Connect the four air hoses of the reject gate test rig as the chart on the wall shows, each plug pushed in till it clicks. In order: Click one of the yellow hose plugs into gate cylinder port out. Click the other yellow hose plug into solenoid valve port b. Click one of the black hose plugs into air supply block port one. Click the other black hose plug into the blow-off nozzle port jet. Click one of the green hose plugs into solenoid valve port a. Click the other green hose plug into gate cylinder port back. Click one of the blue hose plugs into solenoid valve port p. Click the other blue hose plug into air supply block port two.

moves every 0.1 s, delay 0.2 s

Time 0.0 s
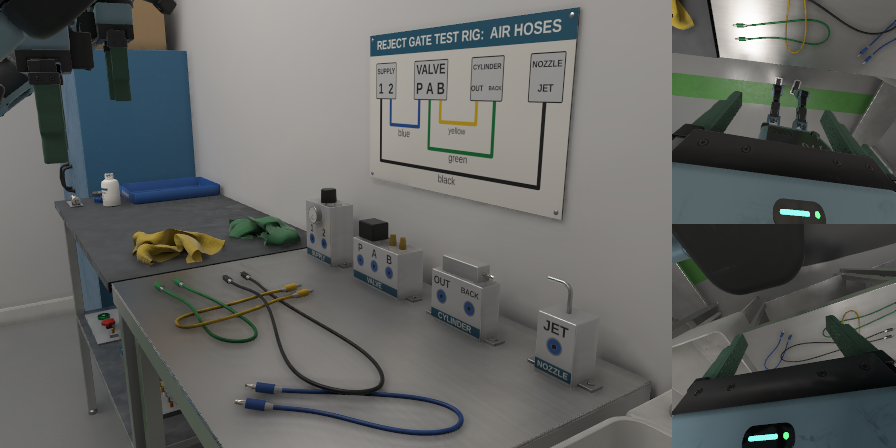C513 R426513399500600499459501591110e460474331 L419502470500600500542500409110e377470530

hold
B500501503
B501503513
B502506525
B502508538
B503511549
B503514559
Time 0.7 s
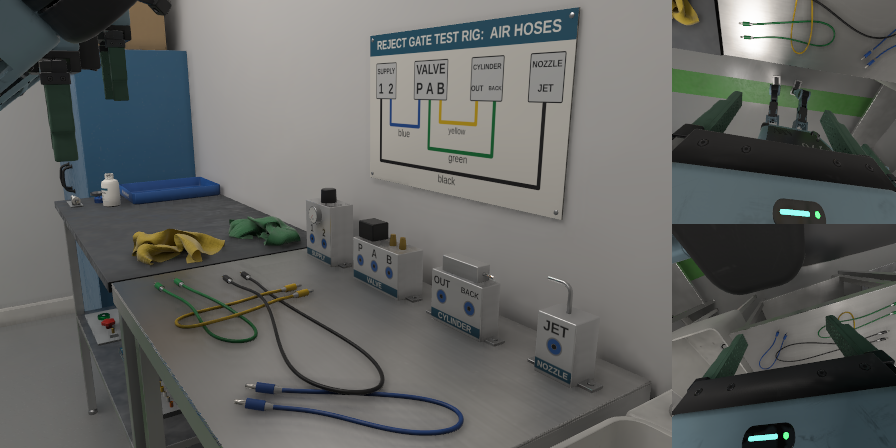C513 R427514406500600500453500588110e465474341 L414502477500600500548500412110e368470534

B504515566
B504516571
B504517575
B504518577
B504518576
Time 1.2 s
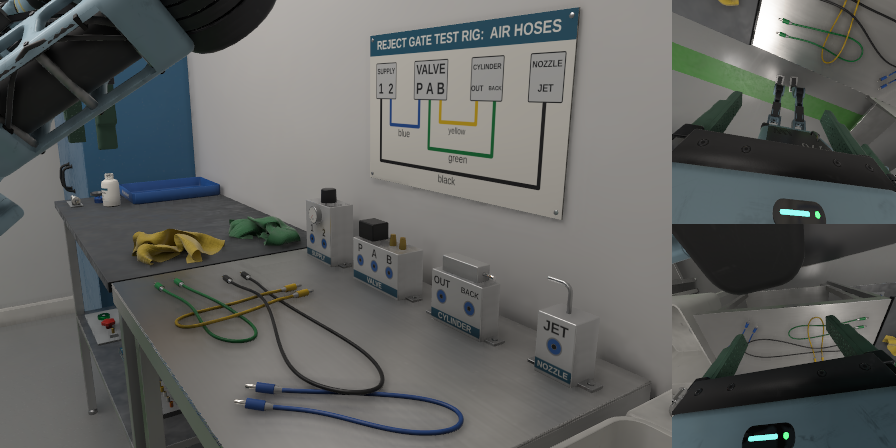C513 R423514433500600499432501574110e475474379 L393502498500600500568500427110e334470542

B504517573
B503515568
B503514561
B503512552
B503509541
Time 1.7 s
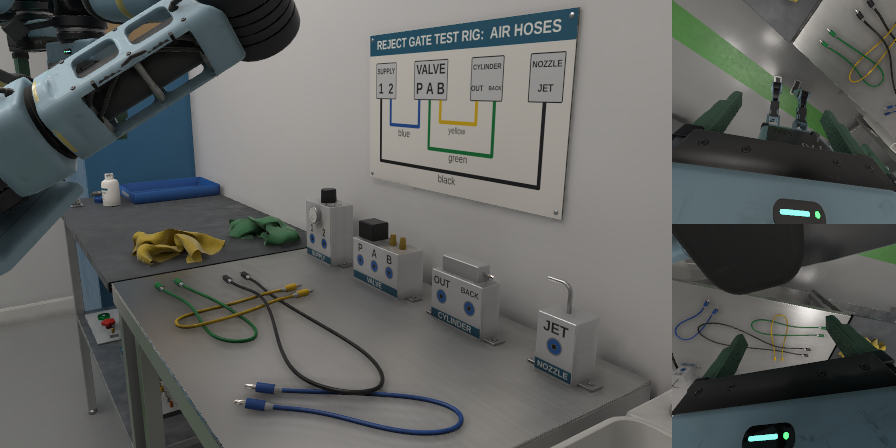C513 R411513459500600499415501553110e476474421 L365502514500600500585500447110e296470541

B502506529
B501504517
hold
hold
hold
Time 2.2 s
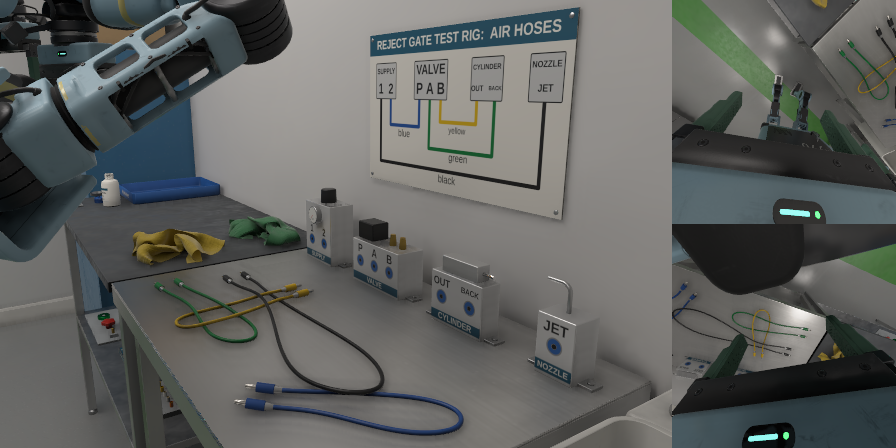C513 R405513467501600499411501545110e474474436 L354502518500600500590500456110e283470538

hold
hold
hold
R506505503499509501496
R514511507497520502489
R522517511496533504500
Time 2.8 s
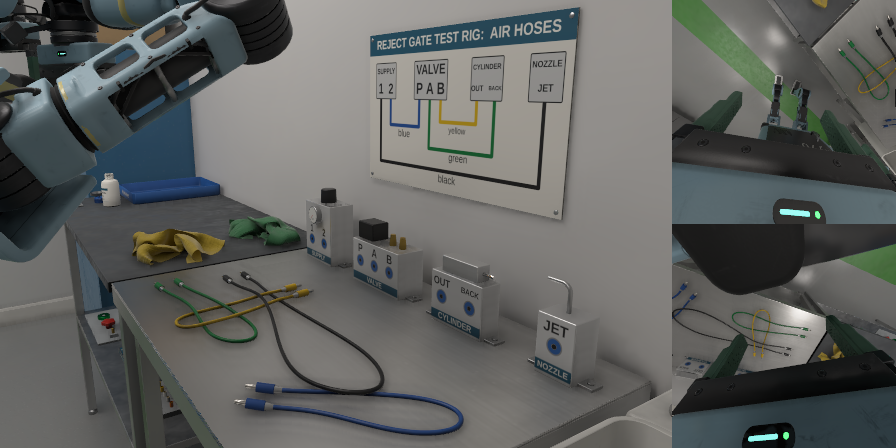C513 R405514467500600500411501546110e474475435 L354502518500600500590500456110e283470538

R528521514495542505492e515517478
R531523515495546506500e515519475
R533524517497547507493e515522472
R534525517499548507500
R535524517500548508492
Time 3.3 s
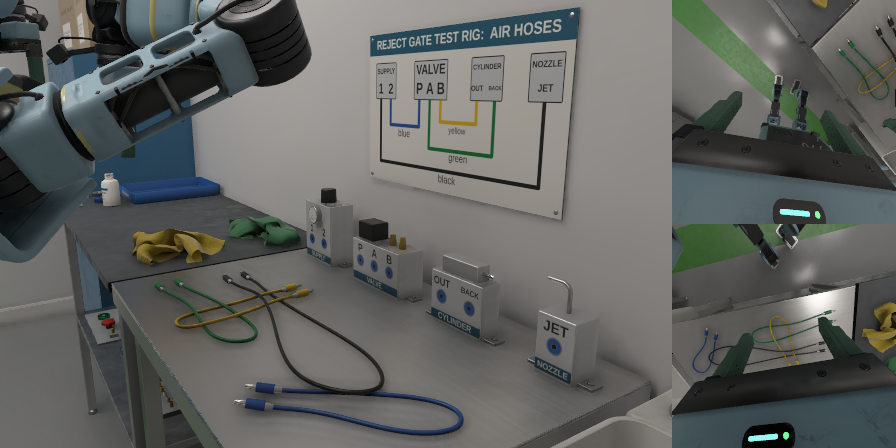C513 R419524474489599495462501593085e482485424 L354502518500600500590500456110e283470538

R535524517501548508500
R536525517502548507492e507522468
R537524516503548506500e504518468
R537523516505548506492
R537524516507549505500
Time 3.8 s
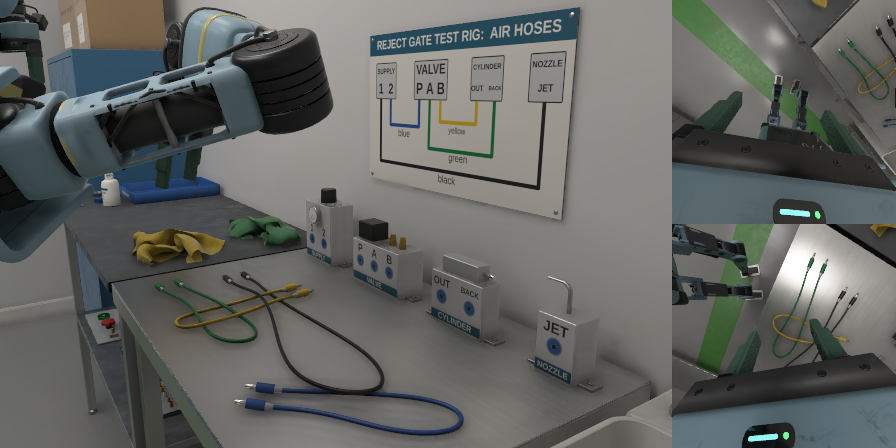C513 R438537483477596513549500587068e486497408 L354502518500600500590500456110e283470538

R538525515507549504493
R538524514508548503500
R538524514508548501492
R538524513508548499500e500506498
R537524513508548498492e501501508
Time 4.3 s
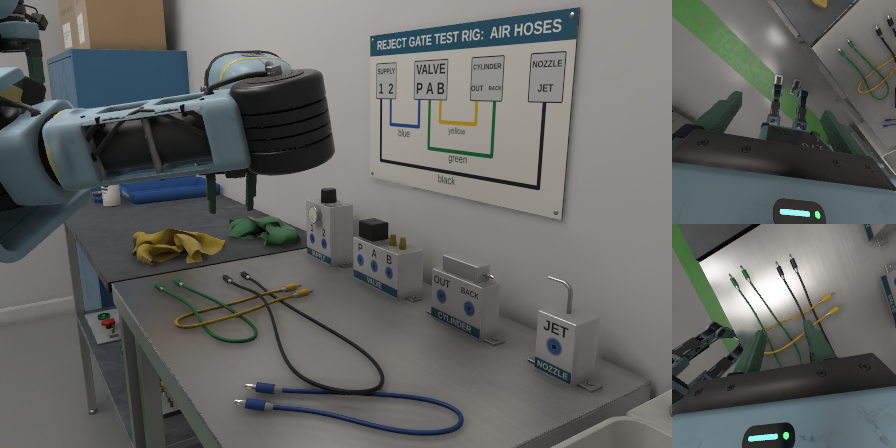C513 R458551492494592540599501514046e487507397 L354502518500600500590500456110e283470538

R536525512508547497500e503498518
R534527511507545496495e503500528 Le500500500
R530533510506540495500
R525540508504533495500
R515538505502521497500
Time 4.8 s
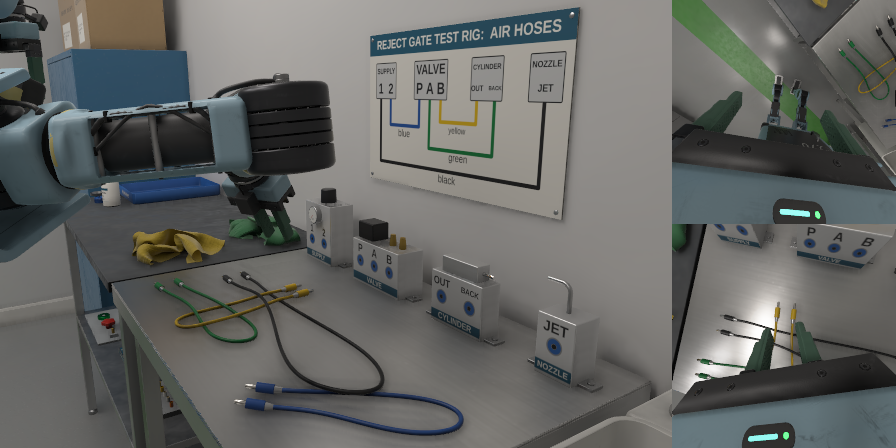C513 R478565498534585540575501434032e488508407 L354502518500600500590500456110e283470538

R505528502501509498500
R500515500
hold
hold
hold
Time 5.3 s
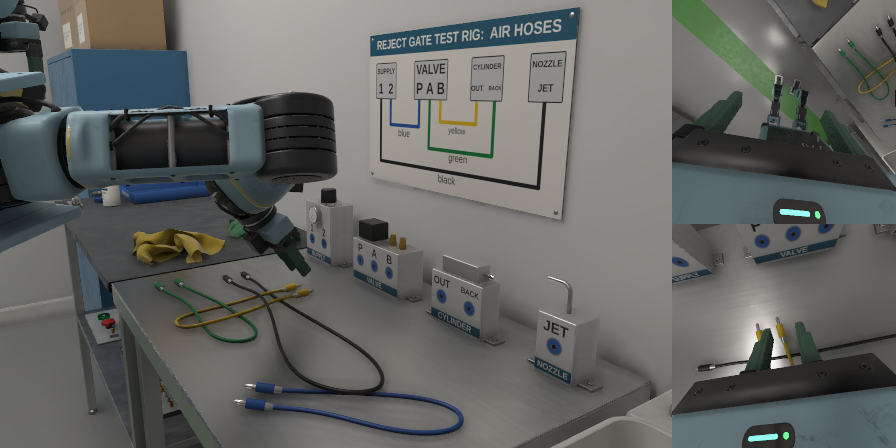C513 R483579499547582532556500417032e488512415 L354502518500600500590500456110e283470538

R500500500
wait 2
R499508503499497502500
R499517505497494504500e500500504
R499523506496493505500
R499522507497494504500
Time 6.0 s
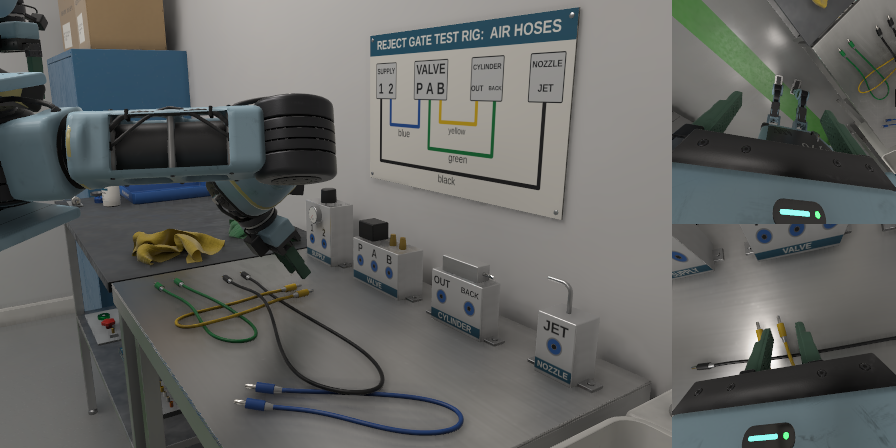C513 R483583500543584532559500419032e488512416 L354502518500600500590500456110e283470538

R500520505498496503500
R501514502499498501500
R501508500
hold
hold
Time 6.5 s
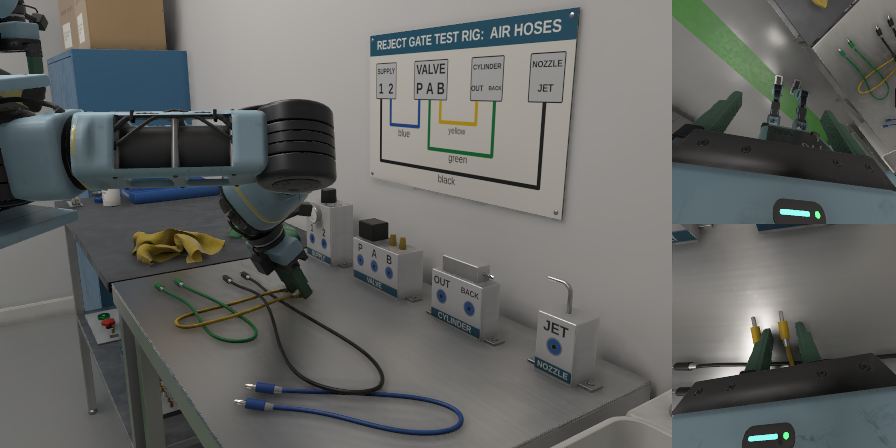C513 R483592503538587531564500423032e488514419 L354502518500600500590500456110e283470538

R500500500500500500468
hold
hold
hold
hold
hold
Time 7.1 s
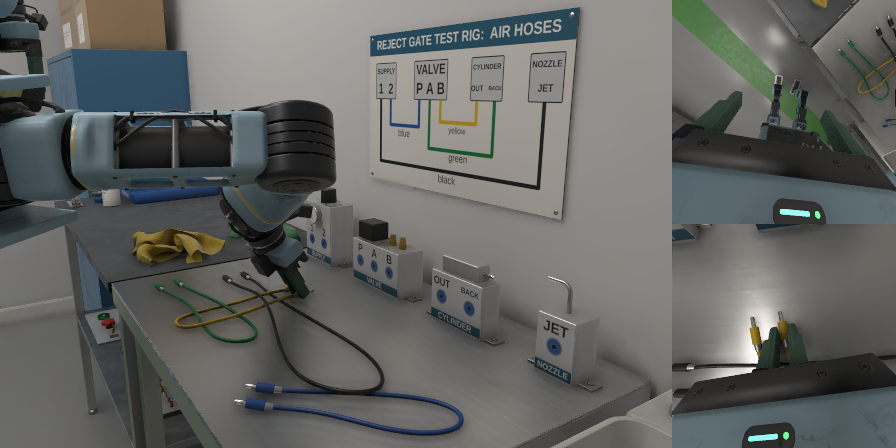C513 R483592503538587531564500423011e488514419 L354502518500600500590500456110e283470538

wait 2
R504490496
R511480490
R521475479501501500500
R529477468500503500500
R536484458500505500500
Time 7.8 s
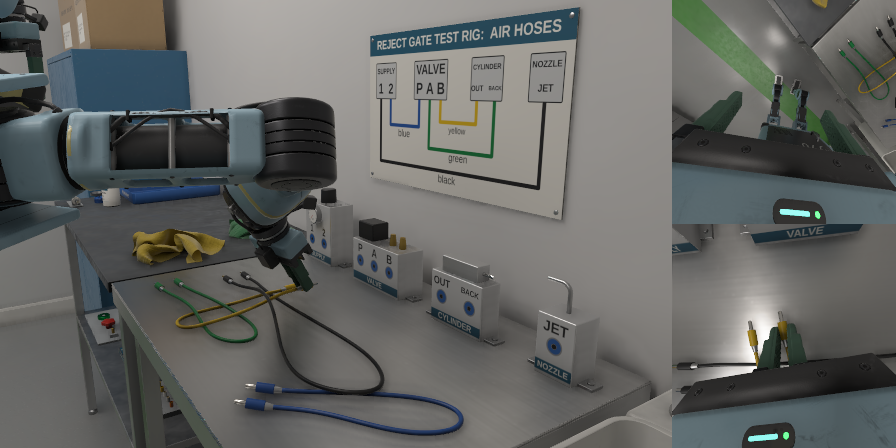C513 R488585498538587532564500423011e488513410 L354502518500600500590500456110e283470538

R539493453500505500500
R540497451500506499500
R540497451500506499500
R540497451500506499500
R540499454500505499500
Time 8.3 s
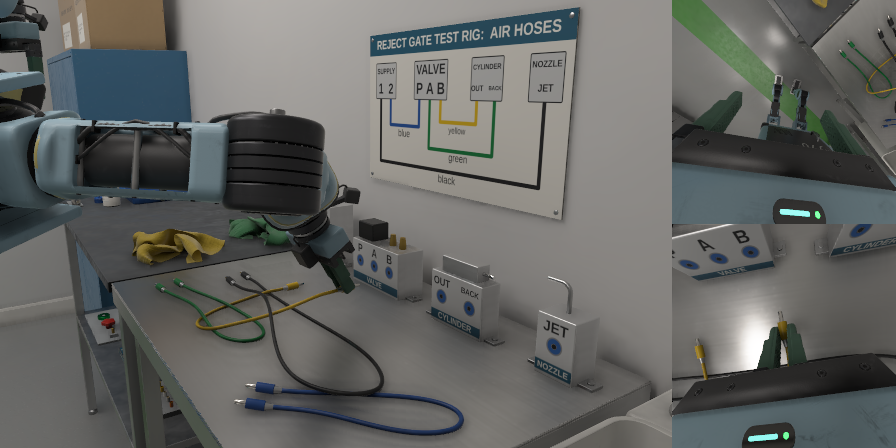C513 R508580473541587528556500417011e483516383 L354502518500600500590500456110e283470538

R540502470500504499500e490505481
R538505489500503500500e499502500
R529504502
R519501507
R509501505
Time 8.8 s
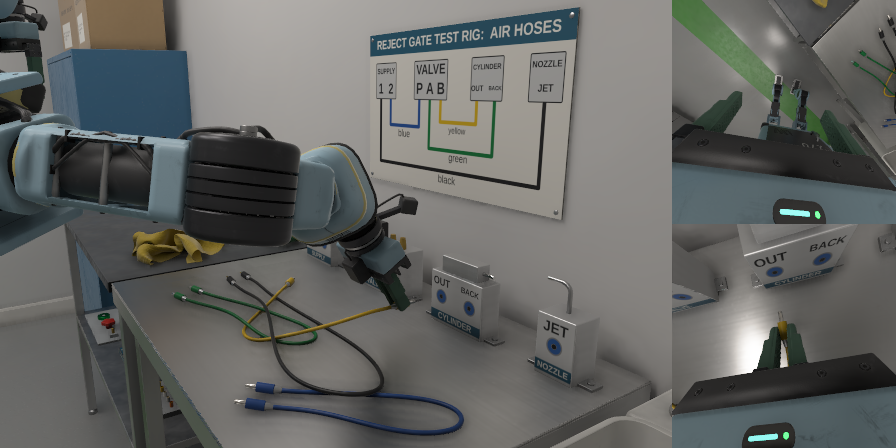C513 R528581461543586526551500414011e480518375 L354502518500600500590500456110e283470538

hold
hold
hold
hold
R505500504
R510500507
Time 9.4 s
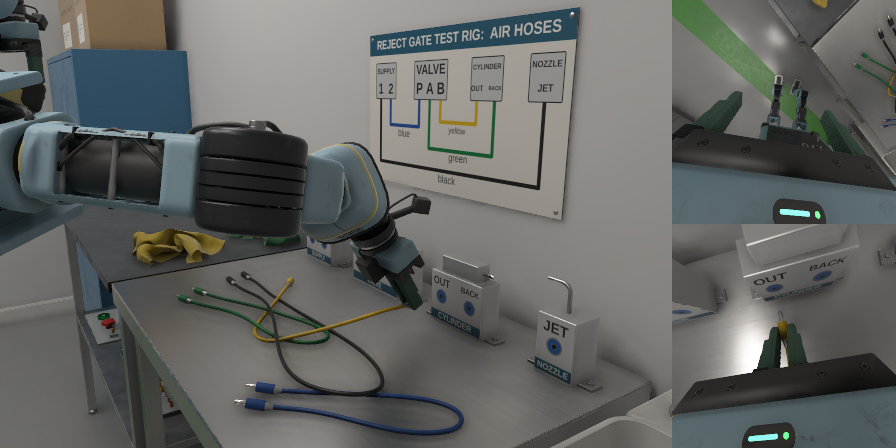C513 R530582462544586526551500414011e481517377 L354502518500600500590500456110e283470538

R513500508
R512500508
R510500507
R509500506
R510500505
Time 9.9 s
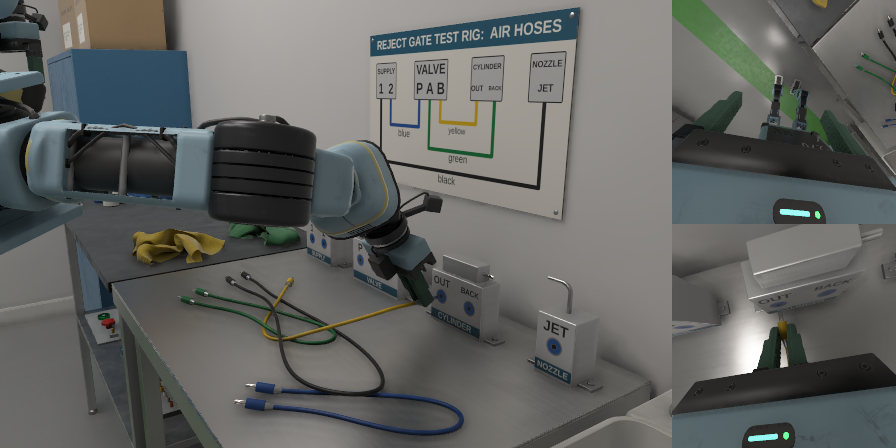C513 R536582466543586526551500414011e483516383 L354502518500600500590500456110e283470538

R512500507500500499500
R516501510501500498500
R519501512502500496500
R518501510
R514501508
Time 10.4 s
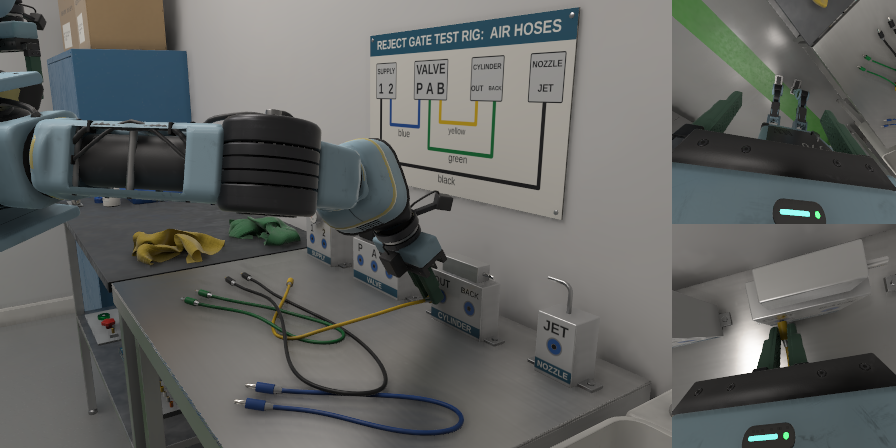C513 R540582468544586525550500414011e485516388 L353502518500600500590500455110e283470538

R506500503502500498500
R497500498501500499500
R496499497
R496499498500500500500
hold
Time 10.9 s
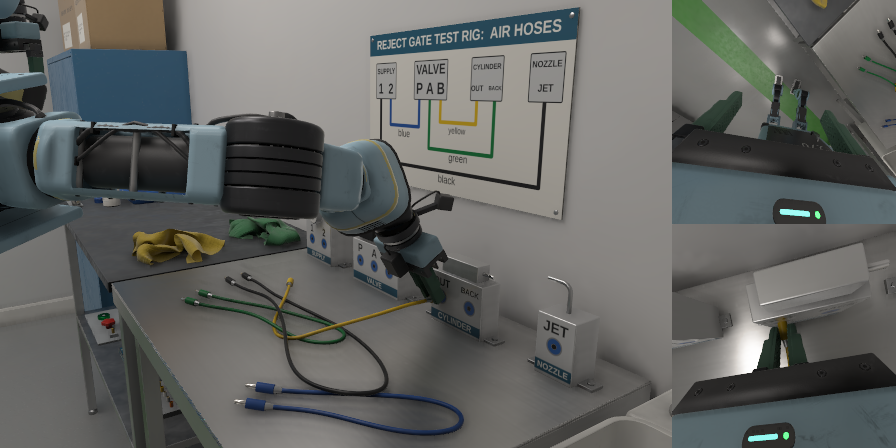C513 R540582468544586526551500414011e484516386 L355502518500600500590500456110e283470538

hold
hold
R496499498500500501513
hold
R496499498
hold
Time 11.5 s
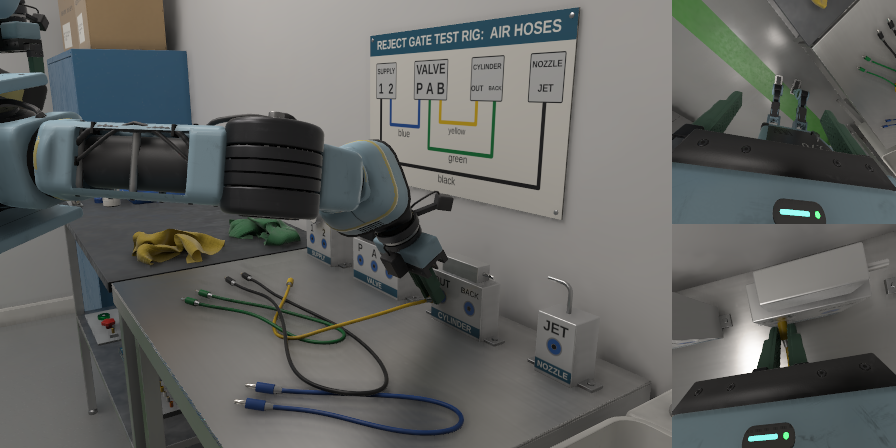C513 R540582468544586526551500414020e484516385 L354502518500600500590500456110e283470538

R500499500500500500504
R498489499
R493478499500499500504
R480472507500494500500
R467474519500487499500
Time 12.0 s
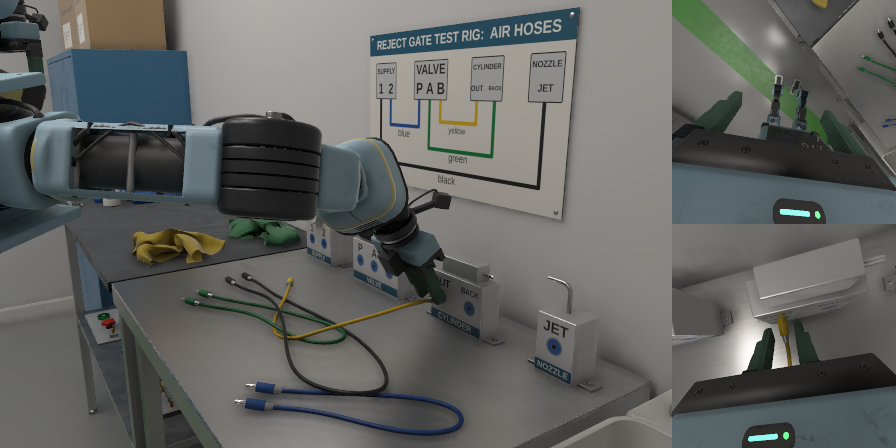C513 R538578468544586526551500414032e483516383 L354502518500600500590500456110e283470538

R457485531501481499500
R451496538501477499500
R448500542501475499500
R447501542501474499500e506492519 Le499500500
R447501542502474500500
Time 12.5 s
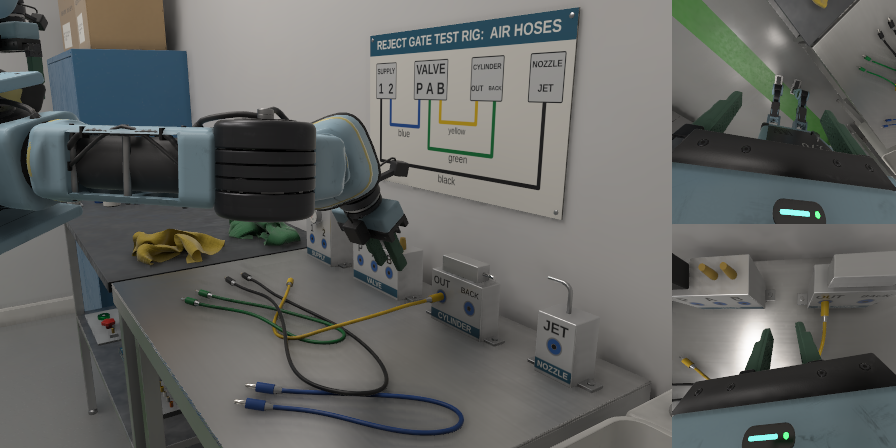C513 R518570481535585539575500433032e484515385 L354502518500600500590500456110e283470538

R447499542502475500500
R446502541501475500500
R448502540502475500500
R454511535502478500500e504495533
R463521528502482500500e502497533
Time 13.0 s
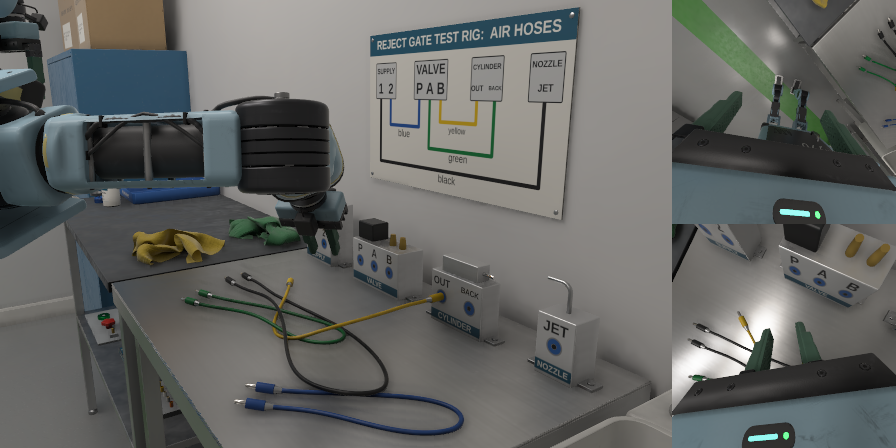C513 R489570504514584553597500475032e488511401 L354502518500600500590500456110e283470538

R479524517501490500500
R492522506500496500500
R499514500
hold
hold
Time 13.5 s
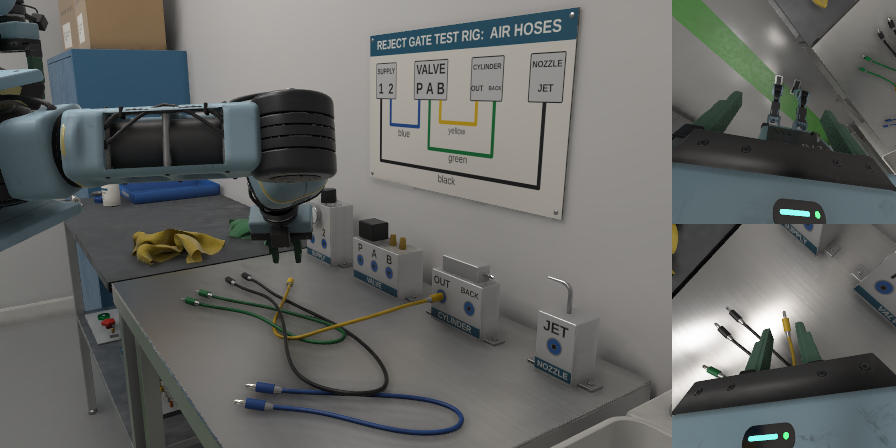C513 R476580514502583556600500497032e488511411 L354502518500600500590500456110e283470538

hold
hold
R501512505497500500500
R501524510495500500500
R501528511495500500500
R501523507
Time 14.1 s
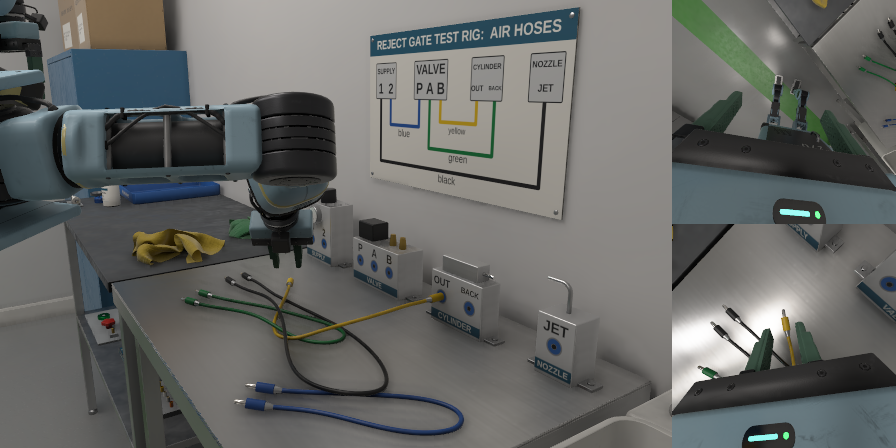C513 R476584515502584554600500497032e488512416 L354502518500600500590500456110e283470538

R500513503
R500504500
hold
R500500500500500500468
R500500500
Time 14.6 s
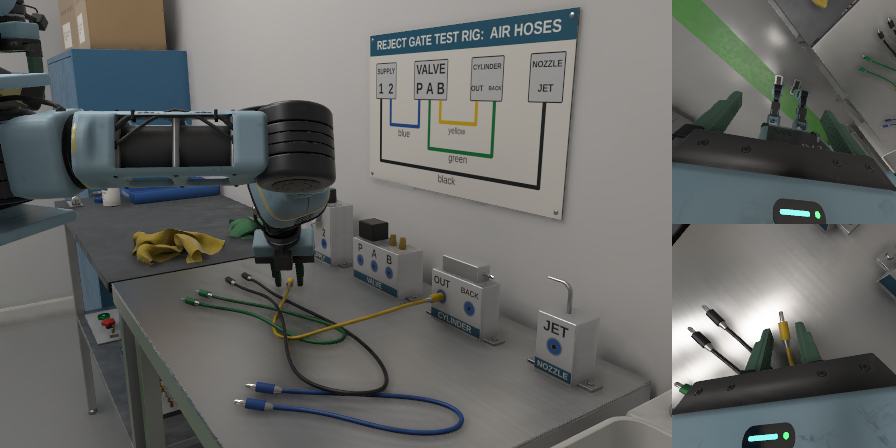C513 R476592518502586551600500497032e488514420 L354502518500600500590500456110e283470538

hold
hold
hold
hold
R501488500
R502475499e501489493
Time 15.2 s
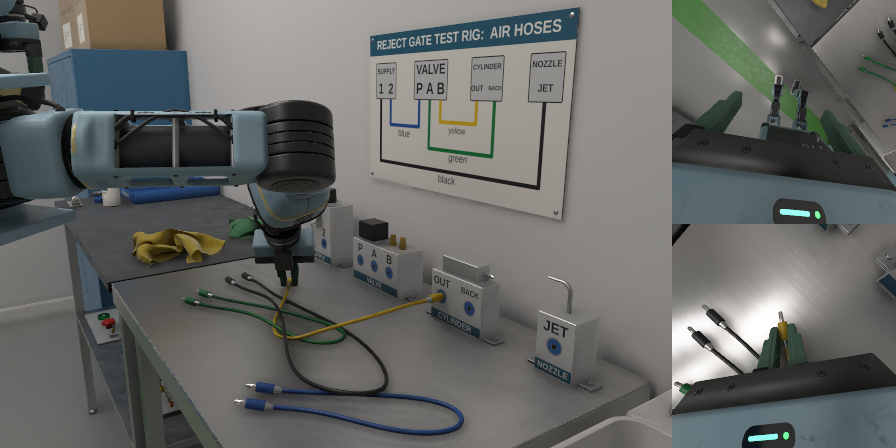C513 R476592518502586551600500497011e488514420 L354502518500600500590500456110e283470538

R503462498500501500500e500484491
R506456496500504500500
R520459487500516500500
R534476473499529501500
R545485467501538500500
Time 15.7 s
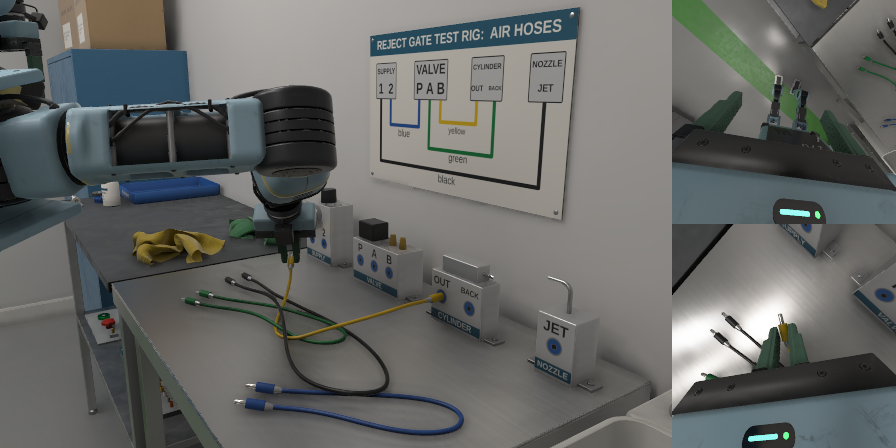C513 R479575517505586552600500492009e488508413 L354501518500600500590500456110e283469538

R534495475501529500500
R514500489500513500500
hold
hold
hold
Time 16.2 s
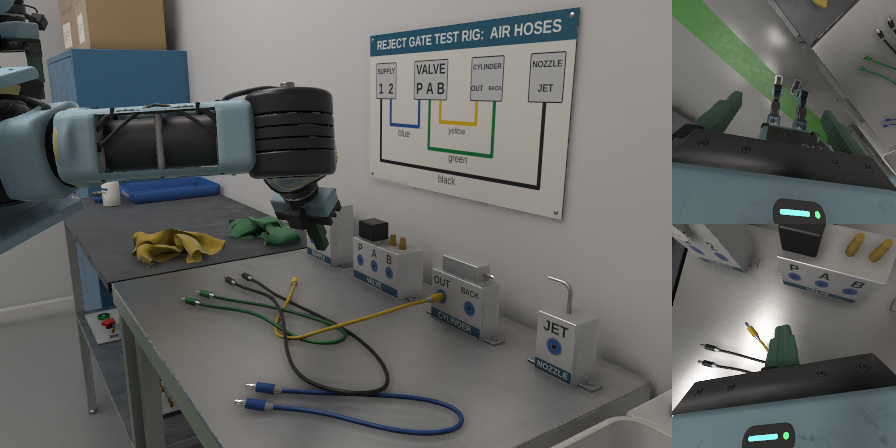C513 R493570505526586545586500450000e488509405 L354502518500600500590500456110e283469538

hold
R491502506501490500527
R480505513502479499532
R469512520503469499500
R464518522504464499500
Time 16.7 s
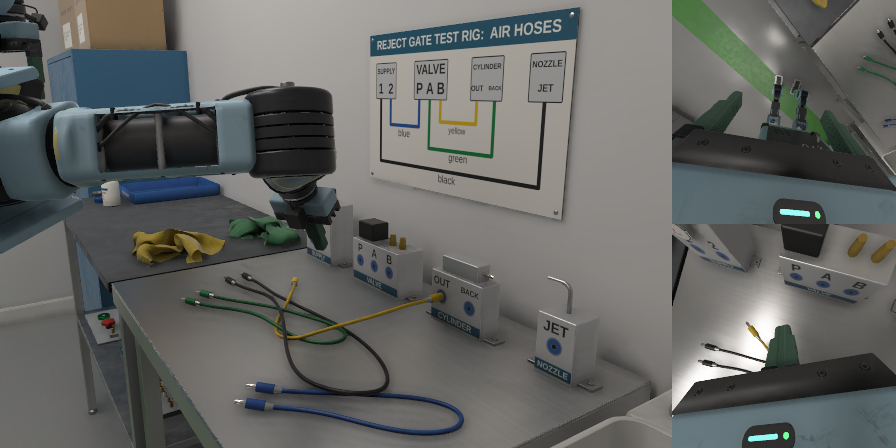C513 R491570507521585548591500459011e488510405 L354502518500600500590500456110e283469538

R475522516503474499500
R489522507502488500500
R496514501e500501504
R500505499
hold
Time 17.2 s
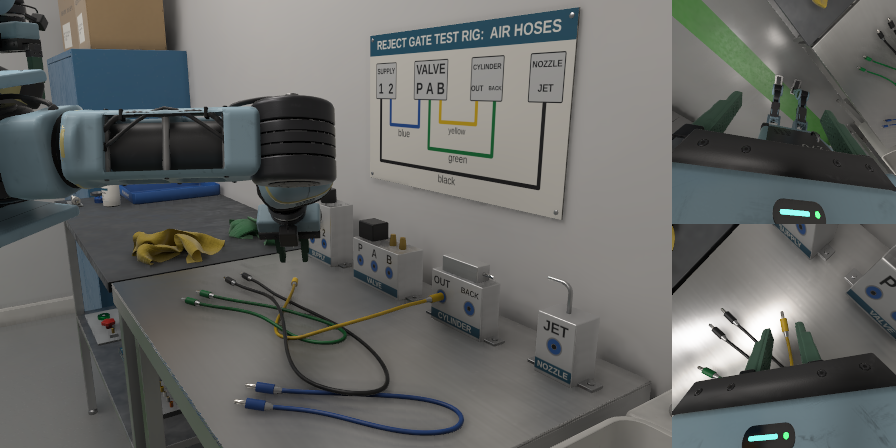C513 R479580515500583556600500500032e488512410 L354502518500600500590500456110e283469538

hold
hold
R500508503497500500500
R500516507494500500500
R499521508493501500500
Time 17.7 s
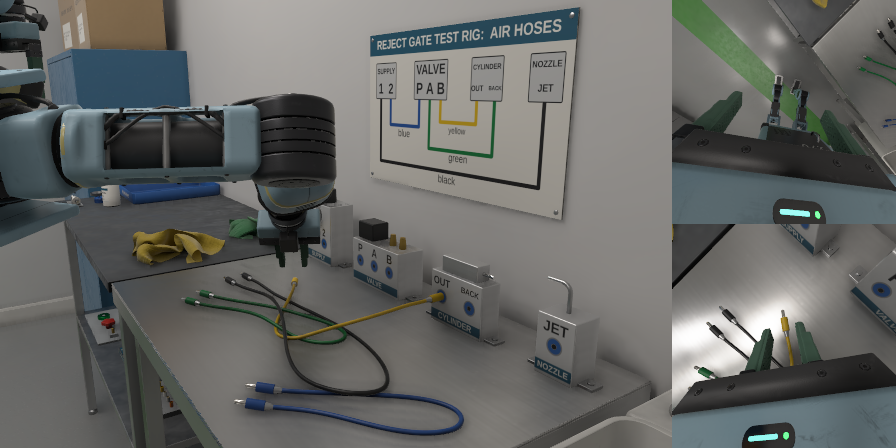C513 R479582515500583556600500499032e488512411 L354502518500600500590500456110e283469538

R499521507494501500500
R500518505
R500514503
R500507501
hold
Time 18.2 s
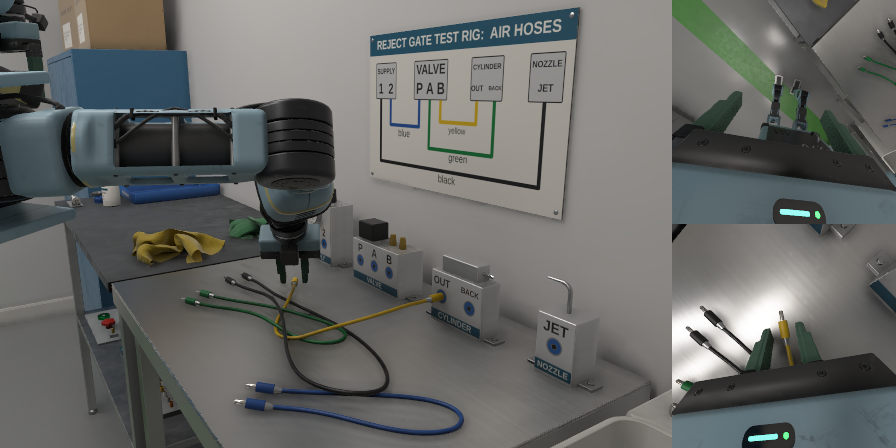C513 R478592518500587549600500499032e488514421 L354502518500600500590500456110e283469538

R500500500
R500500500500500500468
hold
hold
hold
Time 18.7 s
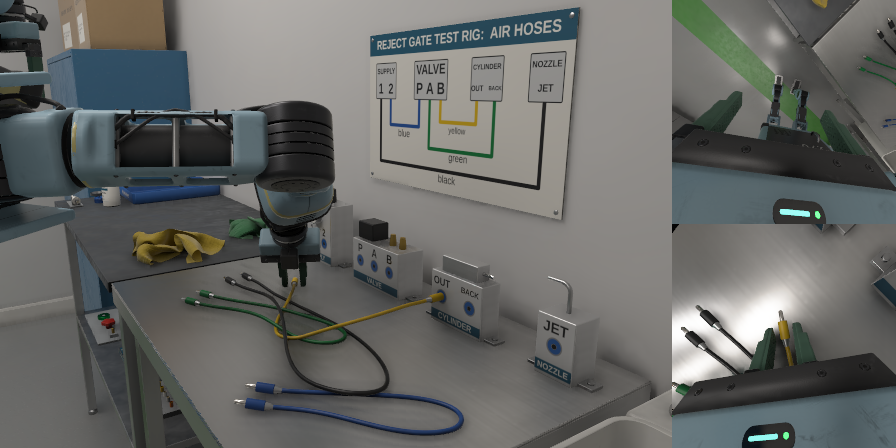C513 R478592518500587549600500499012e488515421 L354502518500600500590500456110e283469538

hold
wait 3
R500489500
R501476500
R503461499500501500500e501485490
R506455495500504500500e500481488
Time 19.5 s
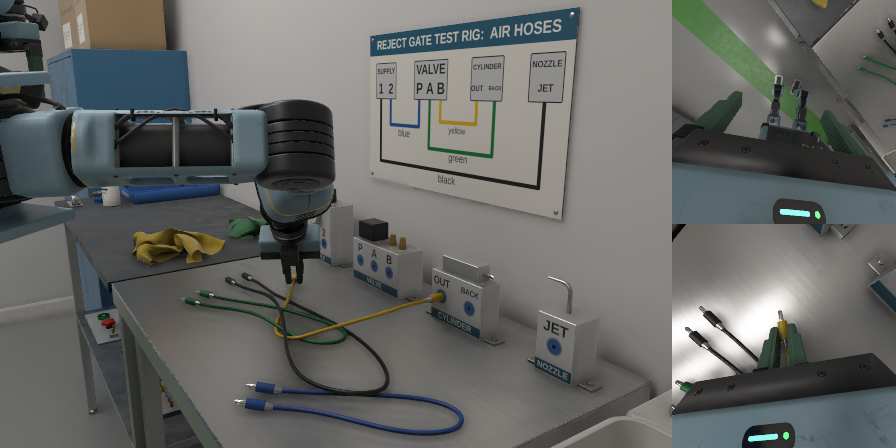C513 R479587518501587549600500499011e488513419 L354502518500600500590500456110e283469538

R519461485500516500500e500487479
R533471474501530500500
R542489464501540500500
R546496462502544499500
R546504462502544498500
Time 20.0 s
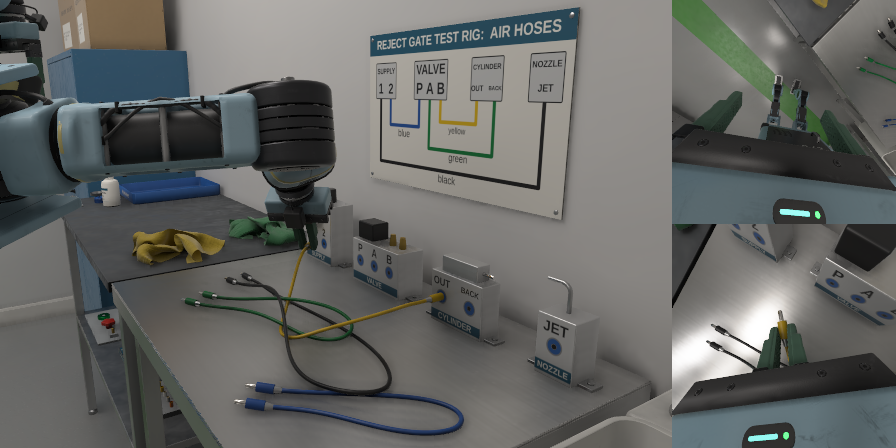C513 R491570508520587546592500460011e488508407 L354502518500600500590500456110e283469538

R542510465501541498500
R532522477501529499500
R522532490500516499500e501504509
R517526501500507500500
R514512507500502500500
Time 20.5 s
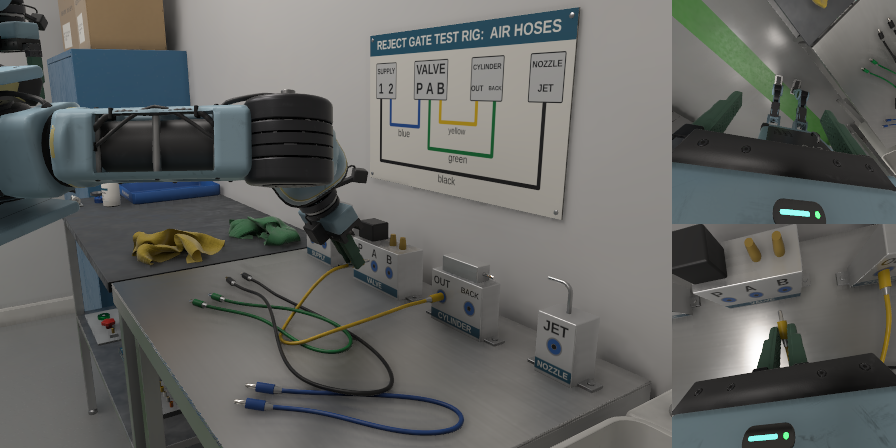C513 R511579493545585527553500415011e488511404 L354502518500600500590500456110e283469538

R508504505
hold
hold
hold
hold
R505500503e501506501 Le502504500
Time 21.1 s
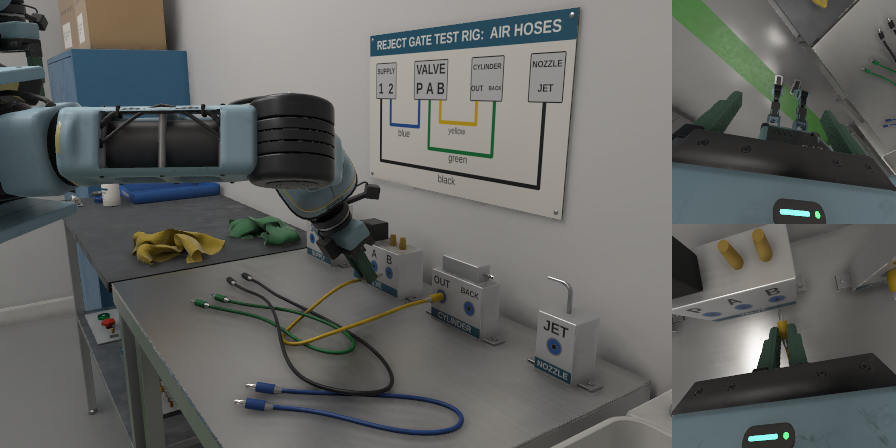C513 R515582495545585527551500414011e488512407 L354502518500600500590500456110e283469538

R509499506499500501500
R509499506
R508496506
R509501505
R512501507
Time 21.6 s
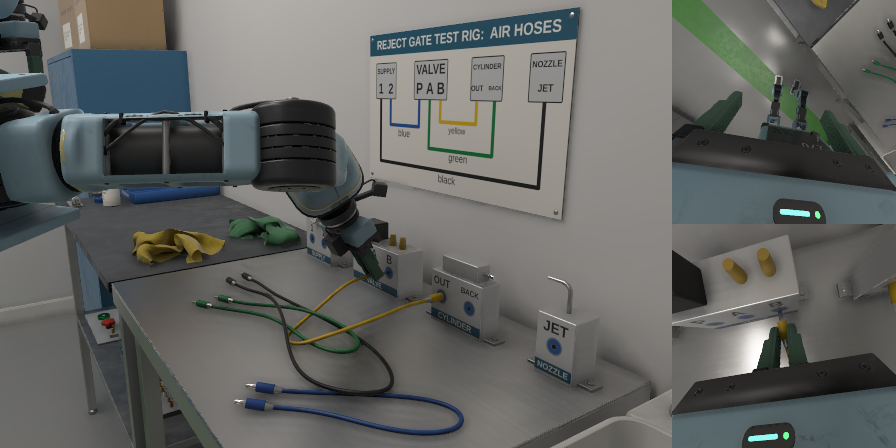C513 R518582497544586526551500414011e488513409 L354502518500600500590500456110e283470538

R517501510502500498500
R521502512503500496500
R520502511
R518502509
R506501503501501498500
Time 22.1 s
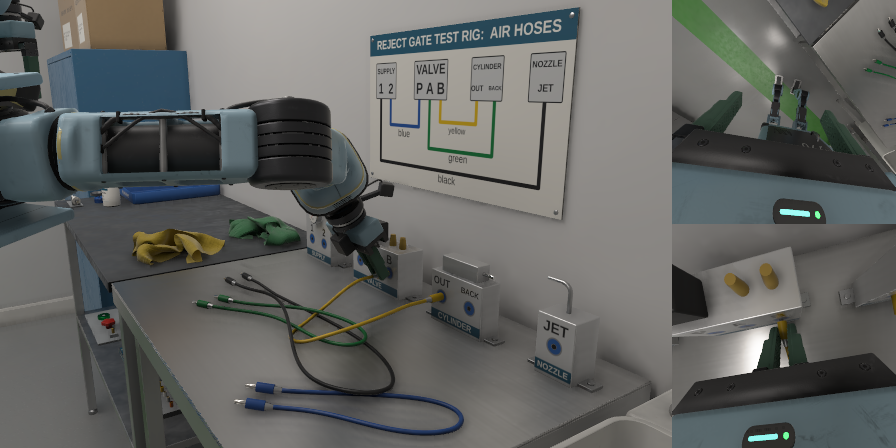C513 R521582499544586526551500414011e488513412 L353501517500600500590500456110e283470538

R498500498501501499500
R496500497501500500500
hold
hold
hold
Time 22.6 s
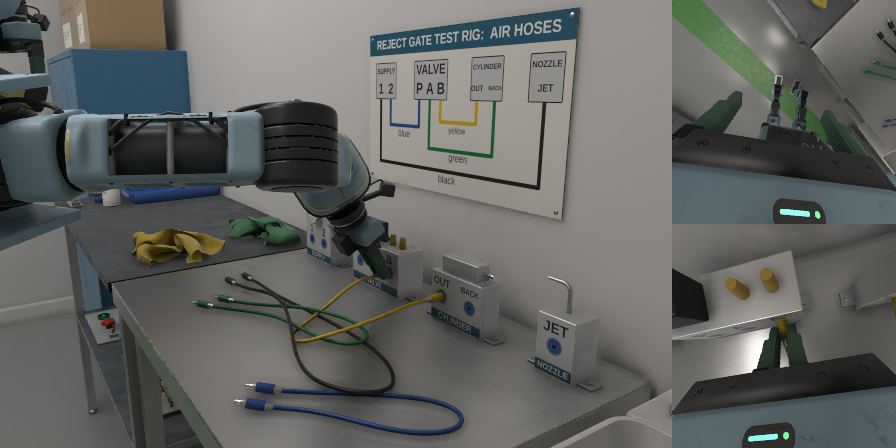C513 R521582499544586527551500414011e489514411 L355502518500600500590500456110e283470538

R497500498499500500513
hold
hold
R499499499
R500498500500500500504
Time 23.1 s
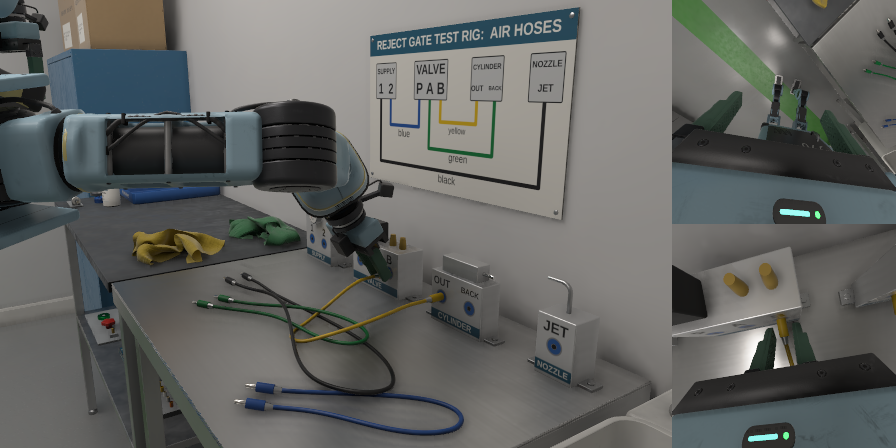C513 R520582498544586526551500414024e488514410 L354502518500600500590500456110e283470538

R497488499
R491476499500498500504
R476472505500486500500e499491487
R459475515501472500500e499492488
R446486523501461499500e499495492
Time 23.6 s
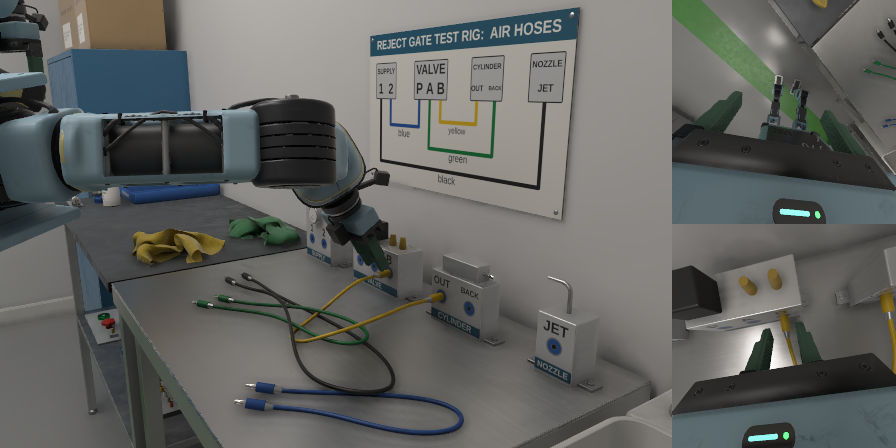C513 R515574499542586530558500419032e488511407 L354502518500600500590500456110e283470538

R438497528501454499500
R436499531502450500500
R435502530501450500500
R437500529502452500500e501498523
R440501527502454501500e500498530
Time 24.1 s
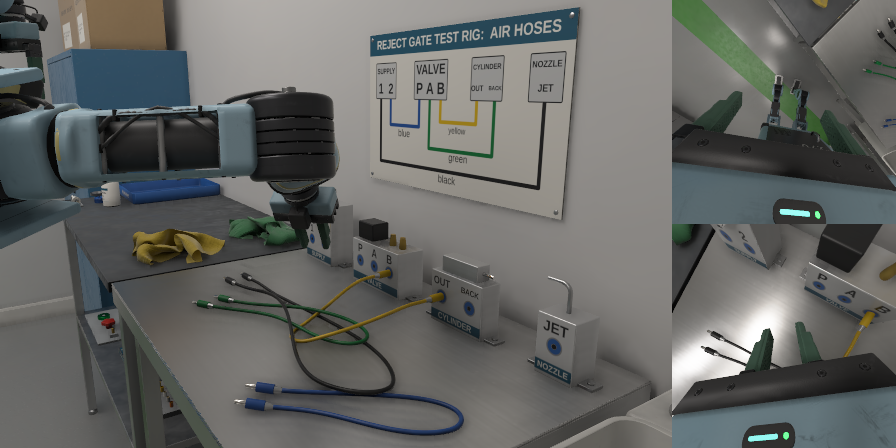C513 R483570513506584553599500489032e488511408 L354502518500600500590500456110e283469538

R445508524502457501500e498503536
R450517522502461501500
R467525514501474501500
R486526505500488500500
R497516500
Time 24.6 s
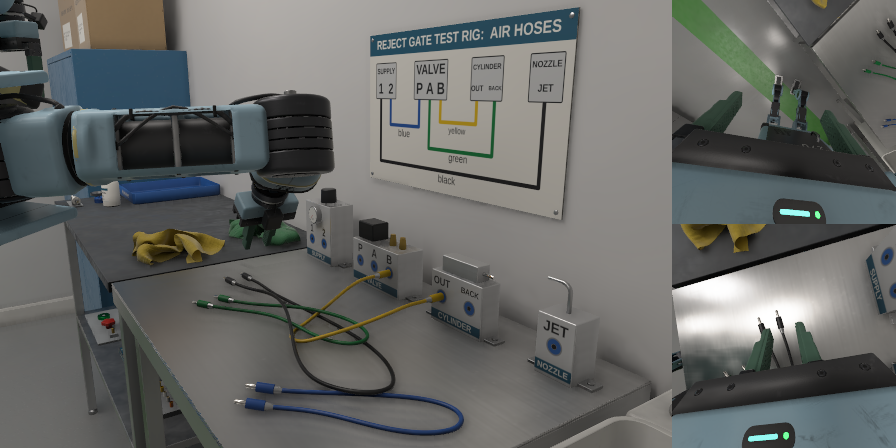C513 R456577525468583546582501557032e487513426 L354502518500600500590500456110e283469538

R500506499
hold
hold
hold
hold
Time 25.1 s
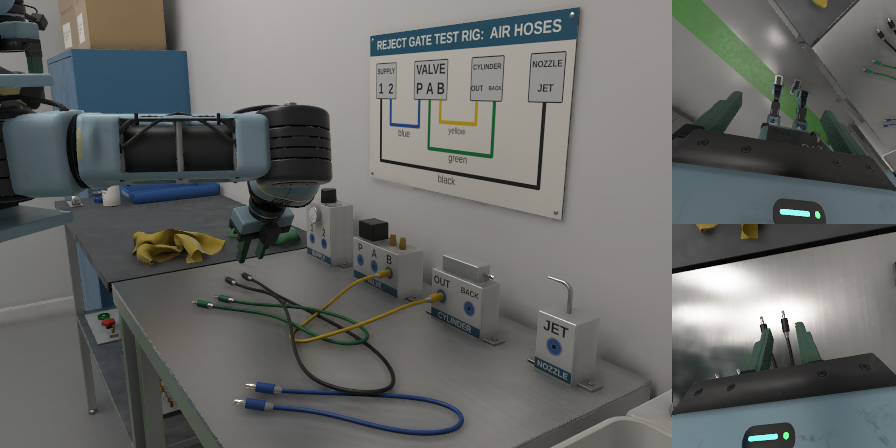C513 R455581525467583545581500559032e487515427 L354502518500600500590500456110e283469538

R498511504497501498497
R495521507494501495500
R494524507494500496500
R497519505
R499512501
R500504500
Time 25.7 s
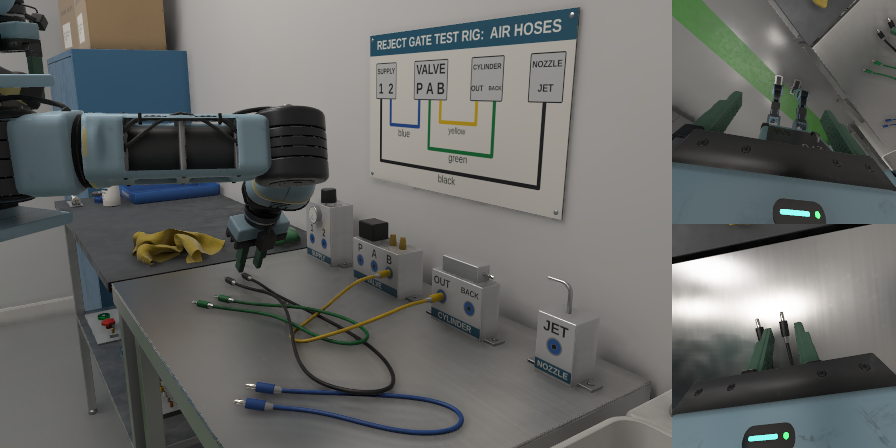C513 R454588528471587540581500558029e485517434 L354502518500600500590500456110e283469538

R500500500500500499500
R499500500500500499471
R499500500500500500500
hold
hold
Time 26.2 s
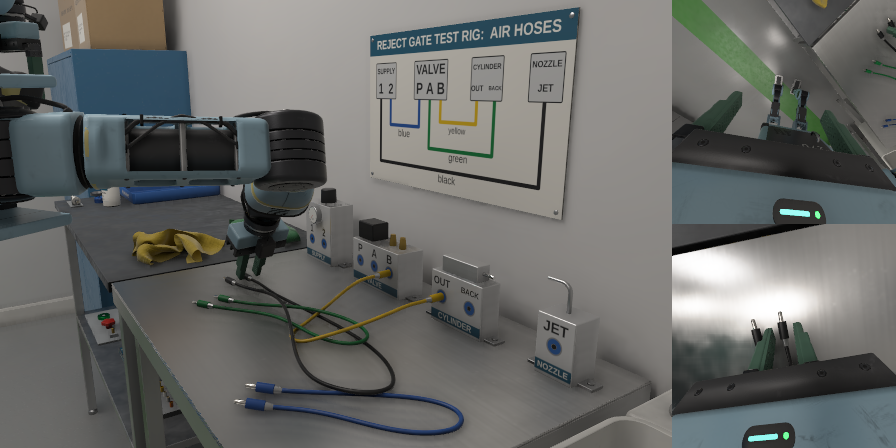C513 R453590528472587540581500558013e485517435 L354502518500600500590500456110e283469538

hold
hold
R501486501e501491499
R501472502e502485496
R502457504500502500500e501480497
R503451506500507500500
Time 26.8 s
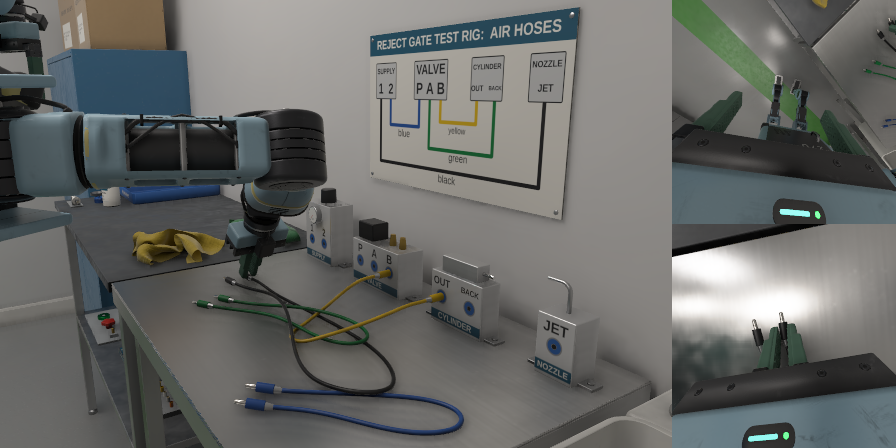C513 R454587528471587540581500558011e485514434 L354502518500600500590500456110e283470538

R508461514500520500500
R513480520499533500500
R515491524500538500500
R515496525500540500500
R515499524500541500500e489497528
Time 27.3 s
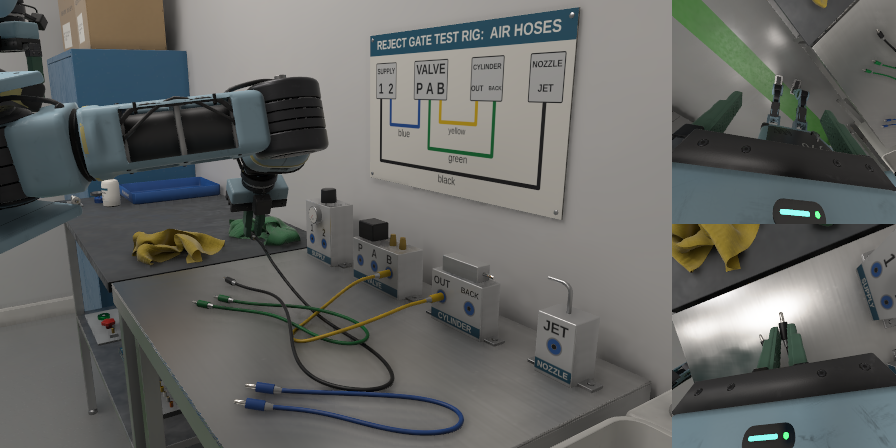C513 R458569535487588546596500527011e484505437 L354502518500600500590500456110e283470538

R516500524500544500500
R517500525500546500500
R518501526500548500500
R518505526500547500500
R516520521500537500500
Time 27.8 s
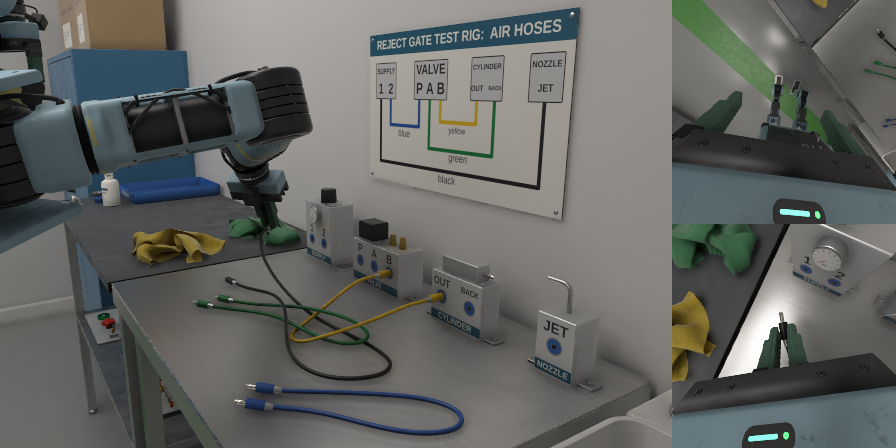C513 R467568548524588541586500449011e475504456 L354502518500600500590500456110e283470538

R514534515500524500500
R515530510500512500500
R515516508
R510505505
hold
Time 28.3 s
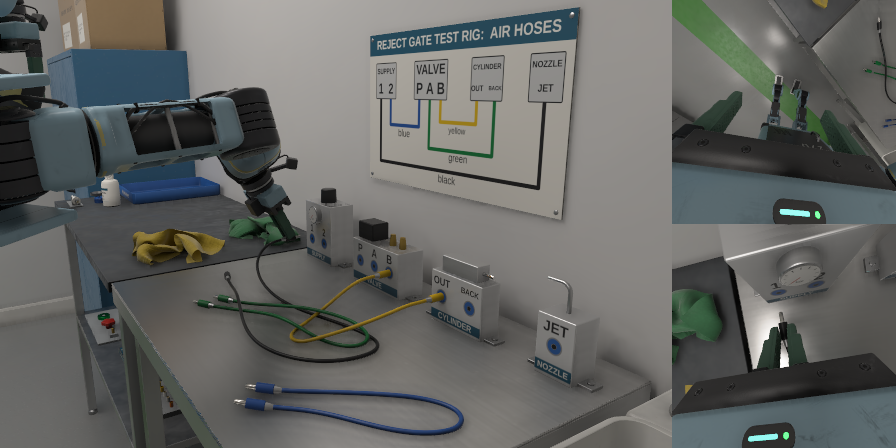C513 R475579558541588525552500415011e464512470 L354502518500600500590500456110e283470538

hold
hold
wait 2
R503502503500502500500
R507504506500504500500
R508504506
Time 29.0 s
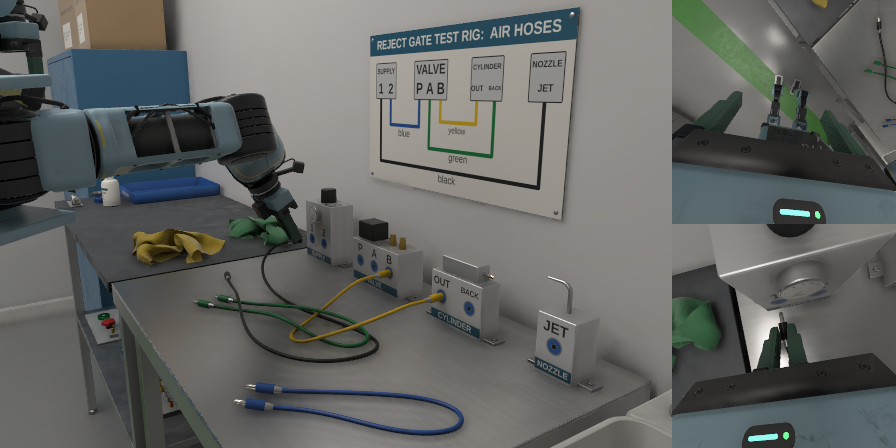C513 R477580558541588525552500415011e464513471 L354502518500600500590500456110e283470538

R508501505
R509500505
R513499507501500499500
R521500511502500497500
R528501515504500494500
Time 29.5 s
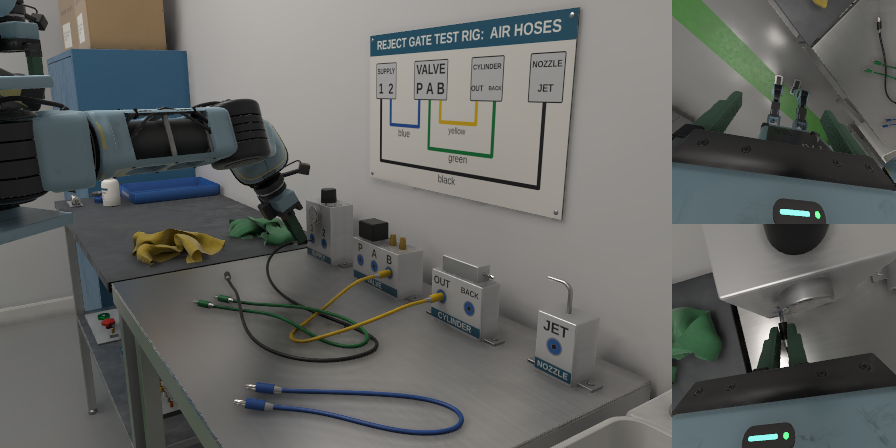C513 R480582561540589523550500413011e460515474 L354502518500600500590500456110e283470538

R530500514
R517504506
R504503502500500500500
R504503502
hold
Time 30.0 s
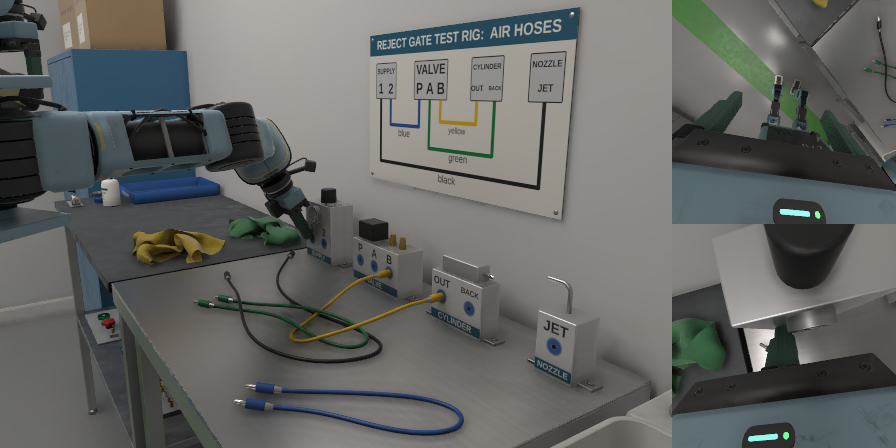C513 R484580563542587524550500413000e459516475 L354502517500600500590500456110e283470538

hold
hold
R496503497501500500510
R487503493501498500516
R484501493501489499500
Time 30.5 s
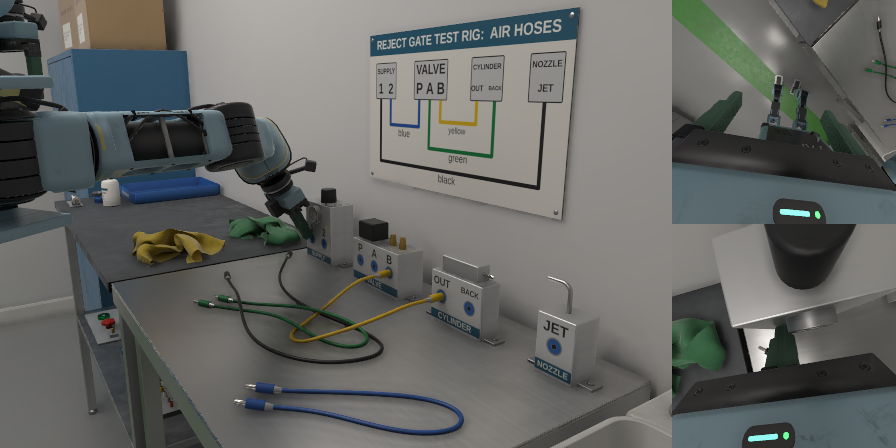C513 R484581563542588523549499413000e460516475 L354502518500600500590500456110e283470538

R486499496501480499507 L499499499
R490500500501476499500
R493501503501474499504
R494501504501473499500
R494500503501473499505
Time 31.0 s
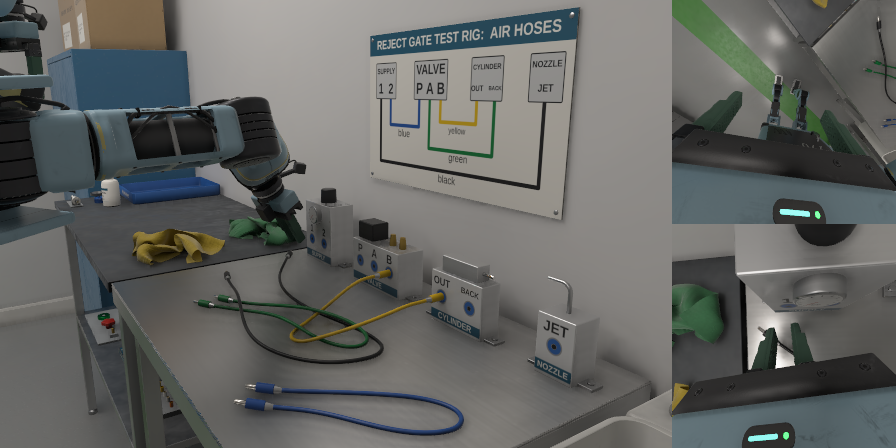C513 R477581561535586536572500431025e468514467 L354502518500600500590500456110e283470538

R494500503501474499500
R494501502501475500503
R494501502501478500500
R496500502501482500500
R498500501501490500500
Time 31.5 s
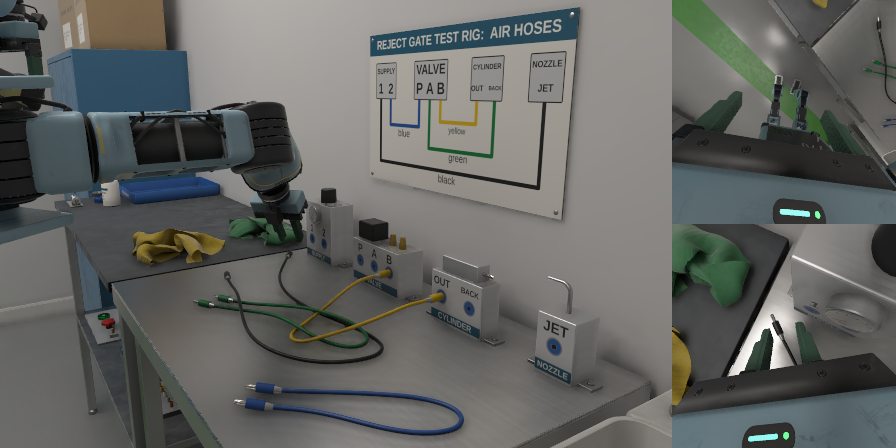C513 R474581563514585550596500473033e473516460 L354502518500600500590500456110e283470538

R500500500
hold
R500500500500500500500
hold
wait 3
R499501500
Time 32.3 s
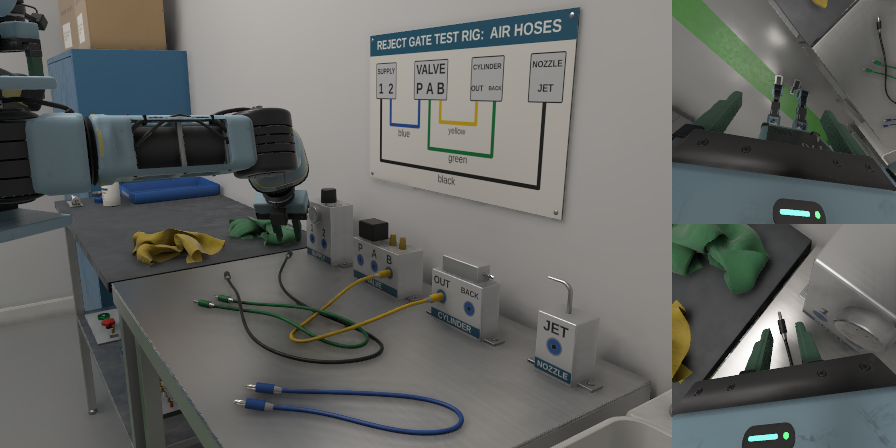C513 R473581563508585553599500485033e473517459 L354502518500600500590500456110e283470538

hold
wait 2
R498512503499499500500
R496523507498498500500
R496526507498498500500e490511512
R498521506
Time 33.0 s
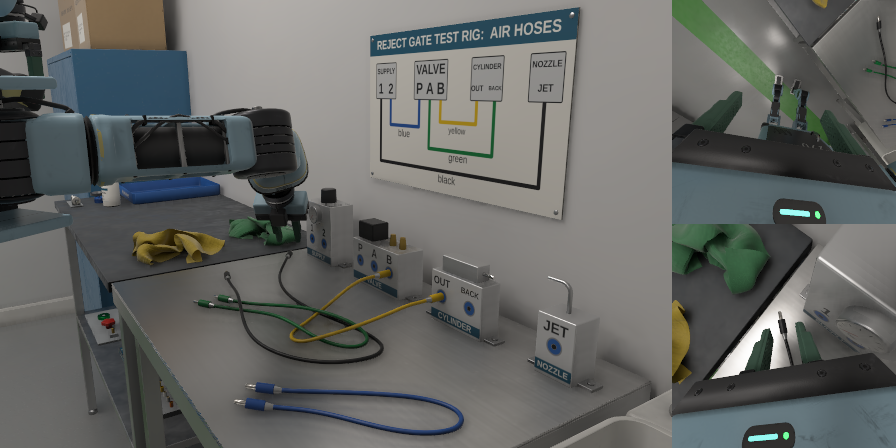C513 R472585564508585552599500486033e472520462 L354502518500600500590500456110e283470538

R500512503
hold
hold
R500500500500500500468
hold
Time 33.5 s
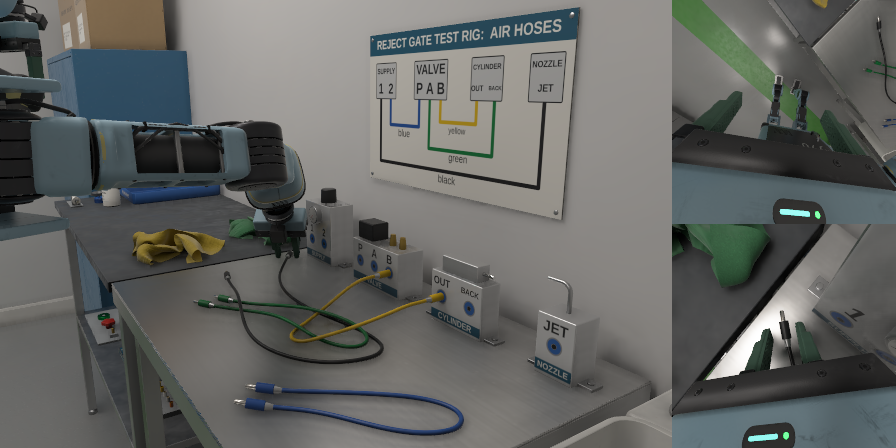C513 R472592566507586551599500487033e469522464 L354502518500600500590500456110e283470538

hold
hold
hold
hold
R500488498500501500500
R500477496500505500500
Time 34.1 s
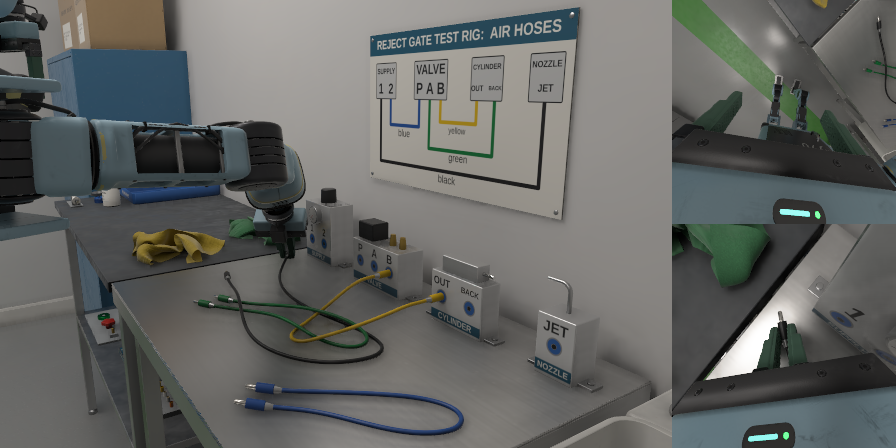C513 R472592566507586551599500487011e469522464 L354502518500600500590500456110e283470538

R499476492500515500500e506488493
R496483488500524500500e504498495
R495487485500531500500e502507497
R494491482500539500500e496515503
R495497481500544500500e490514511
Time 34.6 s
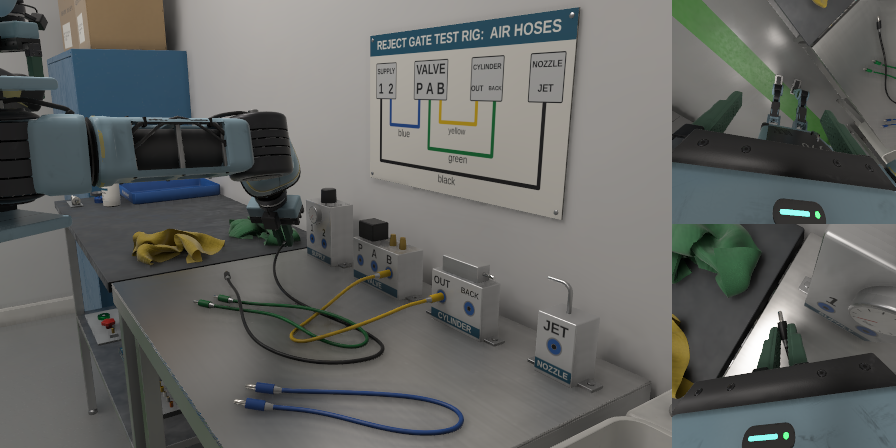C513 R471582562520586548593500462011e472519461 L354502518500600500590500456110e283470538

R505500489500539500500
R513505498500529501500
R517504506500515501500
R515503508500505500500
R508501506
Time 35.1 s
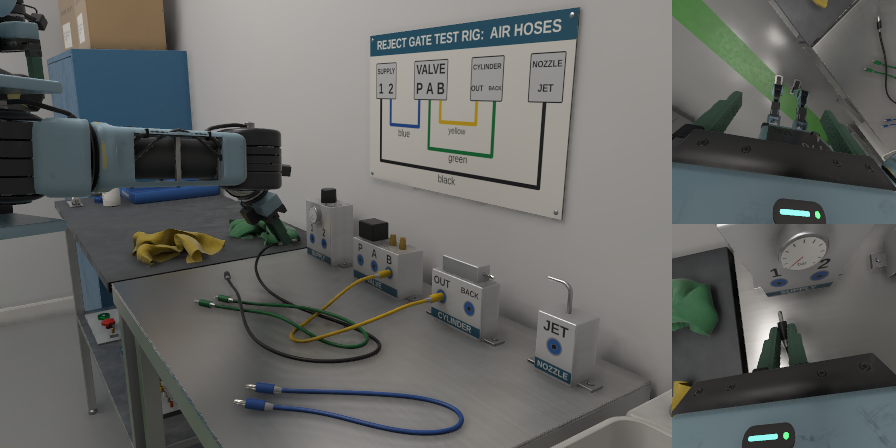C513 R473582556544586526551500414011e466524468 L354502518500600500590500456110e283470538

hold
hold
hold
hold
hold
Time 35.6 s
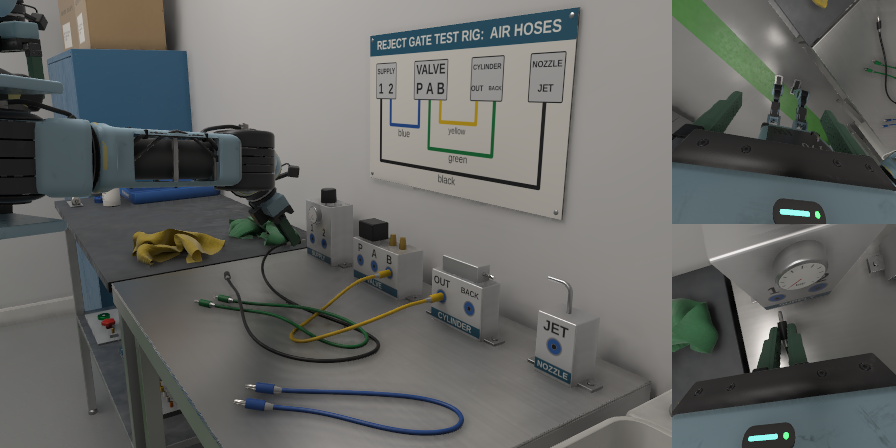C513 R476582558545586525550499413011e465524469 L354502518500600500590500456110e283470538

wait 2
R505498502
R510497504500500501500
R511498505
R509499505
R509500506
R512500507
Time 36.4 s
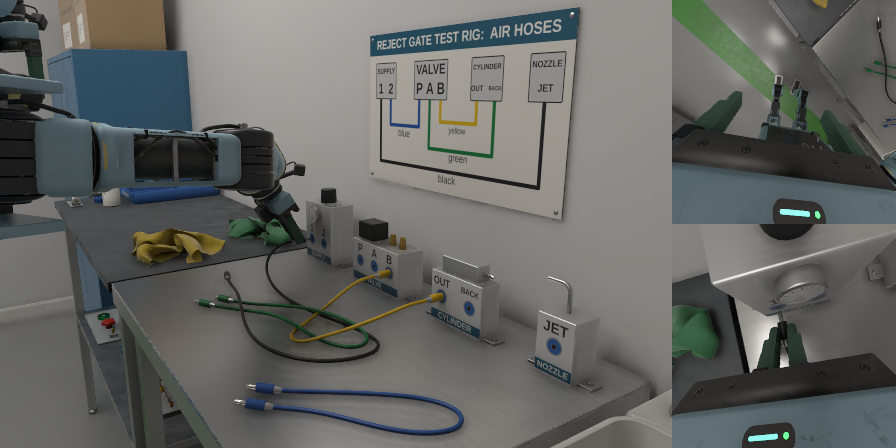C513 R480582560544586525550500413011e464524470 L354502518500600500590500456110e283470538

R517500509501500498500
R521501511502500496500
R521501510503500495500
R515501507
R507500502502500498500
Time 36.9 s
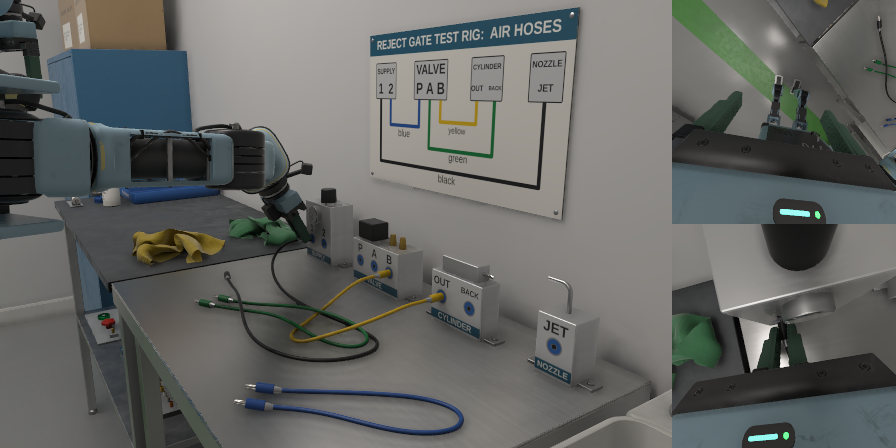C513 R483582562544587525550499414011e460525473 L353501517500600500590500456110e283470538

R499499497501501499500
R497499496501501500500
hold
hold
hold
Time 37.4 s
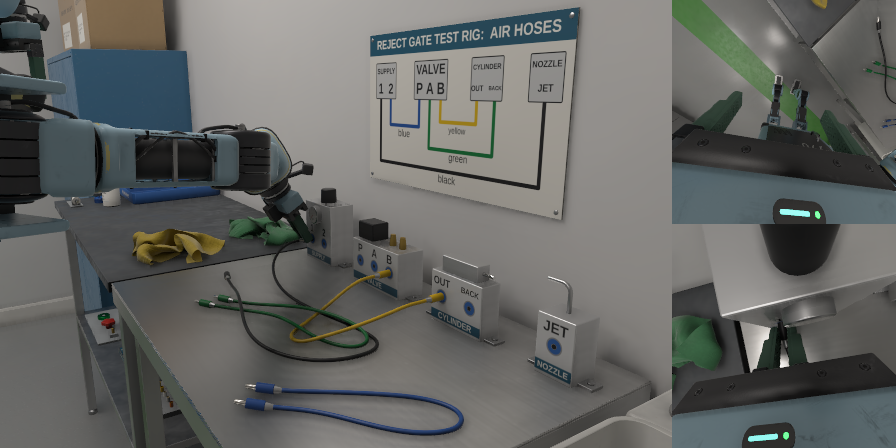C513 R483582562544586526550501414011e463524471 L355502519500600500590500456110e283470538

R497499497499501500513
hold
hold
hold
hold
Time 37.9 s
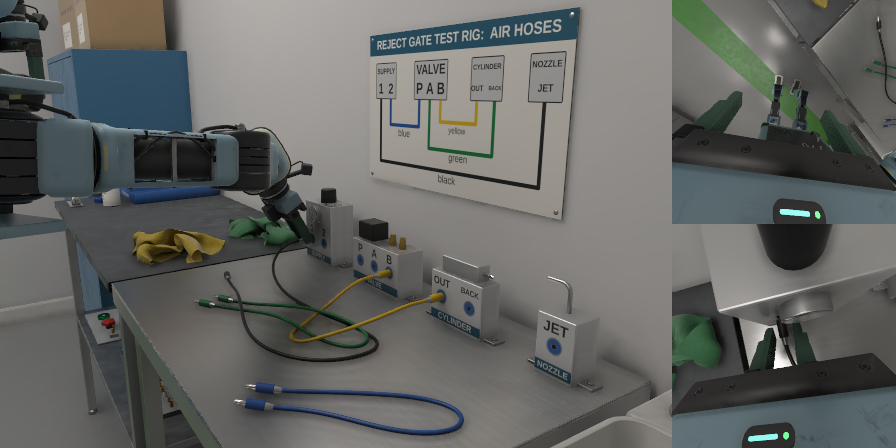C513 R482581561544586525550500413024e463524471 L354502518500600500590500456110e283470538

R500501500500499500500
R500502500500498500500
hold
hold
hold
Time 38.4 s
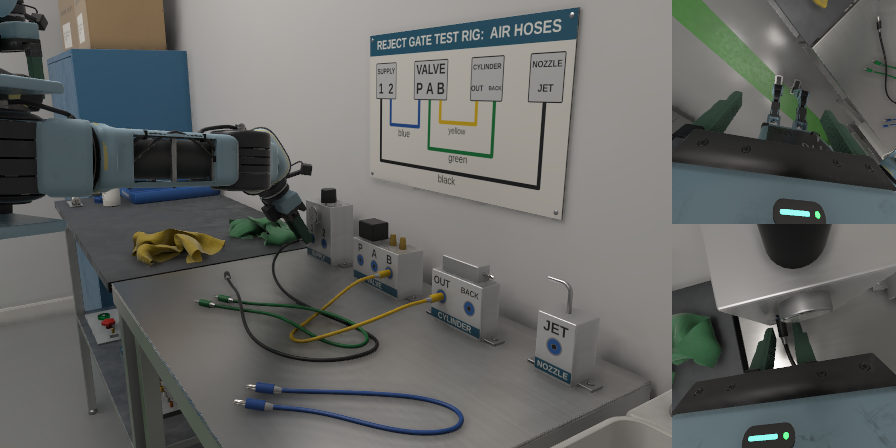C513 R482582562543586526551500414024e463525471 L354502518500600500590500456110e283470538

R500500500500500500476
hold
hold
hold
hold
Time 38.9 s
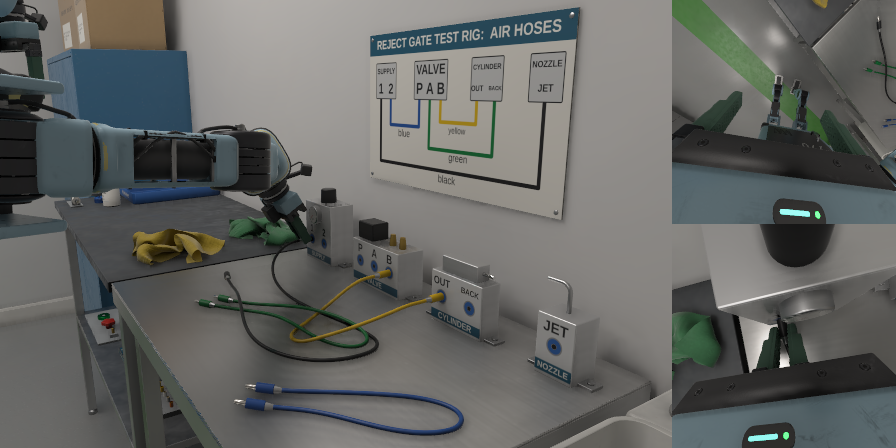C513 R482582562543586526551500414011e463525471 L354502518500600500590500456110e283470538

hold
R506500503500500499500
R511501506501500498500
R517501509502500497500
R521502511503500496500
R522502511504500494500
R522503511505500493500
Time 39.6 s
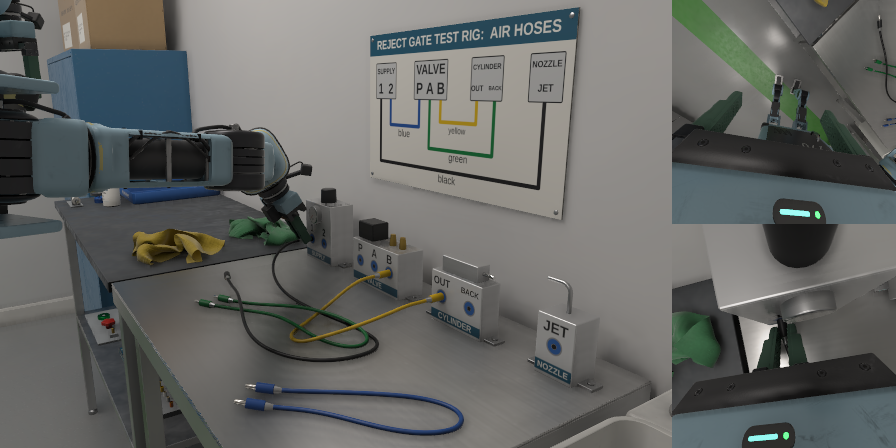C513 R482582562543587525551499414011e461525473 L353501517500600501590500456110e283470538

R521502511503500497500
R520501510501500501500
R519501510
R517502509504500495500
R510501505504500496500
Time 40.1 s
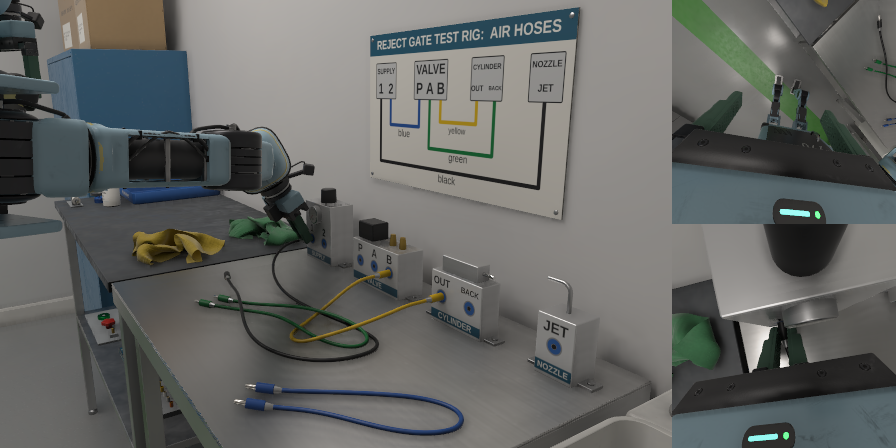C513 R483582562542588524551499414011e460525474 L353501517500600500590500456110e283470538

R503500500503500499500
R501500499
R501500499501500499500
hold
hold
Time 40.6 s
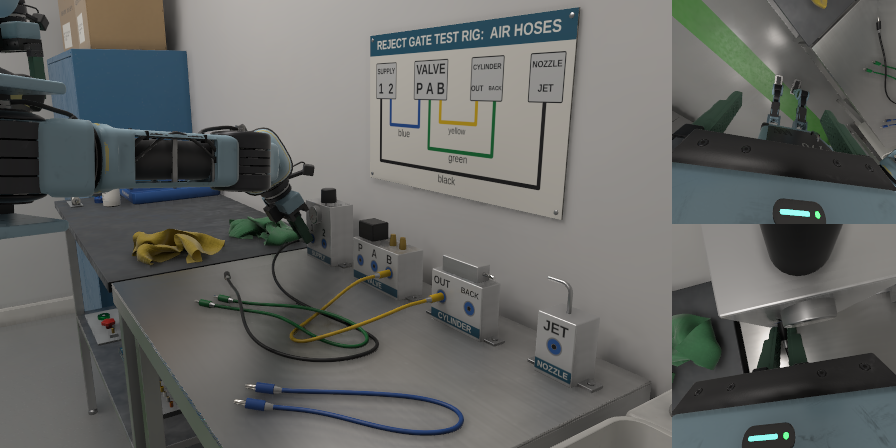C513 R483582562543586526552500414011e463525471 L354502518500600500590500456110e283470538

R501500500500500499513
hold
hold
hold
hold
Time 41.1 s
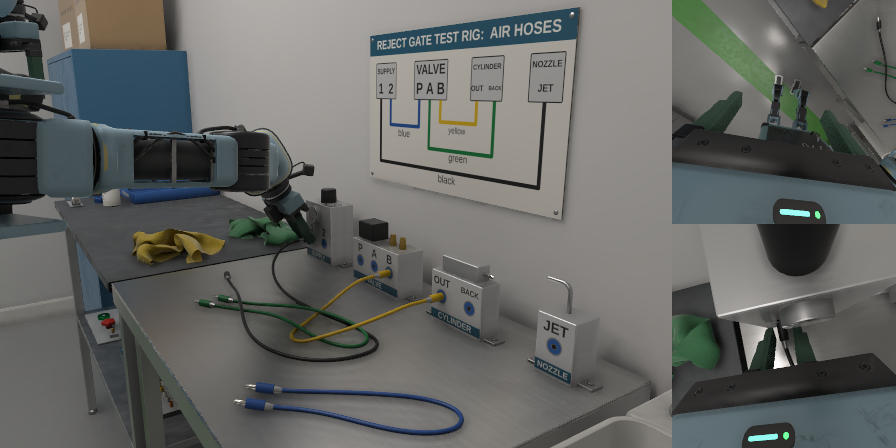C513 R484582562544586526552500414024e463525471 L354502518500600500590500456110e283470538

R498500499
R497499498
R498499498
hold
hold
R500501501500500500476
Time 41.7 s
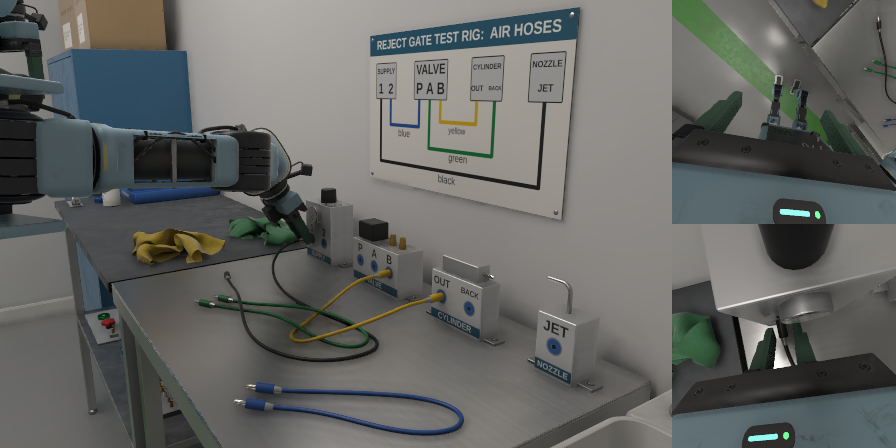C513 R483582561544586526552500414024e463525471 L354502518500600500590500456110e283470538

hold
R499500500
hold
hold
hold
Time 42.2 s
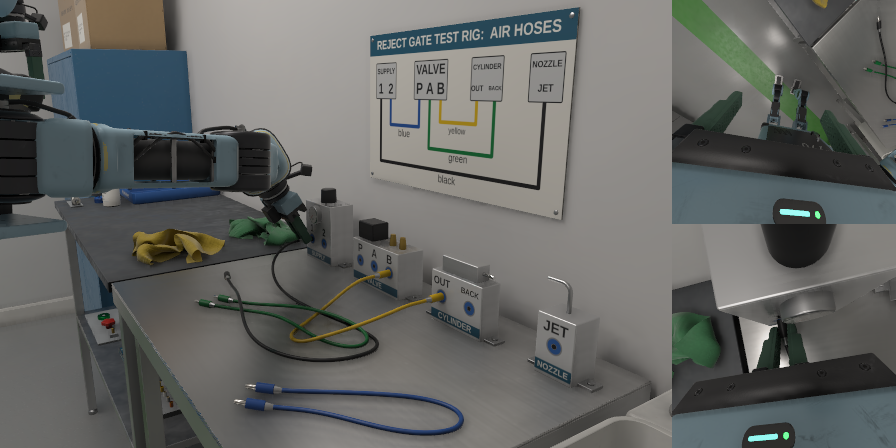C513 R483582562544586526552500414011e463525471 L354502518500600500590500456110e283470538

R506500503500500499500
R511501506501500498500
R517501509502500497500
R522502512503500496500
R523502512504500494500
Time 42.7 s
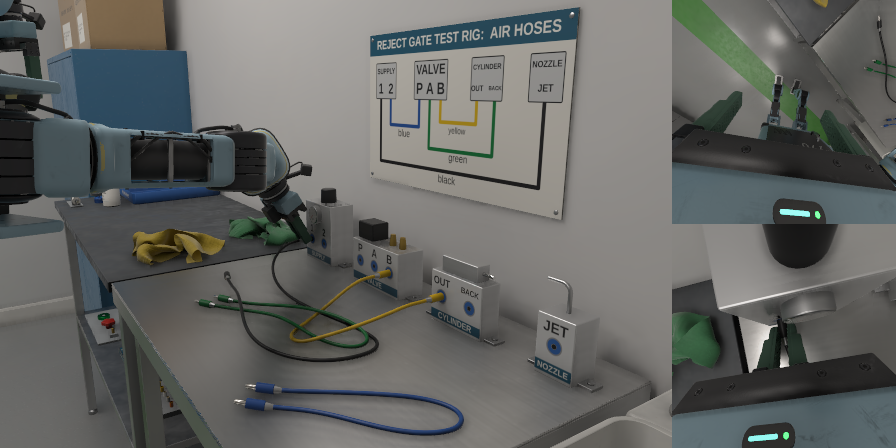C513 R483582562544586525552499414011e461525472 L353501517500600500590500456110e283470538

R522503512506500493500
R520502510504500497500
R519501510501500502500
R519501510501500500500
R517501509504500496500
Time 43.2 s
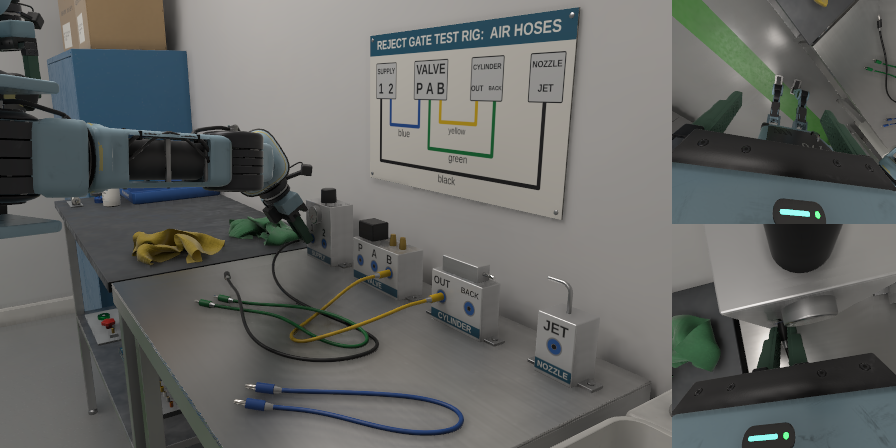C513 R484582563543587525551499414012e460525473 L353501517500600500590500456110e283470538

R510500504504500496500
R502500500502500498500
R500499499501500499500
R500499499
hold
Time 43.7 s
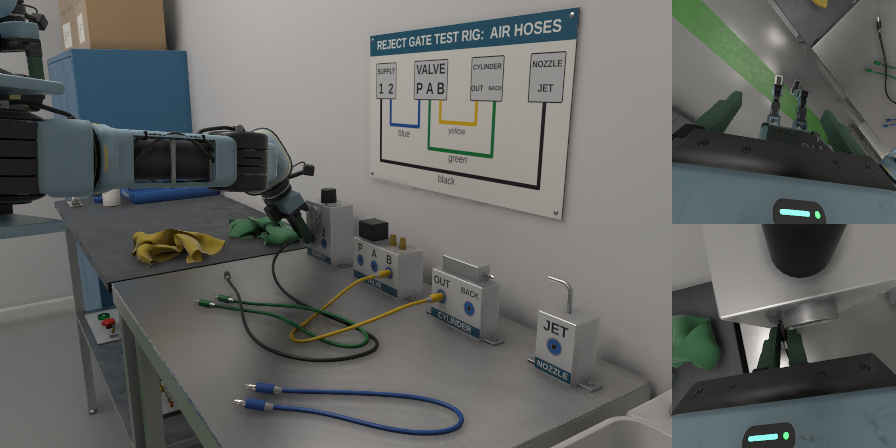C513 R484582563543587525551499414011e462525472 L354502518500600500590500456110e283470538

hold
R499499498
R498499498
hold
hold
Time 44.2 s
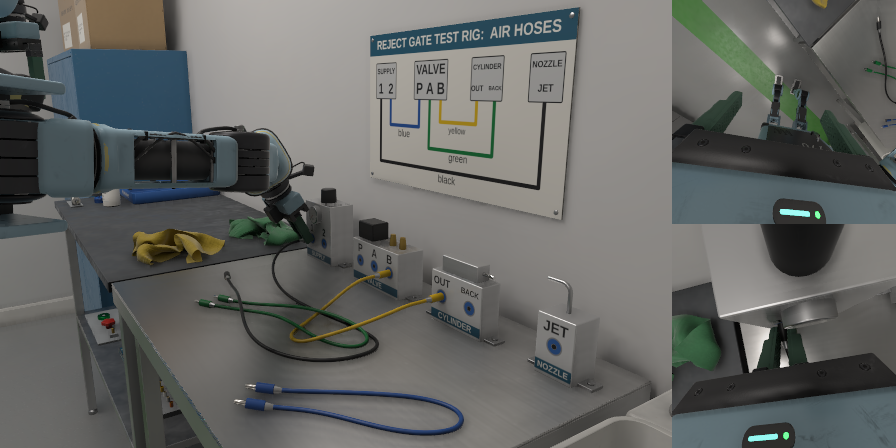C513 R484582563544586526552500414011e462525471 L354502518500600500590500456110e283470538

R498499497500500500513
hold
hold
hold
R498494500500500500504
R495482498
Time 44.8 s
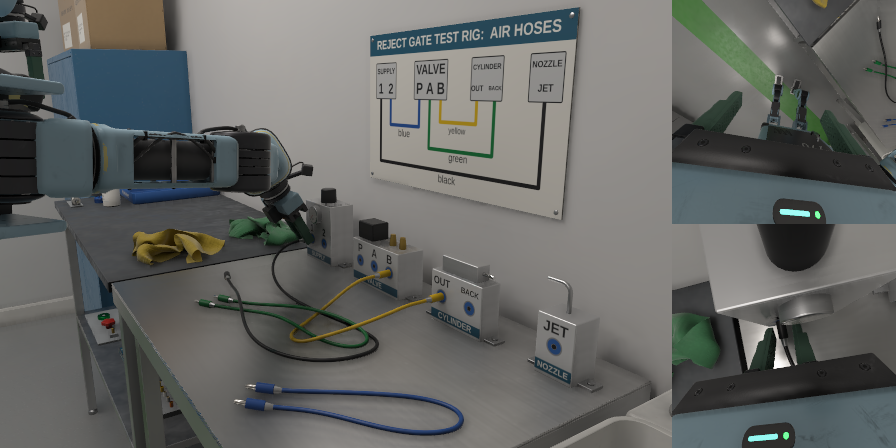C513 R483582562544586526552500414024e463525471 L354502518500600500590500456110e283470538

R489474493500495500504
R481476484500486500500e523484476
R475481477500478500500
R470488471501471499500
R465495467501465499500
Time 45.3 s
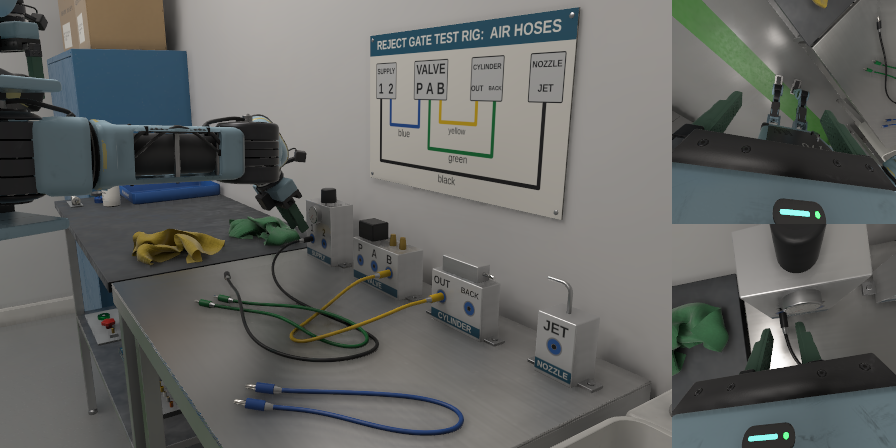C513 R477572557540586532563500422032e472518462 L354502518500600500590500456110e283470538

R461500463501461499500
R456501458502456500500
R453504455502453500500e519500449
R457513458502456500500e513502457
R465522466501465501500
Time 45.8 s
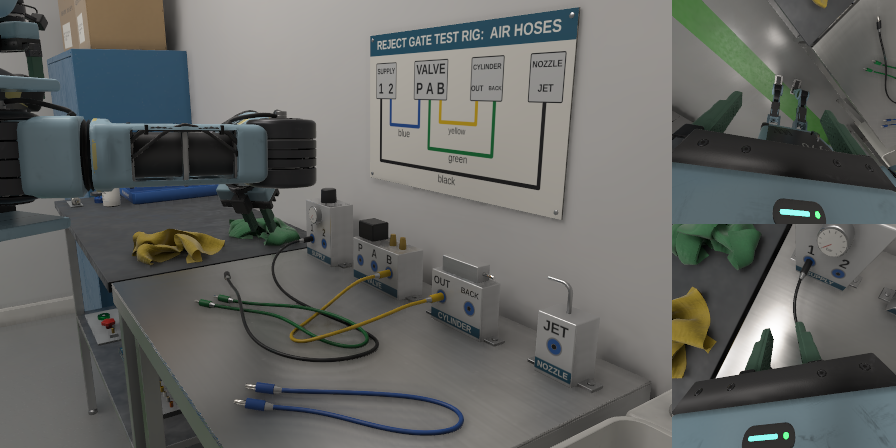C513 R456570537510584554598499482032e485518436 L354502518500600500590500456110e283470538

R480526480500480501500
R492522493500492501500
R498512499
R500504500
hold
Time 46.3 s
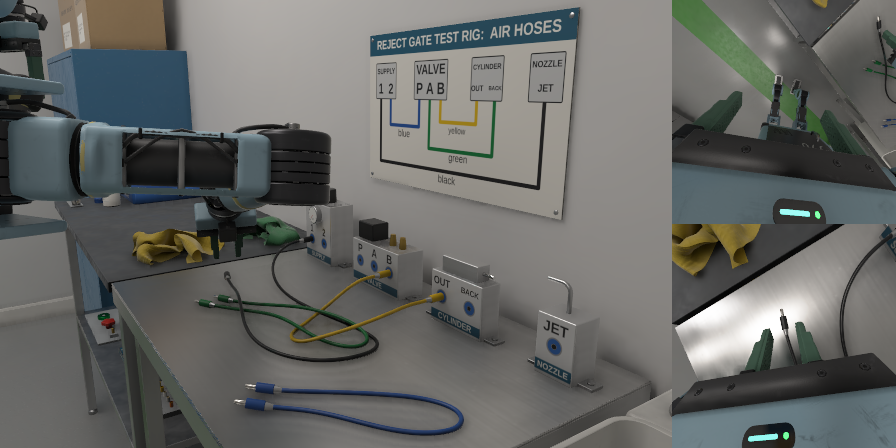C513 R444580525487583555597500524032e487522427 L354502518500600500590500456110e283470538

hold
hold
R498507504499500500500
R497515508497500499500
R496520510496500499500
R496521509497500499500
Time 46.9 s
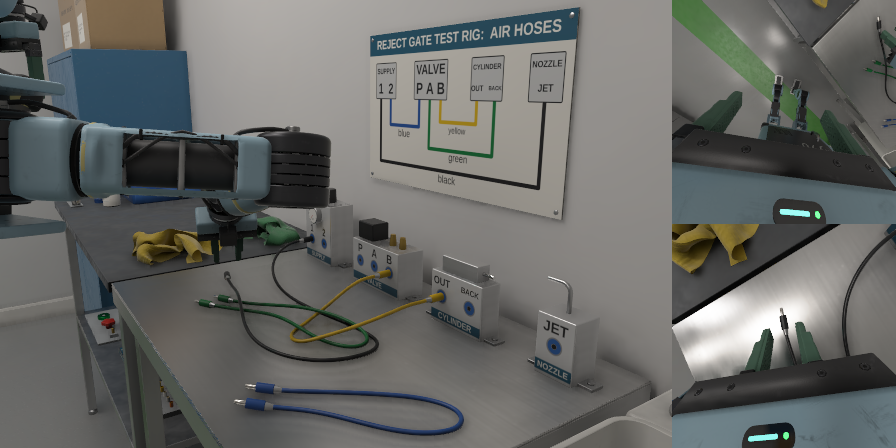C513 R444583526486583554597500524032e486524430 L354502518500600500590500456110e283470538

R498519506
R500514503e498503505
R499507501
hold
hold
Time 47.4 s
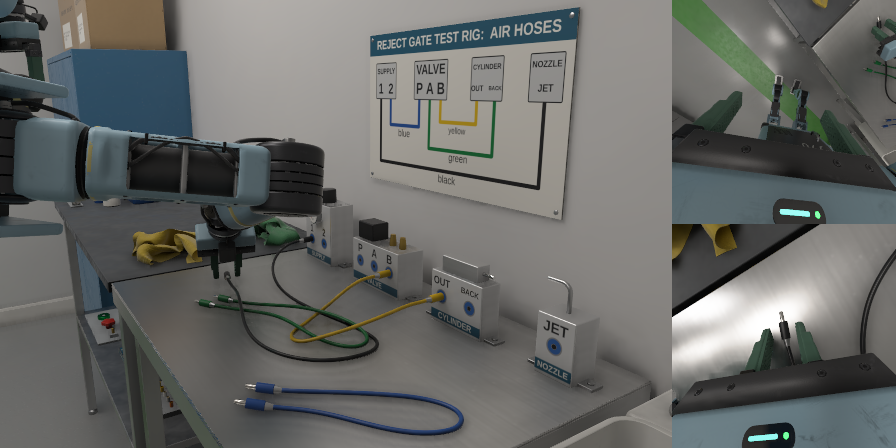C513 R442592530487585551597500524032e484526435 L354502518500600500590500456110e283470538

R501500500500500500468
hold
hold
hold
hold
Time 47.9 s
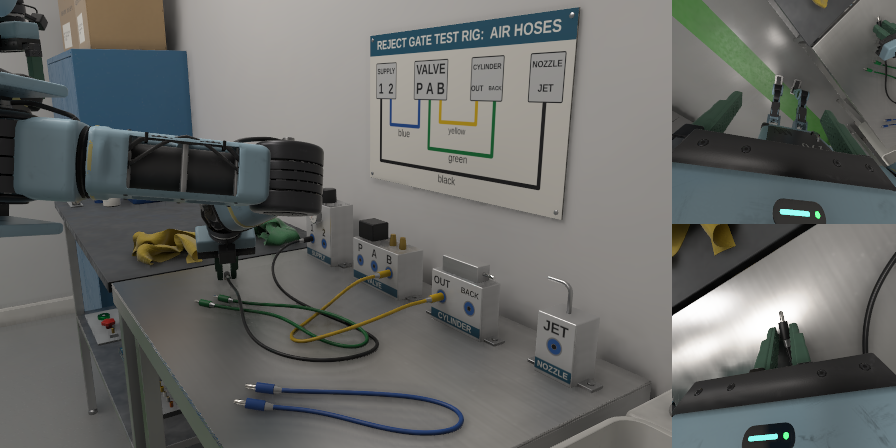C513 R442592530488585551597500524012e484526435 L354502518500600500590500456110e283470538

hold
hold
R502487498
R505472495
R509457492500501500500
R514451487500503500500
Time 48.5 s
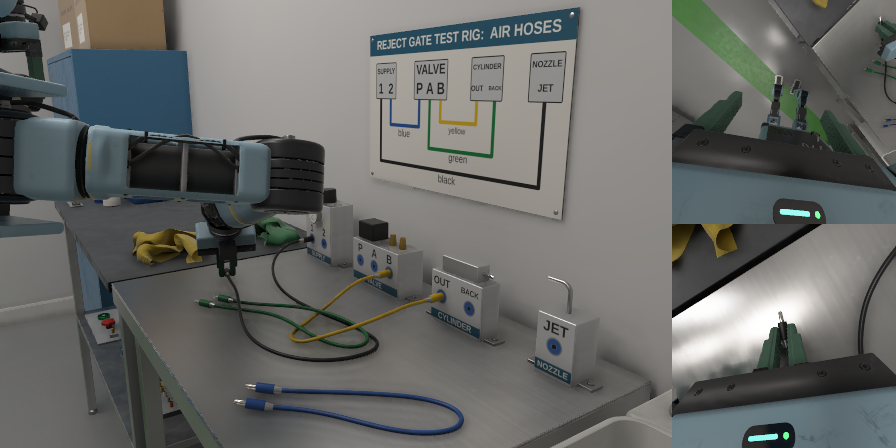C513 R444586529488585551597500524011e485524433 L354502518500600500590500456110e283470538

R526462474499507500500e508481465
R539479460499511500500e508486449
R547491452500515500500
R550498450500516500500
R550499450500516500500
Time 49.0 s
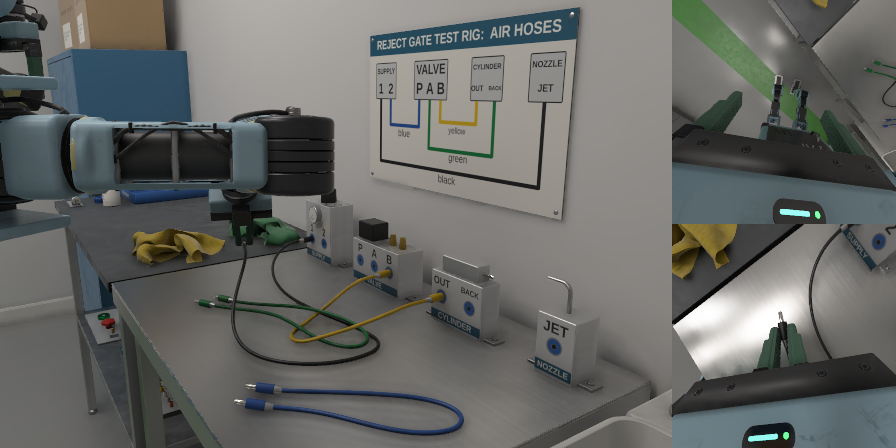C513 R460570513496585552600500508011e488516412 L354502518500600500590500456110e283470538

R550501450499516500500
R550500450499517500500
R550500450499517500500
R550500449500516500500
R550500449500516500500
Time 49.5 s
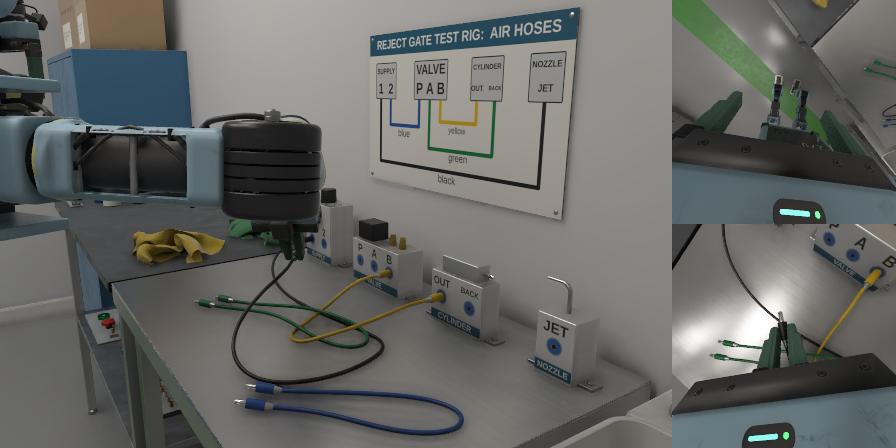C513 R487570486512586550597500477011e483515381 L354502518500600500590500456110e283470538

R550500449499517500500e481499463
R550500450499517500500e482501471
R550500450500516500500e482500473
R550501449499516499500e484499478
R549500449499517499500e486500482
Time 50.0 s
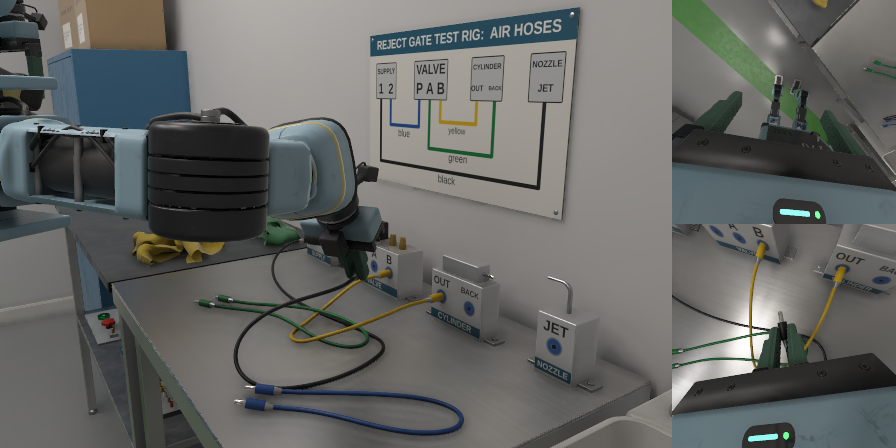C513 R514570458526586544586501449011e472514362 L354502518500600500590500456110e283469538

R549500449499517500500e490500488
R550499449500516500500e493500492
R550500449500516500500e496500495
R549501449500517499500e498501498
R547503452499516499500e504500504
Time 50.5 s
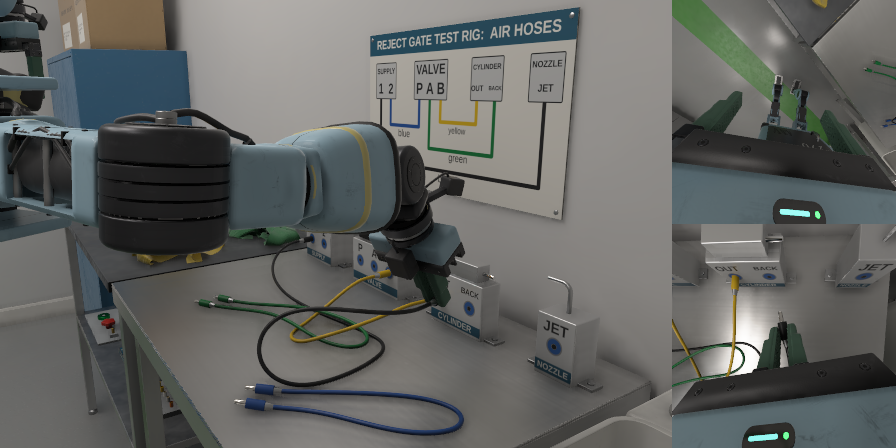C513 R540570431538586534566501425011e467515356 L354502518500600500590500456110e283470538

R538520464499512500500e506502508
R529529480500508499500e510502512
R521528495
R518514507
R510506507
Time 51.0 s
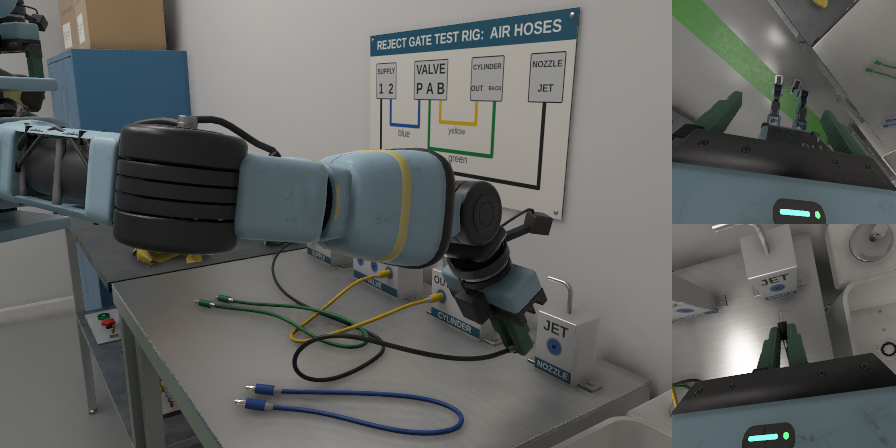C513 R560579415544586526551500414011e471516361 L354502518500600500590500456110e283470538

hold
hold
hold
hold
hold
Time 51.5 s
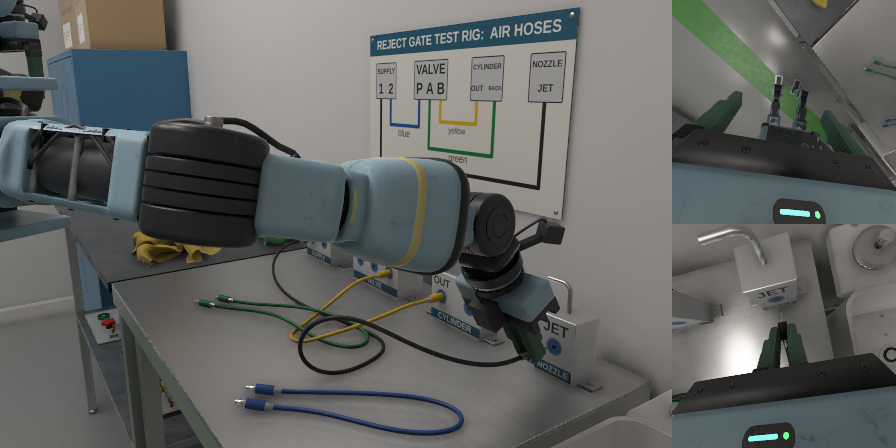C513 R562581416544586526551500414011e473516364 L354502518500600500590500456110e283470538

hold
hold
hold
hold
hold
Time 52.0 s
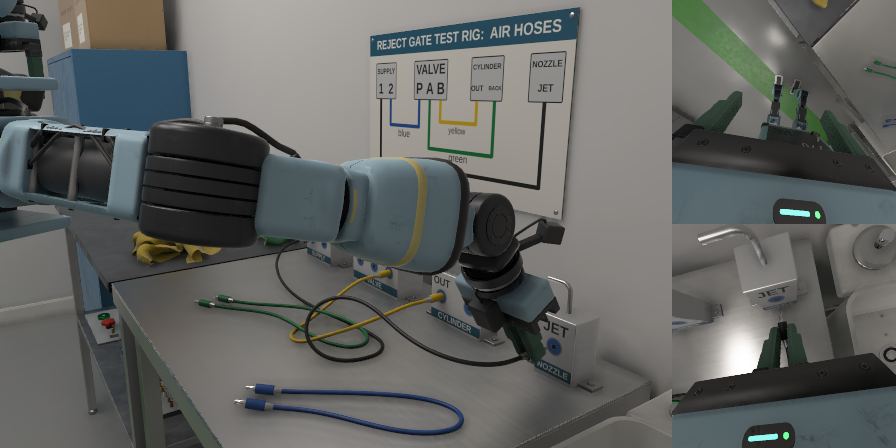C513 R562581417544586526551500414011e473516364 L354502518500600500590500456110e283470538

hold
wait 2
R503501502
R506502504
R507502506500500501500
R506501506
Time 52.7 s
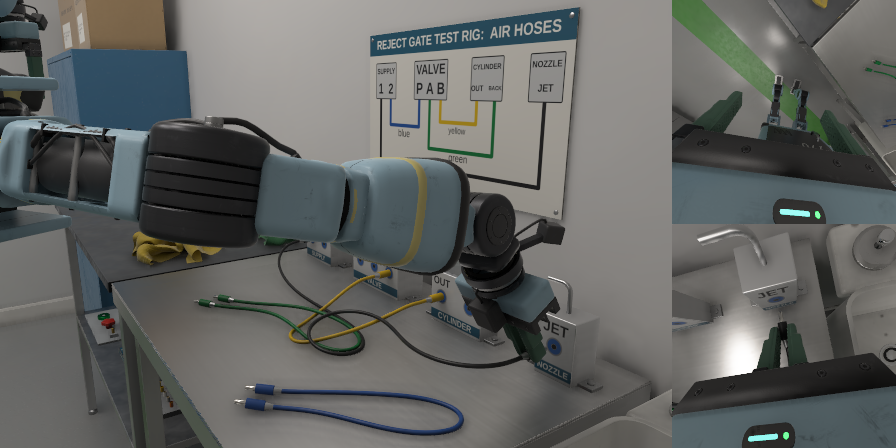C513 R563581417544586526551500414011e474516365 L354502518500600500590500456110e283470538

R504500503499501500500
hold
R500500500500500500500
hold
hold
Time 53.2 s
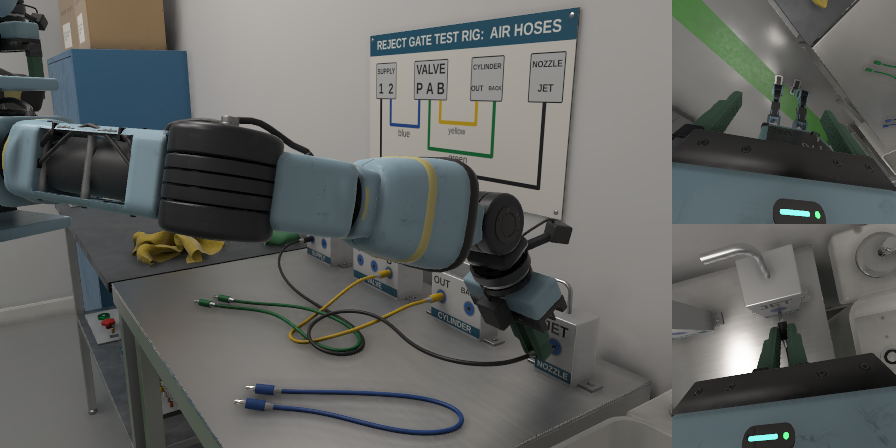C513 R565581419544586525550499413011e476516368 L354502518500600500590500456110e283470538

R503500502
R506500504
R509500506
R512500507500500499500
R516501509501500497500
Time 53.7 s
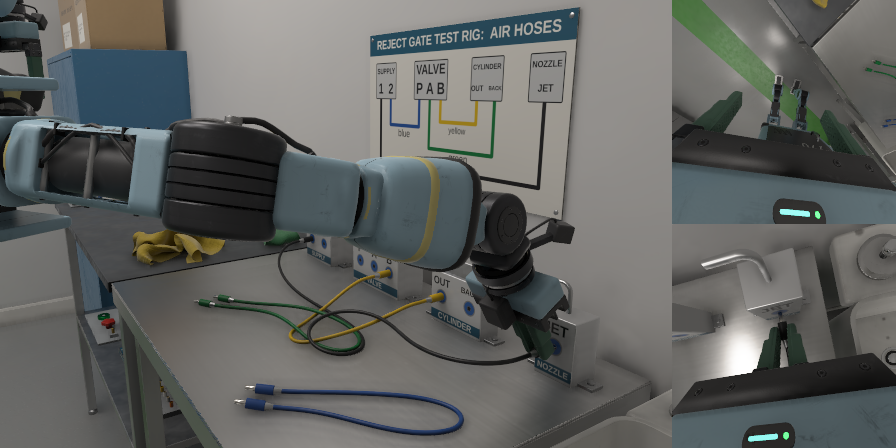C513 R567582420543586525550500414011e477516370 L354502518500600500590500456110e283470538

R519501511502500496500
R518501510
R514501508
R506500502501501497500
R498499498501501498500
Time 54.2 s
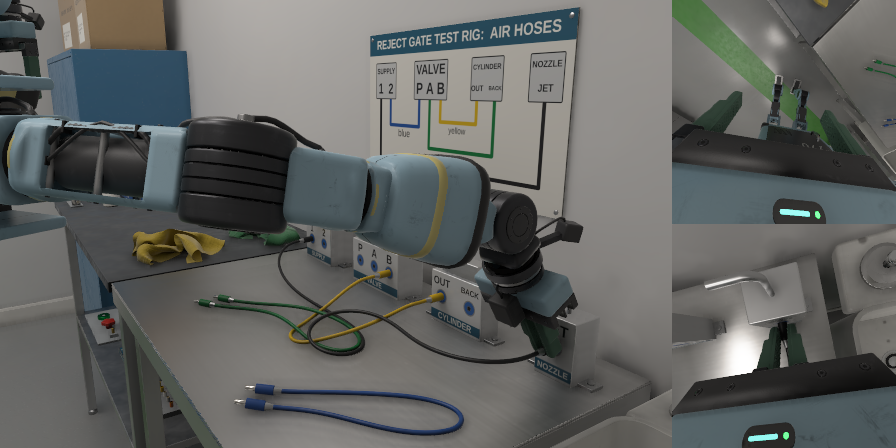C513 R569582421543587525551500414011e479516374 L353501518500600500590500455110e283470538

R496499497501501499500
hold
R497499499500500500500
hold
R497499498500500500513
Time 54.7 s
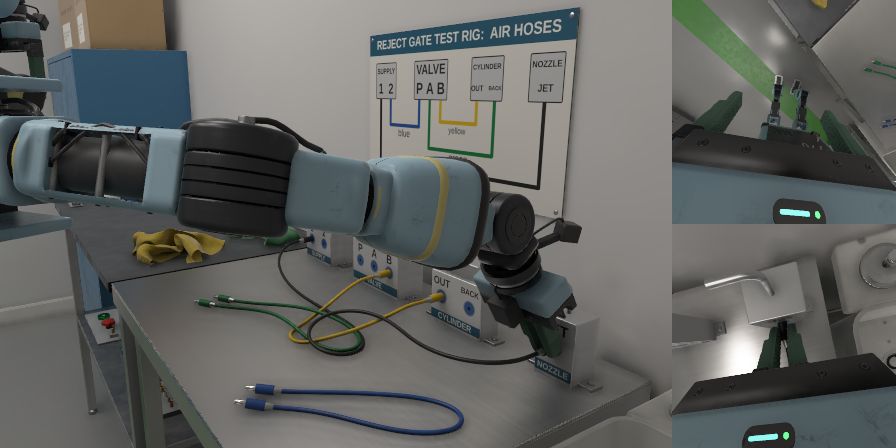C513 R569582421544586525550500413011e478516372 L354502518500600500590500456110e283470538

R497498498
hold
hold
R500499500500500501504
R497489499
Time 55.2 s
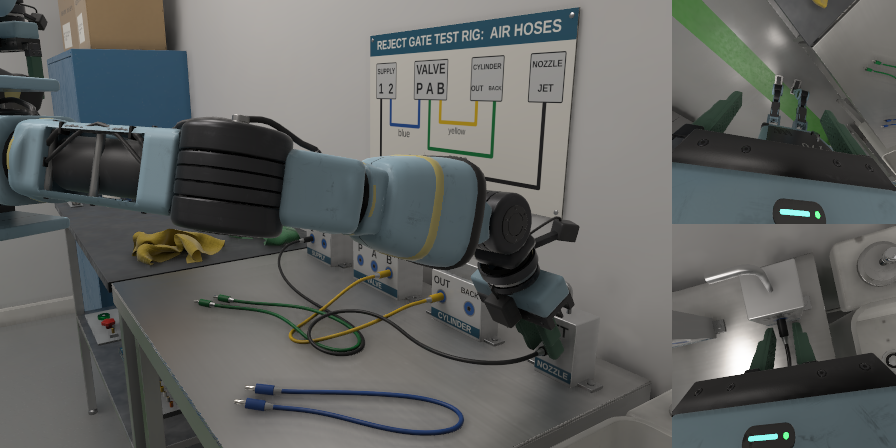C513 R568581421545586525550500413024e478516371 L354502518500600500590500456110e283470538

R492477499500498500504
R479473507500492500500
R465475518500484500500e487502479
R453485529500477500500e485503479
R447495537501472500500e488503484
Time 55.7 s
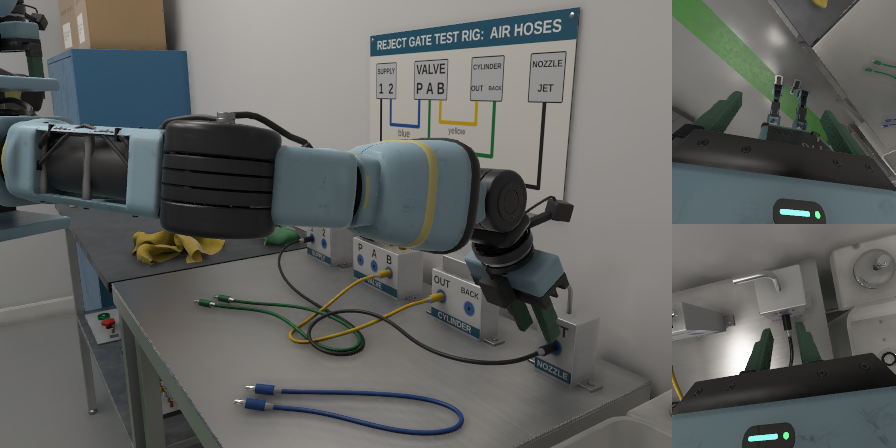C513 R562572423542586529557500418032e473515364 L354502518500600500590500456110e283470538

R443501540501470500500e491503488
R443502540501470500500
R443501540501470500500
R442502540501469501500
R442501540501469501500e504503505
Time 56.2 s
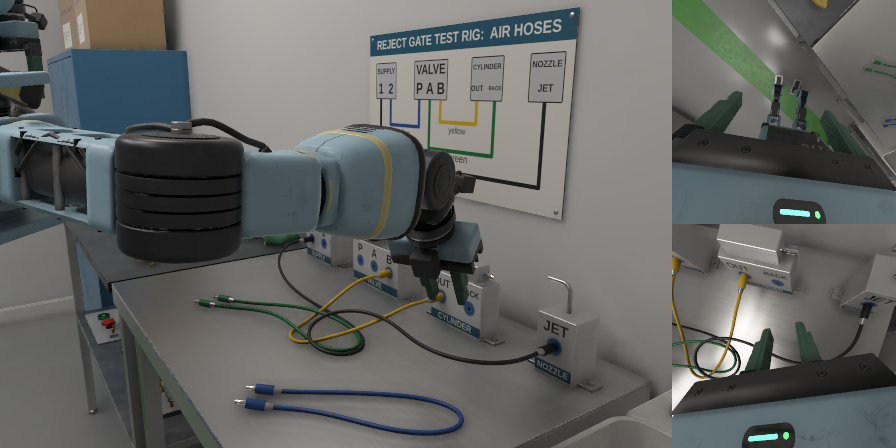C513 R533569442523585547590499456032e469516358 L354502518500600500590500456110e283469538

R442501540501470500500e507504509
R442500539501470501500e511502515
R443500538501470501500
R443501538501470501500
R443501538501470501500
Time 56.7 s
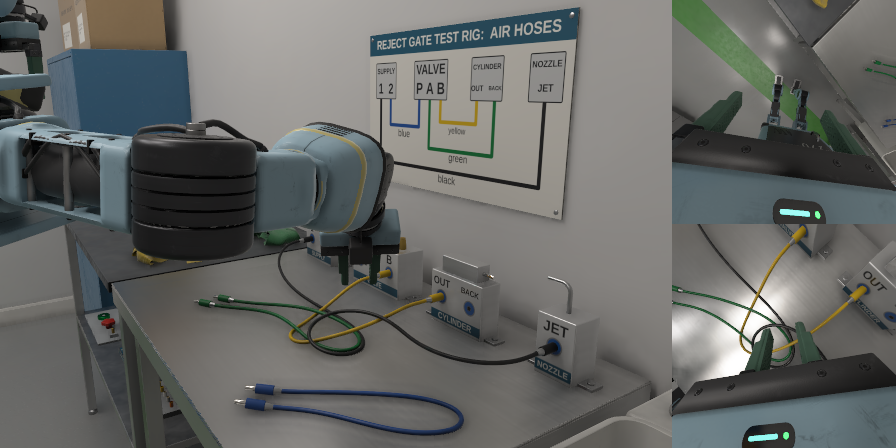C513 R502570463494585553599500511032e474517365 L354502518500600500590500456110e283470538

R443501537501470501500
R443500537501470501500
R444500537501471501500
R445502536501471501500e517497553
R451511531501474501500e513497553
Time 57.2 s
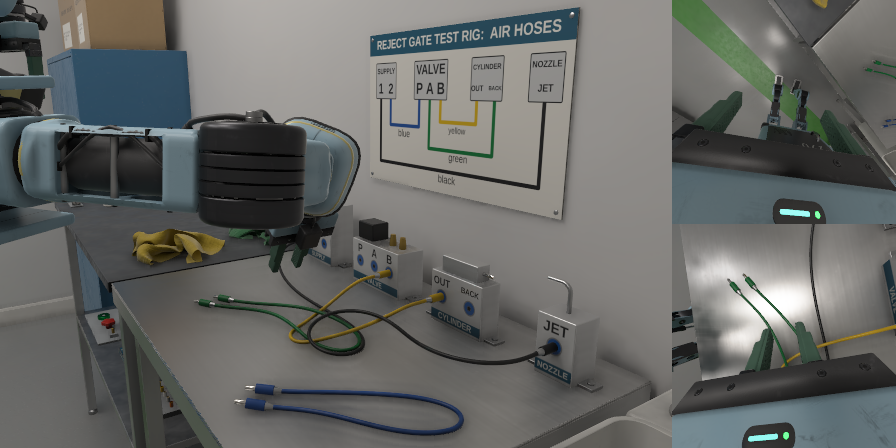C513 R471570483466584543578500562032e484515385 L354502518500600500590500456110e283470538

R460519526501479501500e508501548
R476524515500488501500
R491522505
R500515499500499500500
hold
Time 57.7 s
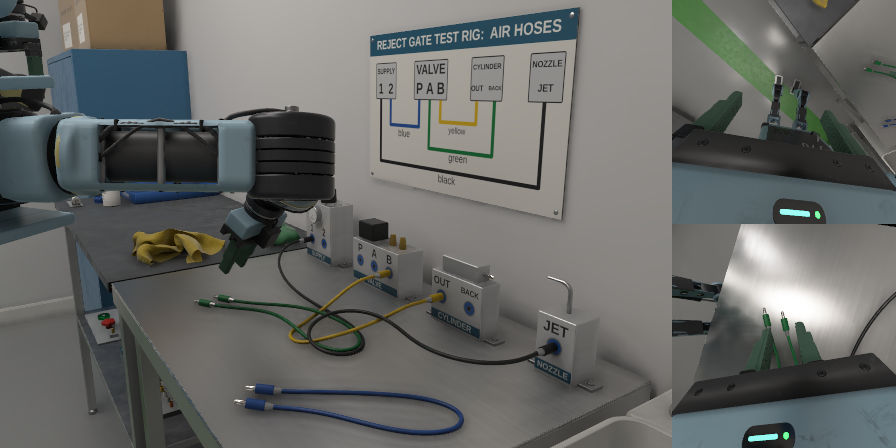C513 R451578496451583528550500586032e488516406 L354502518500600500590500456110e283470538

hold
hold
R500500500
hold
hold
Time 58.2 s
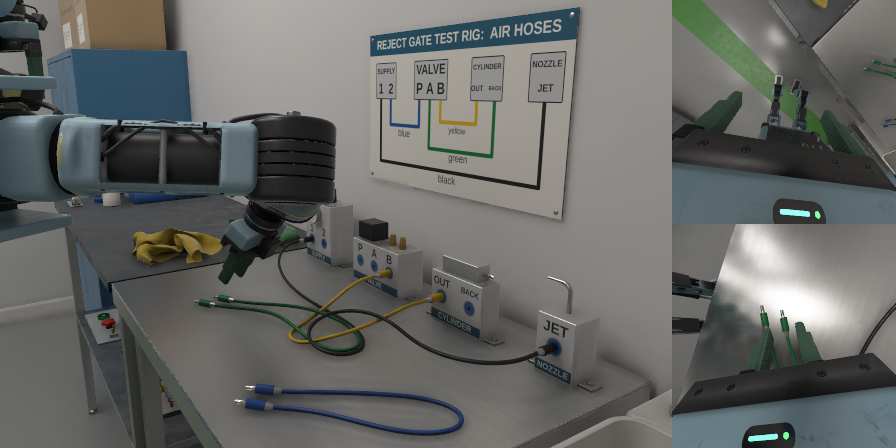C513 R451581496451583528550500587032e488517406 L354502518500600500590500456110e283470538

R495512502499500498500
R491524504498499497500
R490527504498499497500
R494523503499499498500
R497513501
R500504500
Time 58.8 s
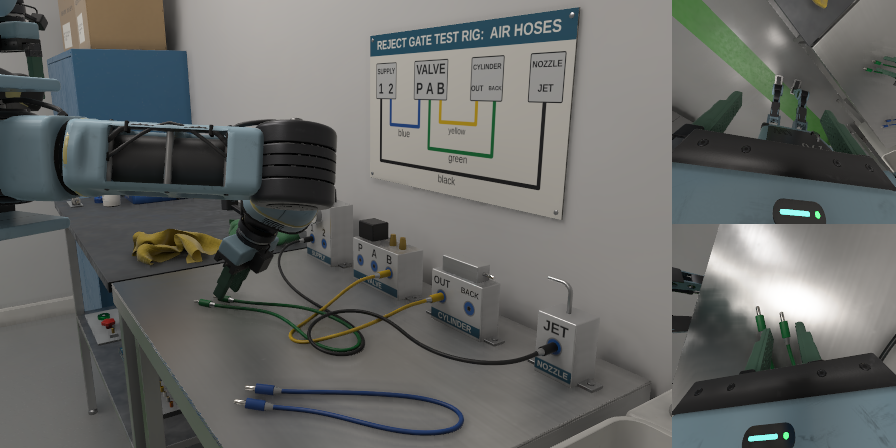C513 R447591497454585525549500587032e488520411 L354502518500600500590500456110e283470538

hold
R500500500500500500468
hold
hold
hold
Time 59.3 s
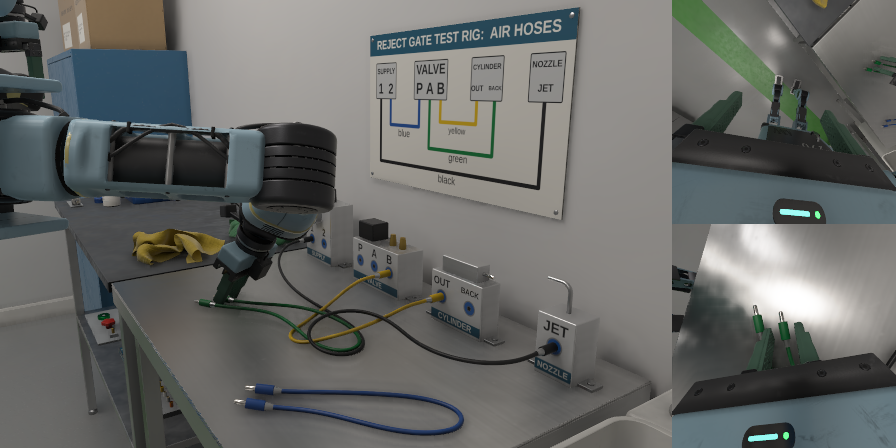C513 R447592497454585525548500587015e488520412 L354502518500600500590500456110e283470538

hold
hold
R505489501
R513476502500502500500
R524466504500511500500
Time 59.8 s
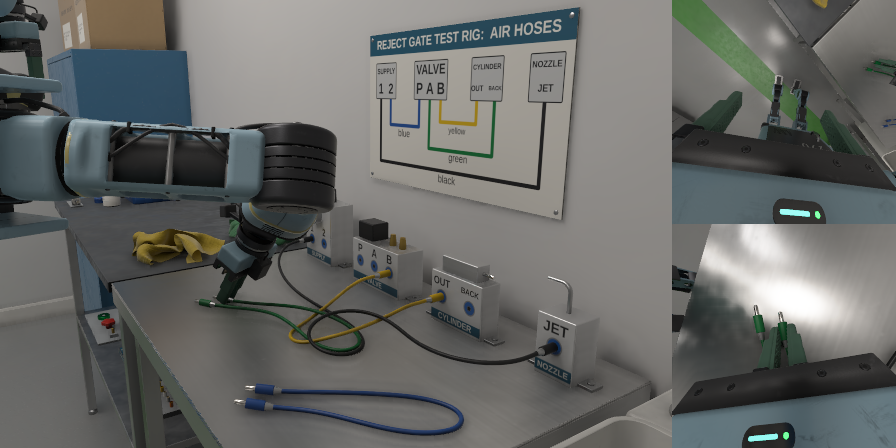C513 R448590497454585525548500587011e488520411 L354502518500600500590500456110e283470538

R533463505500521500500
R538472506500533500500
R539484506500543499500e498491475
R537492505500545499500
R535494504500543500500
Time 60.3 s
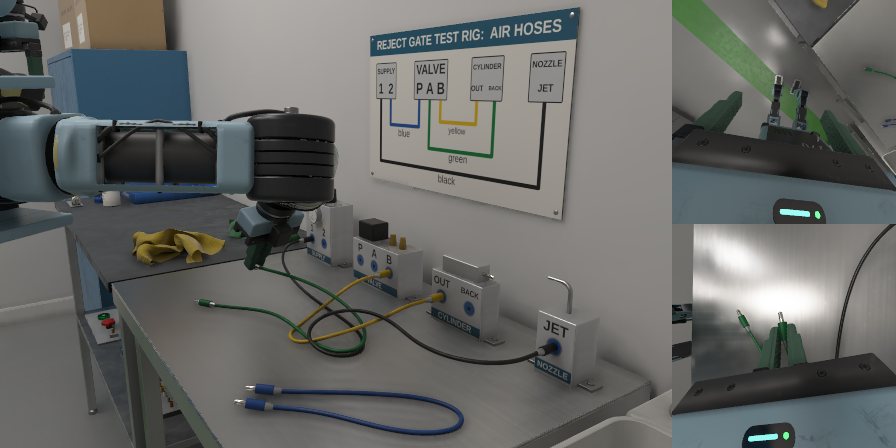C513 R465575500471586543583500556011e488515401 L354502518500600500590500456110e283470538

R535495504500542500500
R535495504500542500500
R535495503500543500500
R536495502500545500500
R537496502500546500500e503494520
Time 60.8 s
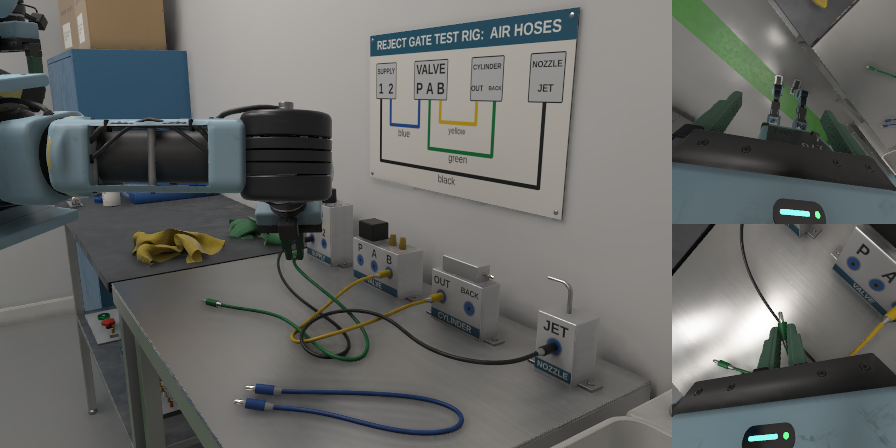C513 R484572502510586551598500480011e487514398 L354502518500600500590500456110e283470538

R538497502500547500500
R536504502500543500500
R528521503500531500500
R521531504500518500500
R518523506500508500500
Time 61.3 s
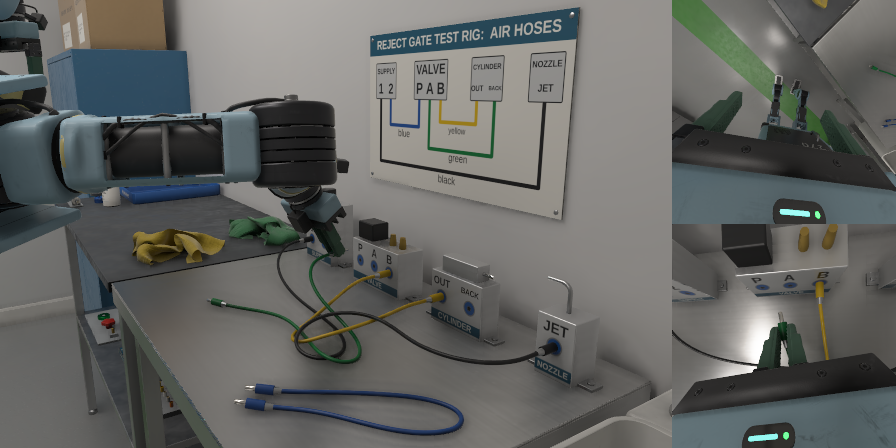C513 R503575503542586529557500418011e488513412 L354502518500600500590500456110e283470538

R514511507
hold
R501501501
hold
hold
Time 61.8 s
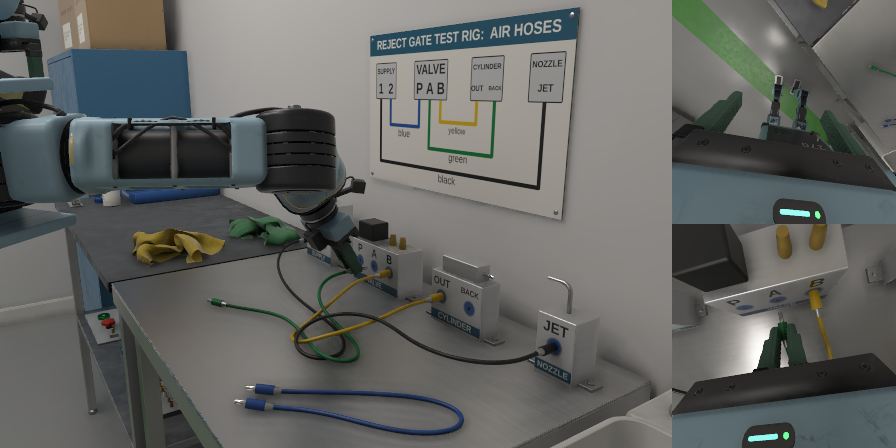C513 R509582506544586526551500414011e488515416 L354502518500600500590500456110e283470538

hold
R505500502
R509500505499501500500
R510500506
R509500506500500500500
R510499505
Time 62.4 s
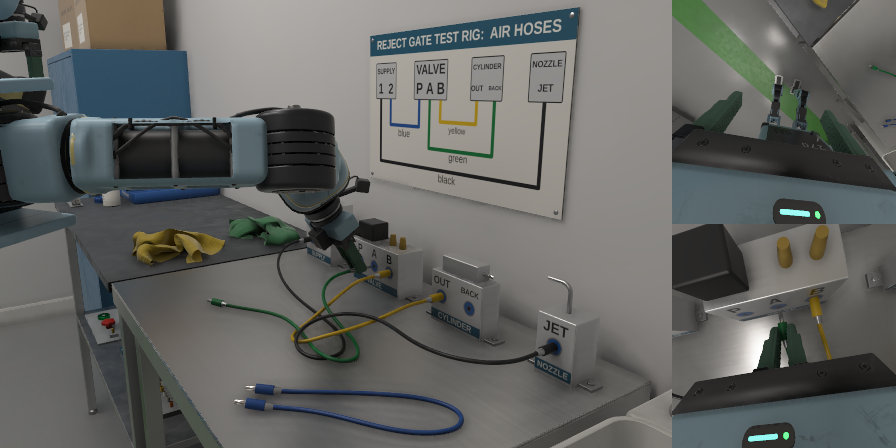C513 R512582507544586525551499414011e488516418 L354502518500600500590500456110e283470538

R511499506
R517500509501500498500
R521501512502500496500
R520500511503500495500
R516500508503501496500
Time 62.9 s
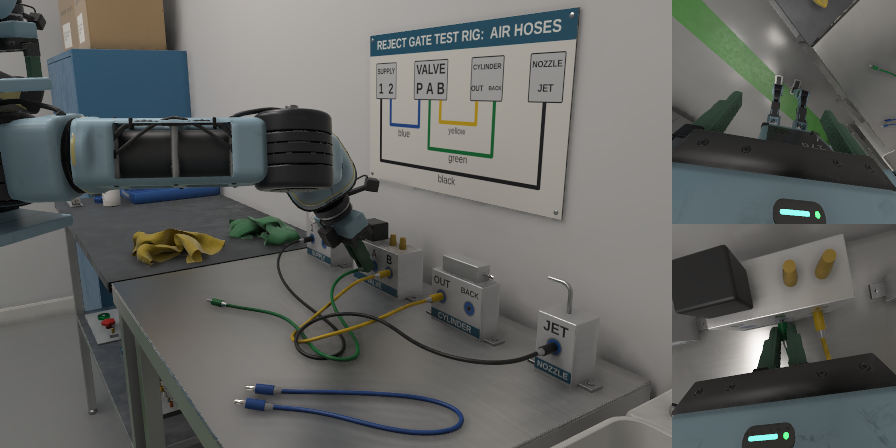C513 R515582510543587525552499414011e488516421 L353501517500600500590500456110e283470538

R506499502502501498500
R498498497501501499500e500496493
R496498497501500500500e500495495
R496498497
hold
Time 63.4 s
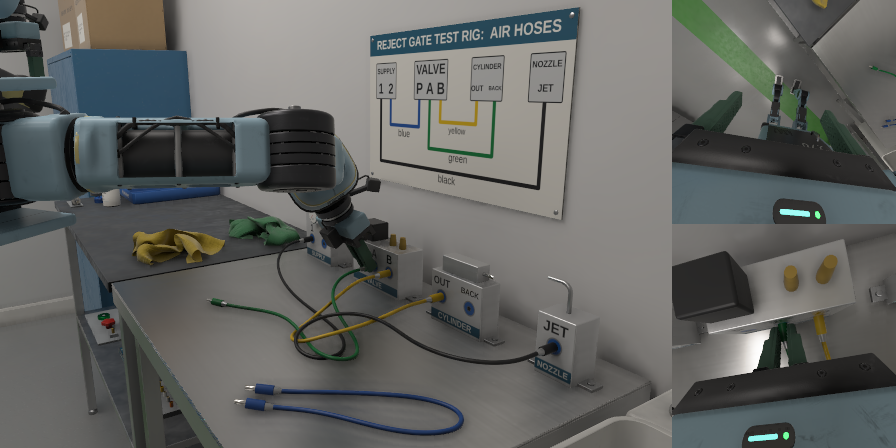C513 R516582510544586526551500414011e488515421 L355501518500600500590500456110e283469538

hold
R496498497500501500513
hold
hold
hold
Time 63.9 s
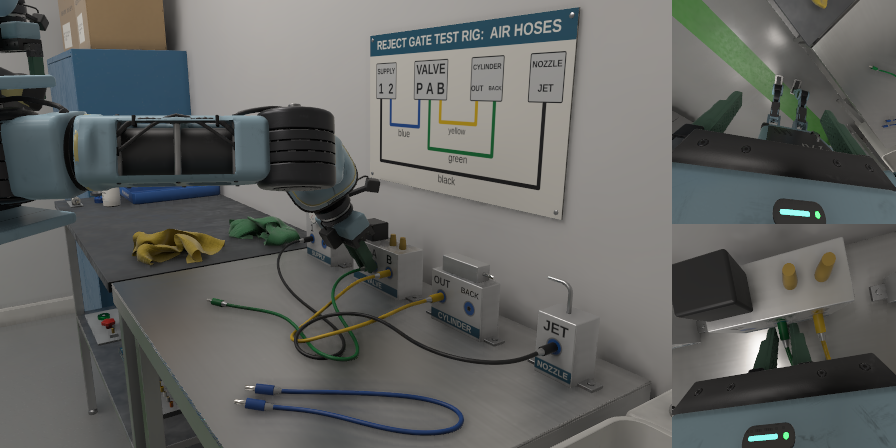C513 R515581509544586526551500414024e488515420 L354502518500600500590500456110e283470538

R500499501499500500505
R498488499
R492477497500497500503
R479473493501486500500
R466476490500473500500
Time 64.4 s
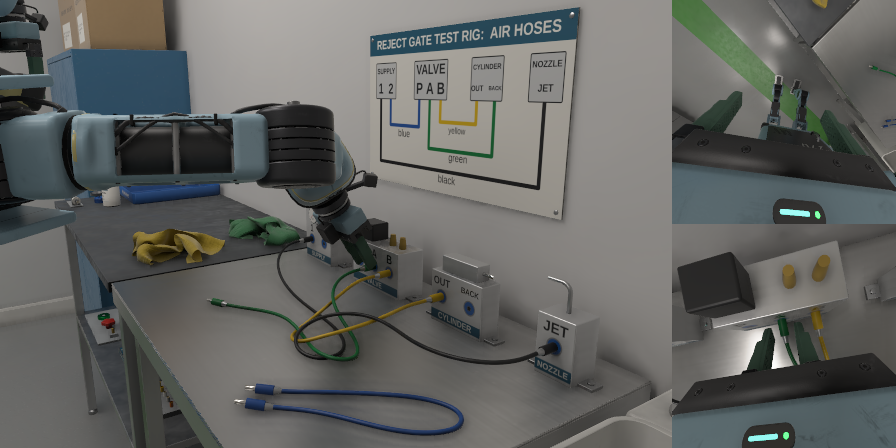C513 R513577508544586526552500415032e488514418 L354502518500600500590500456110e283470538

R456487489501462500500
R450498489501455500500
R448503488501452500500
R447504487501451500500
R449504487502453500500
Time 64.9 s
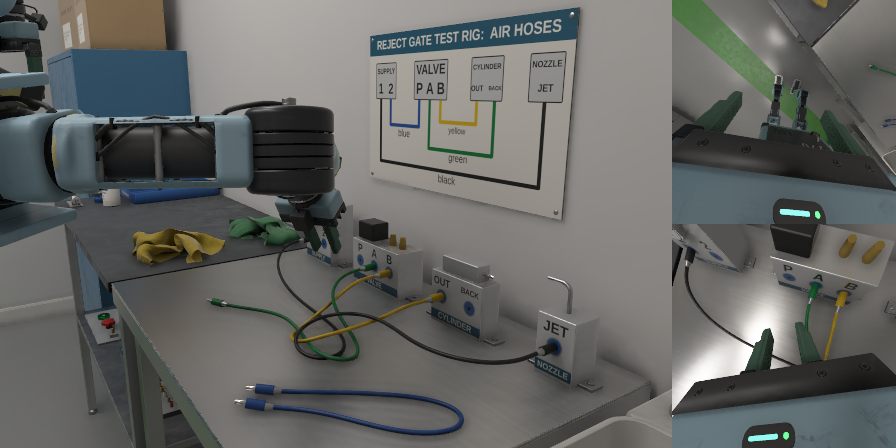C513 R490571502517585549595500468032e487514399 L354502518500600500590500456110e283470538

R451503487502454501500
R451504487501454501500
R450504486501454501500e501499504
R451507486501455502500e503497511
R454512486501457502500
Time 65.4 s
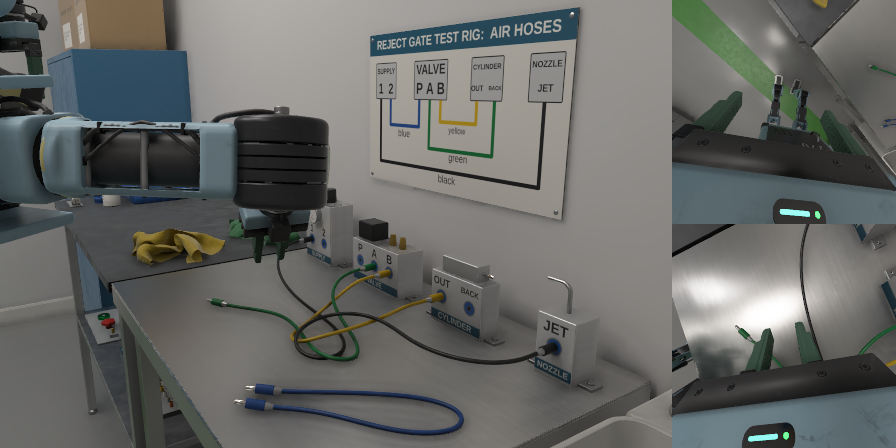C513 R463572495473584547586500551032e486515393 L354502518500600500590500456110e283470538

R467517489501468501500
R483519495501484501500
R495515498500494500500
R499507499
hold
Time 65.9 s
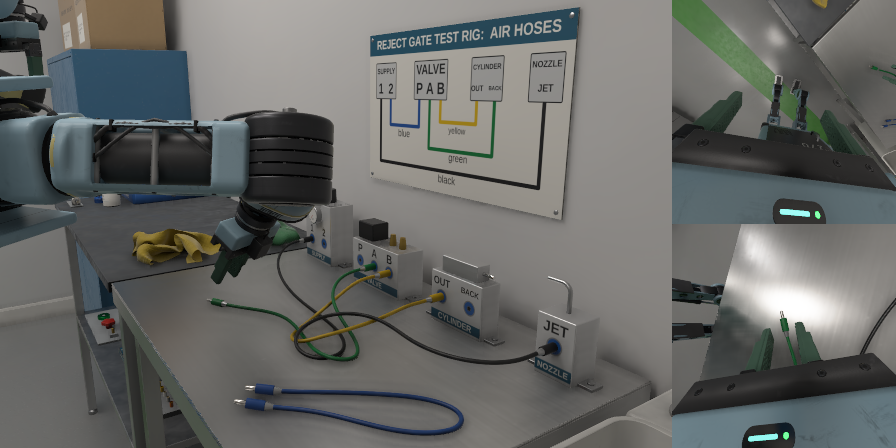C513 R449580491452583530554500584032e488516400 L354502518500600500590500456110e283470538

hold
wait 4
R501499501
hold
hold
R495513502498499498500
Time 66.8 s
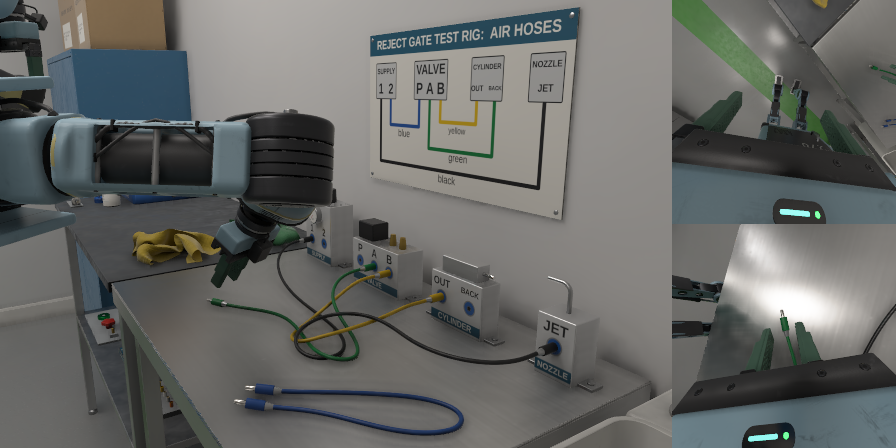C513 R449580491453583530554500584032e488516400 L354502518500600500590500456110e283470538

R490524505497498497500
R490527505498499497500
R494523503
R498513501500500499500
R500504500
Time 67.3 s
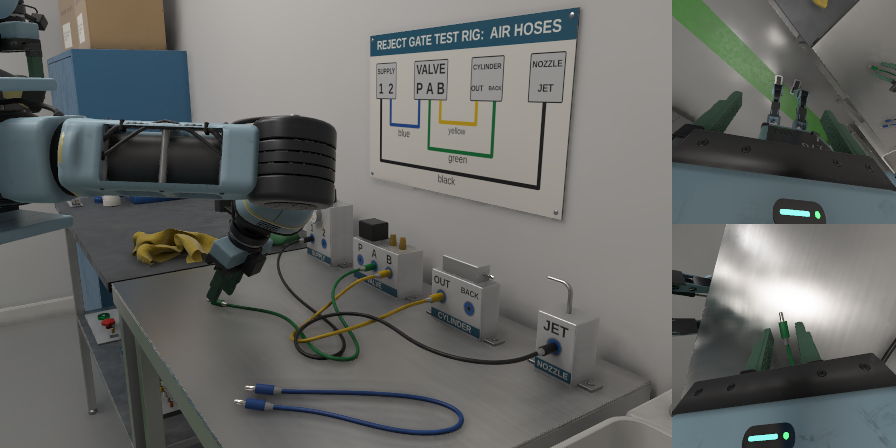C513 R445591492455585527552500585032e488518407 L354502518500600500590500456110e283470538

hold
R500500500500500500468
R500500500
hold
hold
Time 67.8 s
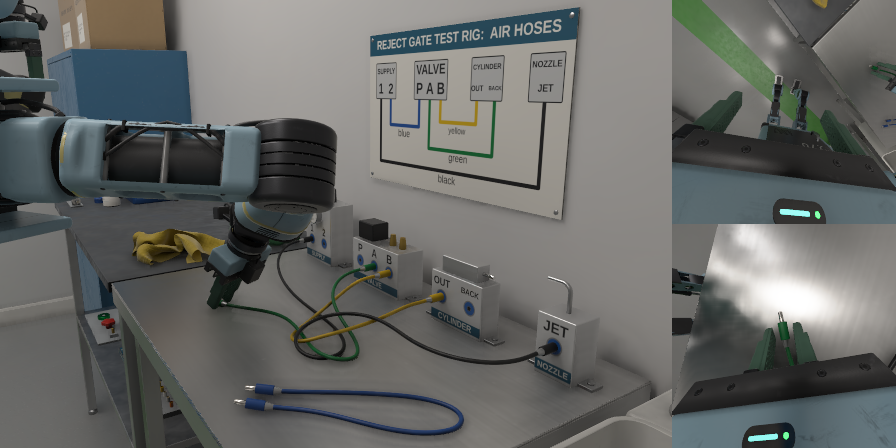C513 R445592493456585527552500585013e488519407 L354502518500600500590500456110e283470538

hold
hold
R507491497
R515480493
R526471489500504500500
R535468484500509500500
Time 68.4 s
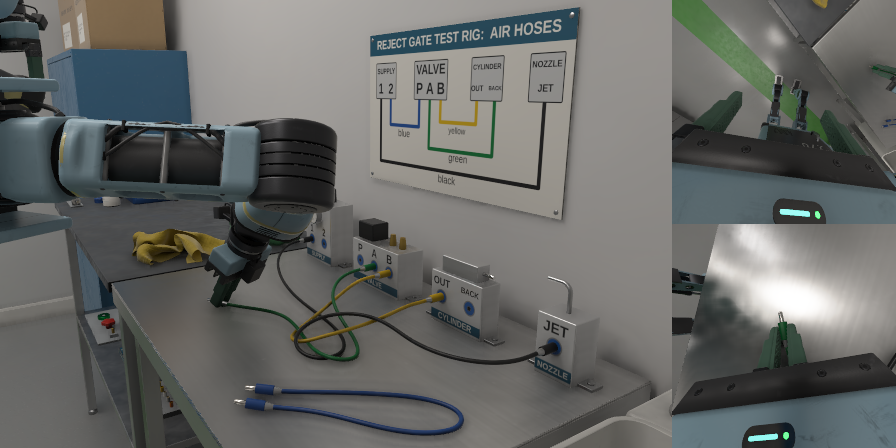C513 R447589492456585527552500585011e488518404 L354502518500600500590500456110e283470538

R545472479500519500500
R552480476499529500500
R557488474499538500500
R559493472500542500500
R560495471500544499500
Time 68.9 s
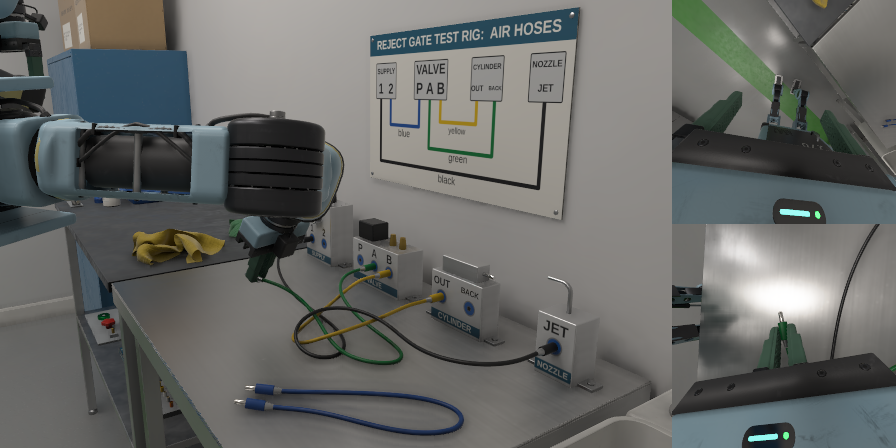C513 R470575481467586540578500562011e482516380 L354502518500600500590500456110e283470538

R560495471500544499500e483502467
R560495471500544499500e486503475
R561495470499544500500e489502482
R561494469499545500500e494502490
R560496469499545500500
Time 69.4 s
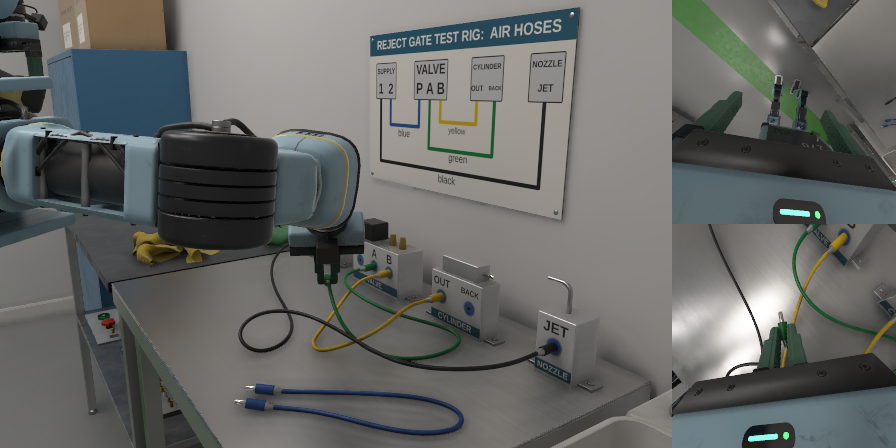C513 R502572466507586551599500486011e474517364 L354501518500600500590500456110e283470538

R559498469500544499500
R555502471500540499500
R543517481500529500500
R529529492500518500500
R520525501
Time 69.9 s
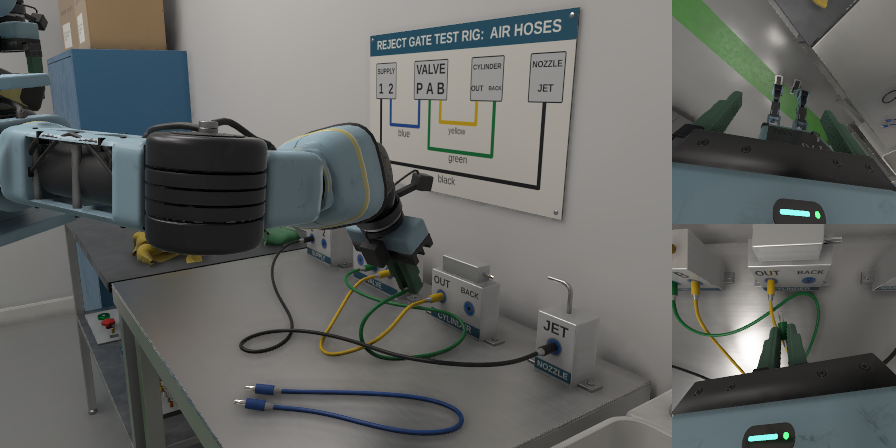C513 R533572450541586531560500420011e475516366 L354502518500600500590500456110e283470538

R516513506499502499500
R509505506
R502501502500500500500
hold
hold
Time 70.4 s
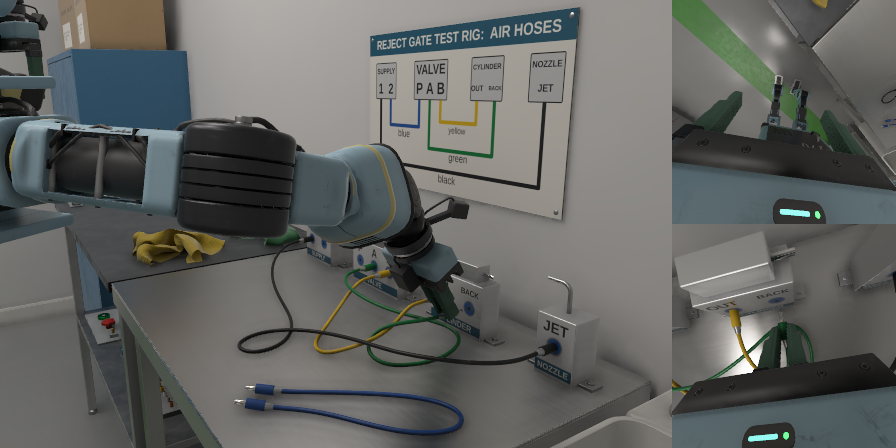C513 R542581451544586526551499414011e479516372 L354502518500600500590500456110e283470538

R500500501
hold
hold
hold
R505500503
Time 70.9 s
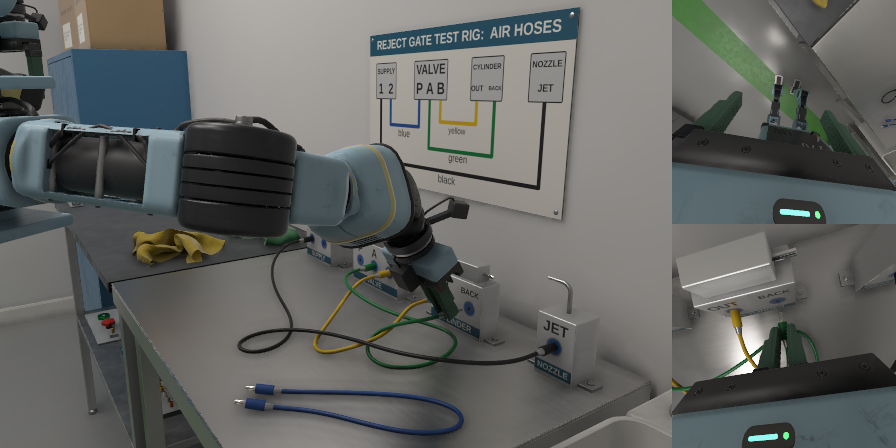C513 R542581451544586526551500414011e478516372 L354502518500600500590500456110e283470538

R510501507
R508501506
hold
hold
hold
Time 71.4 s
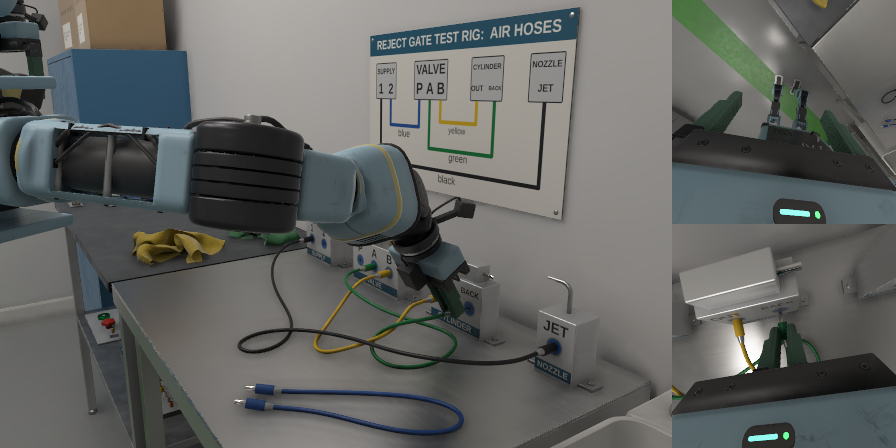C513 R545581453544586526551500414011e480516375 L354502518500600500590500456110e283470538

R500500500
hold
R503501502
R506501504
R509501506
R512500508
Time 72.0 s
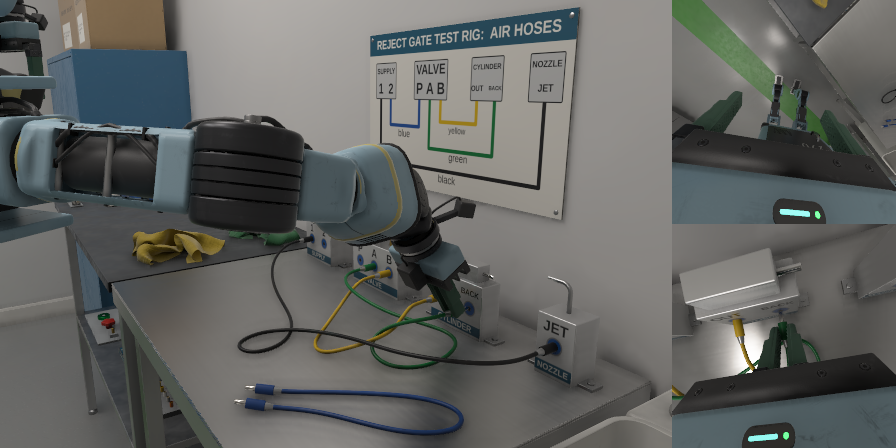C513 R545581453544586526551500414011e481516376 L354502518500600500590500456110e283470538

R516501510501500498500
R519502512502500496500
R518502511
R515501509
R506501504502500498500
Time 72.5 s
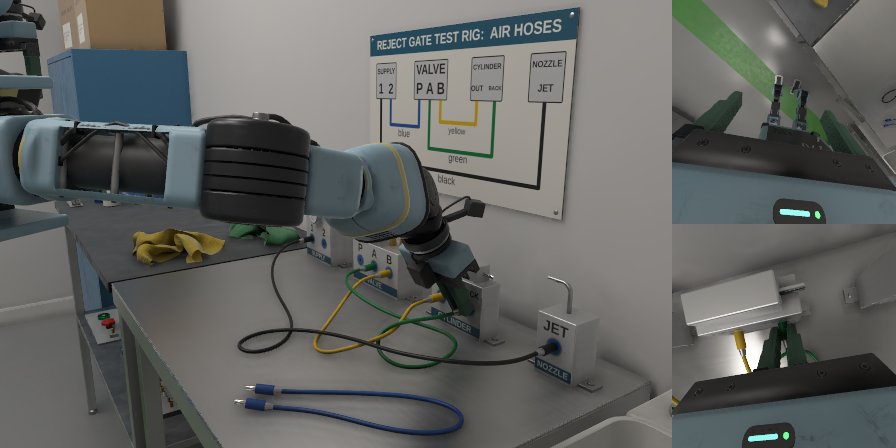C513 R549581455543587525551499414011e482516381 L353501517500600500590500455110e283470538

R498500499501500499500
R496500499
hold
hold
hold
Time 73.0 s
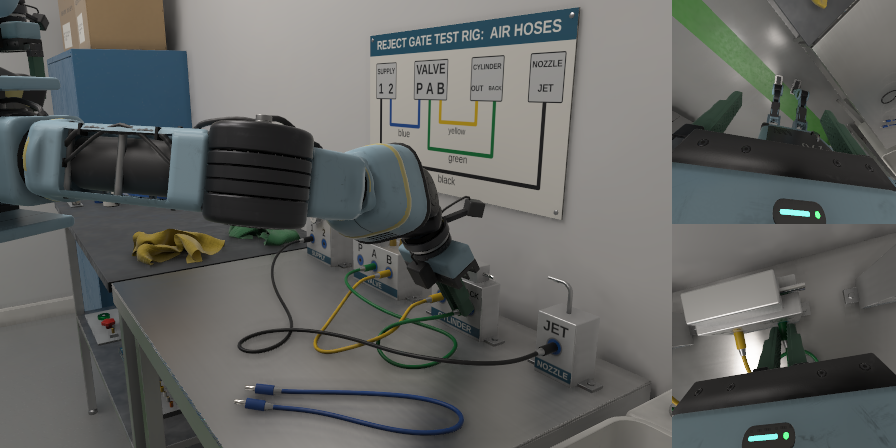C513 R549582455544586525551499414011e482516379 L355502518500600500590500456110e283470538

R497500500500499501513
hold
hold
hold
R500498500500500500505
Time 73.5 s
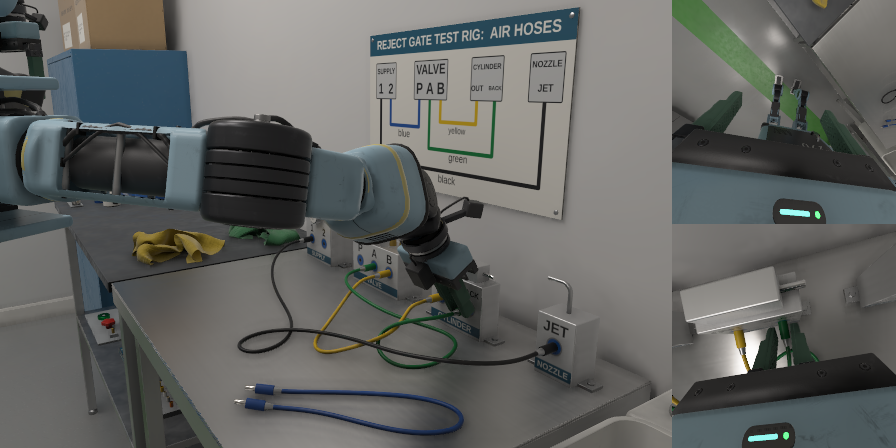C513 R548582455544586526551499414024e481516378 L354502518500600500590500456110e283470538

R498487499
R492476496500498500503
R480473489500486500500e486501473
R469477483501472500500e479505461
R464487480501464500500e476507460
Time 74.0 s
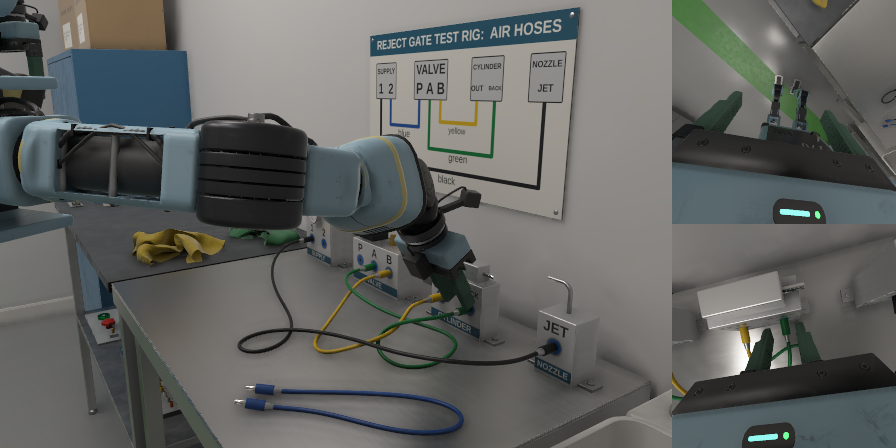C513 R545575454543586527554500416032e479516373 L354502518500600500590500456110e283470538

R463496481501461500500e477508467
R463503482501459500500
R463505481501459500500
R462503480501459500500e485508484
R459502478501457501500e488510488
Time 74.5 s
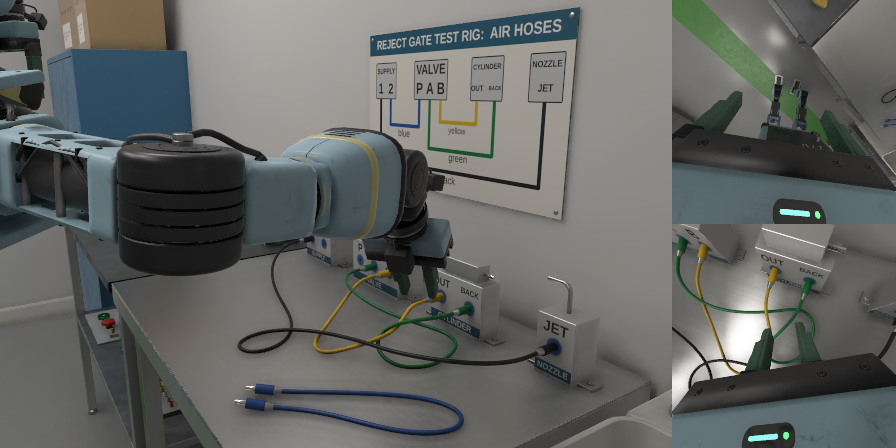C513 R526570443516585550595500469032e467519356 L354502518500600500590500456110e283470538

R457502476501454501500e492509492
R455503474501451501500e496505496
R453504473501450502500e498502498
R453503472500450502500
R455503472500450502500e502498501
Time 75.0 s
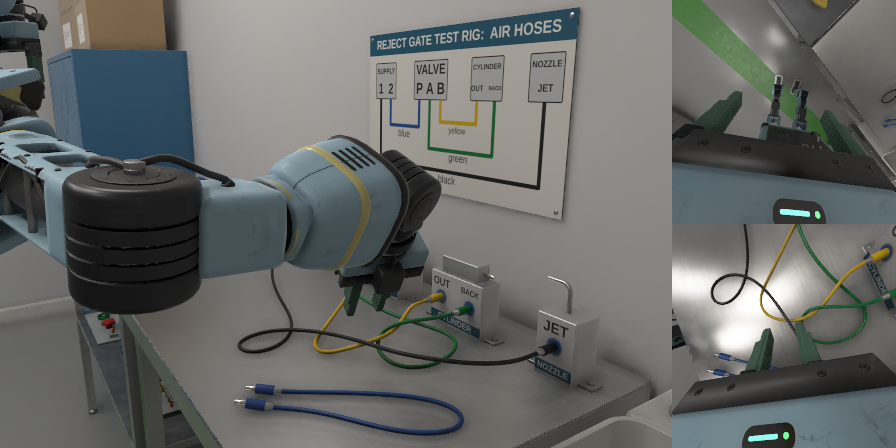C513 R503571431474584547587499550032e462523351 L354502518500600500590500456110e283470538

R457507472500451502500e502499502
R461512474500455502500e502500501
R474517482499470502500
R487520491499485501500
R496515496
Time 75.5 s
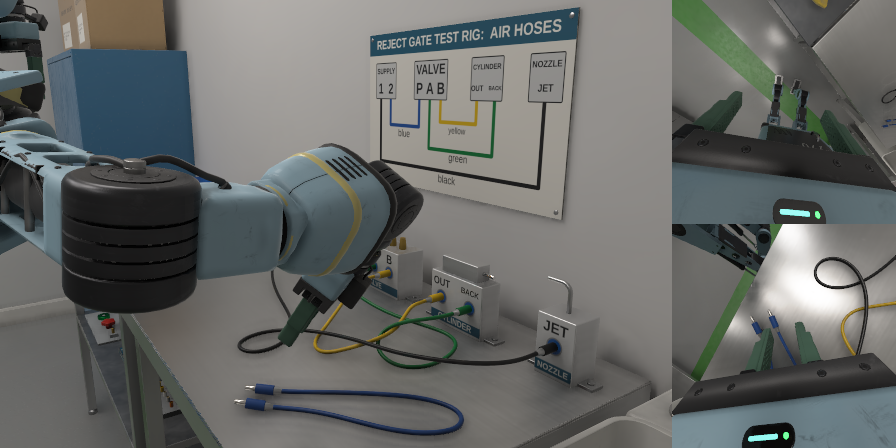C513 R481575417445583511520500598032e462522352 L354502518500600500590500456110e283470538

R499505499500499500500
hold
hold
hold
R498508500500500501500
R494516501
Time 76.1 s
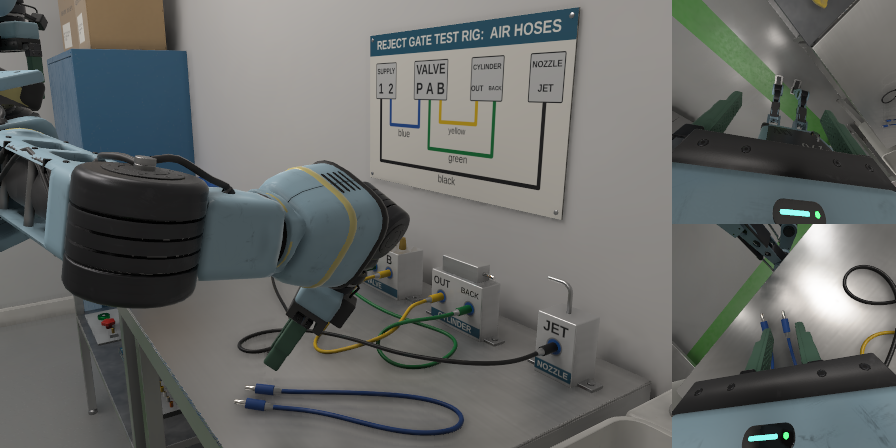C513 R479580415444583507512500599032e463522352 L354502518500600500590500456110e283470538

R493520501500500502500
R493520500
R495518500
R497513500e502502501
R499507500e501503500
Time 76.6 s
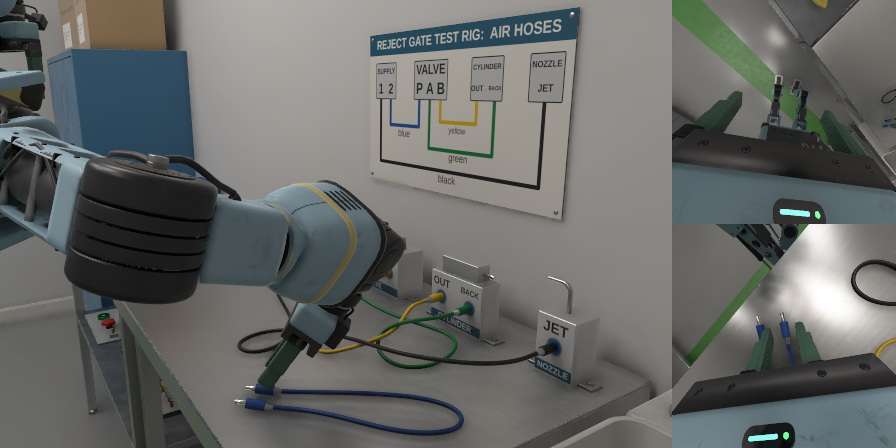C513 R476589416442581507512501599032e464522353 L354502518500600500590500456110e283470538

Re498503500
hold
hold
hold
R500500500500500500468
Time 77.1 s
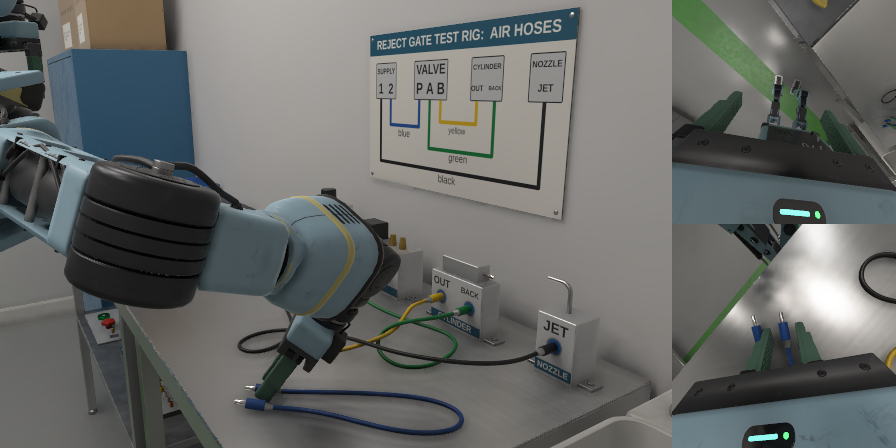C513 R476591416442581507512500599032e464523353 L354502518500600500590500456110e283470538

hold
hold
hold
hold
hold
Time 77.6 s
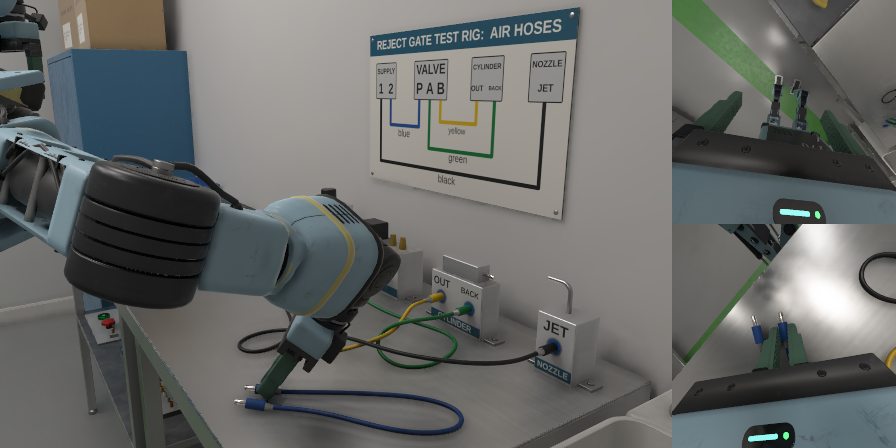C513 R476592416442581507512500599011e464523353 L354502518500600500590500456110e283470538

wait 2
R502490509
R504479519500501500500
R507469532500505500500
R509466543500513500500
R511473554500527499500e511501514
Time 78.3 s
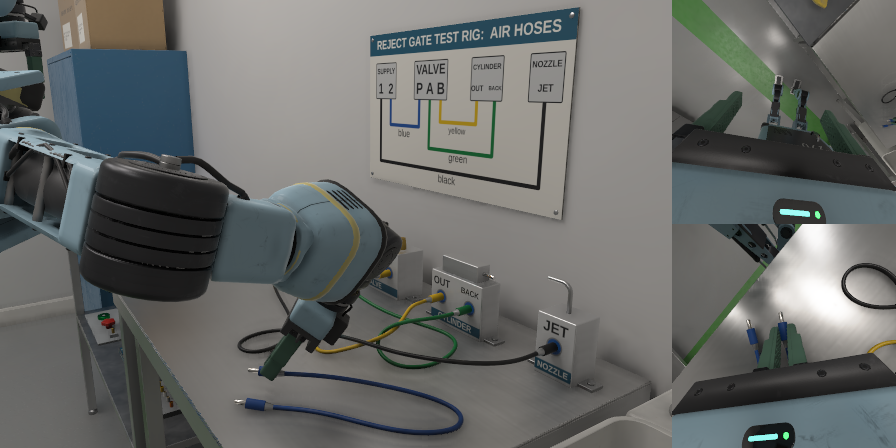C513 R477584423443581509515501599011e467522356 L354502518500600500590500456110e283470538

R512484561500540498500
R513491562500547498500
R513494559500548498500
R512495552501543498500e507490507
R510496545501538499500e509488511 Le499498499
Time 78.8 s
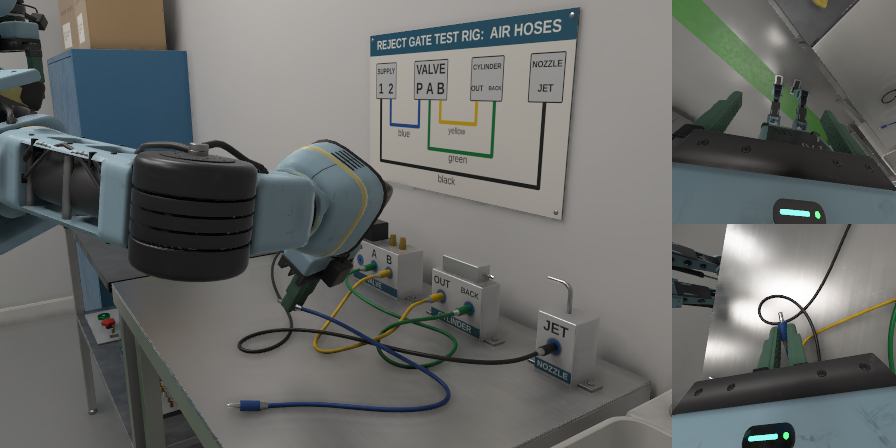C513 R484575454463583541575501566011e472520362 L354502518500600500590500456110e283470538

R509497541500535499500
R509499539499533499500
R509497537500531499500
R508497535500530500500
R509497535500531500500
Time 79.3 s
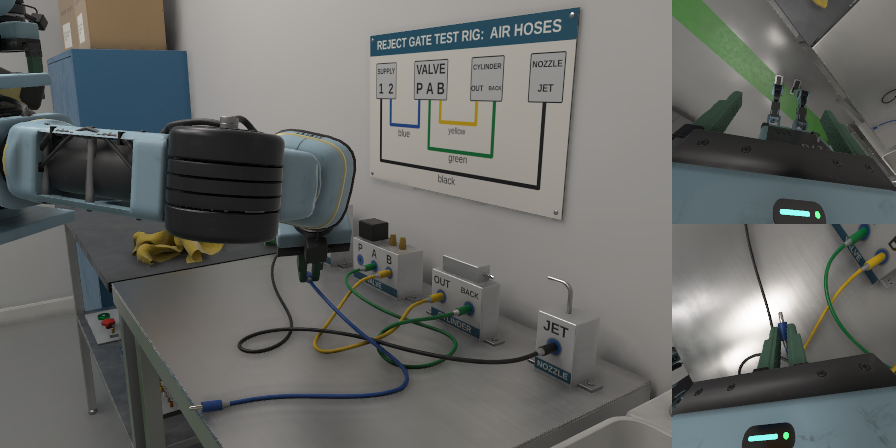C513 R489573476496584554600500508011e478516371 L354502518500600500590500456110e283469538

R509497536499531500500
R509497537499532500500
R510497539499535500500
R511498544499540501500
R512501547500542501500
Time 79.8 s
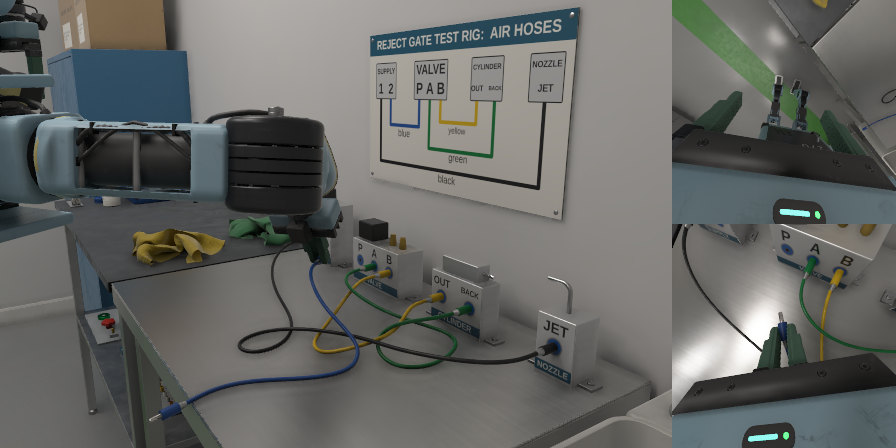C513 R494572496526585546587500451011e487515395 L354502518500600500590500456110e283469538

R511517539500534500500
R512529528499523500500
R515526517500512500500
R515514510
R509505504
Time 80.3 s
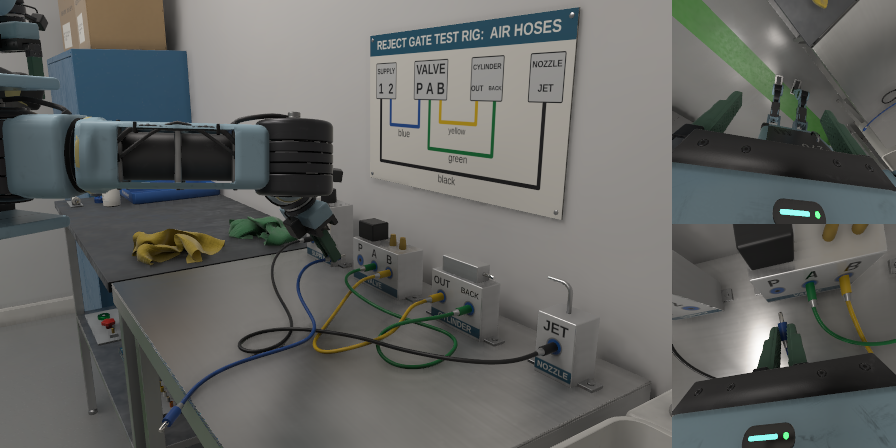C513 R500580515544586526552499414011e487519425 L354502518500600500590500456110e283469538

R503501501
hold
hold
hold
hold
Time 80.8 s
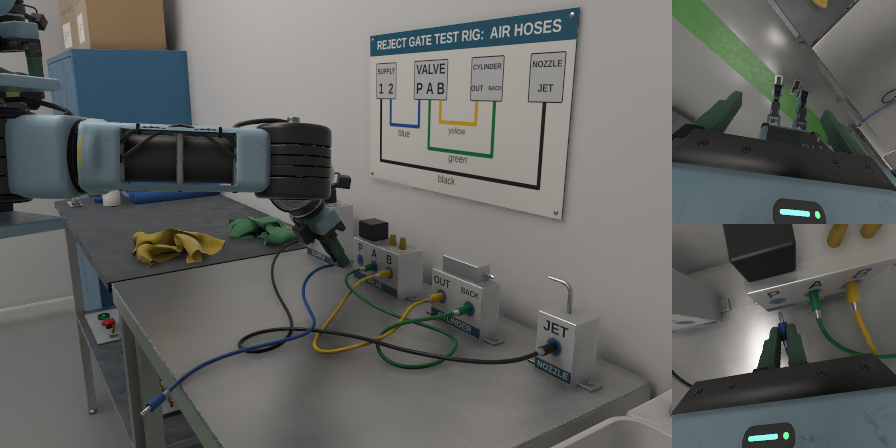C513 R503581516545586527551500414011e487520426 L354502518500600500590500456110e283469538

hold
hold
hold
R501500501
R504500503
R507501506499501501500
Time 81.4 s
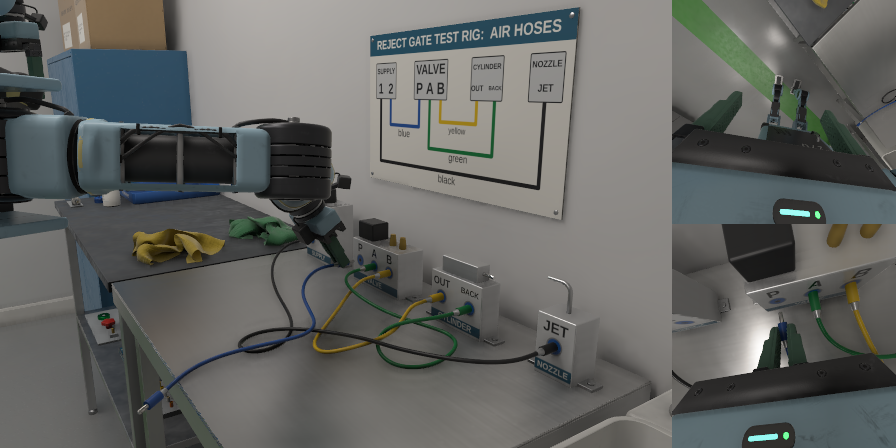C513 R503581516544586526551500414011e487520426 L354502518500600500590500456110e283469538

R508501506
R508500506
R510500506
R512500507501500499500
R516501509502500497500
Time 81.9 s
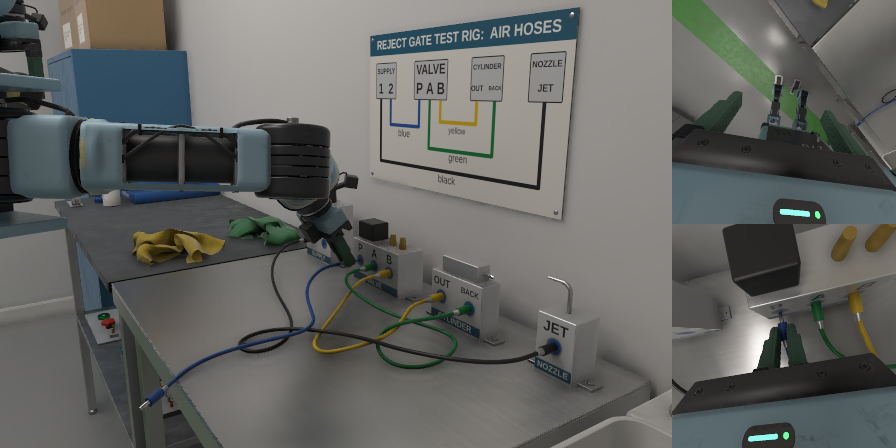C513 R507582518544586525550499414011e486520429 L354502518500600500590500456110e283469538

R520501511502500496500
R519501511
R514501508
R506500503503500498500
R497499498502500500500
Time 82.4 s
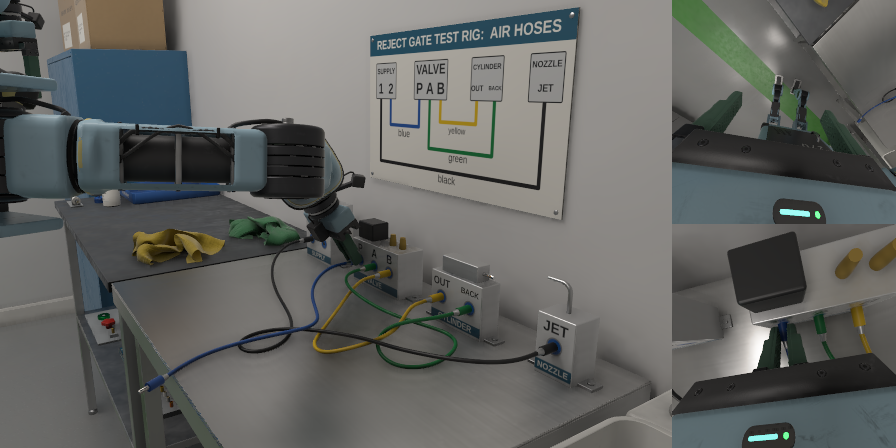C513 R509582520544586525551499414011e486521431 L353501517500600500590500456110e283469538

R496499497
R496499498500500500500
R496499498
hold
R496499498499500500513
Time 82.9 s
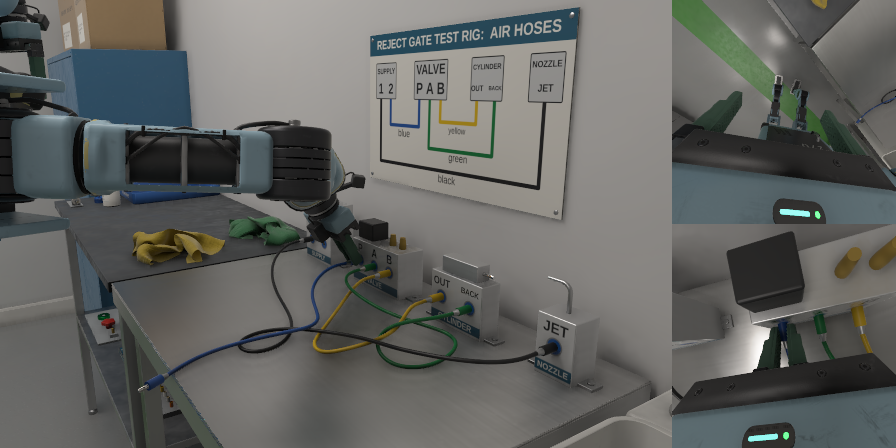C513 R509582520544586526551500414011e486521430 L354502518500600500590500456110e283469538

hold
hold
hold
R500498500500500501505
R498487498
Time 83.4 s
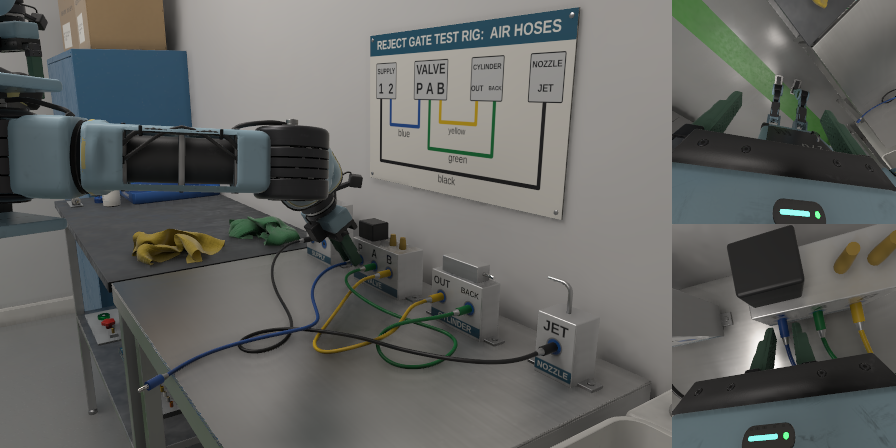C513 R508581519545586526551499414024e486520429 L354502518500600500590500456110e283469538

R493475495500498501503
R484469485498485503500
R476471474495471506500
R472479466492461507500
R470488462490455507500e501491458
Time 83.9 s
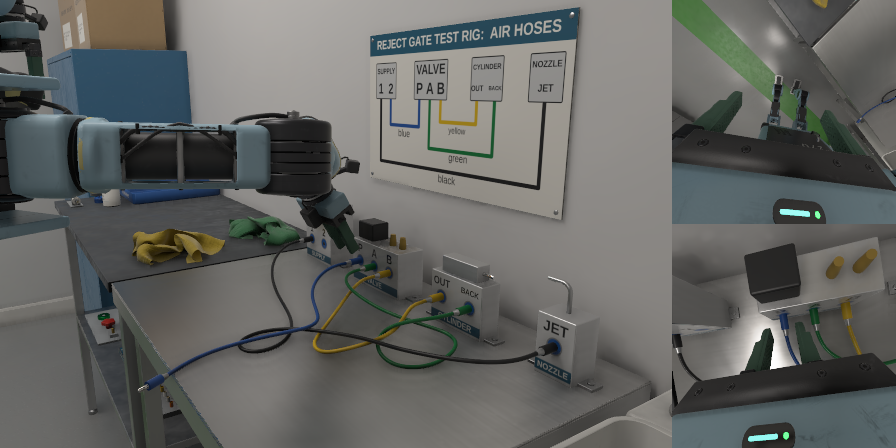C513 R503571515537588530563500422032e488516419 L354502518500600500590500456110e283469538

R467493460490451505500
R466494459491450503500
R465497457491449502500
R465498456493448501500
R464500455495448500500
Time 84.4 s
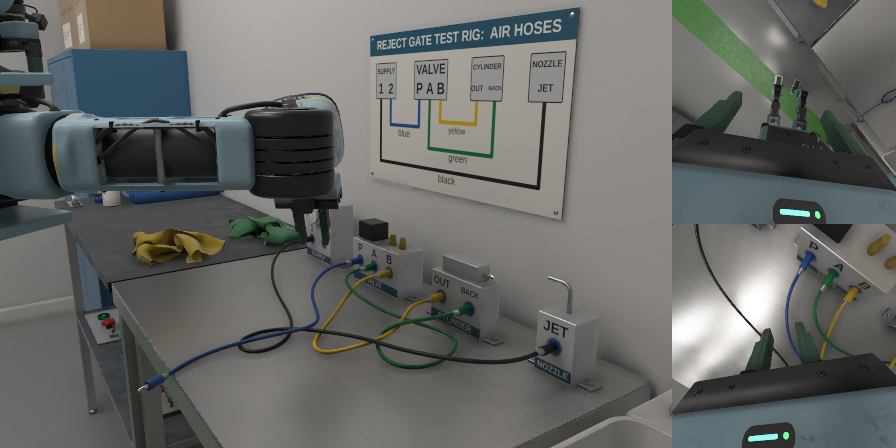C513 R486565494502595531600499497032e487513398 L354502518500600500590500456110e283469538

R465501454497448499500
R465501453498448500500
R466503452500448502500
R467505452501448504500
R468506452501448507500e490503477
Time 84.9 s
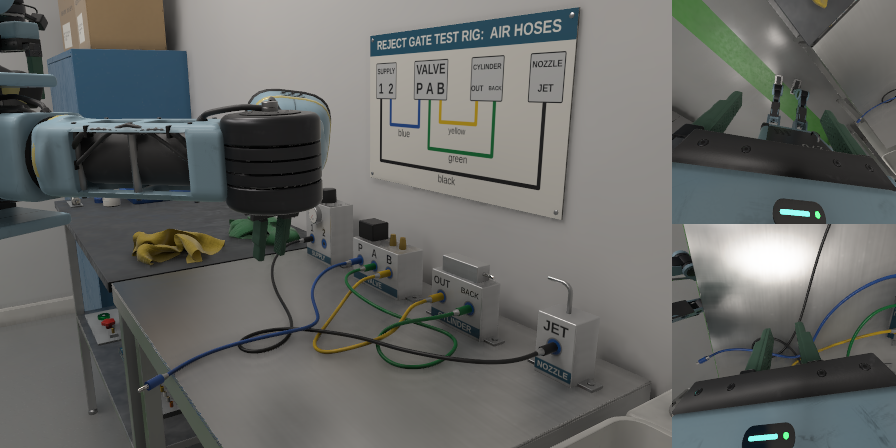C513 R468565470480597515560500580032e483514382 L354502518500600500590500456110e283469538

R469507452500449510500e492505483
R470508453498450512500e496504489
R471508454496450514500e500501499
R472511455492451516500
R474516458489453515500
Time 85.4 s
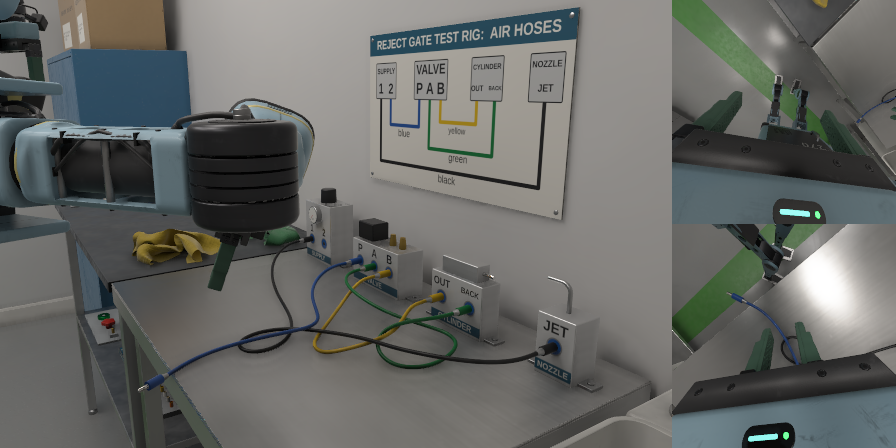C513 R451568444462592488471500596032e480515374 L354501518500600500590500456110e283470538

R478521462488458513500
R485523474491471508500
R492522487495486504500e507505517
R497514495498495501500e503500509
R500506499
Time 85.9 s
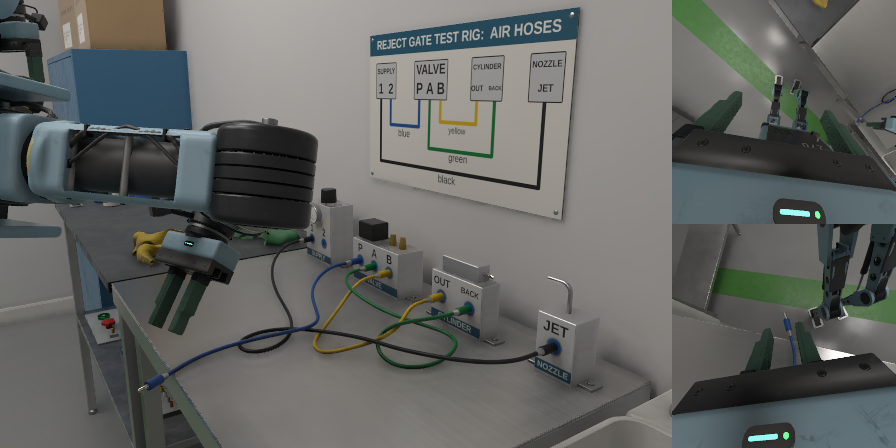C513 R440578426466578447416500554032e484518385 L354502518500600500590500456110e283470538

R500502500500500500500
hold
hold
R499507499502501499500
R497516497503501498497
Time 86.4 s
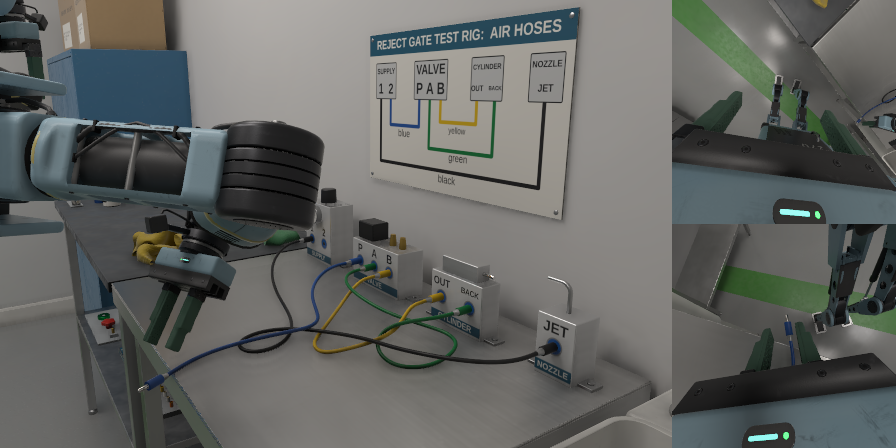C513 R440581425467577445414500552032e484518386 L354502518500600500590500456110e283469538

R495521496503501498500
R495522496503501498500
R497519497
R499514498
R500508499
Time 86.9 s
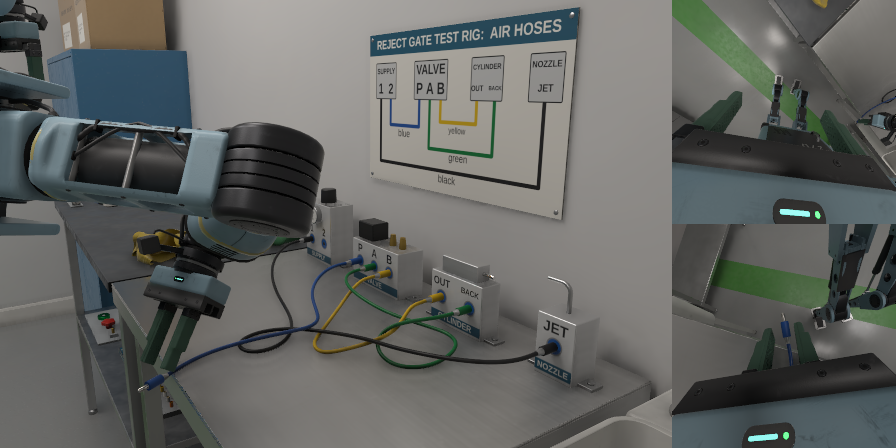C513 R438590424469580449415500553029e484519385 L354502518500600500590500456110e283469538

R499503499
hold
hold
R500500500501500500471
hold
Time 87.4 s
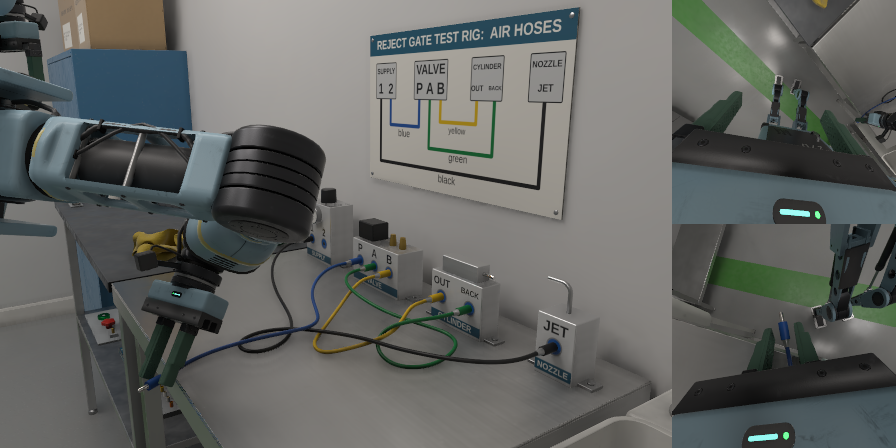C513 R437593423469581450415500553029e484520385 L354502518500600500590500456110e283469538

hold
hold
hold
hold
R504490510
R508479521500501500500
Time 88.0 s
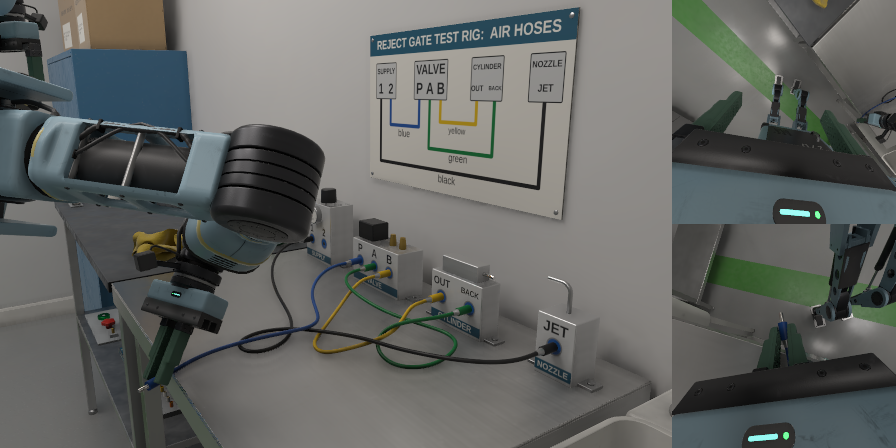C513 R437593423469581450415500553011e484520385 L354502518500600500590500456110e283469538

R511470533501505499500
R513466541502510498500
R514469549506523494500
R515475553509537491500
R514482553509545488500
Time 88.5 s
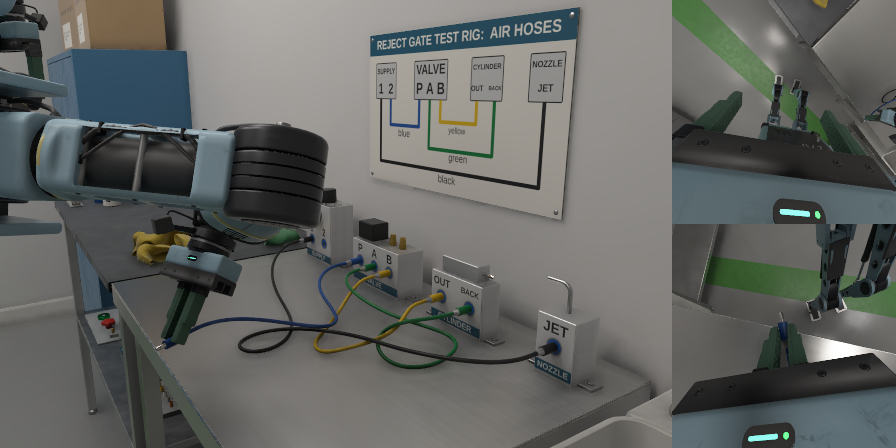C513 R443579439465583456422501563011e486518391 L354502518500600500590500456110e283469538

R514486552507548487500
R515489554504550487500e503494511
R516490555502551489500e504493520
R516492555500551491500e505495526
R517494554499551493500e505495530
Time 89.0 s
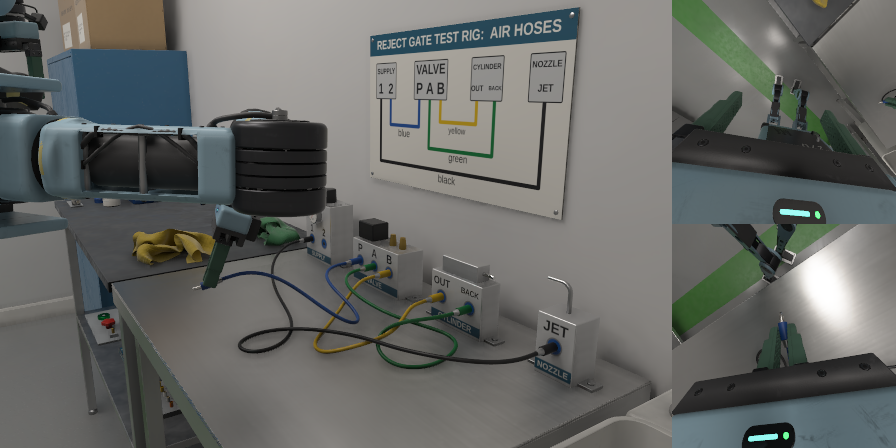C513 R451571468467594498497501600011e487515395 L354502518500600500590500456110e283469538

R518495555499552496500e504495533
R519496555500552498500e502495536
R520498554501552500500
R521499553503552501500
R521501552506552501500
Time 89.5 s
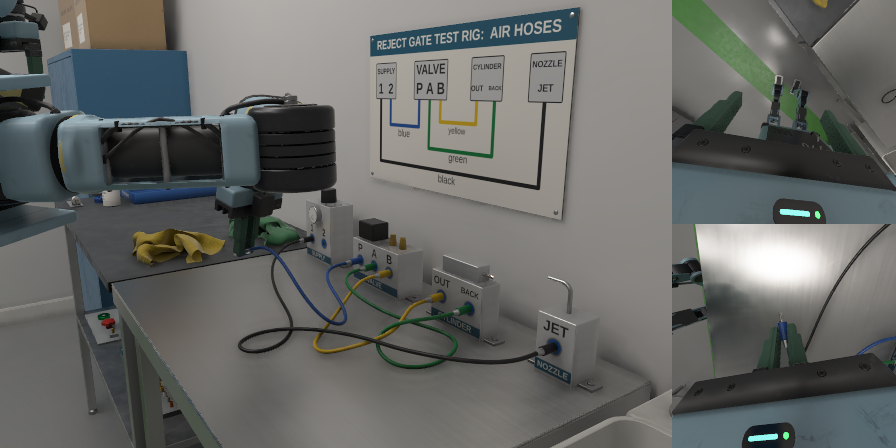C513 R460567497485597520580501560011e488512414 L354501518500600500590500456110e283469538

R520503550508551500500
R519505548510550498500e494500536
R519505547512549496500
R519506546513548493500e487512545
R518510544512547491500
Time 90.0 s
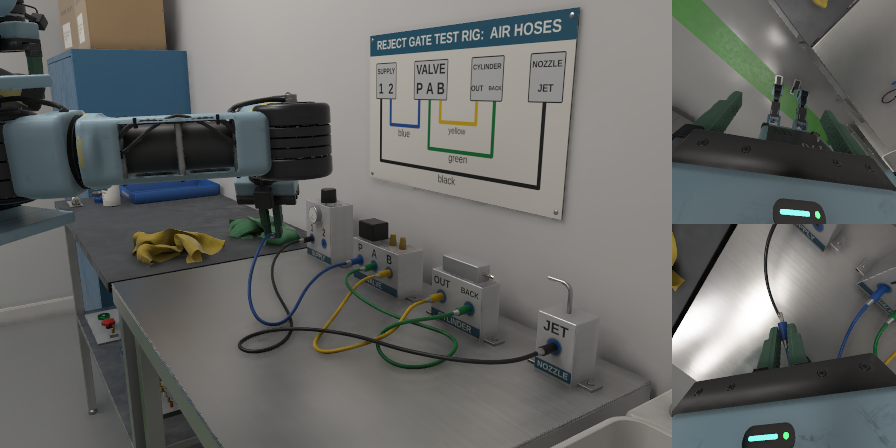C513 R471568524512593536595500470011e486512433 L354502518500600500590500456110e283470538

R516522537510540491500
R515534529507529492500
R516531519503516495500
R516518511
R511508505
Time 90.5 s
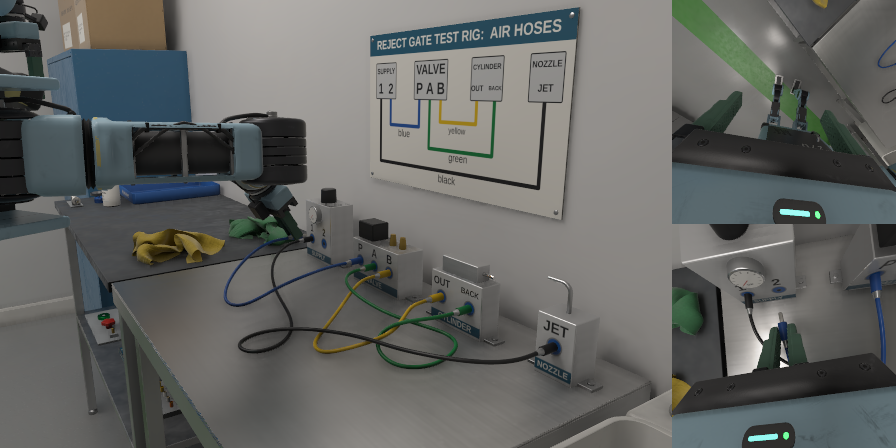C513 R480578545548582530553500415011e475522456 L354502518500600500590500456110e283469538

R504504501
R500501500500500499500
hold
hold
hold
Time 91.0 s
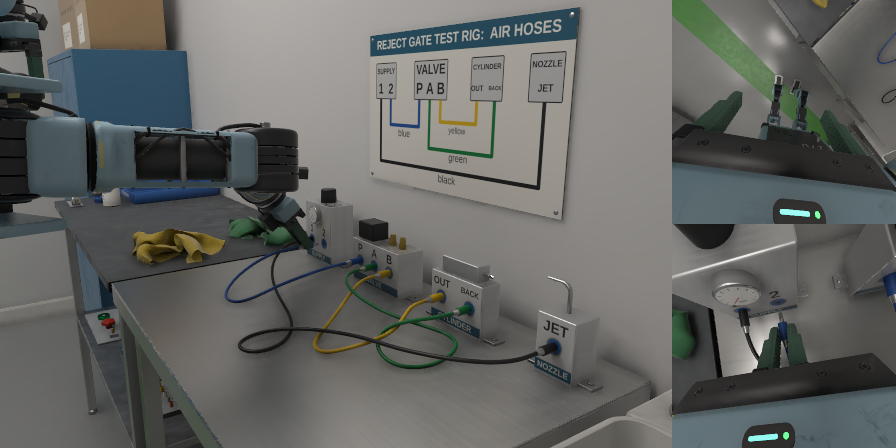C513 R484581547550582530551500414011e475523457 L354502518500600500590500456110e283469538

hold
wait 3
R504501502500501500500
R508501505500502500500
R509501506
R509500505
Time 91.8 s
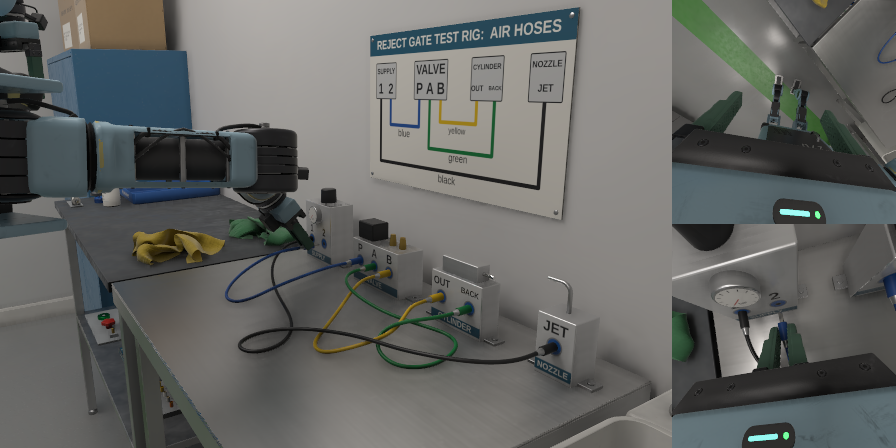C513 R486582548550582529550500413011e474523458 L354502518500600500590500456110e283469538

R509500506
R511500507
R517501509501500498500
R522502512503500496500
R520502511
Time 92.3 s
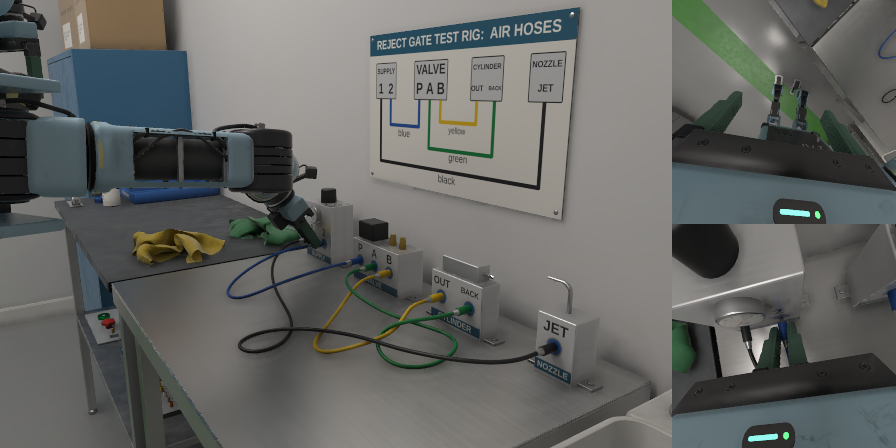C513 R489582550550582528550499413011e472524460 L354501518500600500590500456110e283469538

R518502509
R507501503502500499500
R499500498501500500500
R497500497500500500500
R497500497
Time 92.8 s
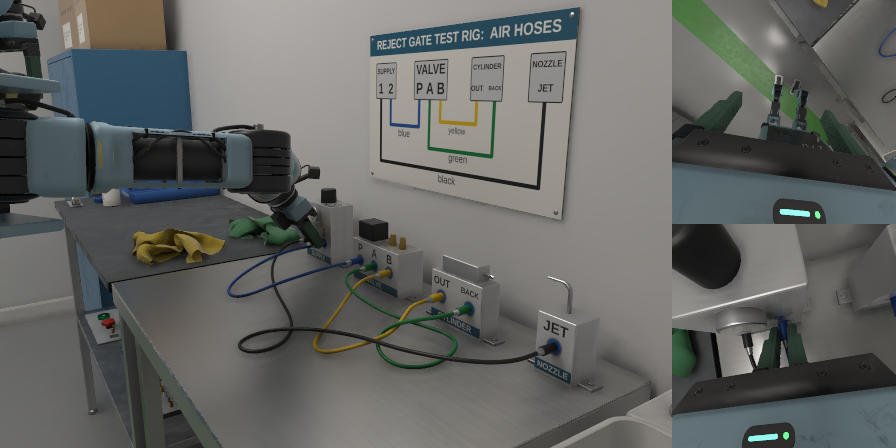C513 R490582551550582529550500413011e473524459 L354502518500600500590500456110e283469538

hold
hold
R503500501500500499500
R508501504
R513501507501501498500
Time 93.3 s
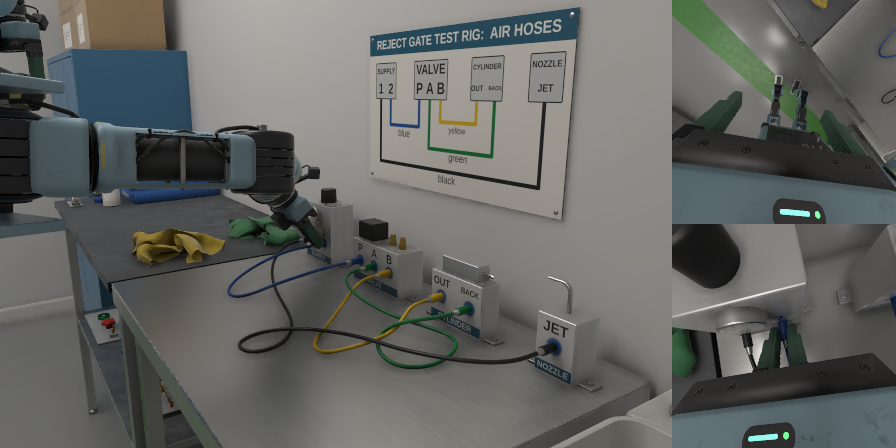C513 R490582551550581529550500414011e473524459 L354502518500600500590500456110e283469538

R518502509502501496500
R518502509504500494500
R518502509505500494500
R518502509503500498500
R518501509500500502500
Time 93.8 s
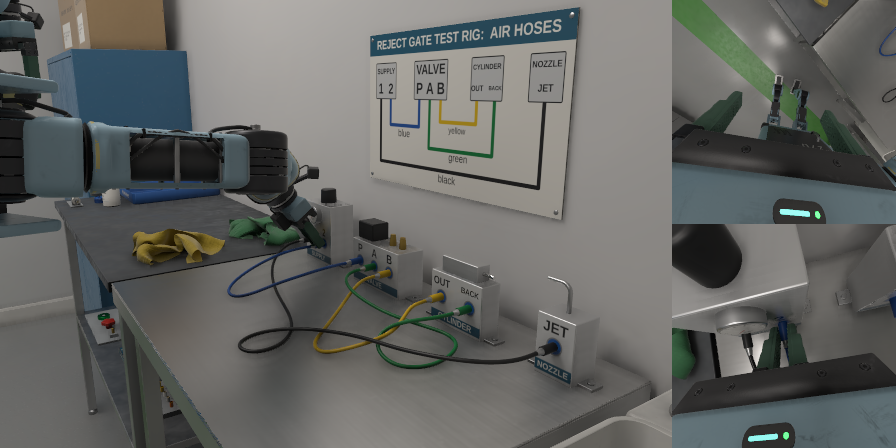C513 R490582551552580529550499413011e472525460 L353501517500600500590500456110e283469538

R518501509501500500500
R516502509504500495500
R509501504504500495500e503497498
R502500500502500498500
R500500499
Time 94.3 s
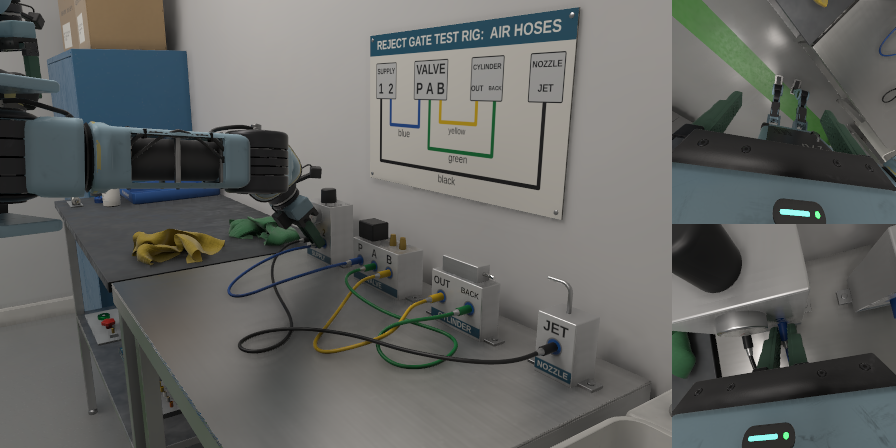C513 R491582551550582528550499414011e472524460 L353501517500600500590500456110e283469538

hold
hold
R501500500500501500500
hold
hold
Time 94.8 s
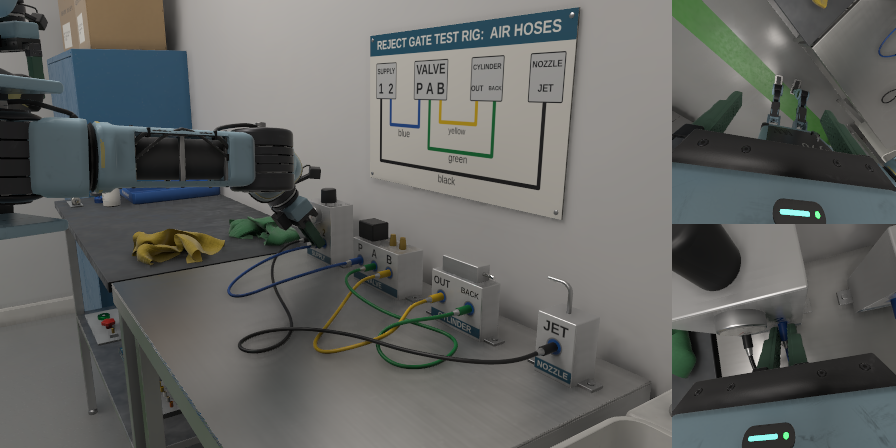C513 R491582551550582529550500414011e473523460 L354502518500600500590500456110e283469538

R498500498
R496500497
hold
hold
hold
R496500497499500501513
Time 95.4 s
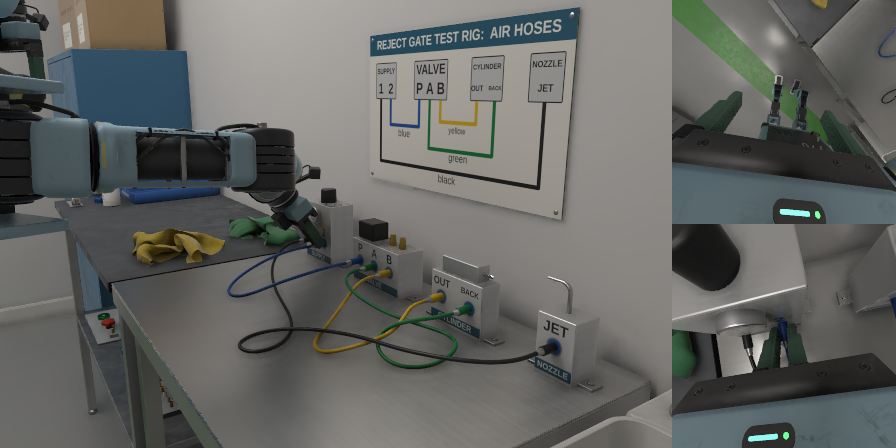C513 R491582551550581529550500414011e473523459 L354502518500600500590500456110e283469538

hold
hold
hold
R496495498500500500505
R488485493
R480471486500501500515
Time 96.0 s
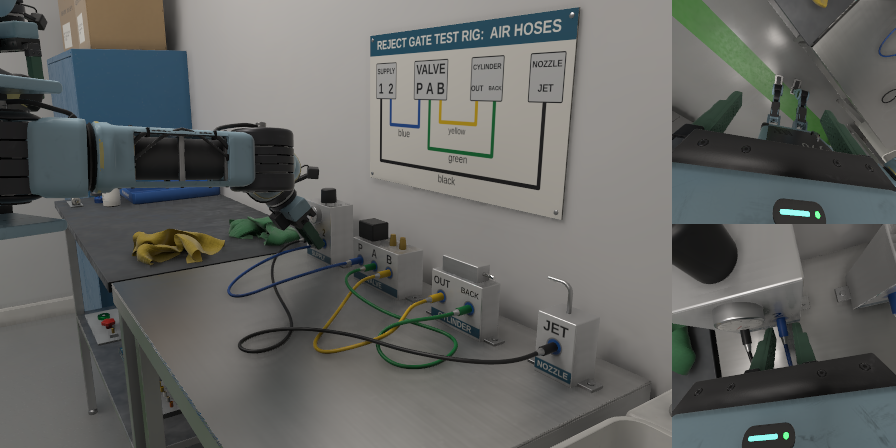C513 R489582550550582529550500414029e473523459 L354502518500600500590500456110e283469538

R474459479
R471450474500500500520
R470446471
R470445470500500500523e506472487
R470445471e504470488
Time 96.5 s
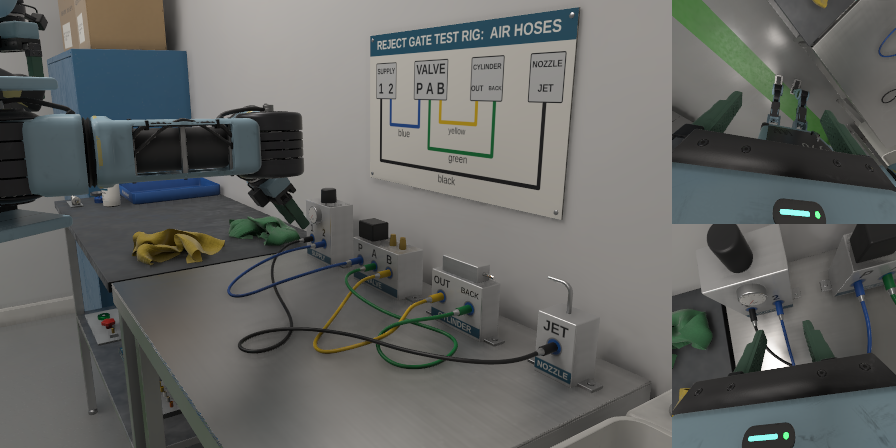C513 R477562540550582529550500414064e478513451 L354502518500600500590500456110e283469538

R474452474499500501512
R480465480
R489479488
R495491496500501500500
R499498499
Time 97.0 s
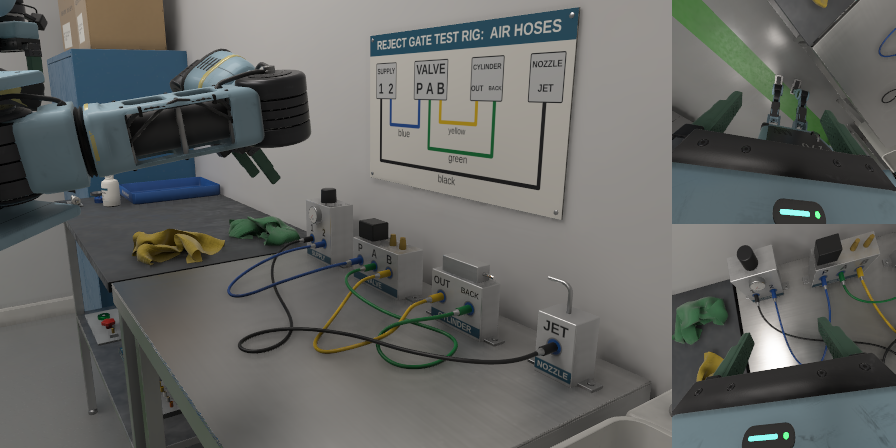C513 R464538527550582529551500414090e479502447 L354502518500600500590500456110e283469538

hold
hold
hold
hold
hold
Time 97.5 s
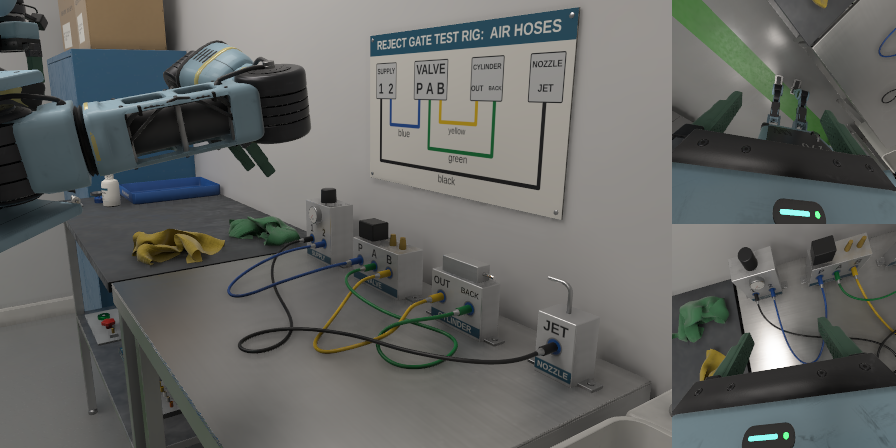C513 R463537526550582529550500413090e479502447 L354502518500600500590500456110e283469538

hold
hold
hold
hold
hold
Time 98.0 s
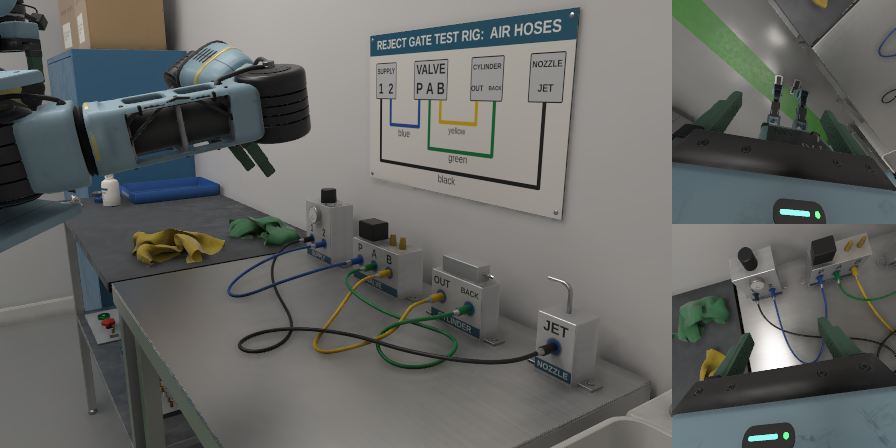C513 R463537526550582529550500413090e479502447 L354502518500600500590500456110e283469538

done
